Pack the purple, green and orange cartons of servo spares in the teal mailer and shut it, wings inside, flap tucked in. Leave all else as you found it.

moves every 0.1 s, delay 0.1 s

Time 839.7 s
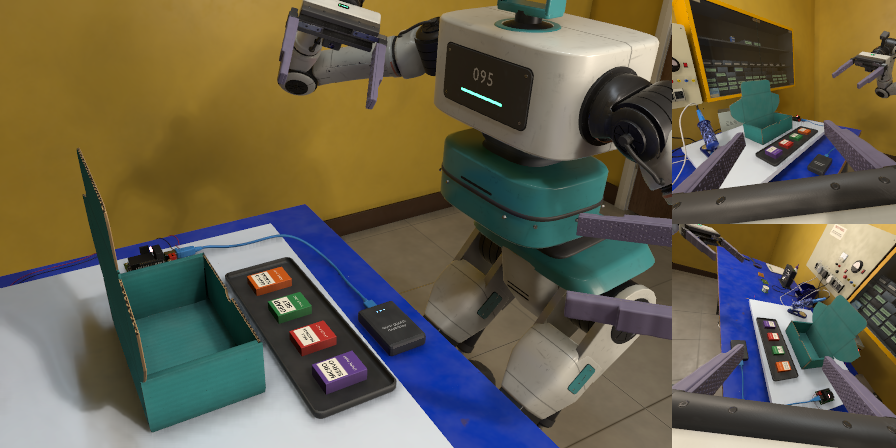C529 R498573483489550414405470495128e480593586 L561585385408507538537492593128e647627413

hold
R500498500 L500498500
R500493500e500493500 L500493500e500493500
R500486500e501485501 L500485500e500485500
R500480500e500480500 L500479500e500480500
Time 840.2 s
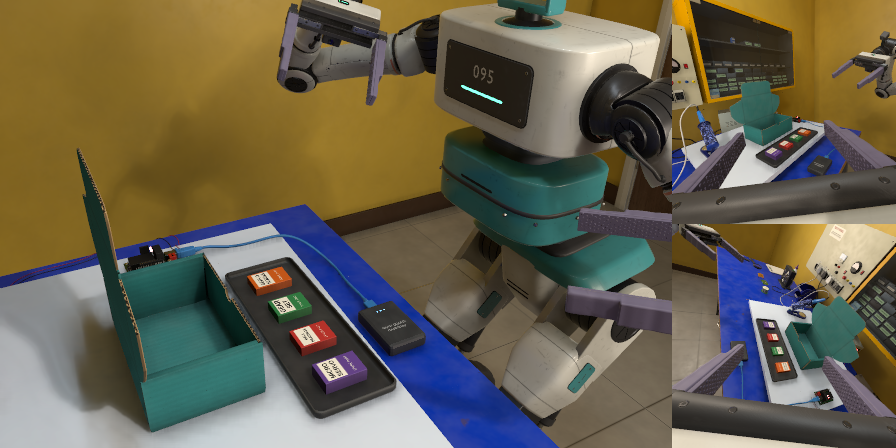C529 R498570483489550414405470495128e480592586 L561583385408507538537491593128e647626413

R500475500e498476497 L500476500e500478498
R500475500e498477497 L500476500e500478498
R500479500e500479500 L500479500e500479500
R500480500e500479501 L500479500e500479500
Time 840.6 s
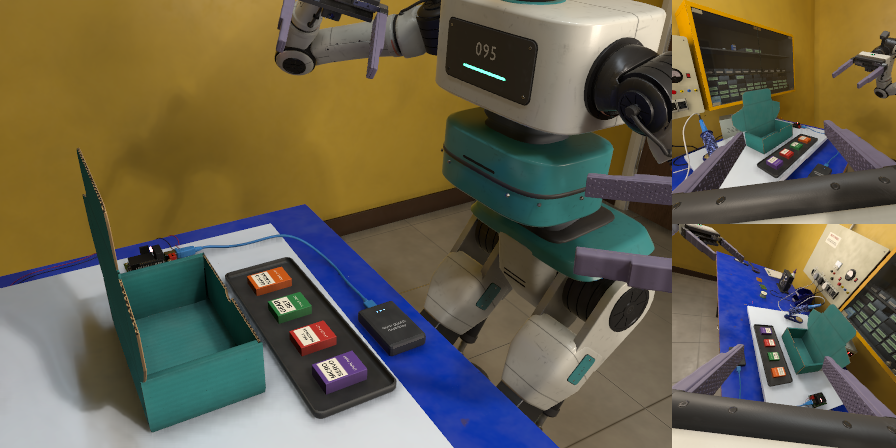C529 R498561483489550414405470495128e480582585 L561573385408507537537492593128e647617412

R500480500e500480500 L500480500e500480500
R500481500e500481500 L500481500e500481501
R500481500e500481500 L500481500e500481501
R500481500e500480500 L500481500e500481500
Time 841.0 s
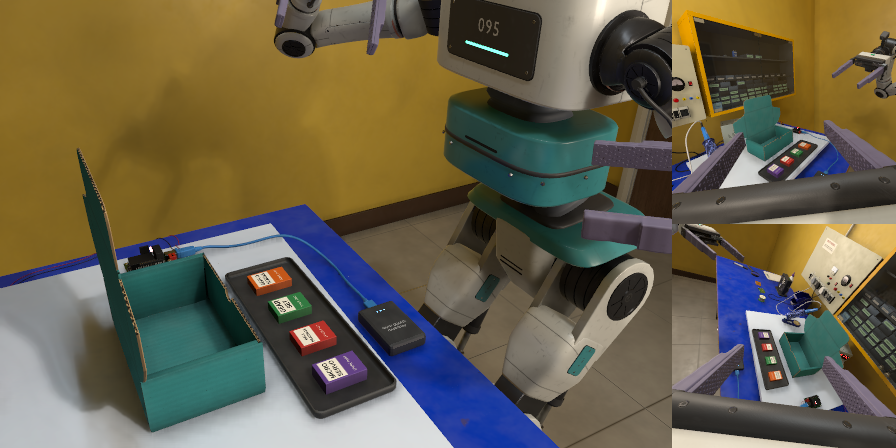C529 R498551483489550414405470495128e480573585 L561563385408507537537492593128e647607412

R500481500e500481500 L500481500e500481500
R500481500e500481500 L500482500e500481501
R500485500e502484502 L500485500e500482503
R501491500e502490503 L500491500e500488503
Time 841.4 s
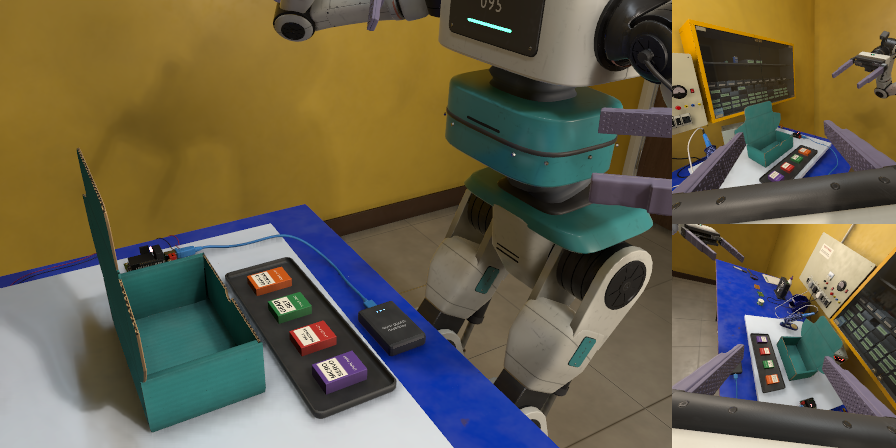C529 R498542483489550414405470495128e480564585 L561555385408507537537492593128e647599412

Re501496502
hold
R499500500
hold
hold
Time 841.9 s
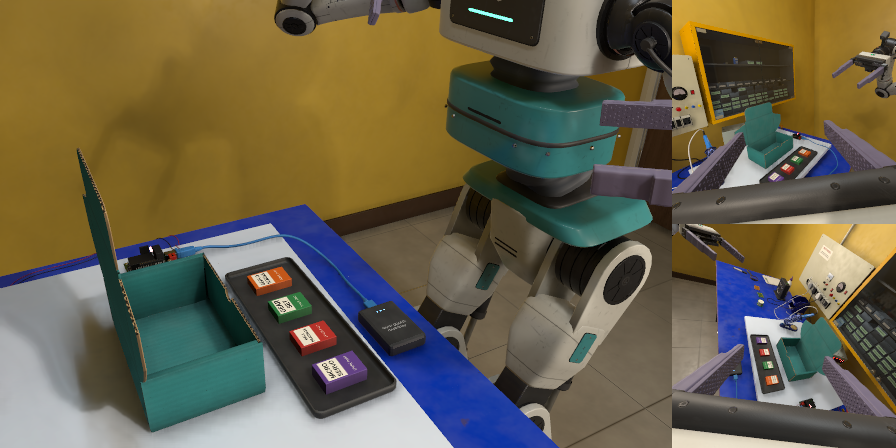C529 R498541483489550414405470495128e481562586 L561554385408507538537491593128e647596413

B504500503
B515500512
B530501524
R498501497 B542501533
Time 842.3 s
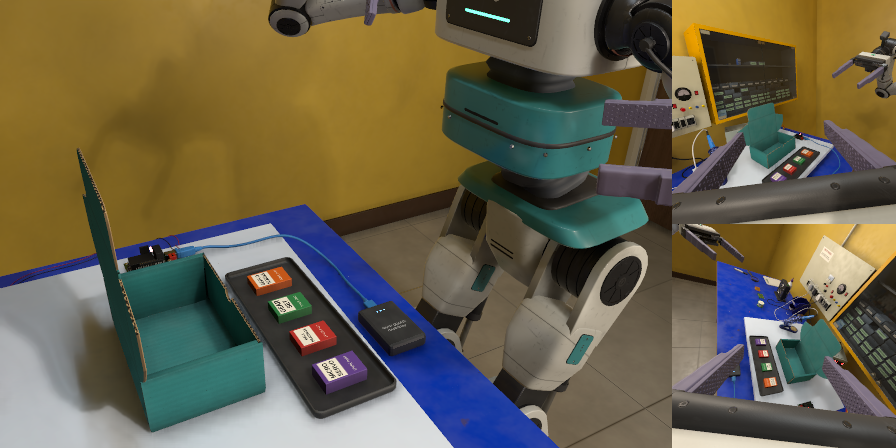C529 R495541479491549414405470493128e477562583 L561553382407507535534492594128e647596413

L499502498 B546501535
B541501531
B527501521
L501499501 B510500508
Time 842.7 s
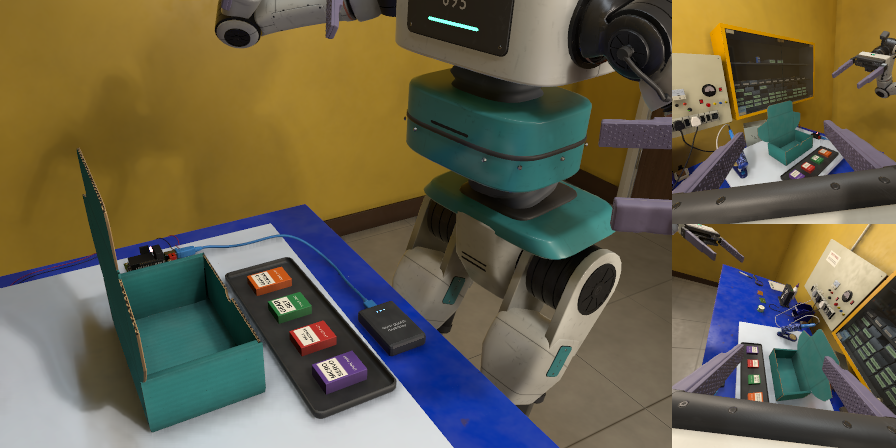C529 R483541460499550413406470484128e455562561 L557554371404507526526491596128e641596409

R502498503 L501498502
hold
hold
hold
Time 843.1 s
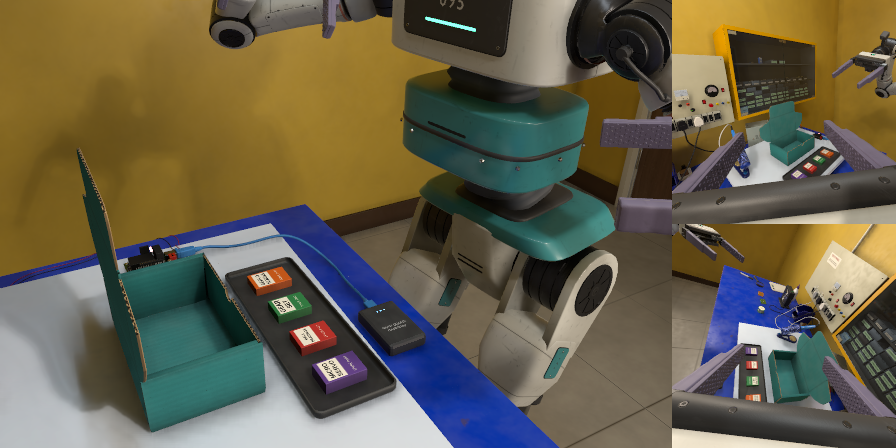C529 R482541458500550413406470483128e452562559 L558553370403507525525492597128e640596408

hold
hold
hold
L498501499499500500500
L494502497498499499500
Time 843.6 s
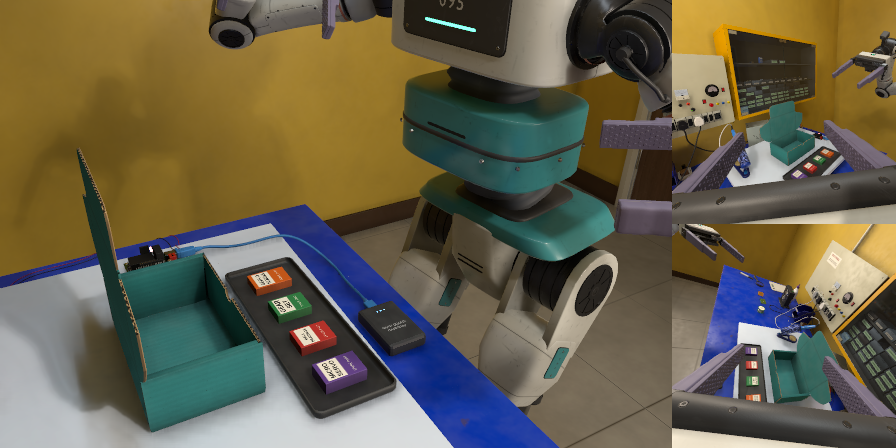C529 R482541458500550413406470483128e452562559 L557553369403507525525492597128e640596408

L490503496497499499500
L487504495496499499500
L484505493495498498500
L481506491493497497500
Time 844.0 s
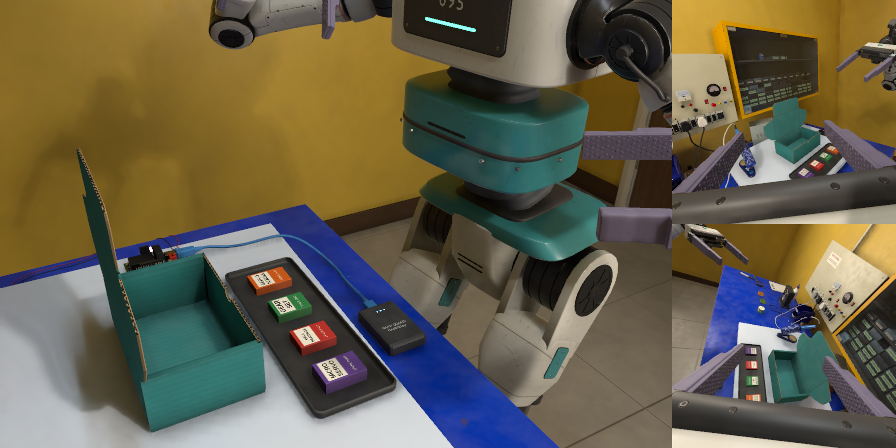C529 R482541458500550413406470483128e452562559 L552555367403510523523496597128e639595407

L477507490492497497500
L474508489490497497500e493498491
L472508488488496497500e492498490
L471508488486496497500e493497489
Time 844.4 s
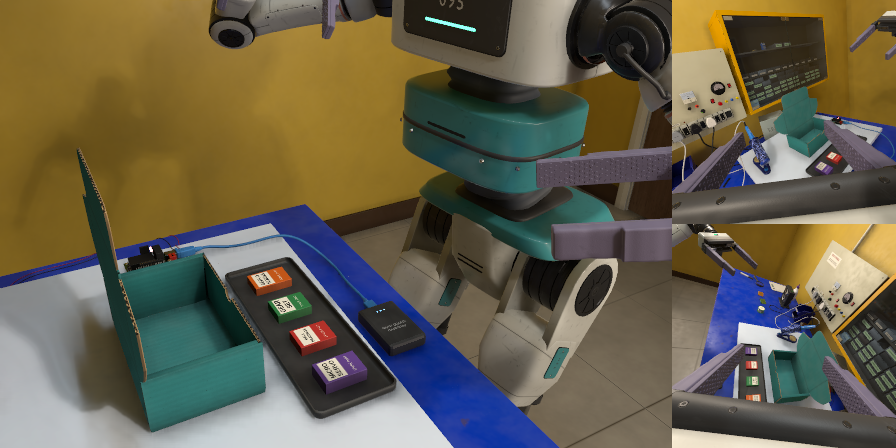C529 R482541458500550413406470483128e452562559 L542558362403517517519509598128e637593403

L469509488483496497500e493495488
L467508488481496496500e493493488
L467507488479496496500
L467506488477497497500
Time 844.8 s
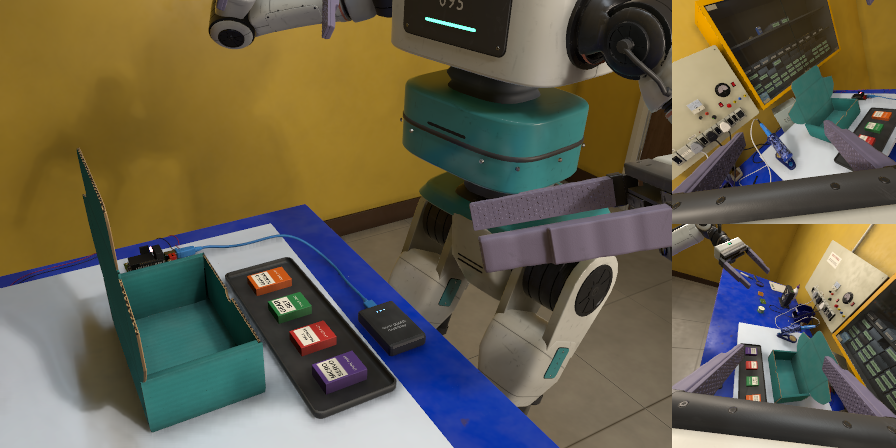C529 R482541458500550413406470483128e452562559 L527562357404526506515534593128e634591397

L466504489474497497500
L466502491471498497500
L467499493469499498500
L468495496467500498500e492488486
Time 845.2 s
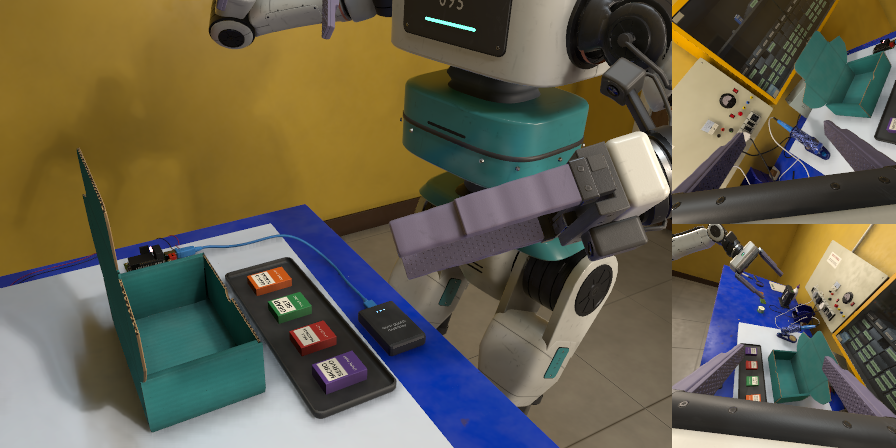C529 R482541458500550413406470483128e452562559 L512564353405530491515568571128e630586391

L469492500464502499500e495485486
L470490505462503500500e496484488
L472488511461505500500e496484488
L474487518459507500500e497483489
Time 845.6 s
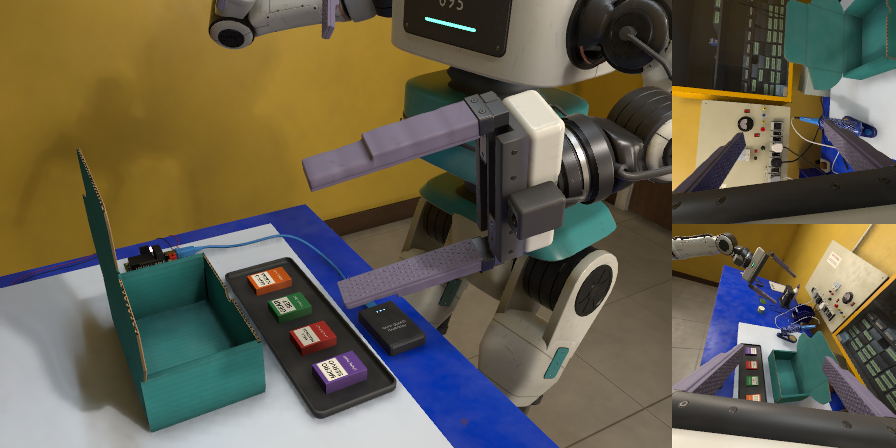C529 R482541458500550413406470483128e452562559 L498560353405523479518596524128e627580385

L476487524457508501500e498482490
L479486532455510502500e499481491
L483486540453512503500e501479491
L488488547450514504500e503477492
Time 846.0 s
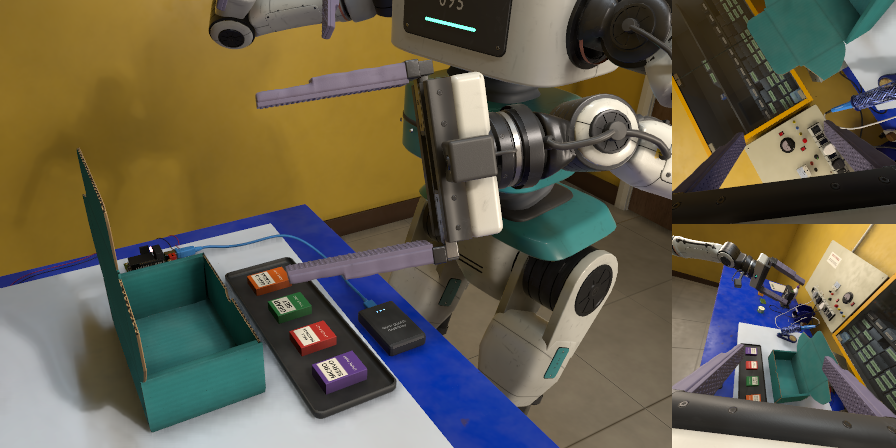C529 R482541458500550413406470483128e452562559 L488554365402507482515589456128e626572380

L494492553449516505500e504478494
L500499559450518505500e505479496
L507508564451520505500
L514518566453522505500
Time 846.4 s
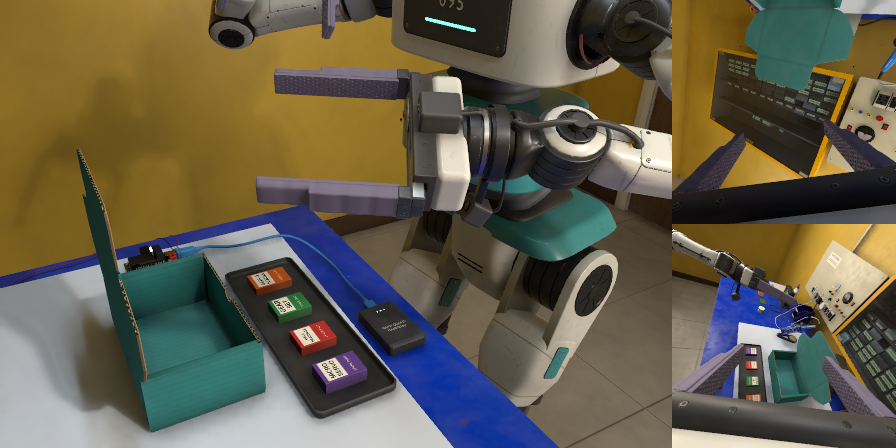C529 R482541458500550413406470483128e452562559 L486552390400495507491531405128e627563377

L521525567455524506500
L526525567458526507500
L528522566463527509500e499497499
L529519562467529511500e494506498
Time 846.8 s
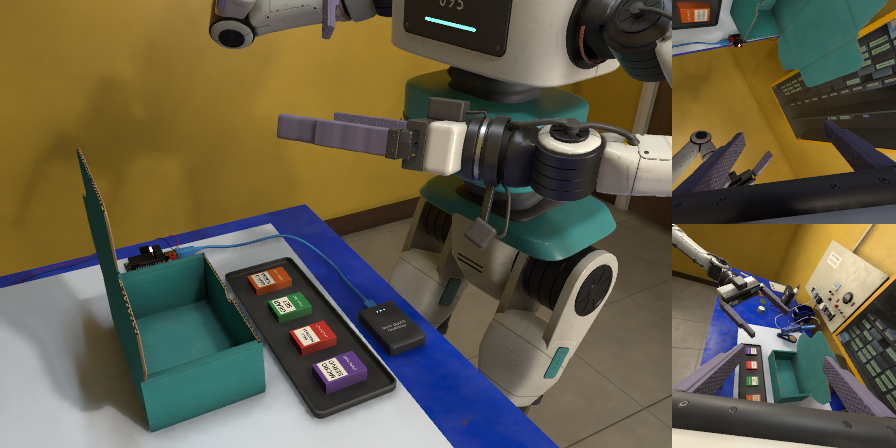C529 R482541458500550413406470483128e452562559 L496562420411502545457463417128e630555377

L529520557470530511500e487510496
L528522548471530511500e482512495
L527527538471528509500e480513495
L524533527471526508500e478513495
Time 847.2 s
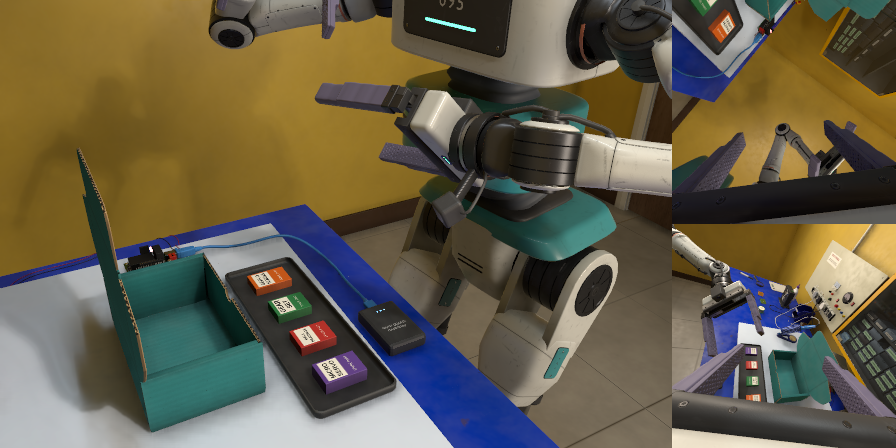C529 R482541458500550413406470483128e452562559 L507570442433515573441429461128e625559375

L521539515470523506500e477513496
L517542502470520505500e478511497
L513542492470517503500e479509497
L508540483470515502500e479508497
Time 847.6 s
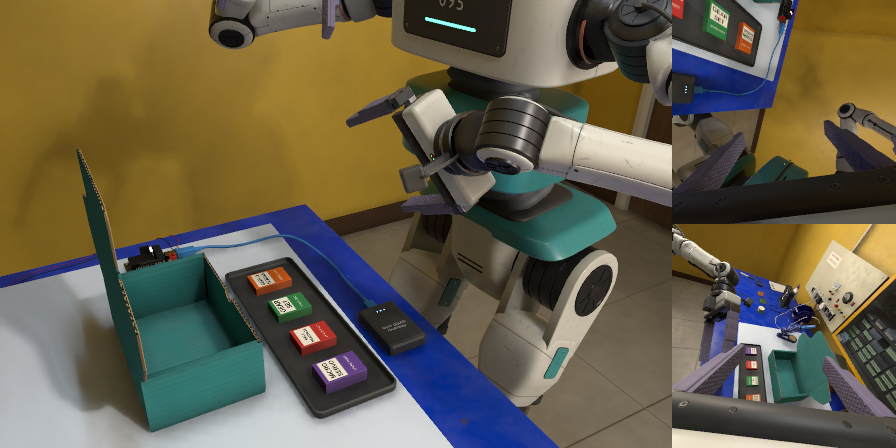C529 R482541458500550413406470483128e452562559 L517589448461550577446419525128e616565374

L503536475471512502500e478508499
L499531469472509501500e479506499
L496525465473507501500e480505499
L494520463474505500500e480504499
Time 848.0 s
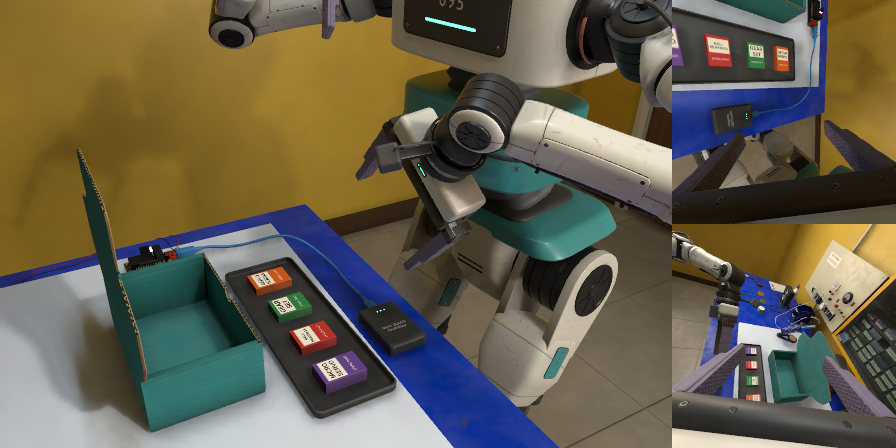C529 R482541458500550413406470483128e452562559 L518604437471579554456439565128e607568373

L492514463475503500500e481503499
L491509463477501500500e482502500
L492505465480500500500e484502501
L492501467482499501500e487502501
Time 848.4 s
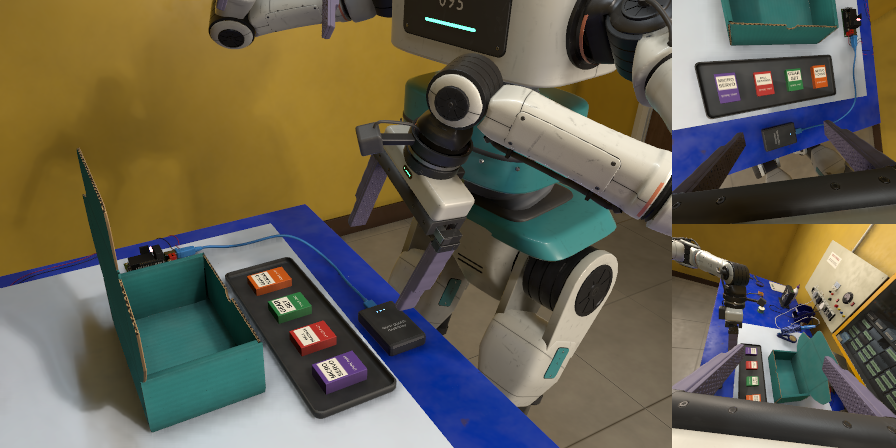C529 R482541458500550413406470483128e452562559 L515610420473593524459466585128e598569373

L493498469483498501500e488501501
L494496473485498500500e487501501
L494495476487498500500e489499500
L495494480489498500500e491500500
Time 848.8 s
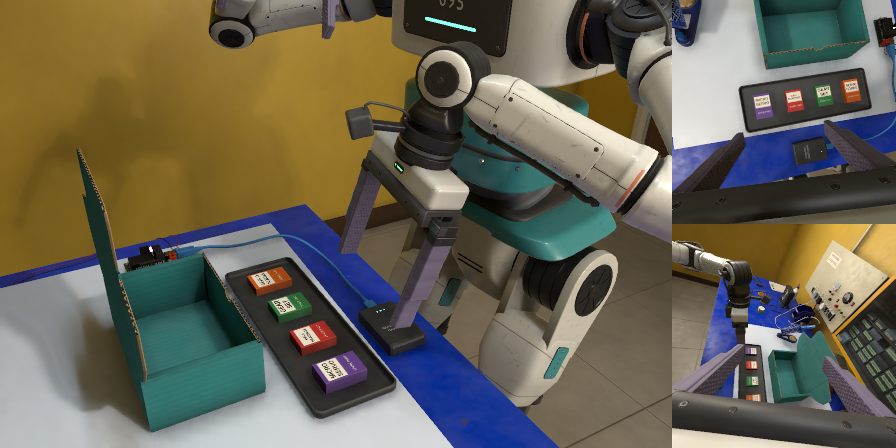C529 R482541458500550413406470483128e452562559 L512609407472596500457487590128e593570373

L497495484491498500500e492501501
L497495487493498501500e495501501
L498496490495498501500e497500500
L499498495497499500500e497500500
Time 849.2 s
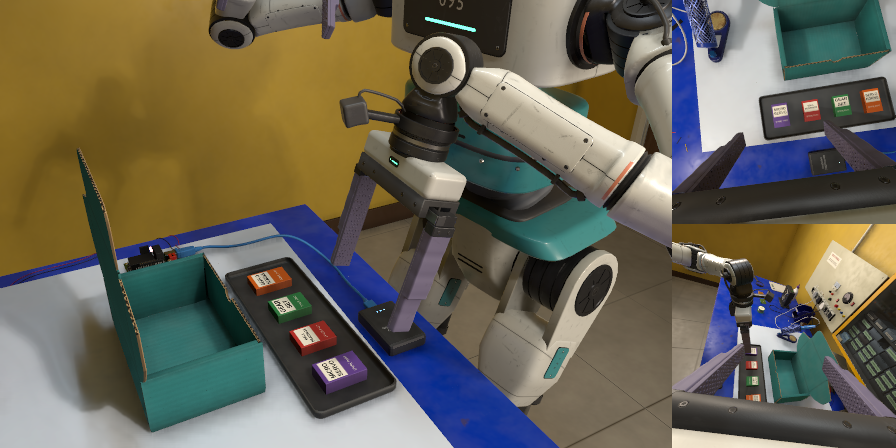C529 R482541458500550413406470483128e452562559 L510606400472595487455498589128e590570373

L500499498
hold
hold
R500502500501501499491 L499502500500500500460
R498510497503506497500 L497511499500500500460
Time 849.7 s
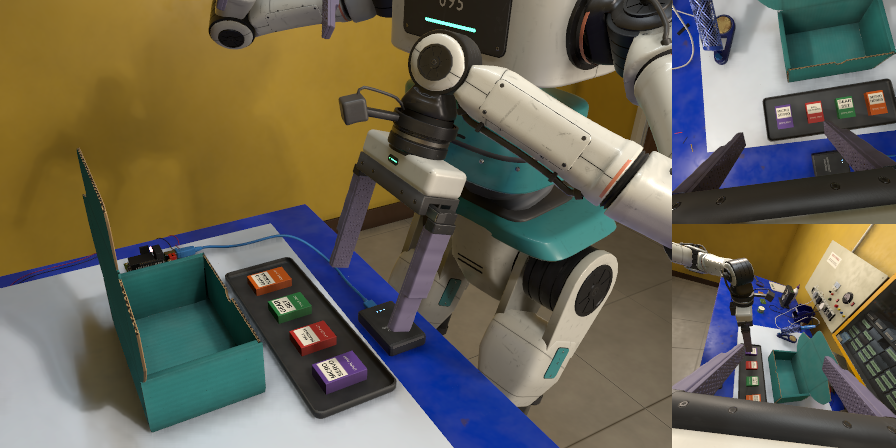C529 R482541458500550413406470483128e452562559 L510606399472595485454500589128e589570373

R496519494506512494481 L495520498500500500460
R495524493508515492500 L494523496
R495526494508515492472 L493523496500499500460
R496526494508515493500 L493523497500499501460
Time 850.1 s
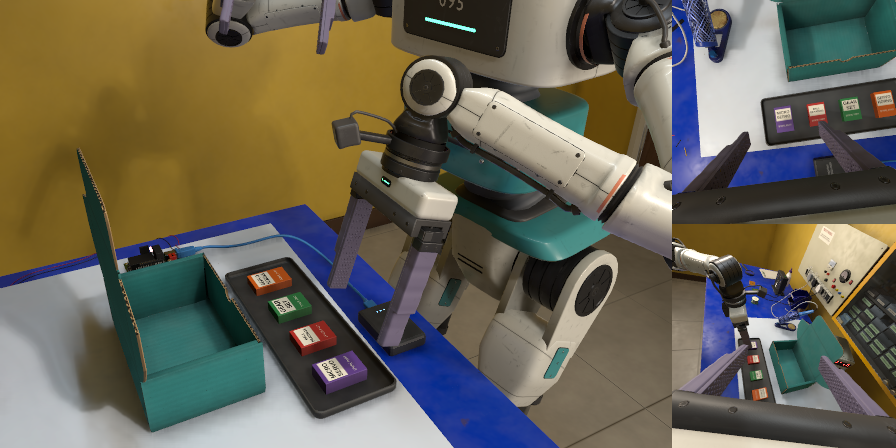C529 R481548456492557418402479496109e450560554 L508613398472595485454500589101e590573374

R496527495508515493491 L494521498500500501467
R497528495507515493500 L497512498
R497529495507515493490 L499503499500500500500
R498530495507515493500e500495481
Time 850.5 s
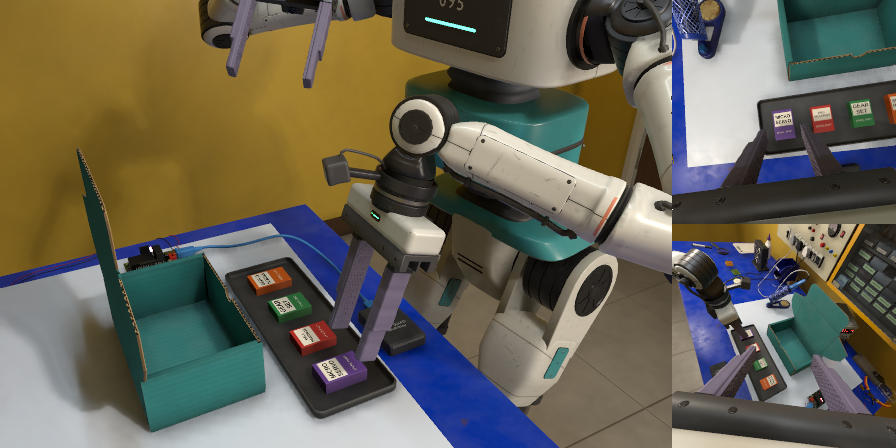C529 R479560453481568429402490517090e450559545 L506622397472595485453500588055e590576375

R498531494508515493490e498486486 L500500500
R498531495507515494500e498485488
R499532496507516494491e499491484
R500534496507516493500e501493482
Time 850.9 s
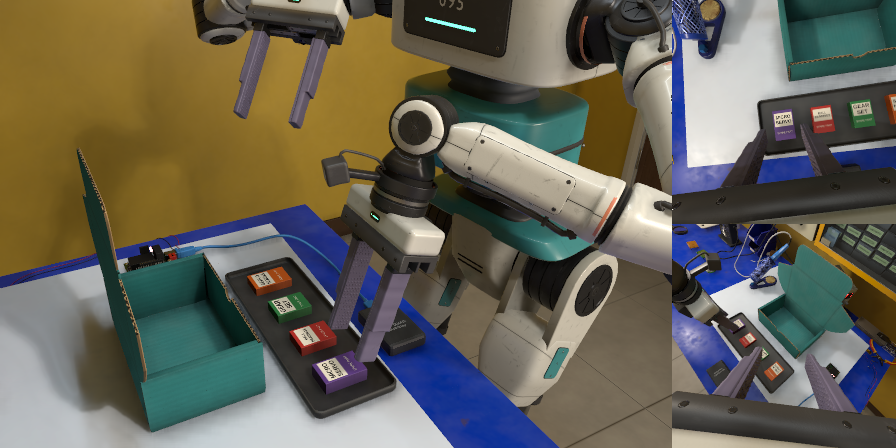C529 R478574451473577443408496539070e449555538 L506622397472595485453500588055e590576375

R500535495506516493495e501496484
R500536496506516494500e502497483
R500537496506516494500e504502481
R501537496506516494500
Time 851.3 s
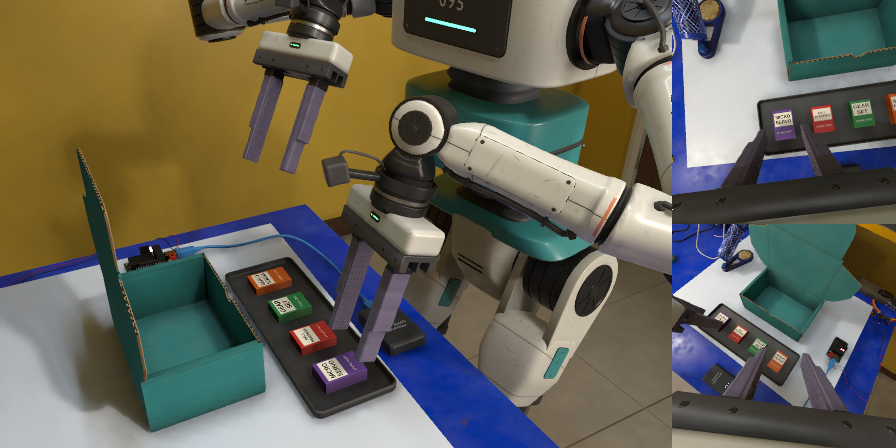C529 R478590449468585458420500561056e450553530 L506622397472595485453500588055e590576375

R502539496506516493500
R503541496505516493500e506510484
R503541496505515494500e505506486
R503538496504514495500
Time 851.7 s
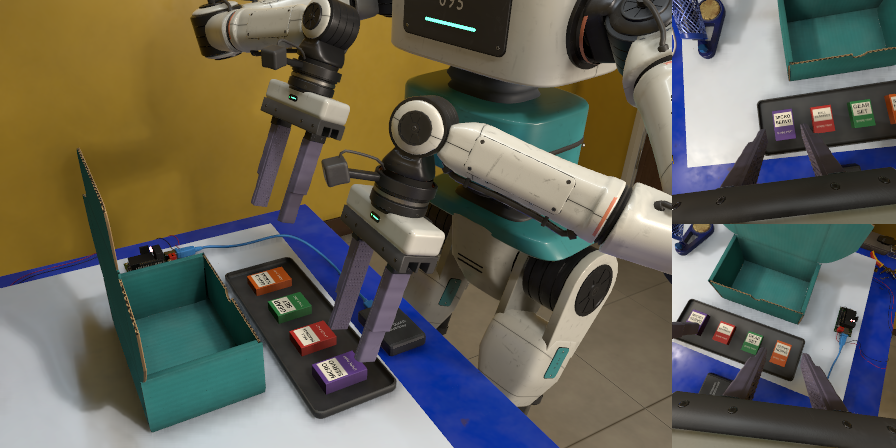C529 R478608447469592475438501579056e452558522 L506622397472595485453500588055e590576375

R503533496503513495500
R502519498502508497500
R501506500
hold
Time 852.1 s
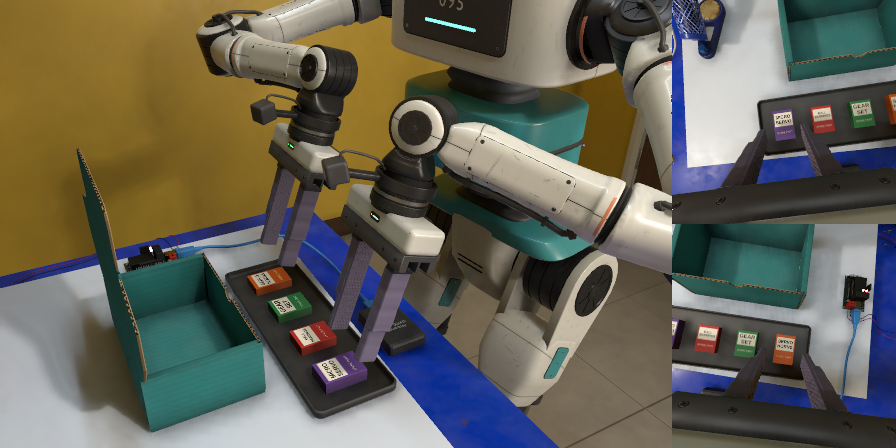C529 R480621446472595485454500589056e455564517 L505622397472595485453500588055e590576375

hold
L497511498
L494521497
L493524497
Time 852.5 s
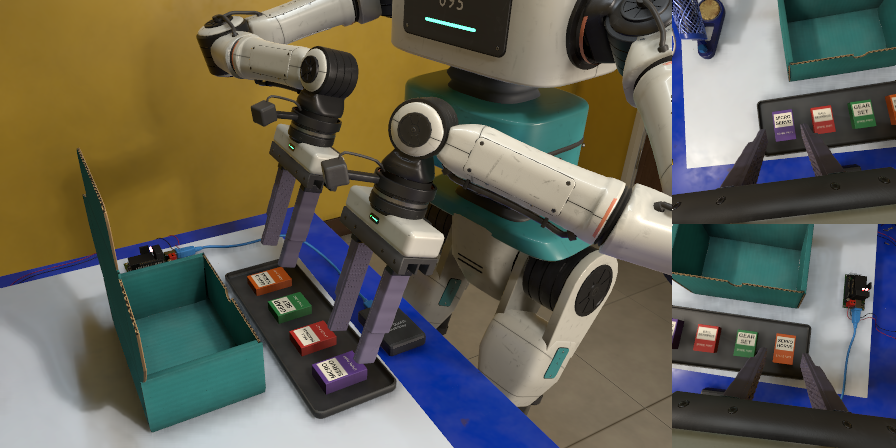C529 R480622446471595485454500589056e455564517 L505624396472595485453500588055e590577376

L493522497
L496513498
hold
hold
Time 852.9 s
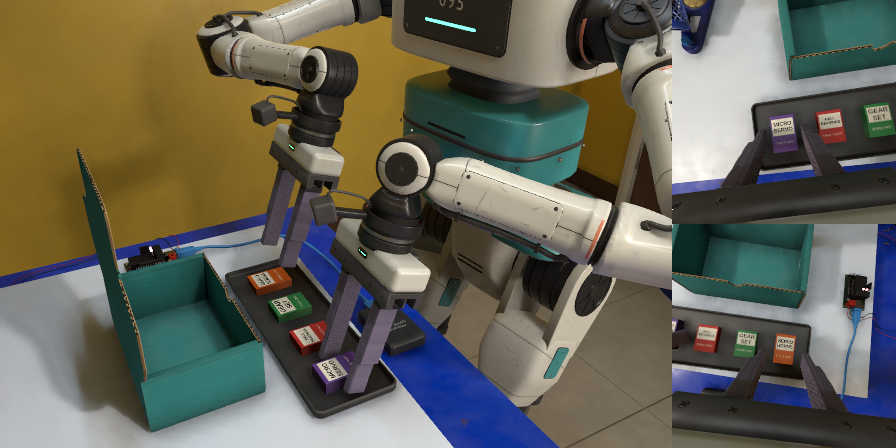C529 R480622446472595485454500589056e455564517 L502632395472595485453500588055e590580377

L500500500500500500475
L500500500
hold
hold
hold
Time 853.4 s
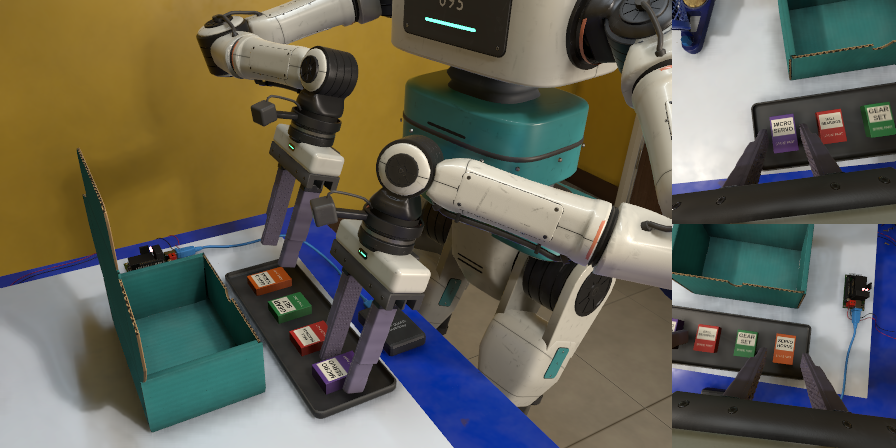C529 R480621446471595485454500589056e455564517 L502632395472595485453500588041e590580377

hold
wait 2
L495484500
L490467500500500501500
L487459500
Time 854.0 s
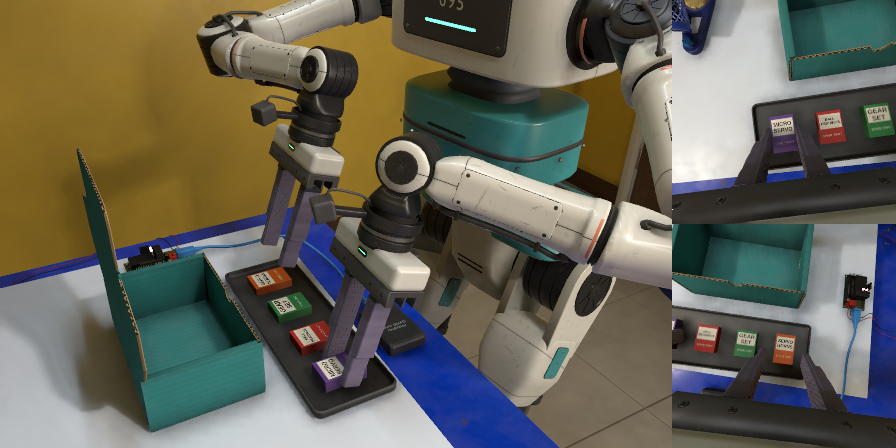C529 R480621446471595485454500589056e455564517 L502630395472595485453500588037e589579377

L483459499499500501500
L473467499
L462478499500500501500
L456490499
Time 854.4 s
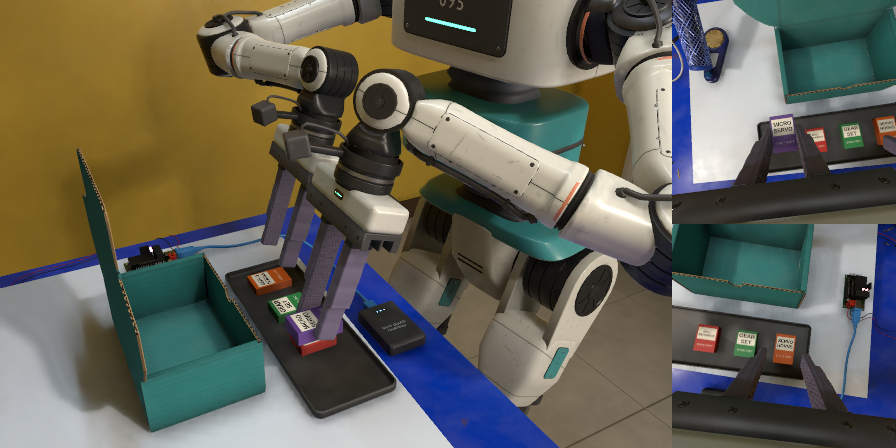C529 R480621446471595485454500589056e455564517 L493613395471594484453500588037e578573376

L453498498499500502500
L452502498
L453503499499500502500
L460503499
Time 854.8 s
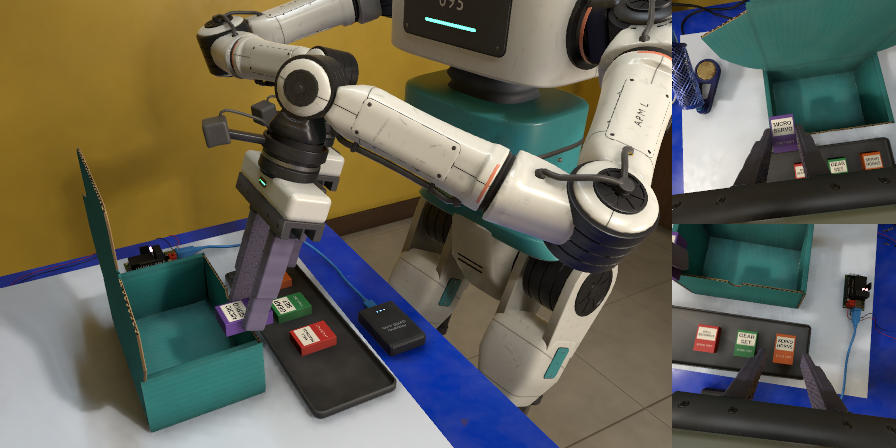C529 R480621446471595485454500589056e455564517 L473610394470594485453500588037e561570382

L469502499499500502500
L483501499
hold
L500501499
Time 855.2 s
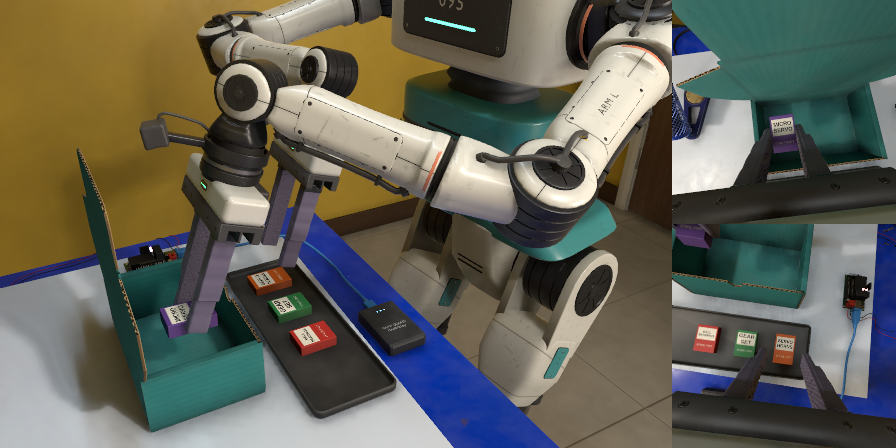C529 R480621446471595485454500589056e455564517 L459611394469594484453500588037e551568388

hold
hold
hold
L499519499
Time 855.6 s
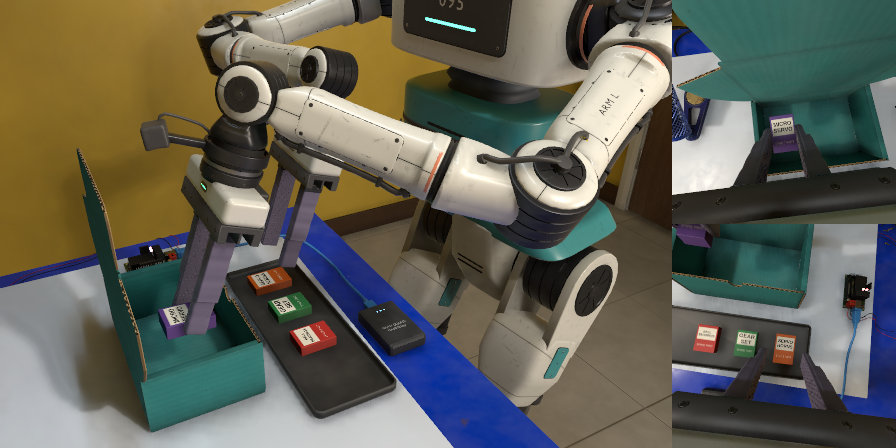C529 R480621446471595485454500589056e455564517 L459611394468593484453499588037e551568388

L498538499
L498540499
L498531499
L499525500
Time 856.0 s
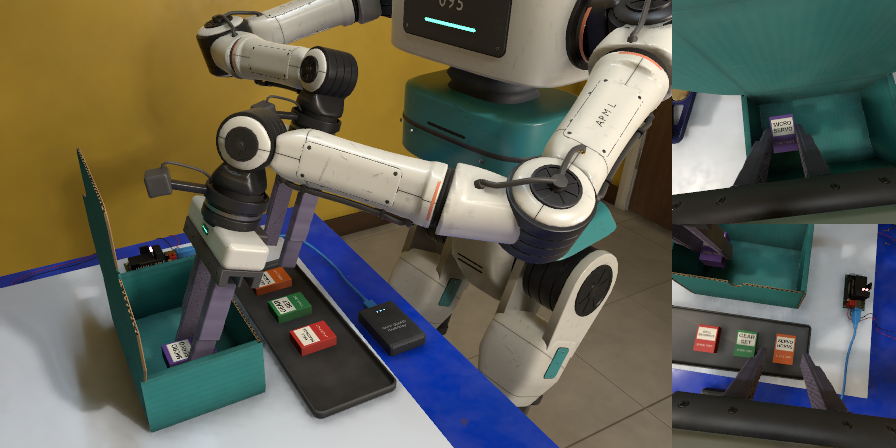C529 R480622446472595485454500589056e455564517 L459625393469594484453500588037e552573389

L500520500499500500510
L500511500500500500508
L500503500
L500500500
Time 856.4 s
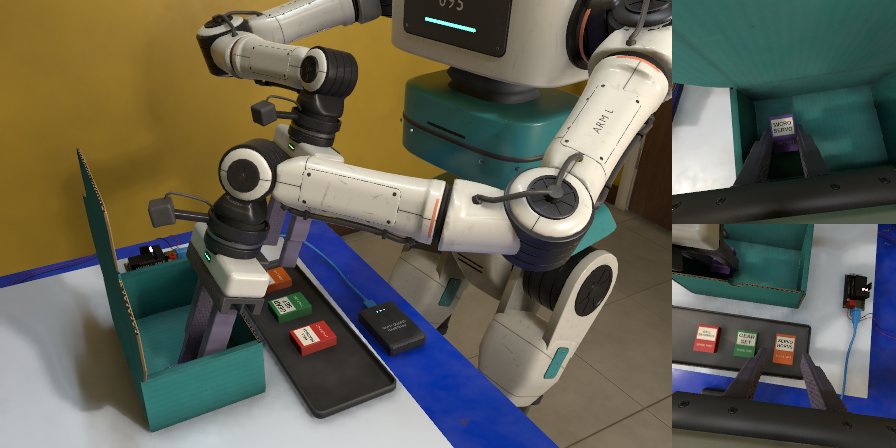C529 R480621446471595485454500589056e455564517 L458632393468593484453500588037e553576390

hold
hold
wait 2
R497511498 L501484501
R493522496 L503468501
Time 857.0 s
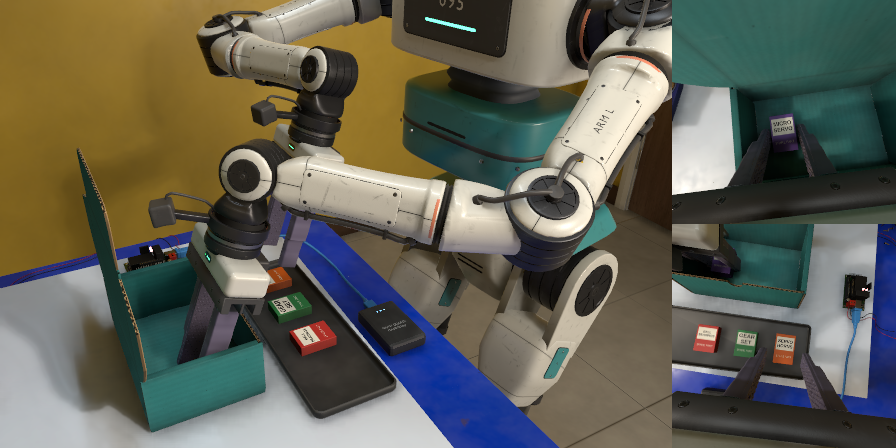C529 R480621446471595485454500589056e455564517 L458632393468593484453500588045e553577390

R492524496 L503459501
R493521497 L505458500500500500497
R496513499 L513464490499500501500
L521473479
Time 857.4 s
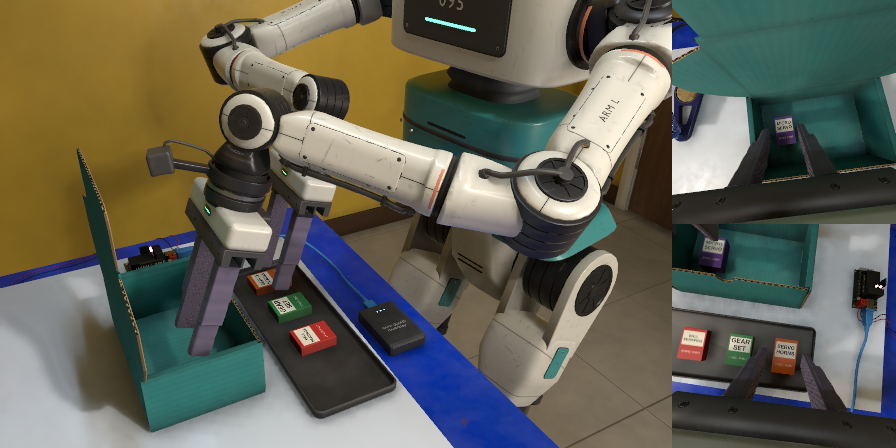C529 R477631444472595486454500589056e456568518 L460616394468593483453500588045e553570387

R501500500 L527484472500500501500
L530491467499500502496
R500500500500499500500 L531495466499500502500
L529495467499500502500
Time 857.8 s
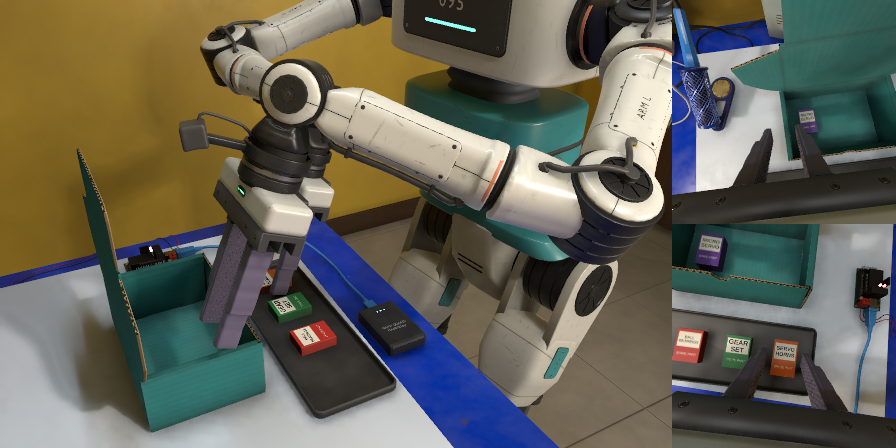C529 R476632444472595485454500589056e456568518 L471607382465592482453500588038e565568379

R500500500 L524496473499500502500
L519497479
L511499489
hold
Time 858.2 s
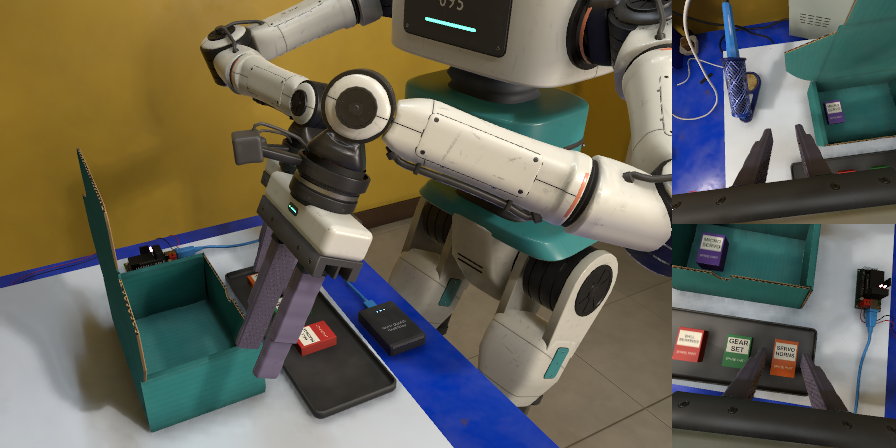C529 R476632444472595485453500588056e456568518 L482605370463591481453500588038e579567374

hold
R500500500500500500475
hold
hold
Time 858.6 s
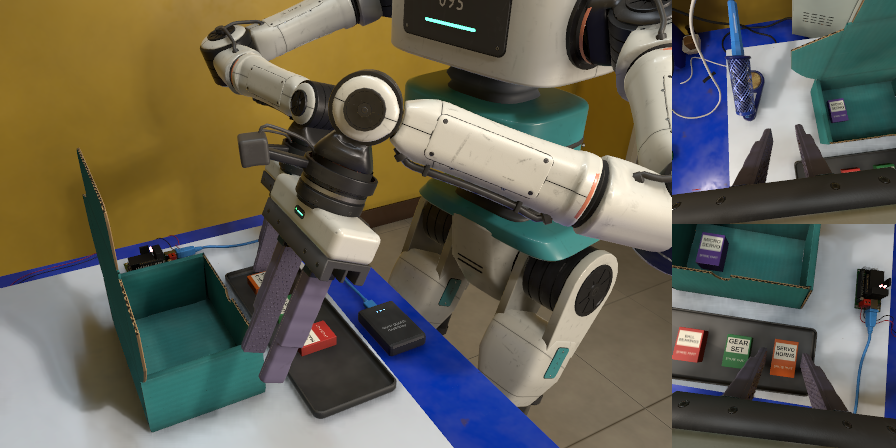C529 R476632444472595485453500588056e456568518 L483605369463591481453500588038e579567374

hold
hold
hold
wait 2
R497485497
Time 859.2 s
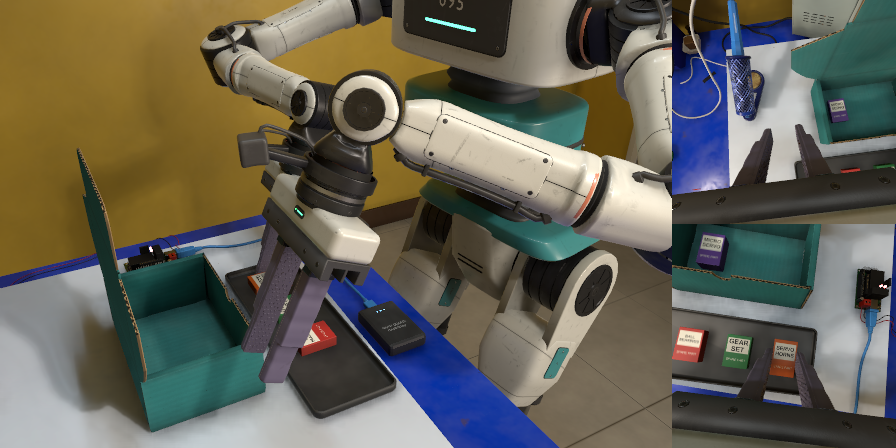C529 R476632444472595485453500588036e456568518 L483605369463591480453500588038e579567374

R494469494
R492461492499500501500
R488460491
R482466485500500501500
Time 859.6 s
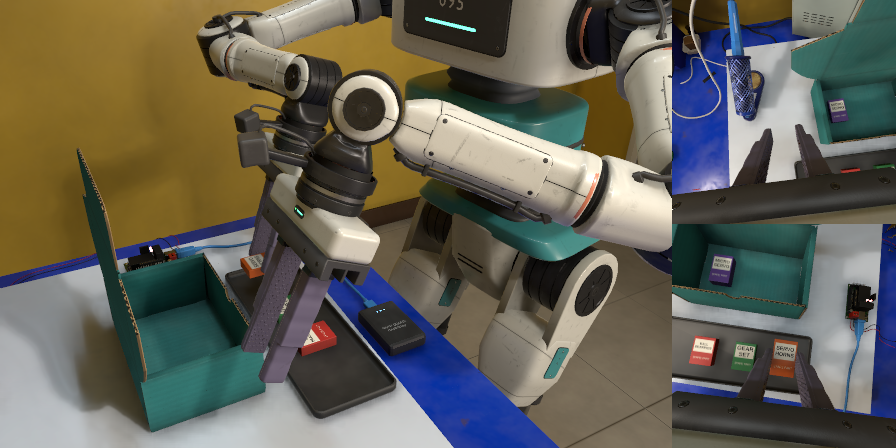C529 R474621442471594484453500588036e455563517 L483605369463591480453500588038e579567374

R475476478500500501500 L500500499
R470488473
R466497471499500502500
R466502470
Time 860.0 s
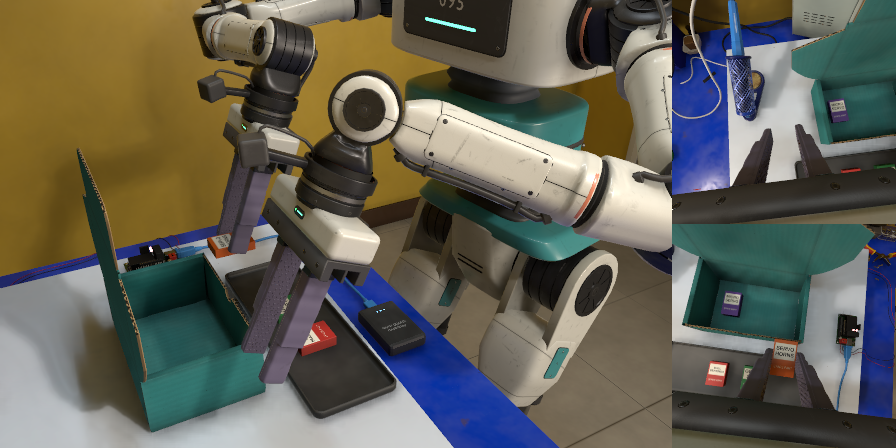C529 R464610433470594485453500588036e455556512 L483605369463591480453500588038e579567374

R467503471
R471502476498500502500
R477502482
R488501490
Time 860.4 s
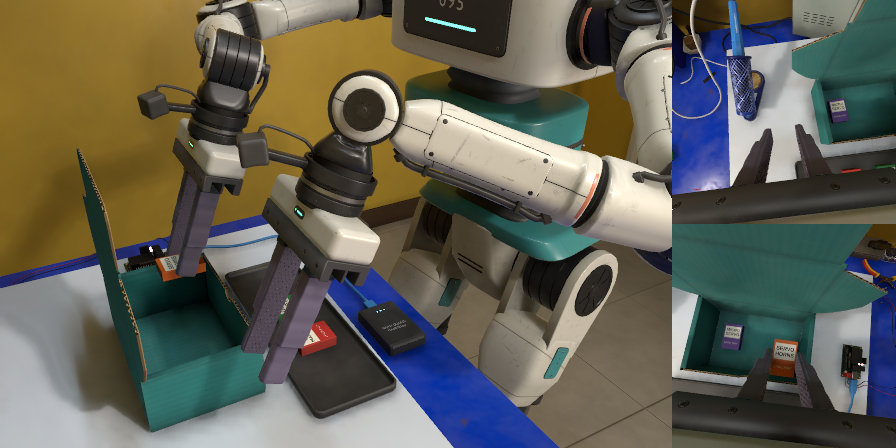C529 R449611421469594484453499588036e459554505 L483605369463591480453500588038e579567374

R496501496
R500500499
hold
hold
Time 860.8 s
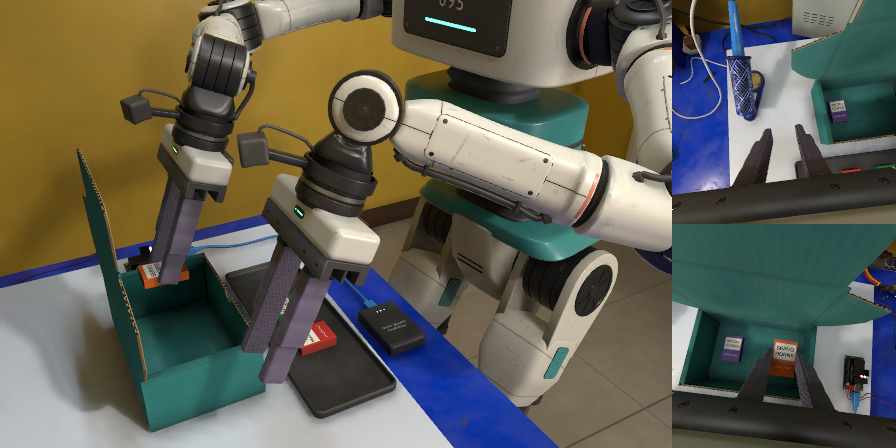C529 R446611418468593483453500588036e459554504 L483605369463591480453500588038e579567374

hold
R499520499
R498538499
R498539499
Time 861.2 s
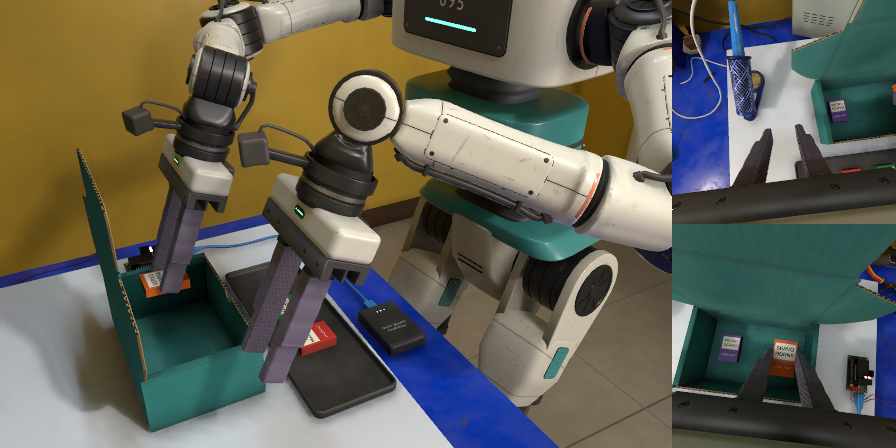C529 R446617418468593484453500588036e460555504 L483605369463591480453500588038e579567374

R498531499
R499525500
R500520500500500500510
R500511500500500500508
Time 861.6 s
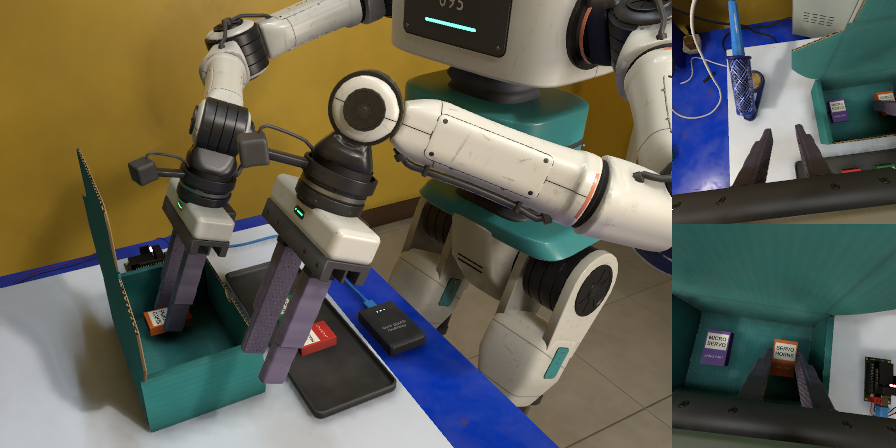C529 R445630418468593483453500588036e461562504 L483605369463591480453500588038e579567374

R500503500
hold
hold
hold
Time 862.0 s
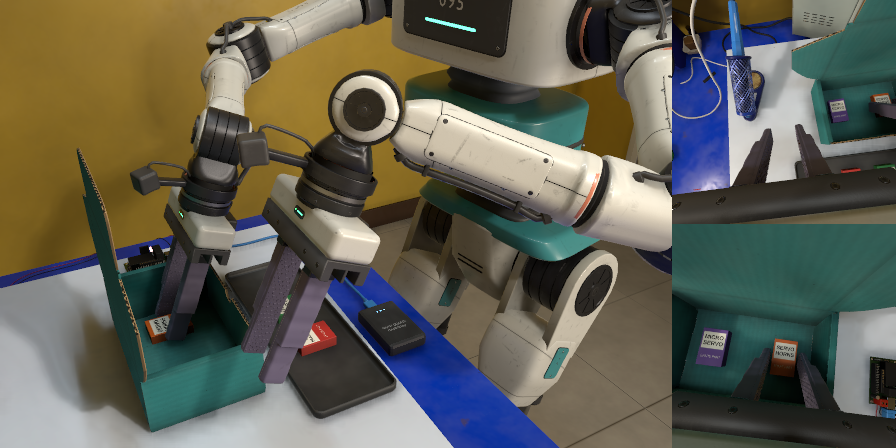C529 R446632418468593483453500588044e462564504 L483605369463591480453500588038e579567374

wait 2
R501484500
R502468501
R503458502
R506458503500500500504
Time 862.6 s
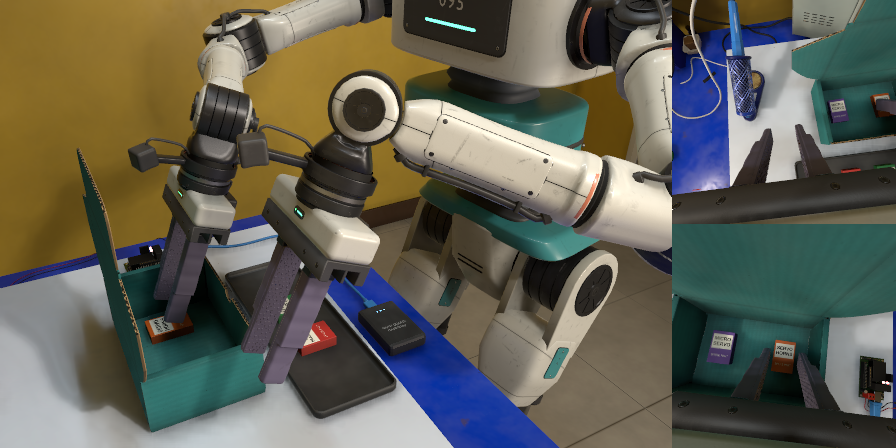C529 R446623418468593483453500588044e461561504 L483605369463591481453500588038e579567374

R518466506500500499500
R531477509501500499510
R539489510501500499500
R544499511501501498500
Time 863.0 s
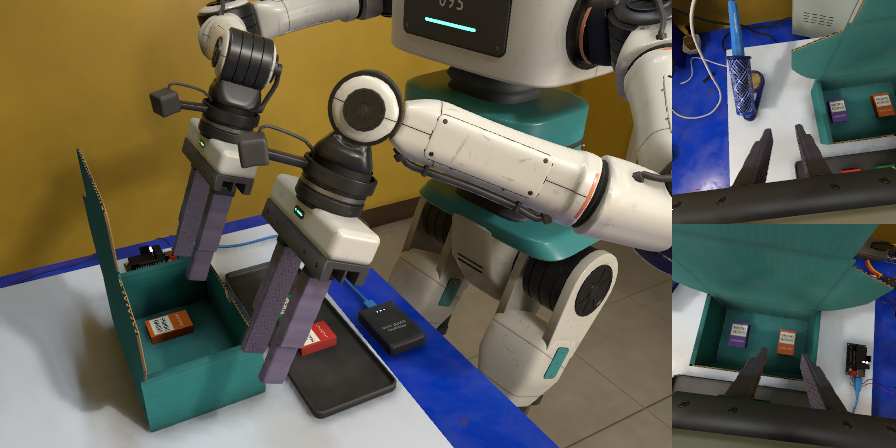C529 R456609421468593483453500588054e459554505 L483605369463591481453500588038e579567374

R544507512
R543513511501500499500
R541519510
R537523510501500499503
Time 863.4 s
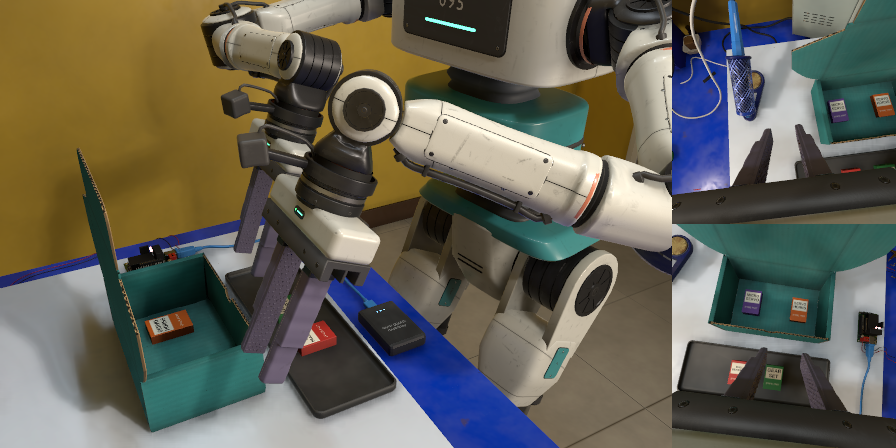C529 R476613426470594484453500588054e460557503 L483605369463591481453500588038e579567374

R531521508
R525516507
R514509504
hold
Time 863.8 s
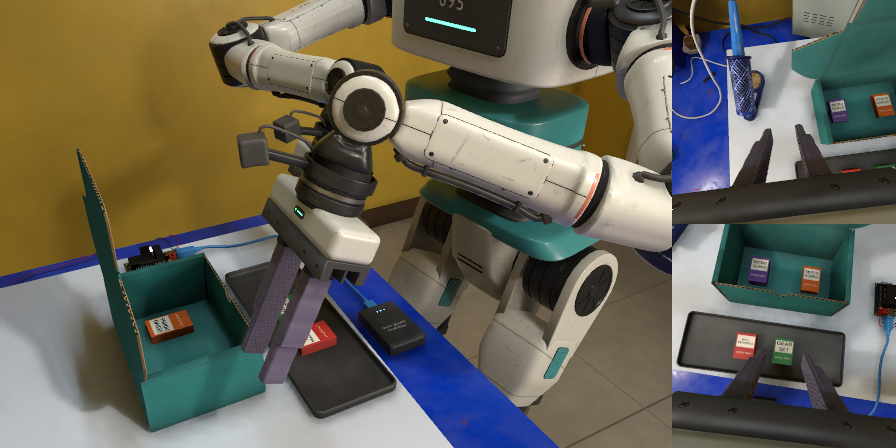C529 R488621429470594484453500588057e464563501 L483605369463591480453500588038e579567374

hold
hold
R500500500
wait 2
R496511498
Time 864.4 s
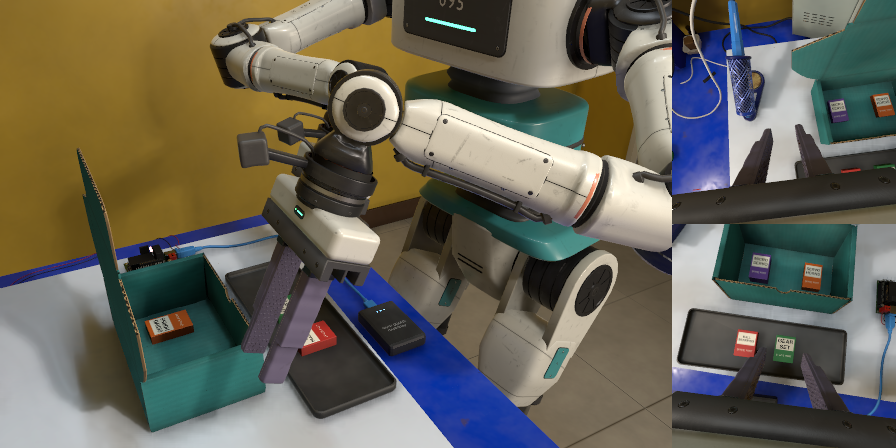C529 R488622429470594484453500589057e464564500 L483605369463591480453500588038e579567374

R493521497
R493524496
R493521496
R496513498
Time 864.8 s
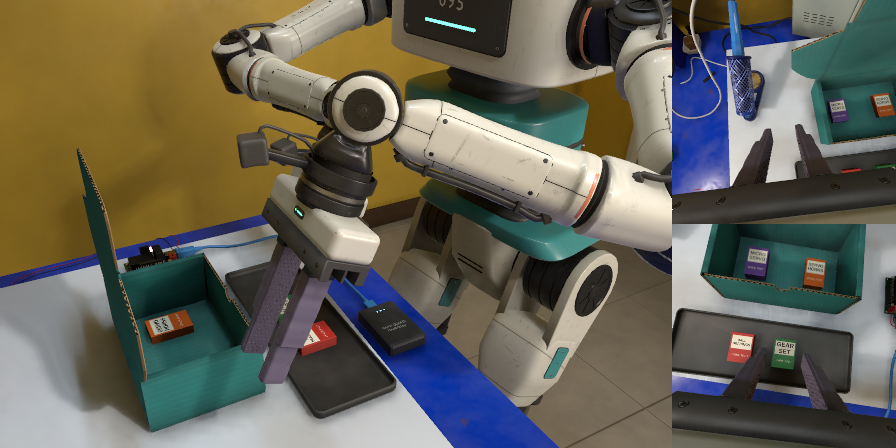C529 R486629428471594485454500589057e464567501 L483605369463591480453500588038e579567374

hold
hold
R500499500500500500474
R500500500
hold
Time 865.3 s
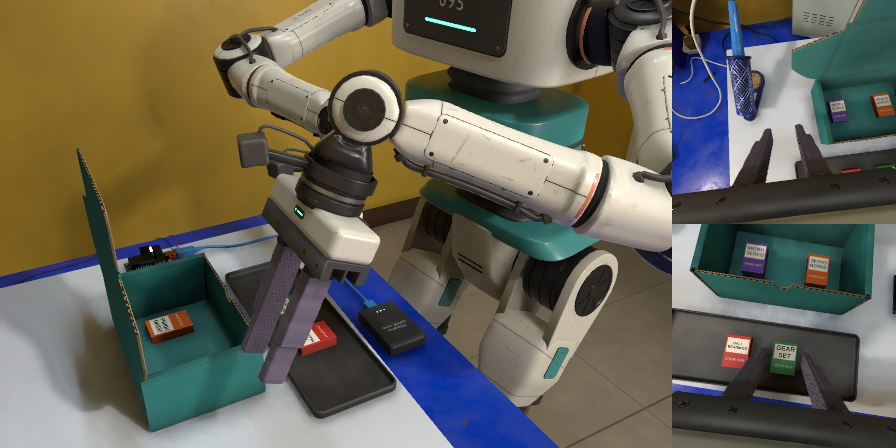C529 R485632428471594484454500589057e465568502 L483605369463591480453500588038e579567374

hold
hold
hold
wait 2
R496481497
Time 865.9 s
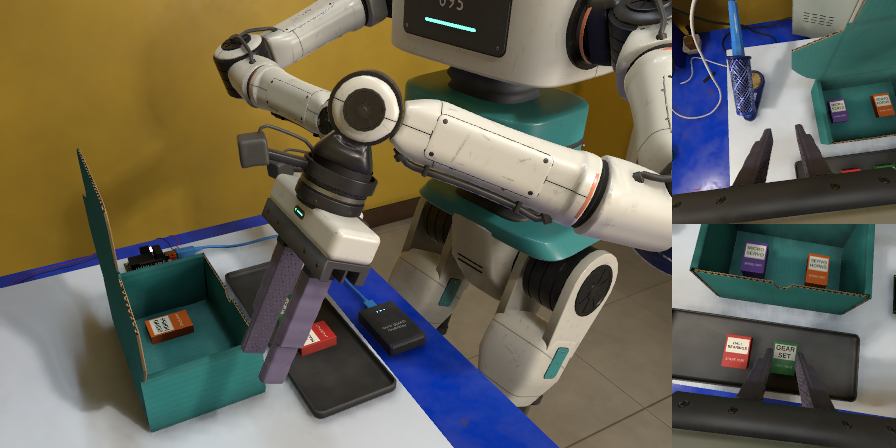C529 R485632428471594484454500589037e465568502 L483605369463591480453500588038e579567374

R491462493500500501500
R487454491500500501500
R482456488500500501500
R471470481499500501500
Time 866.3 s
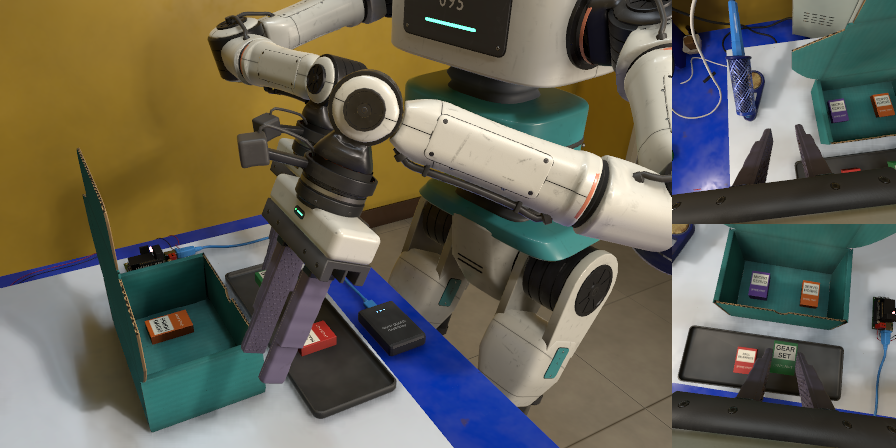C529 R481616425470594484453500588037e463561500 L483605369463591480453500588038e579567374

R462486474499500501500
R457496470499500501500
R456501469499499502500
R461503474
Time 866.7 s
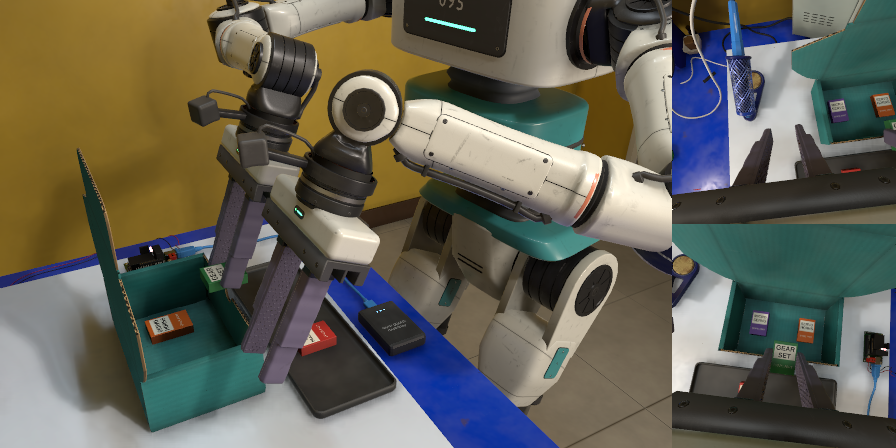C529 R464610413469594484453499588037e464554497 L483605369463591480453500588038e579567374

R470502480498500502500
R483501488
hold
hold
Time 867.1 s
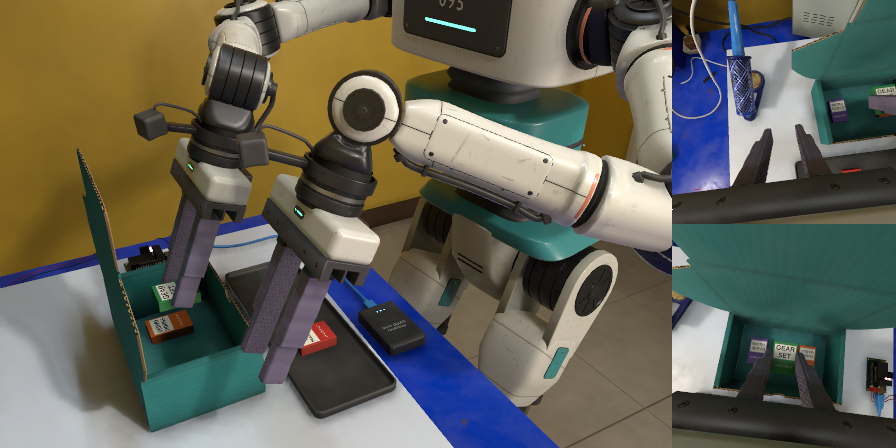C529 R453611406467593483453500588037e468552492 L483605369463591480453500588038e579567374

hold
R498520499
R497538498
R498539499
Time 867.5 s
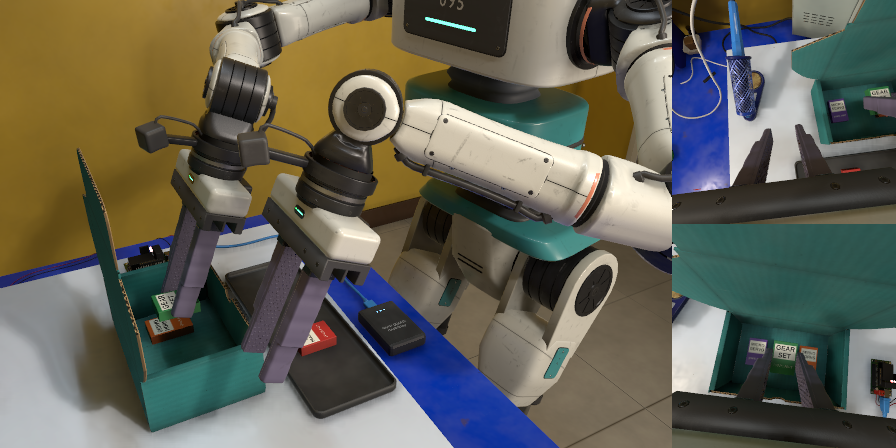C529 R452617406467593483453500588037e468554492 L483605369463591480453500588038e579567374

R499531500
R500525500
R500520500500500500510
R500511499500500500507
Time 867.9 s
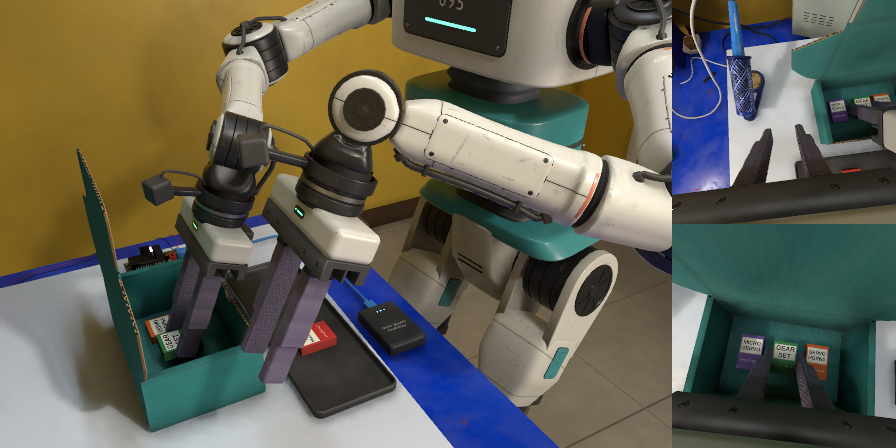C529 R452630405467593483453500588037e470561492 L483605369463591480453500588038e579567374

R500504500
hold
hold
hold
R501482501
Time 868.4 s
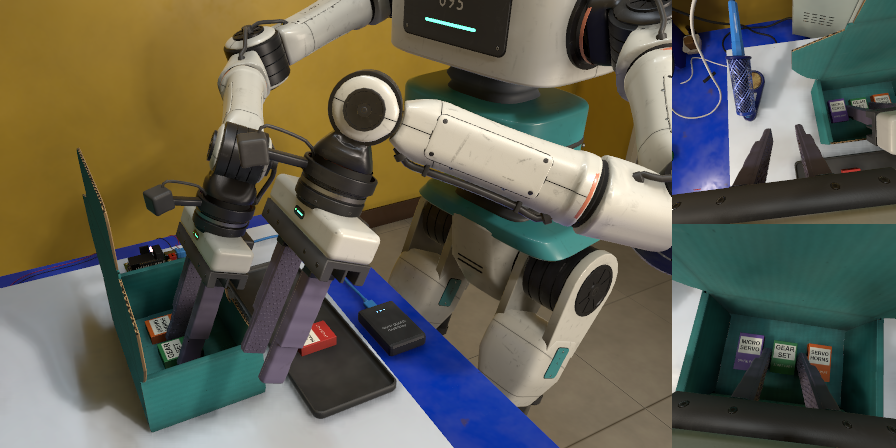C529 R452632405467593483453500588044e471563492 L483605369463591480453500588038e579567374

R503464502
R503455503
R501455506500499500491
R492462516498495502500
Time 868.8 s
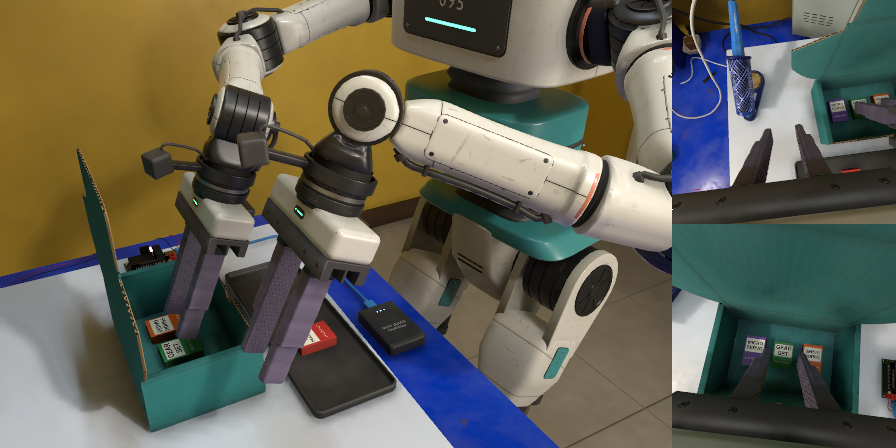C529 R453619406467593483453500588044e468557493 L483605369463591481453500588038e579567374

R482473527496491505481
R475482534495489506500
R473487538494488507479
R473489539494488507500
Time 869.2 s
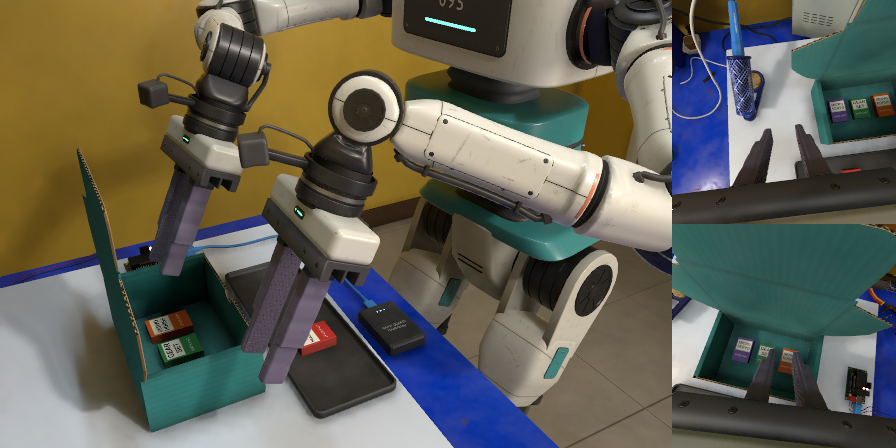C529 R446606417463589473443501582025e457552508 L483605369463591481453500588038e579567374

R474489539495488507493 L499500503
R474489538495488507500 L496504513499500501500e496508504
R473489536494487507494 L492509525499500502500
R472492527494487506500 L490513533499500502500
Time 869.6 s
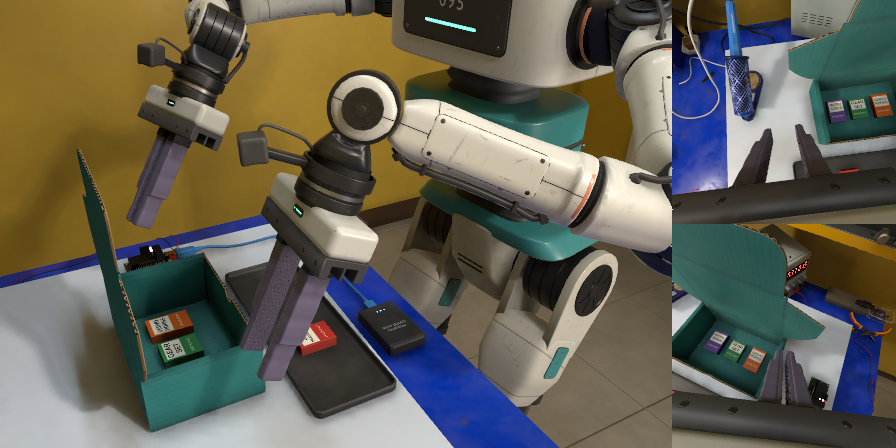C529 R435600434460581458428501570005e449552536 L482606371462590480453500588038e579568374

R472495517494486505500 L489513536498500502500
R473499505494486504500 L491511531499500502500
R476501497495487504500 L493508524500500502500
R485501496497492503500 L496505513500500501500
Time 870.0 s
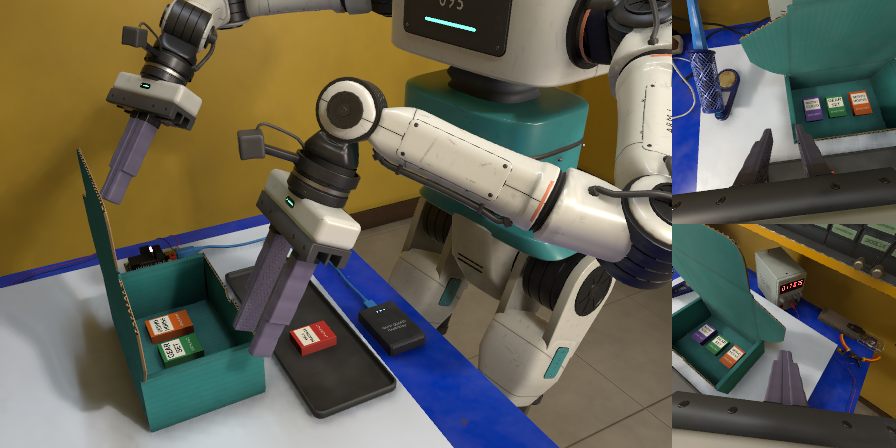C529 R422598442464573442415501553000e450553556 L478611386459589478453500588038e574573378

hold
hold
hold
R500500500
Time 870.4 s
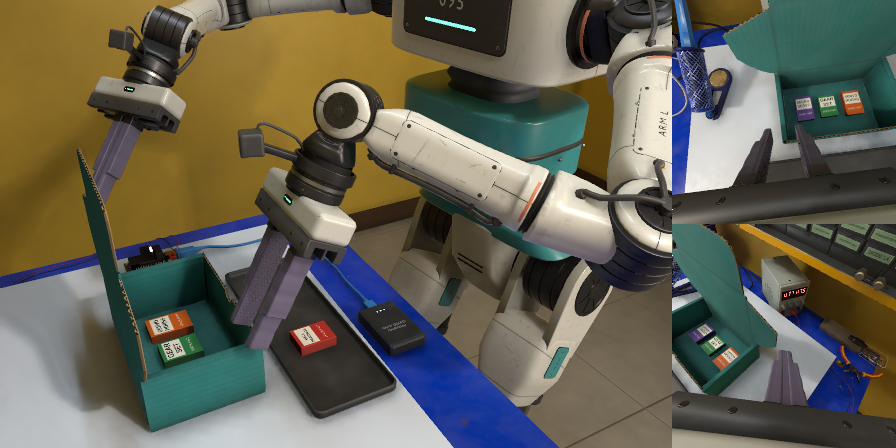C529 R418598441467571438411500547000e450554558 L477612389458588478453500588038e572574379

hold
R497500498499498500500 L497506498
R491501494498494500500 L493516496
R487502492497491501500 L490522495500500500463
R486501491497490501500 L489523494
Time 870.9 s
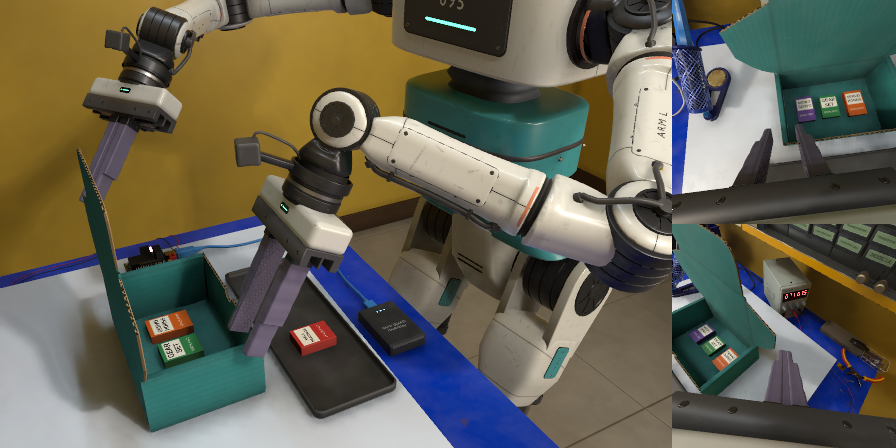C529 R417599440470570435410500543000e450554557 L475616388458588478453500588038e572575379

R488500489497491501500 L492518496
R491501486497492501500
R495503484498494501500e498500487
R498504483498495501500e498500486 L500502500
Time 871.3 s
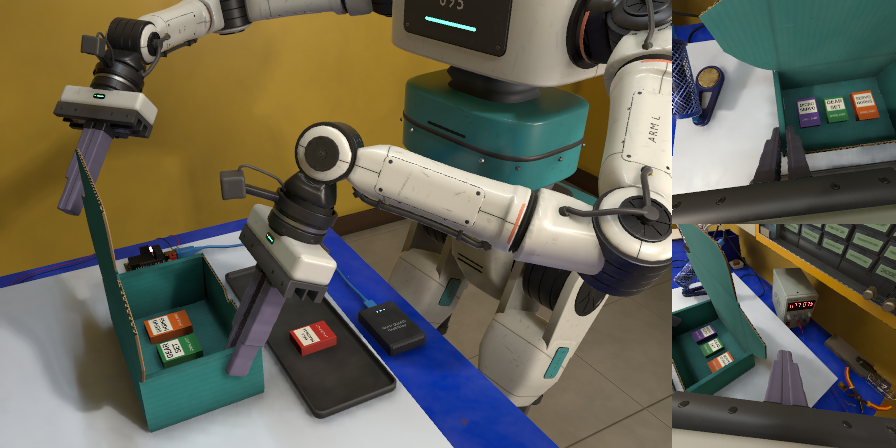C529 R412599435478566429404500530000e450556554 L472622386458588478453500588009e571578381

R504502485498496501500e500505491
R512503490e501504498
R517502497
R519501503
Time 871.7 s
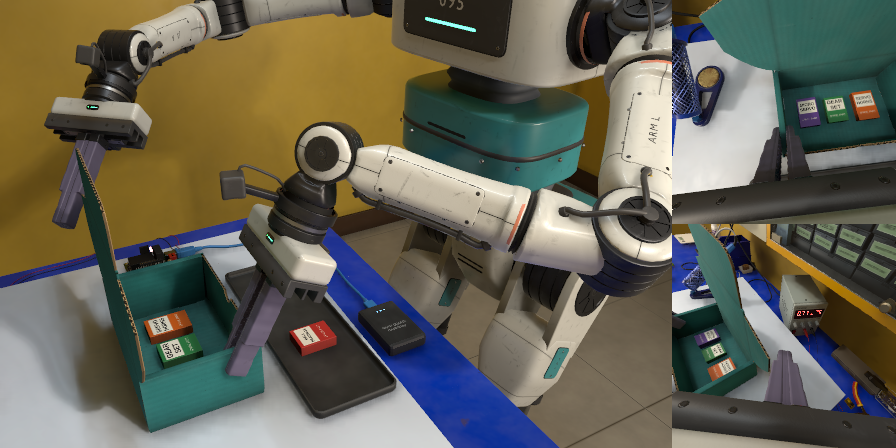C529 R414600428482564426403500524000e449556550 L472622386459588478453500588009e571578381

R521502507 L500502500
R523503508500501500500
R526504507500503500500
R529504503500505499500
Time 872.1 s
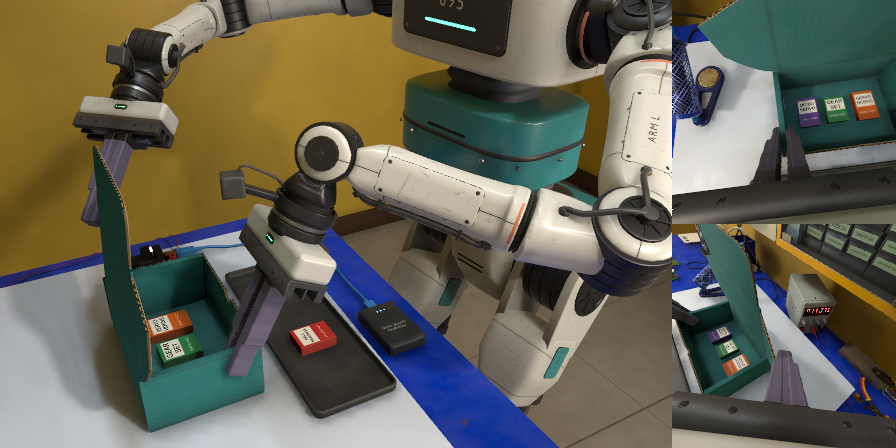C529 R422601431480564426403499525000e450556555 L472622386459588478453500588009e571578381

R529503496500506499500
R528502488500506500500
R525500480500506500500
R520499474500506499500e498505468
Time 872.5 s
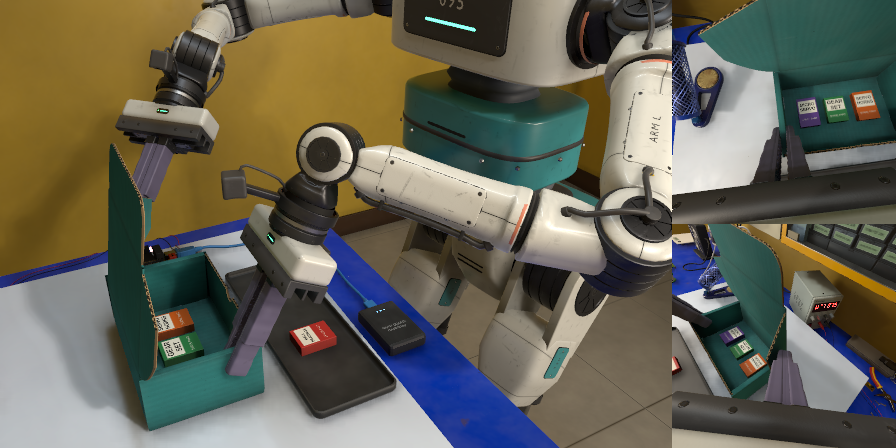C529 R434602430473564428406499534000e450559554 L472622386458588479454500589009e571578381

R512498470500506499500
R502498469500506500500
R496498472500504500500
R494498480500503500500
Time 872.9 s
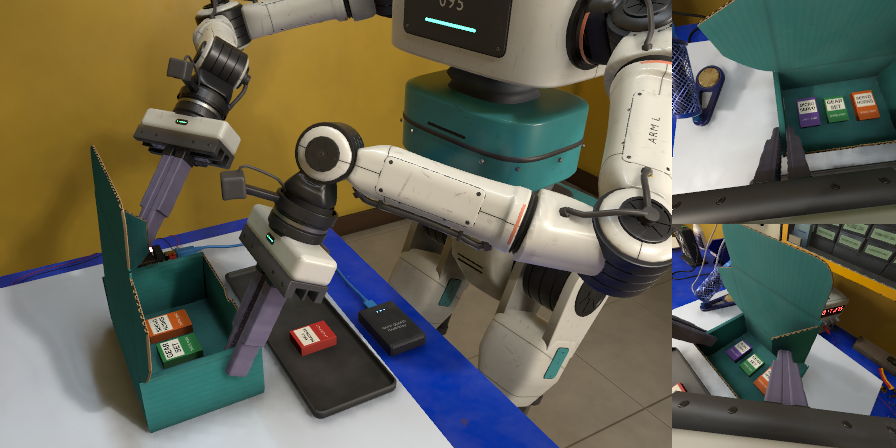C529 R439601418467564431410500543000e450562539 L472622386459588478453500588009e571578381

R493498486
R492499488500501500500
R491500489
R490500491
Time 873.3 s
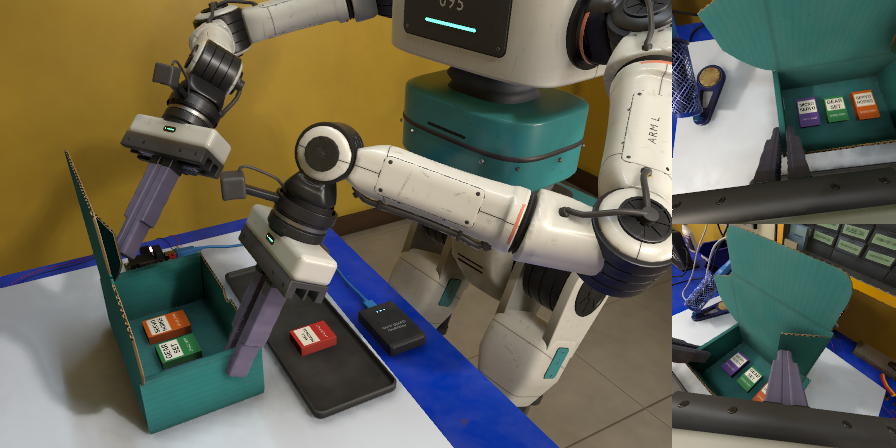C529 R437600411465565432411500546000e451561531 L472622386459588478452500588009e571578381

R491499493
hold
hold
hold
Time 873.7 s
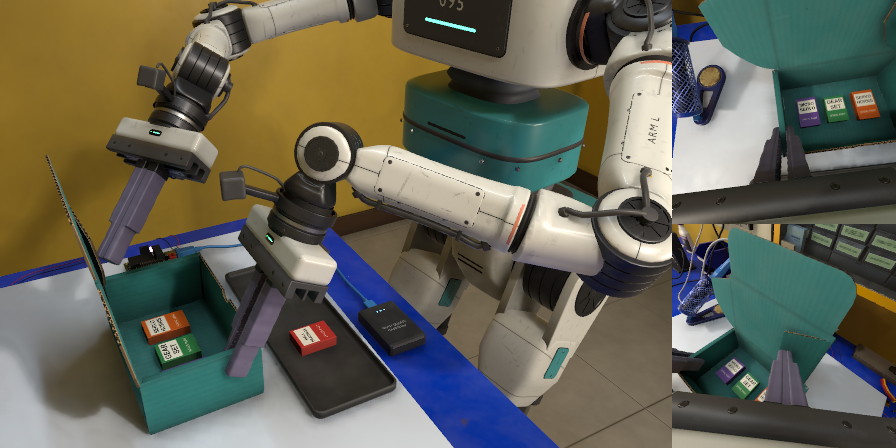C529 R433600408465565432411500546000e451561529 L472622386459588478452499588009e571578381

R512501511499502500510
R526502523500504500526 L500502501500501500520
R532502531501506500500e499504516
R532502534501509499536e499503513 L500502501500501500500
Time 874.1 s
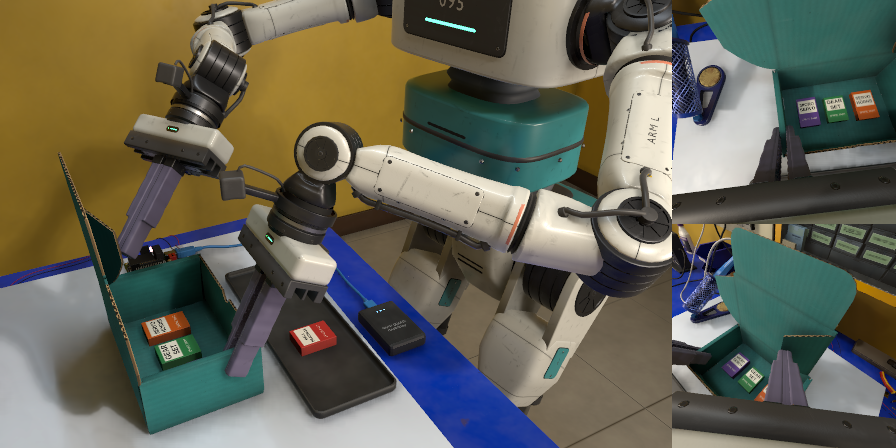C529 R439600413463564433413500549000e451563532 L472622386459588478452500588009e571578381

R526506531502512498500
R518511526503514498500
R510513519503515497500
R506513514504516496500 L501498500
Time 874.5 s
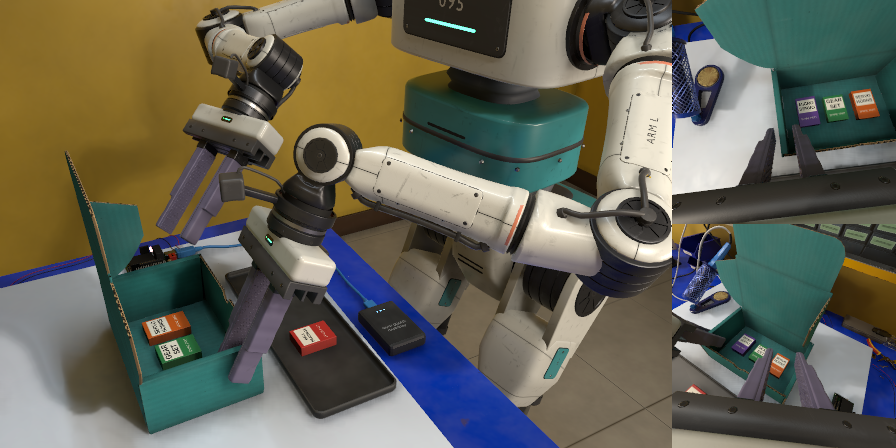C529 R450602425455566440420501561036e452565534 L472623386459588478453500588029e571578381

R503514512504517497500 L505488503
R502515511503517497500 L510478504500500500497
R503515512503517496500e505501481 L510475500500502501500
R503513511503515497500e503494482 L506476494499505502500
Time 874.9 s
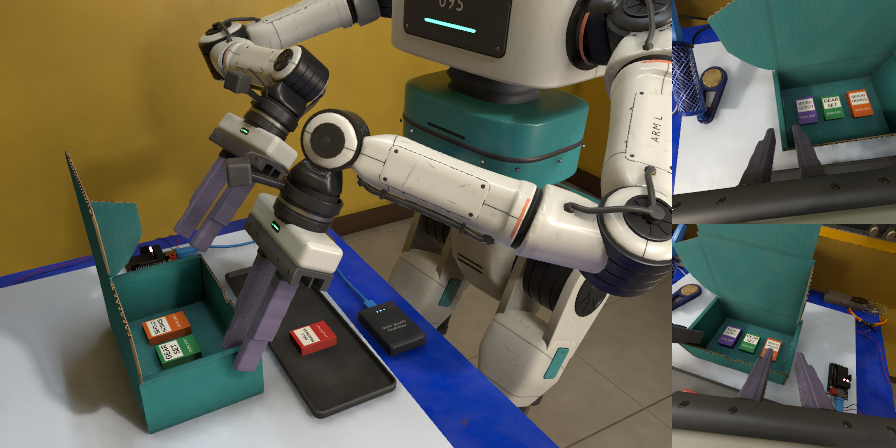C529 R452608432444571458440501580036e454569527 L474618387458588478453500588029e572576380

R502508506502509499500e502495488 L499478483499509504492
L494481474499513506485
L493482470498515507500
R500500500 L493482470498515507496
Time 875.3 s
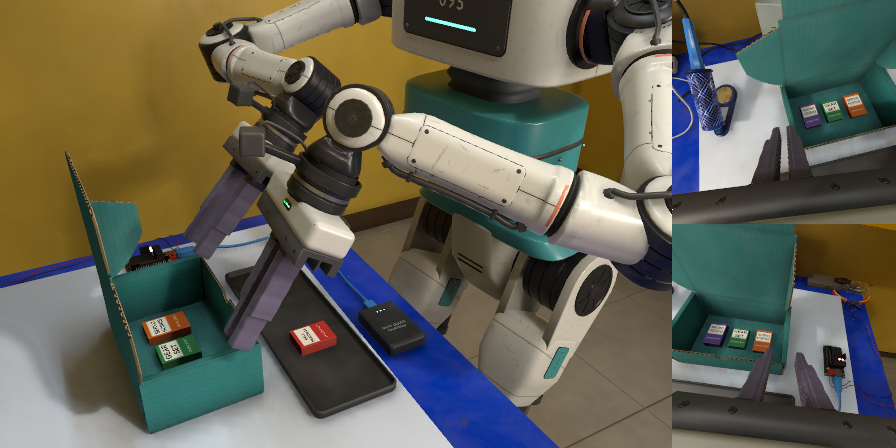C529 R453612435440574468453500588036e455568522 L474608380450585483465499594011e578572376

L492482471498514508500
L491484472498514508495
L488488474498514507500
L485492476499514507500
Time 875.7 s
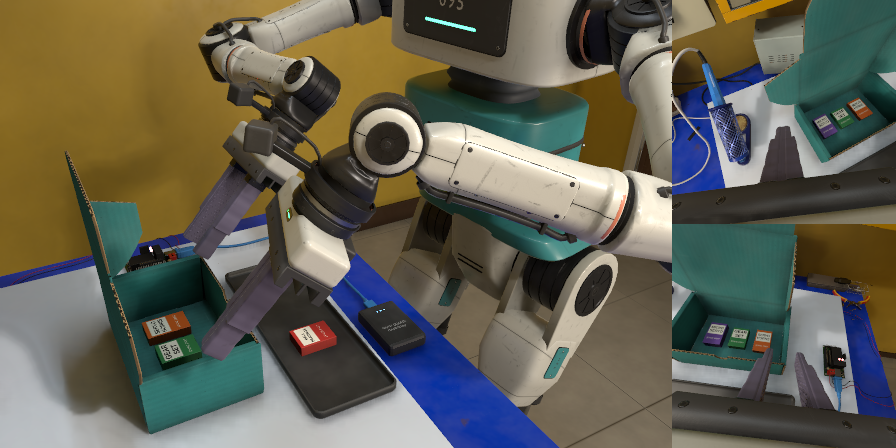C529 R453612435441574468453500588036e455568522 L471600368438578493487499599000e585569373

L483497480500514507500
L483500483499513507500
L489501491499508504500
hold
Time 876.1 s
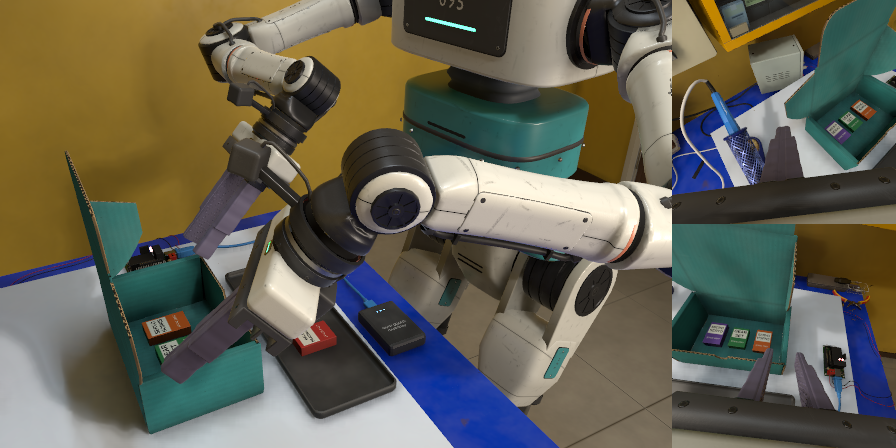C529 R453612435441574468453500588036e455568522 L464598358430572506508499600000e581568374

hold
hold
hold
hold
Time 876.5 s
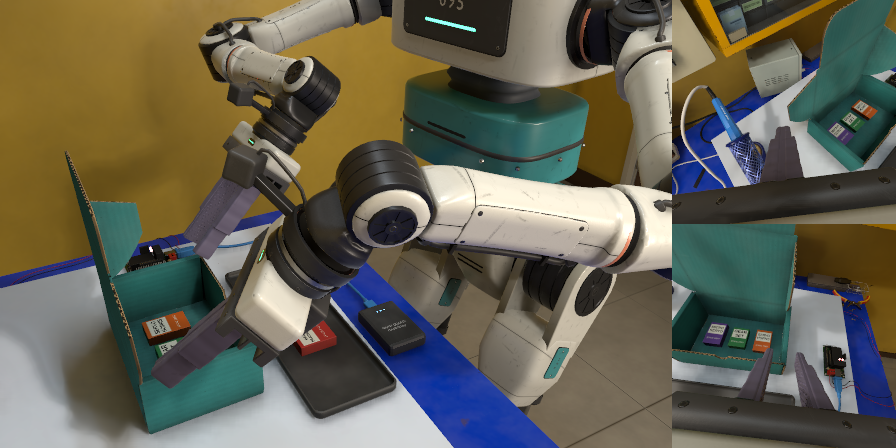C529 R453612435441574468453500588036e455568522 L463598358430571507510500599000e580568374

L500501500
L501501500
hold
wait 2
R492509495e497492500 L493501497500503502500
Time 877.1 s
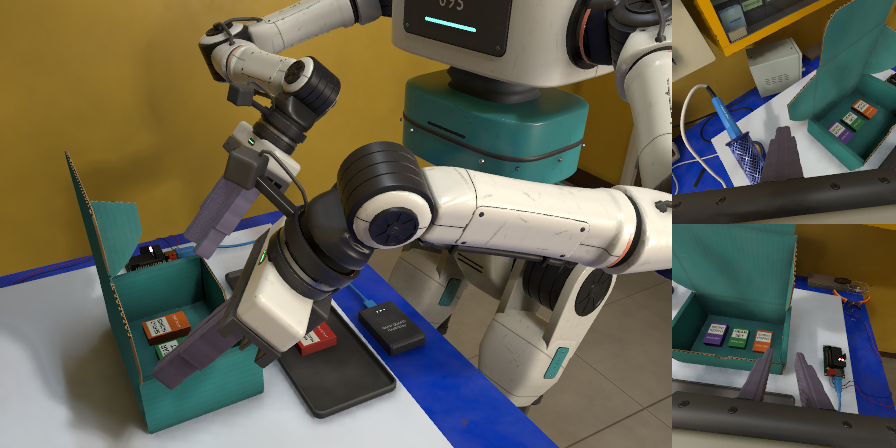C529 R453612435441574468453500588036e455568522 L463599358430571507510500599000e580569374

R484518491500500499464e497492500 L487501493501507503500
R481520490500499499500 L484502492501508502500
R483518492 L484501493500508502500
R490510496 L484501496500508503500
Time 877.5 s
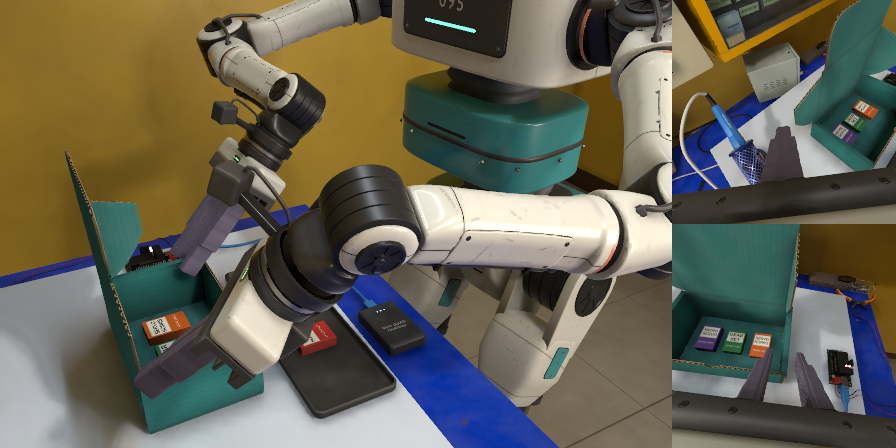C529 R447618432441574468452500588036e454566522 L459599355429569514519499598000e574568375

R497503499 L484502499500507503500
L484503504500505503500
L485503509501504502500
L491503513500503502500
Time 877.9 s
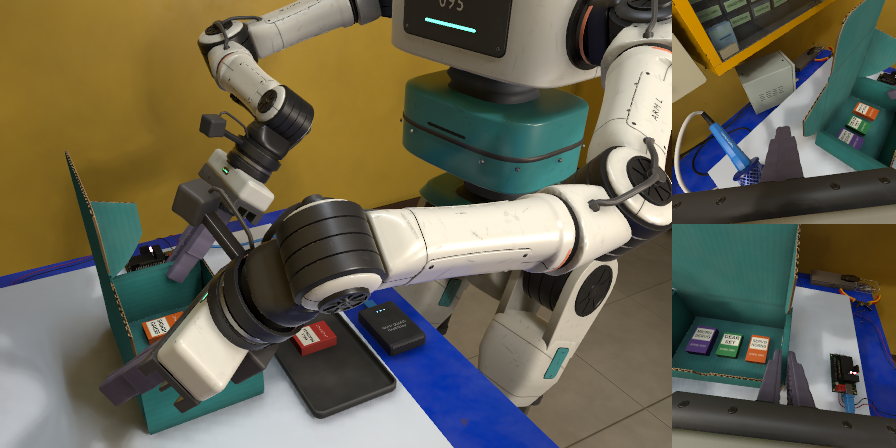C529 R445621431442574468452500588008e455567522 L451600355428566522529500596000e564566379

L499502516500502501500
L509502516
L515501514
L518501514500500500500
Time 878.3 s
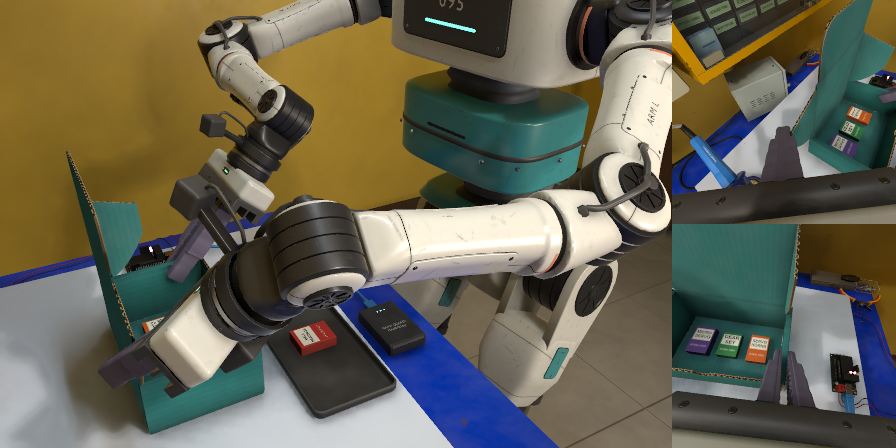C529 R445621431442574468452500588008e455567522 L450601361428564525533500595000e565569379

L520501514500499500500
R500500499500500500500 L521502518501496500500
L519503524501495500500
L512502529500494500500
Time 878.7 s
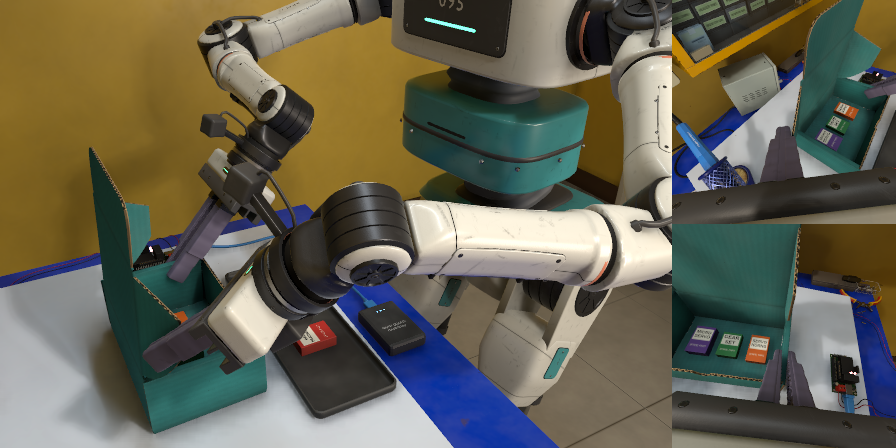C529 R445621431442574467451500587008e455567522 L459602368427564522529500596000e579573376

L505501531500494500500
L496500532501495500500
L487499530501495500500
L478497525501494500500
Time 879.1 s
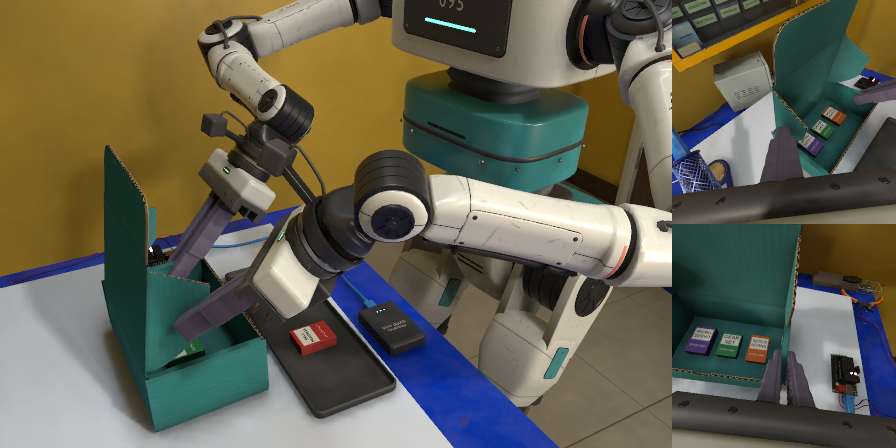C529 R445621431442574466450501587008e454567523 L462602380425564514519501598000e586576376

L473497518501494500500
L476497510500496500500
L481498504500498500500
L484499500500498500500
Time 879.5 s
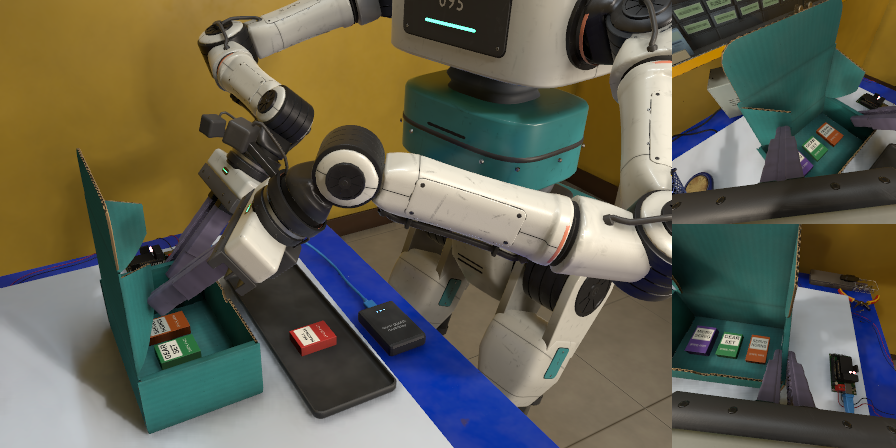C529 R444621431441574468452500588008e455567522 L452601388424564508511500599000e576577378

L486499499
L486499498
L487499497
L492499498
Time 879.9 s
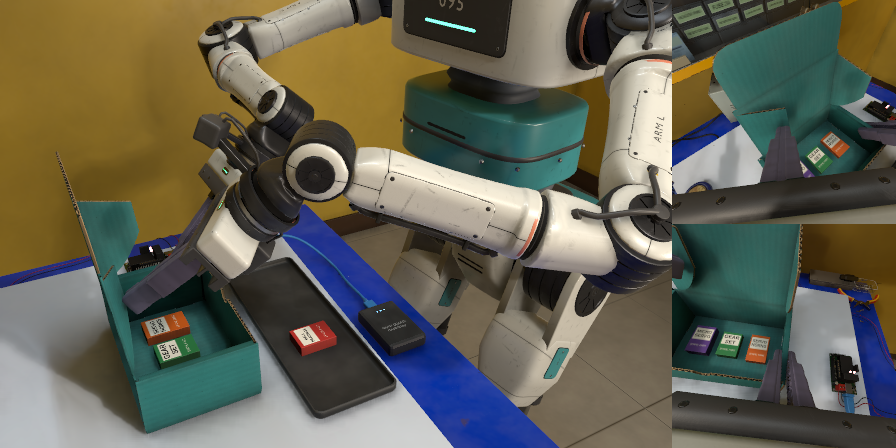C529 R444621431441574468453500588008e455567521 L446601388424564507509500600000e570576380

hold
hold
L516500505500498500500
L532500509500497501500
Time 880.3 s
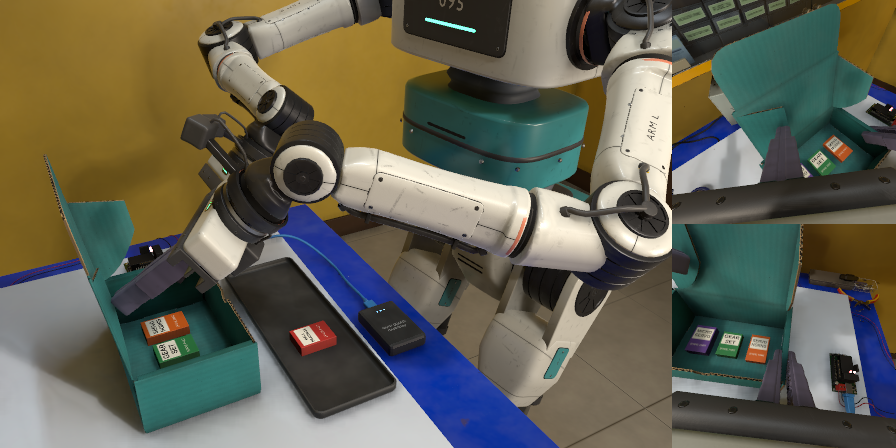C529 R444621431441574468453500588008e455567521 L444601387424564507509500600000e568576381

L541497511500499503500
L541492512501501505500
L528478511501503508500
L512464510501504510500
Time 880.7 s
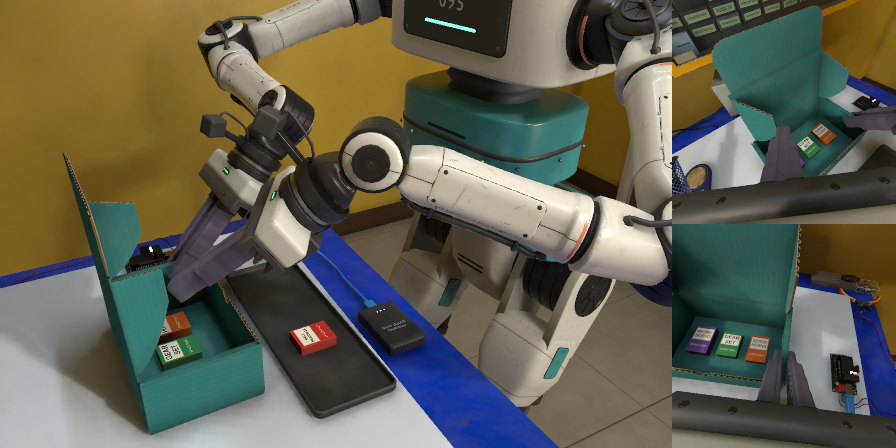C529 R445621431442574468452500588008e455567522 L460599392421561505507500600000e585578377

L496456507502504510500
L486453504502503510500
L482452504501503511500
L480454503501503511500
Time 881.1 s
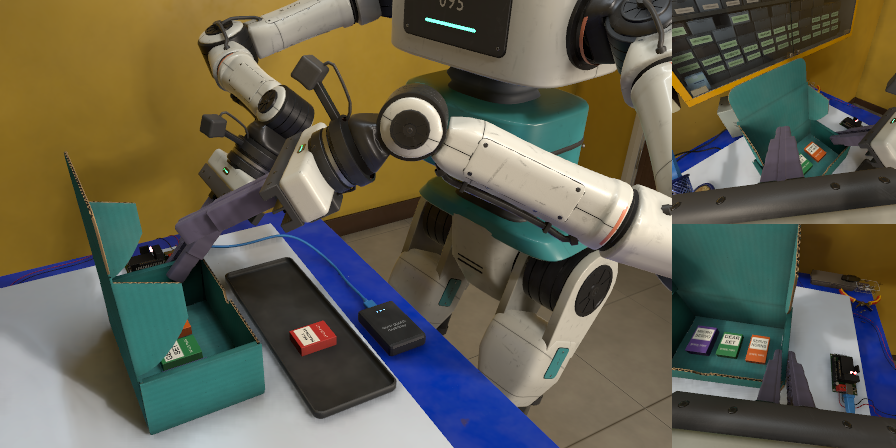C529 R445621431442574468452500588008e455567522 L460580396413548511512499599000e588576376

L472461502501502510500
L463473500501501509500
L456488499501501507500
L455500497501500505500
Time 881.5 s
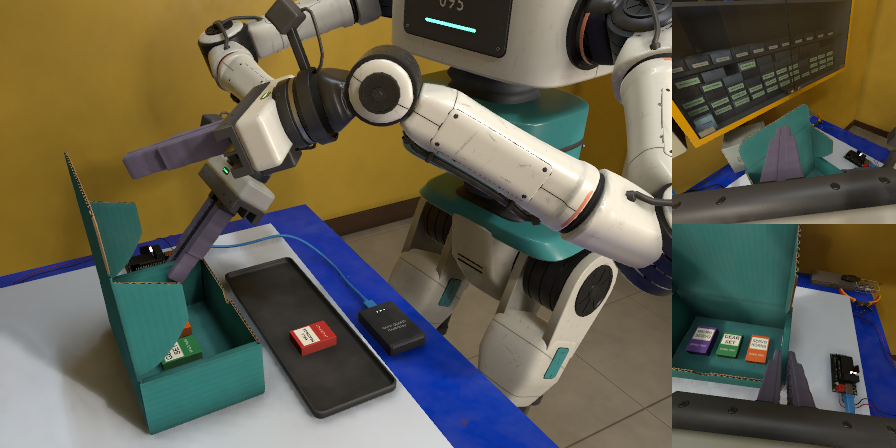C529 R445621431442574468452500588008e455567522 L450564396407535514515500599000e577574377

L460505496501500504500
L469505496500500503500
L483503498
hold
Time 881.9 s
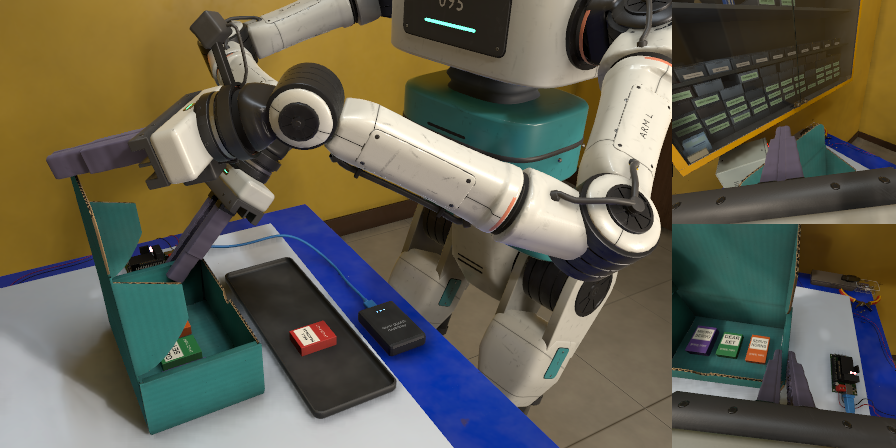C529 R445621431442574468452500588008e455567522 L430564395405528516517500599000e563574383

L500501499
L500501499500499500500
hold
hold
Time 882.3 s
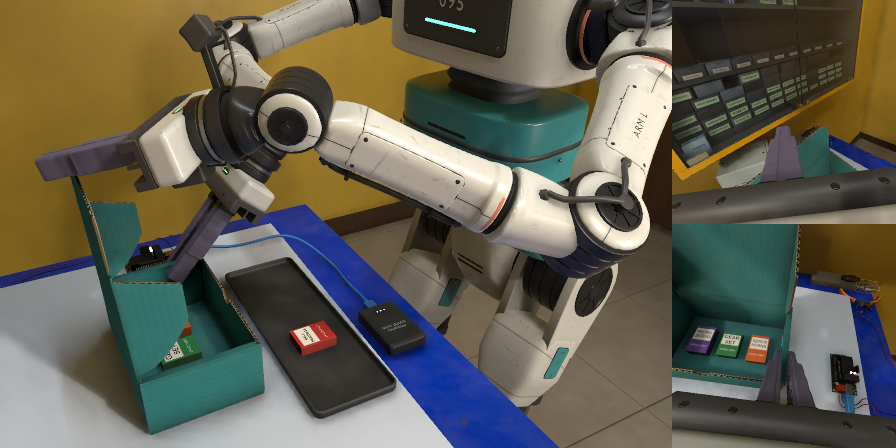C529 R445621431442574468452500588008e455567522 L429564395405528515516500599000e562574383

L505503502
L510506504
L514505505
L516503508
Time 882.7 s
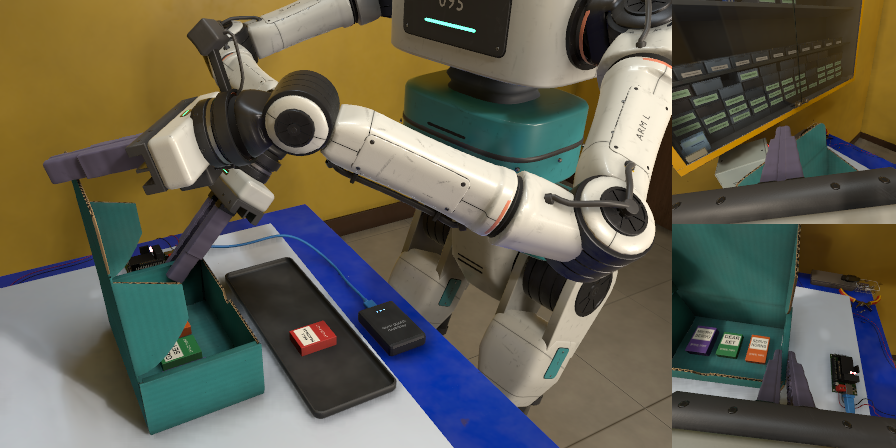C529 R445621431442574468452500588008e455567522 L431565396405527515516500599000e564576383

L518504509500500501500
L518505509501500503500
L517506508501500504500
L517507508501500505500
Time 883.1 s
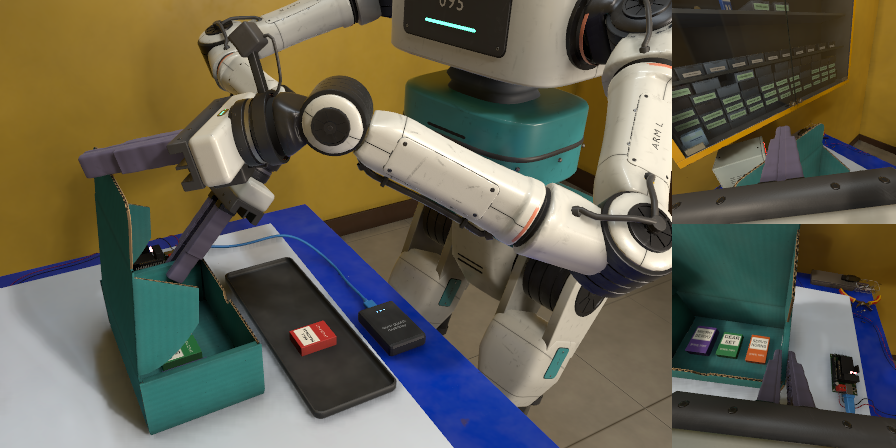C529 R445621431442574468452500588008e455567522 L438566400404524515515500599000e571580382

L516509507501500507500
L515512507501500508500
L514515506501500508500
L513518506501500507500
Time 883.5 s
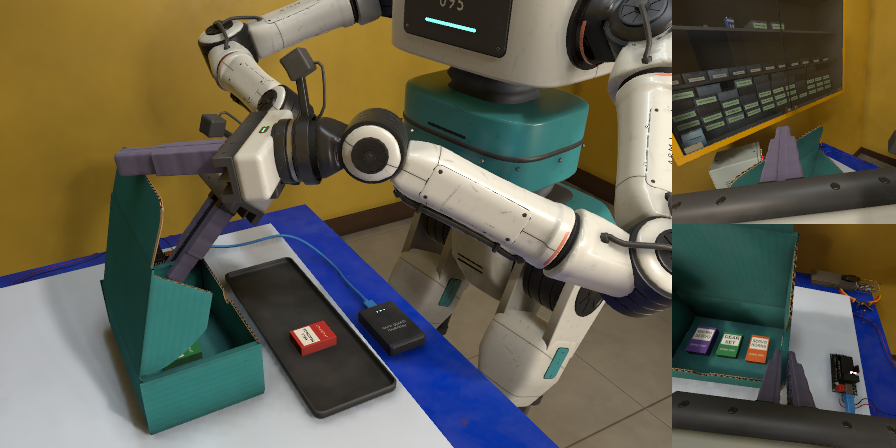C529 R445621431442574468452500588008e455567522 L446567404402511515515500599000e581588384

L511523504502500506500
L509527503501500504500
L505532502501500502500
L503529501
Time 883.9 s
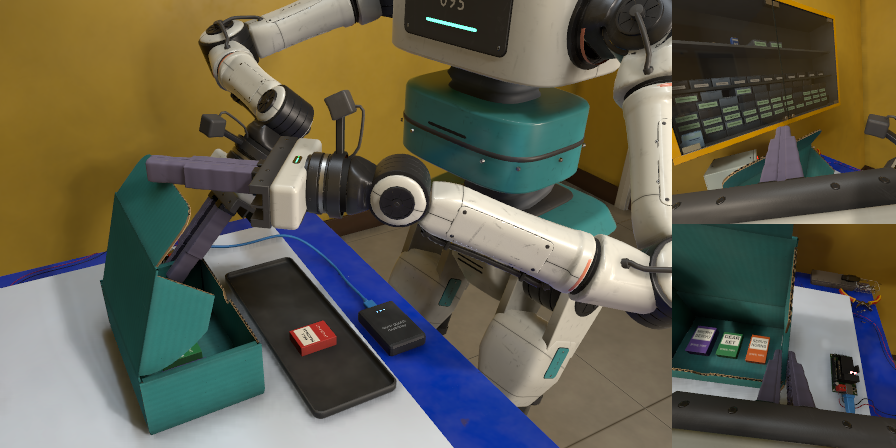C529 R445621431442574468452500588008e455567522 L452571407401498516516500599000e589595388

L503525501500500500500
L502524500
L499525499
L498522498
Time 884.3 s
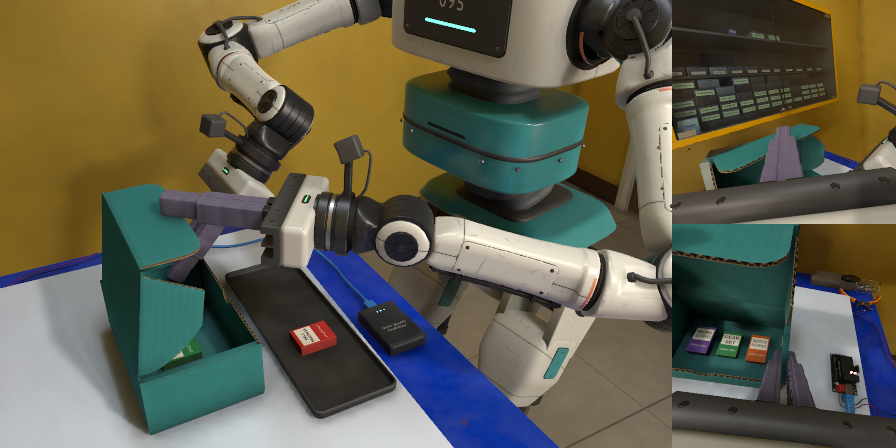C529 R445621431442574468452500588008e455567522 L453582408401495516516500599000e593597389

L498515498
hold
L499505499
hold
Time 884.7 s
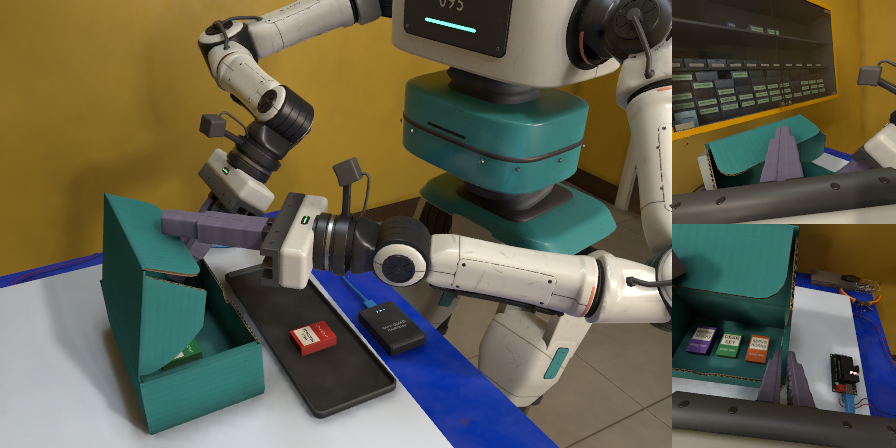C529 R445621431442574468452500588008e455567522 L452587407401495516516500599000e593596389

R500500500500500500518
hold
hold
hold
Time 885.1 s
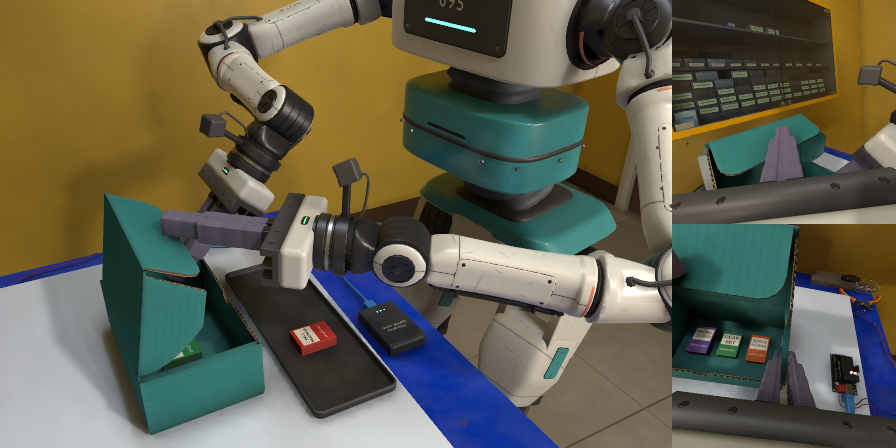C529 R445621431442574468452500588019e455567522 L452587407401495516516500599000e593596389

R501499500
R508490504
R515481508500500500497
R513476510500498500500
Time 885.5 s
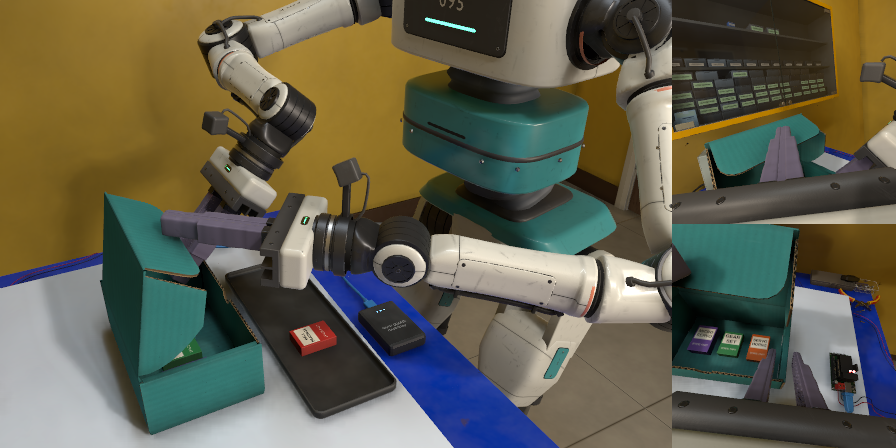C529 R446619432442574467452500588026e454566522 L452587407401495516516500599000e593596389

R507473510501495500500
R494470511501490500500
R482467511501485499486
R477464505501483498500
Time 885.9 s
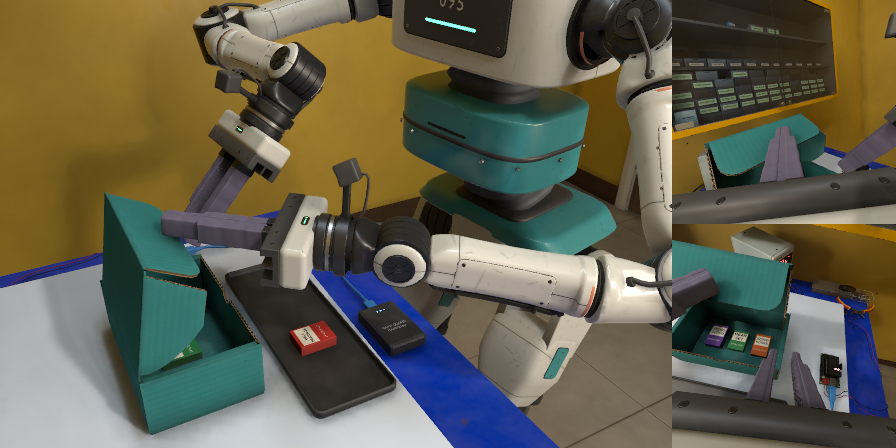C529 R449607436444574463444500583023e451561528 L453587407401495516516500599000e593596389

R478463496501484499500
R479462486501485499500e496477513
R480461479501485499491e498476500
R481461475501485500500
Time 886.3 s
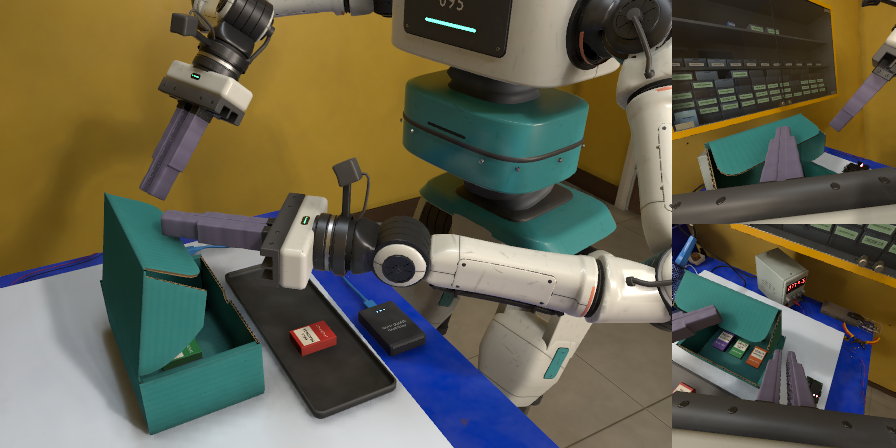C529 R439590435457576451425500567009e448551539 L452587407401495516516500599000e593596389

R483465472500484500500
R491477464500483500500
R499490456500483500500
R506501452500484500500
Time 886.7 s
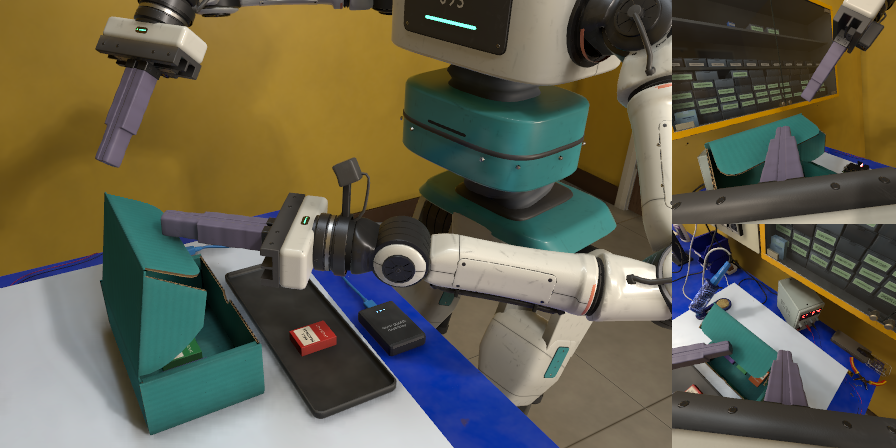C529 R433576422470577443411500546000e449543533 L452587407401495516516500599000e594595389

R509507453499485501500
R509513462499488501500
R508518473500493500500
R506521482500497500500
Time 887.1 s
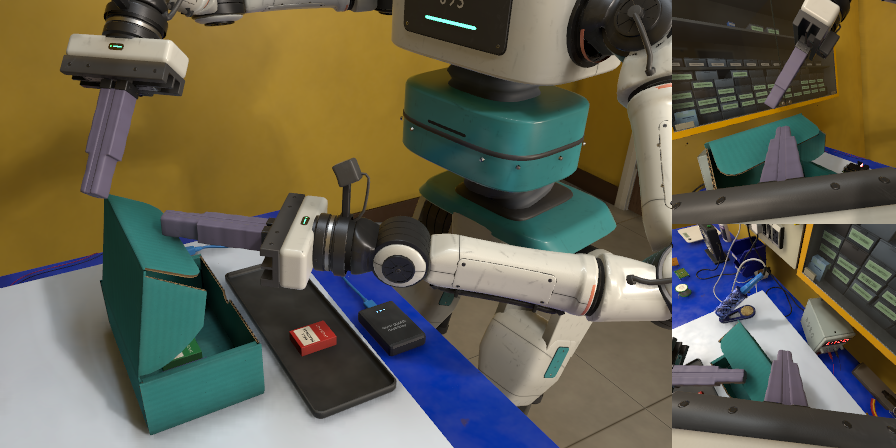C529 R436577402484577438403500525000e452544517 L452587407401495516516500599000e593595389

R505521489
R503514495
hold
hold
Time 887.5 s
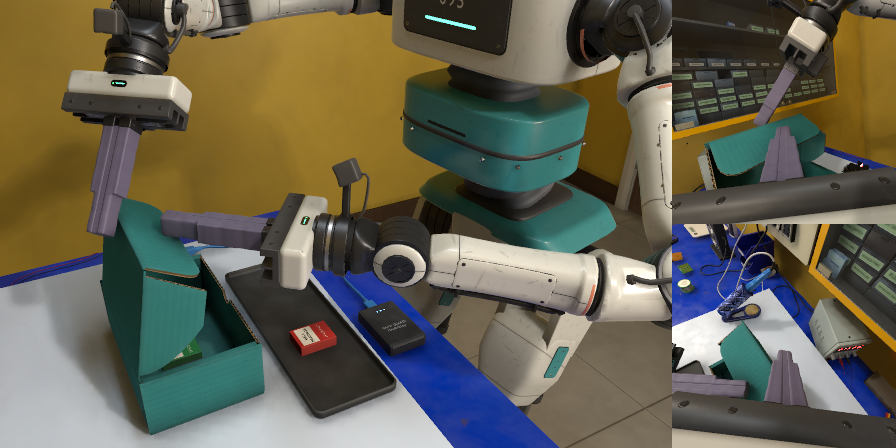C529 R438585397486577437403500523000e454548513 L452587407401495516516500599000e594595389

hold
hold
hold
R505502503 L503505501
R510504506500499500500 L508507504
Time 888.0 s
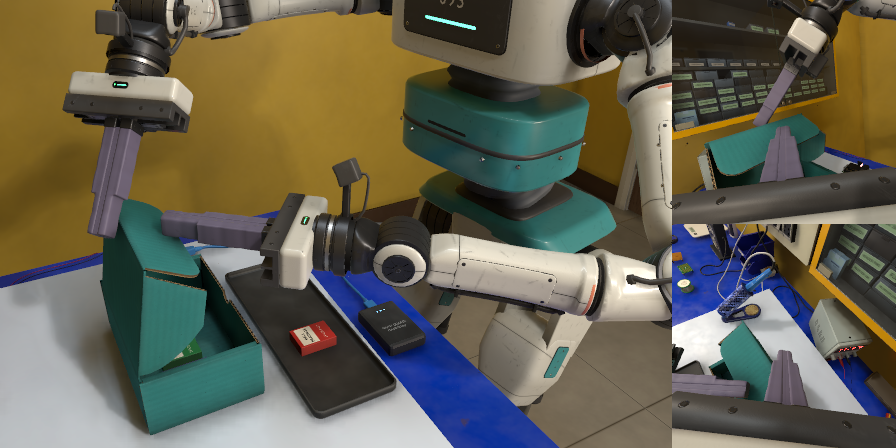C529 R438585397486577437403500523000e454548513 L453587407401495516516500599000e594595389

R514506508 L511511505
R517507509 L512516506
R519510510 L512520506
R518512510500500500500 L511521506
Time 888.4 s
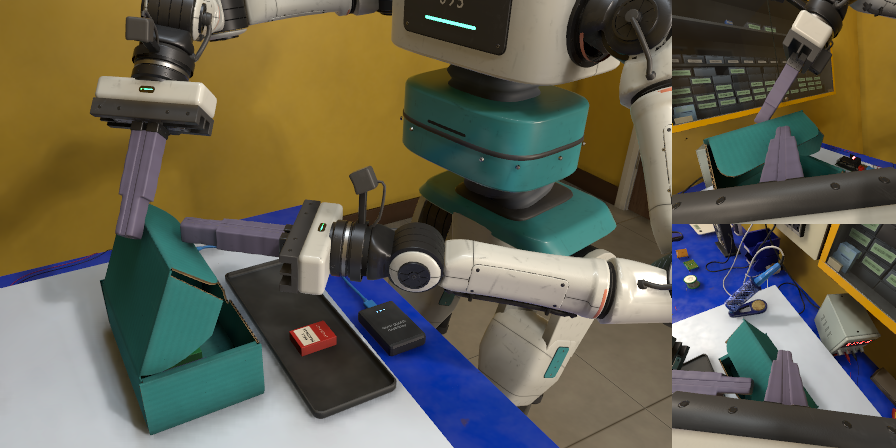C529 R445588401486576437402500522000e453550517 L458591410401496516516500599000e598598391

R517513509 L510521505
R515514508 L508521504
R511512506 L505518502
R508510504 L502514501
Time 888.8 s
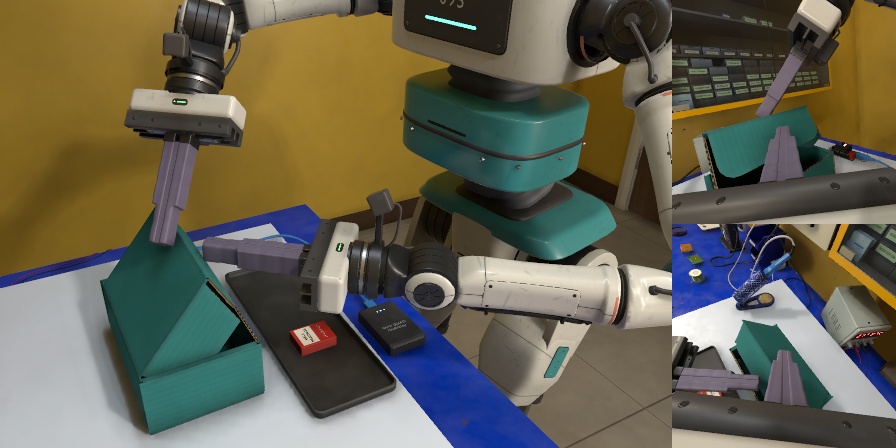C529 R452593405485576437403500522000e452553521 L462600413401496516516500599000e603599393

R504507502 L501508500
hold
R501501500
hold
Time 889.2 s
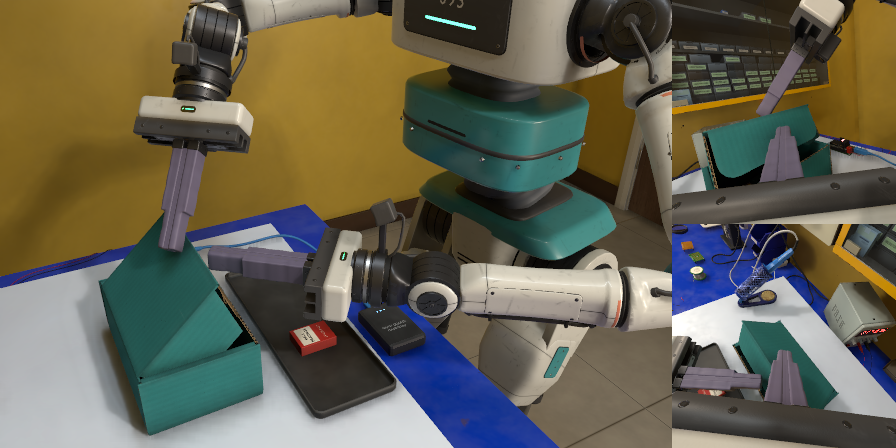C529 R454595406485576437402500522000e452554522 L463602413401496516516500599000e604599393

L498501499
R502503501 L498504499e499506504
R503505501 L499508499e499506504
R504507502 L500510499500499500500e500503502
R505508502 L500510500
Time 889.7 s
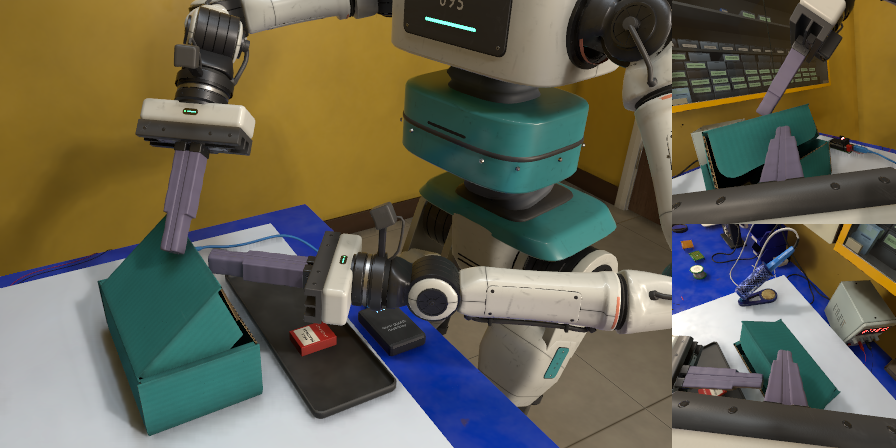C529 R454596406486576437403500522000e452555522 L463604413401496516516500599000e604601394

R506509503 L500511500
R506509503 L501511500
R506510503 L501511500
R505510503 L502509499
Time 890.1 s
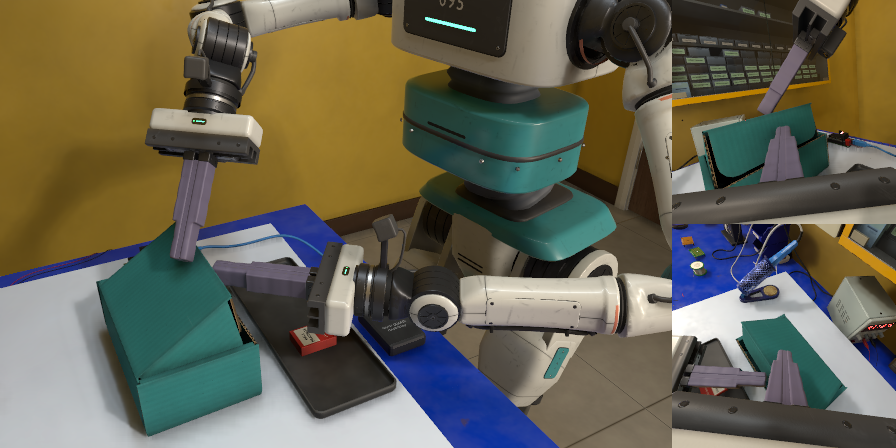C529 R456600407485576437403500522000e452557523 L464608414401496515515500599000e604601395

R505512502 L512503497
R505514503e500503502 L524496495
R505516503 L527494495
R503516502 L523496496
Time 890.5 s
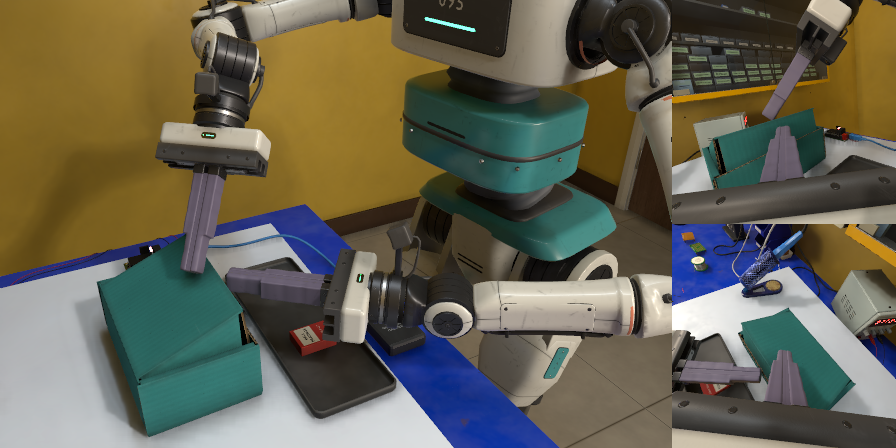C529 R459605408486576437402500522000e452559524 L470610413401496515515500599000e610600394

R502518502 L513498497
R501517501 L504499499
R500514501 L500499500
R500512500
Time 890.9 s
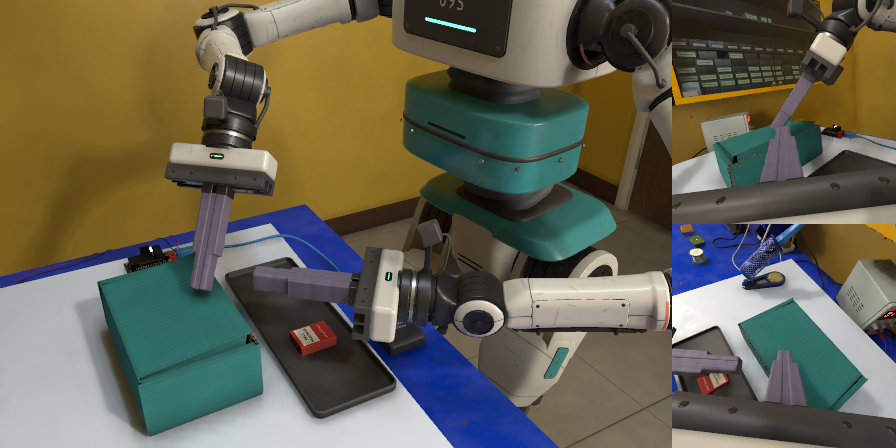C529 R460612409486576437402500522000e453562525 L476608412401496515515500599000e616597393

R500510500
R500507500
R500507500
hold
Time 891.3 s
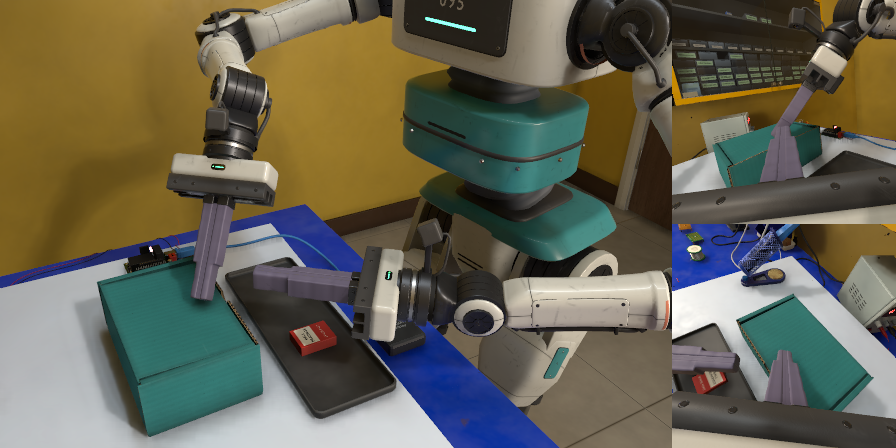C529 R460615409485576436402500522000e453564525 L476608412401496515515500599000e616597393

hold
hold
hold
L499501499
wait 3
R500491502 L507497490499500494516
R500475506502501499522 L514493481498500488533
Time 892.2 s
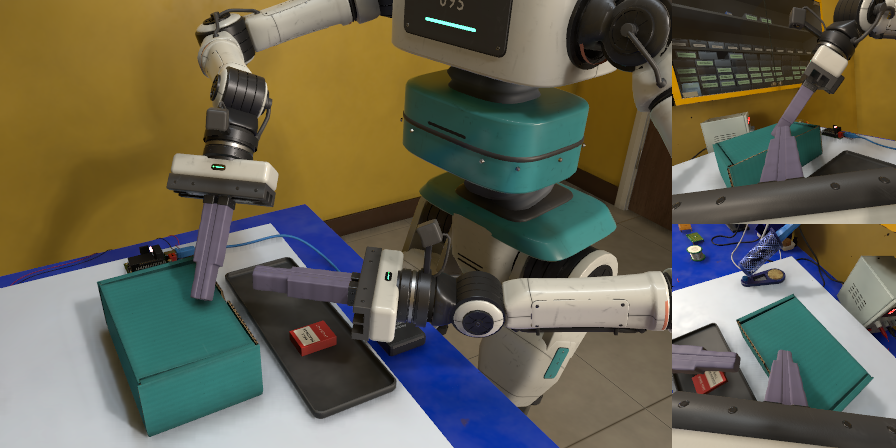C529 R460615409486576437402500522000e453564525 L476608411401498515515500599000e616597393

R501468520504504499500 L518491478498500486500
R503476536508506497540 L519491478498500486540
R503482544510507496534 L518491478498500486520
R503484547510508497535e494479518 L517491478498501487518
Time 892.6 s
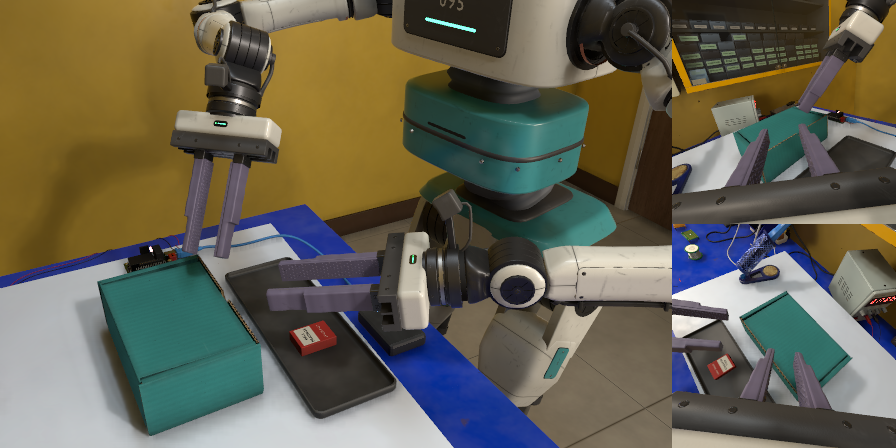C529 R460603420484581444404501529042e451558529 L485604401403519515515500599050e623584385

R503486548510508497500 L518491478498501487500
R503487547510508496515 L519492477498499486513
R503488540509507497500 L518493479498500487500
R502490531507505498500 L516493482498500489500
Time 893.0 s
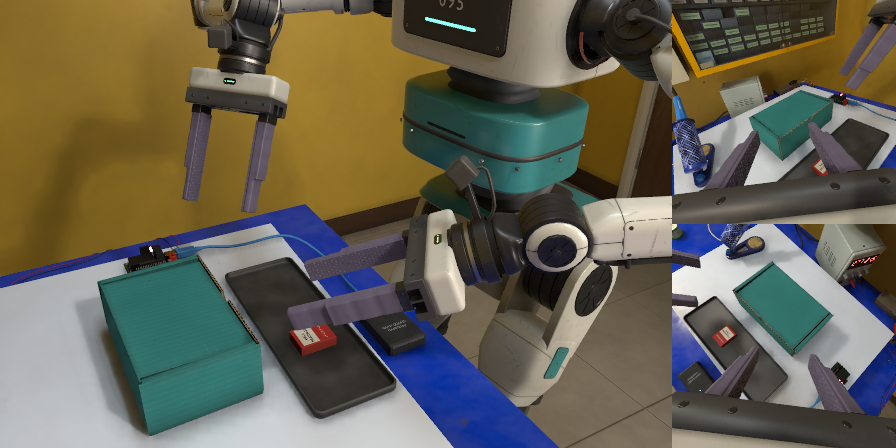C529 R462598439482588457408501539080e448550538 L492601392408537514515500599080e627563377

R501496517504503498500 L509495490499500493500
R500499505
L499500499
L500501499
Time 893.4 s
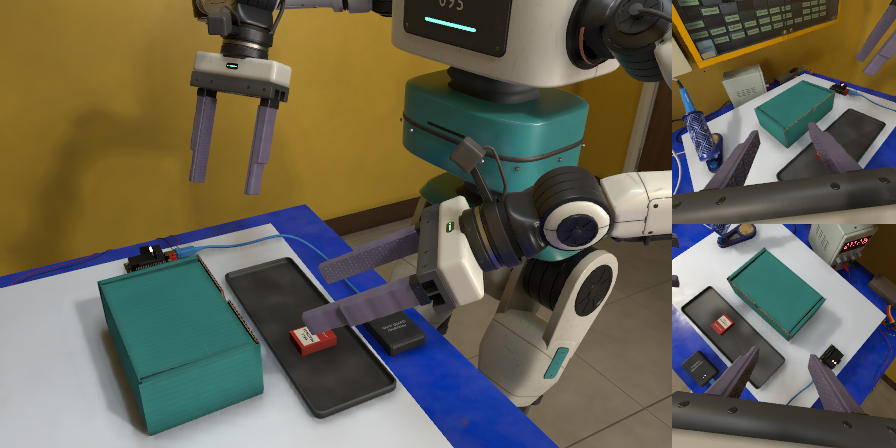C529 R462595447483591463410500543080e448548541 L496599388413547513515500599080e629557377

hold
hold
R500500500
hold
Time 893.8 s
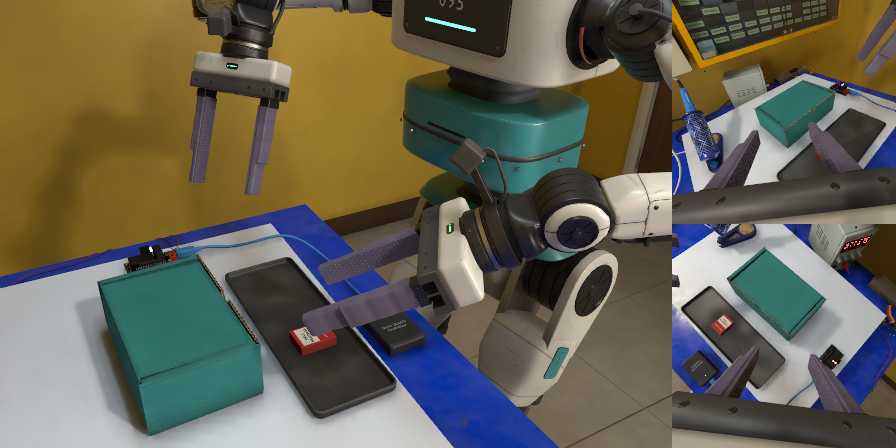C529 R462595447483591463410500543080e448548541 L496599388413547513515500599080e629557377

hold
hold
hold
hold
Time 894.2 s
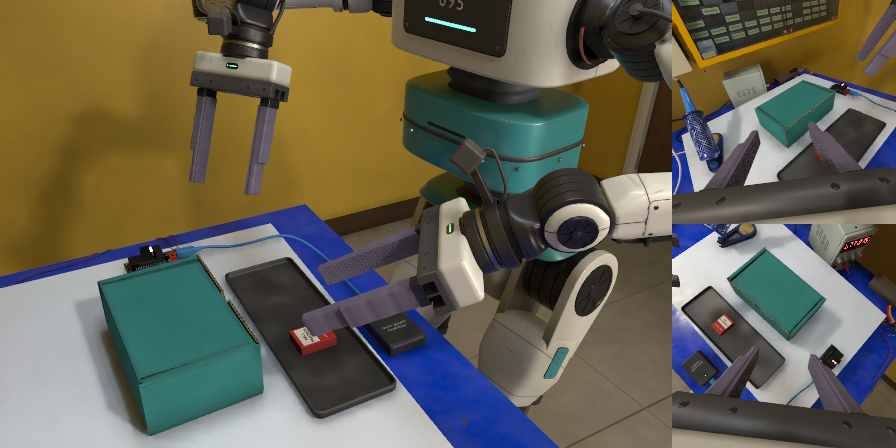C529 R462595447483591463410500543080e448548541 L496599387413547513515500599080e629557377

done
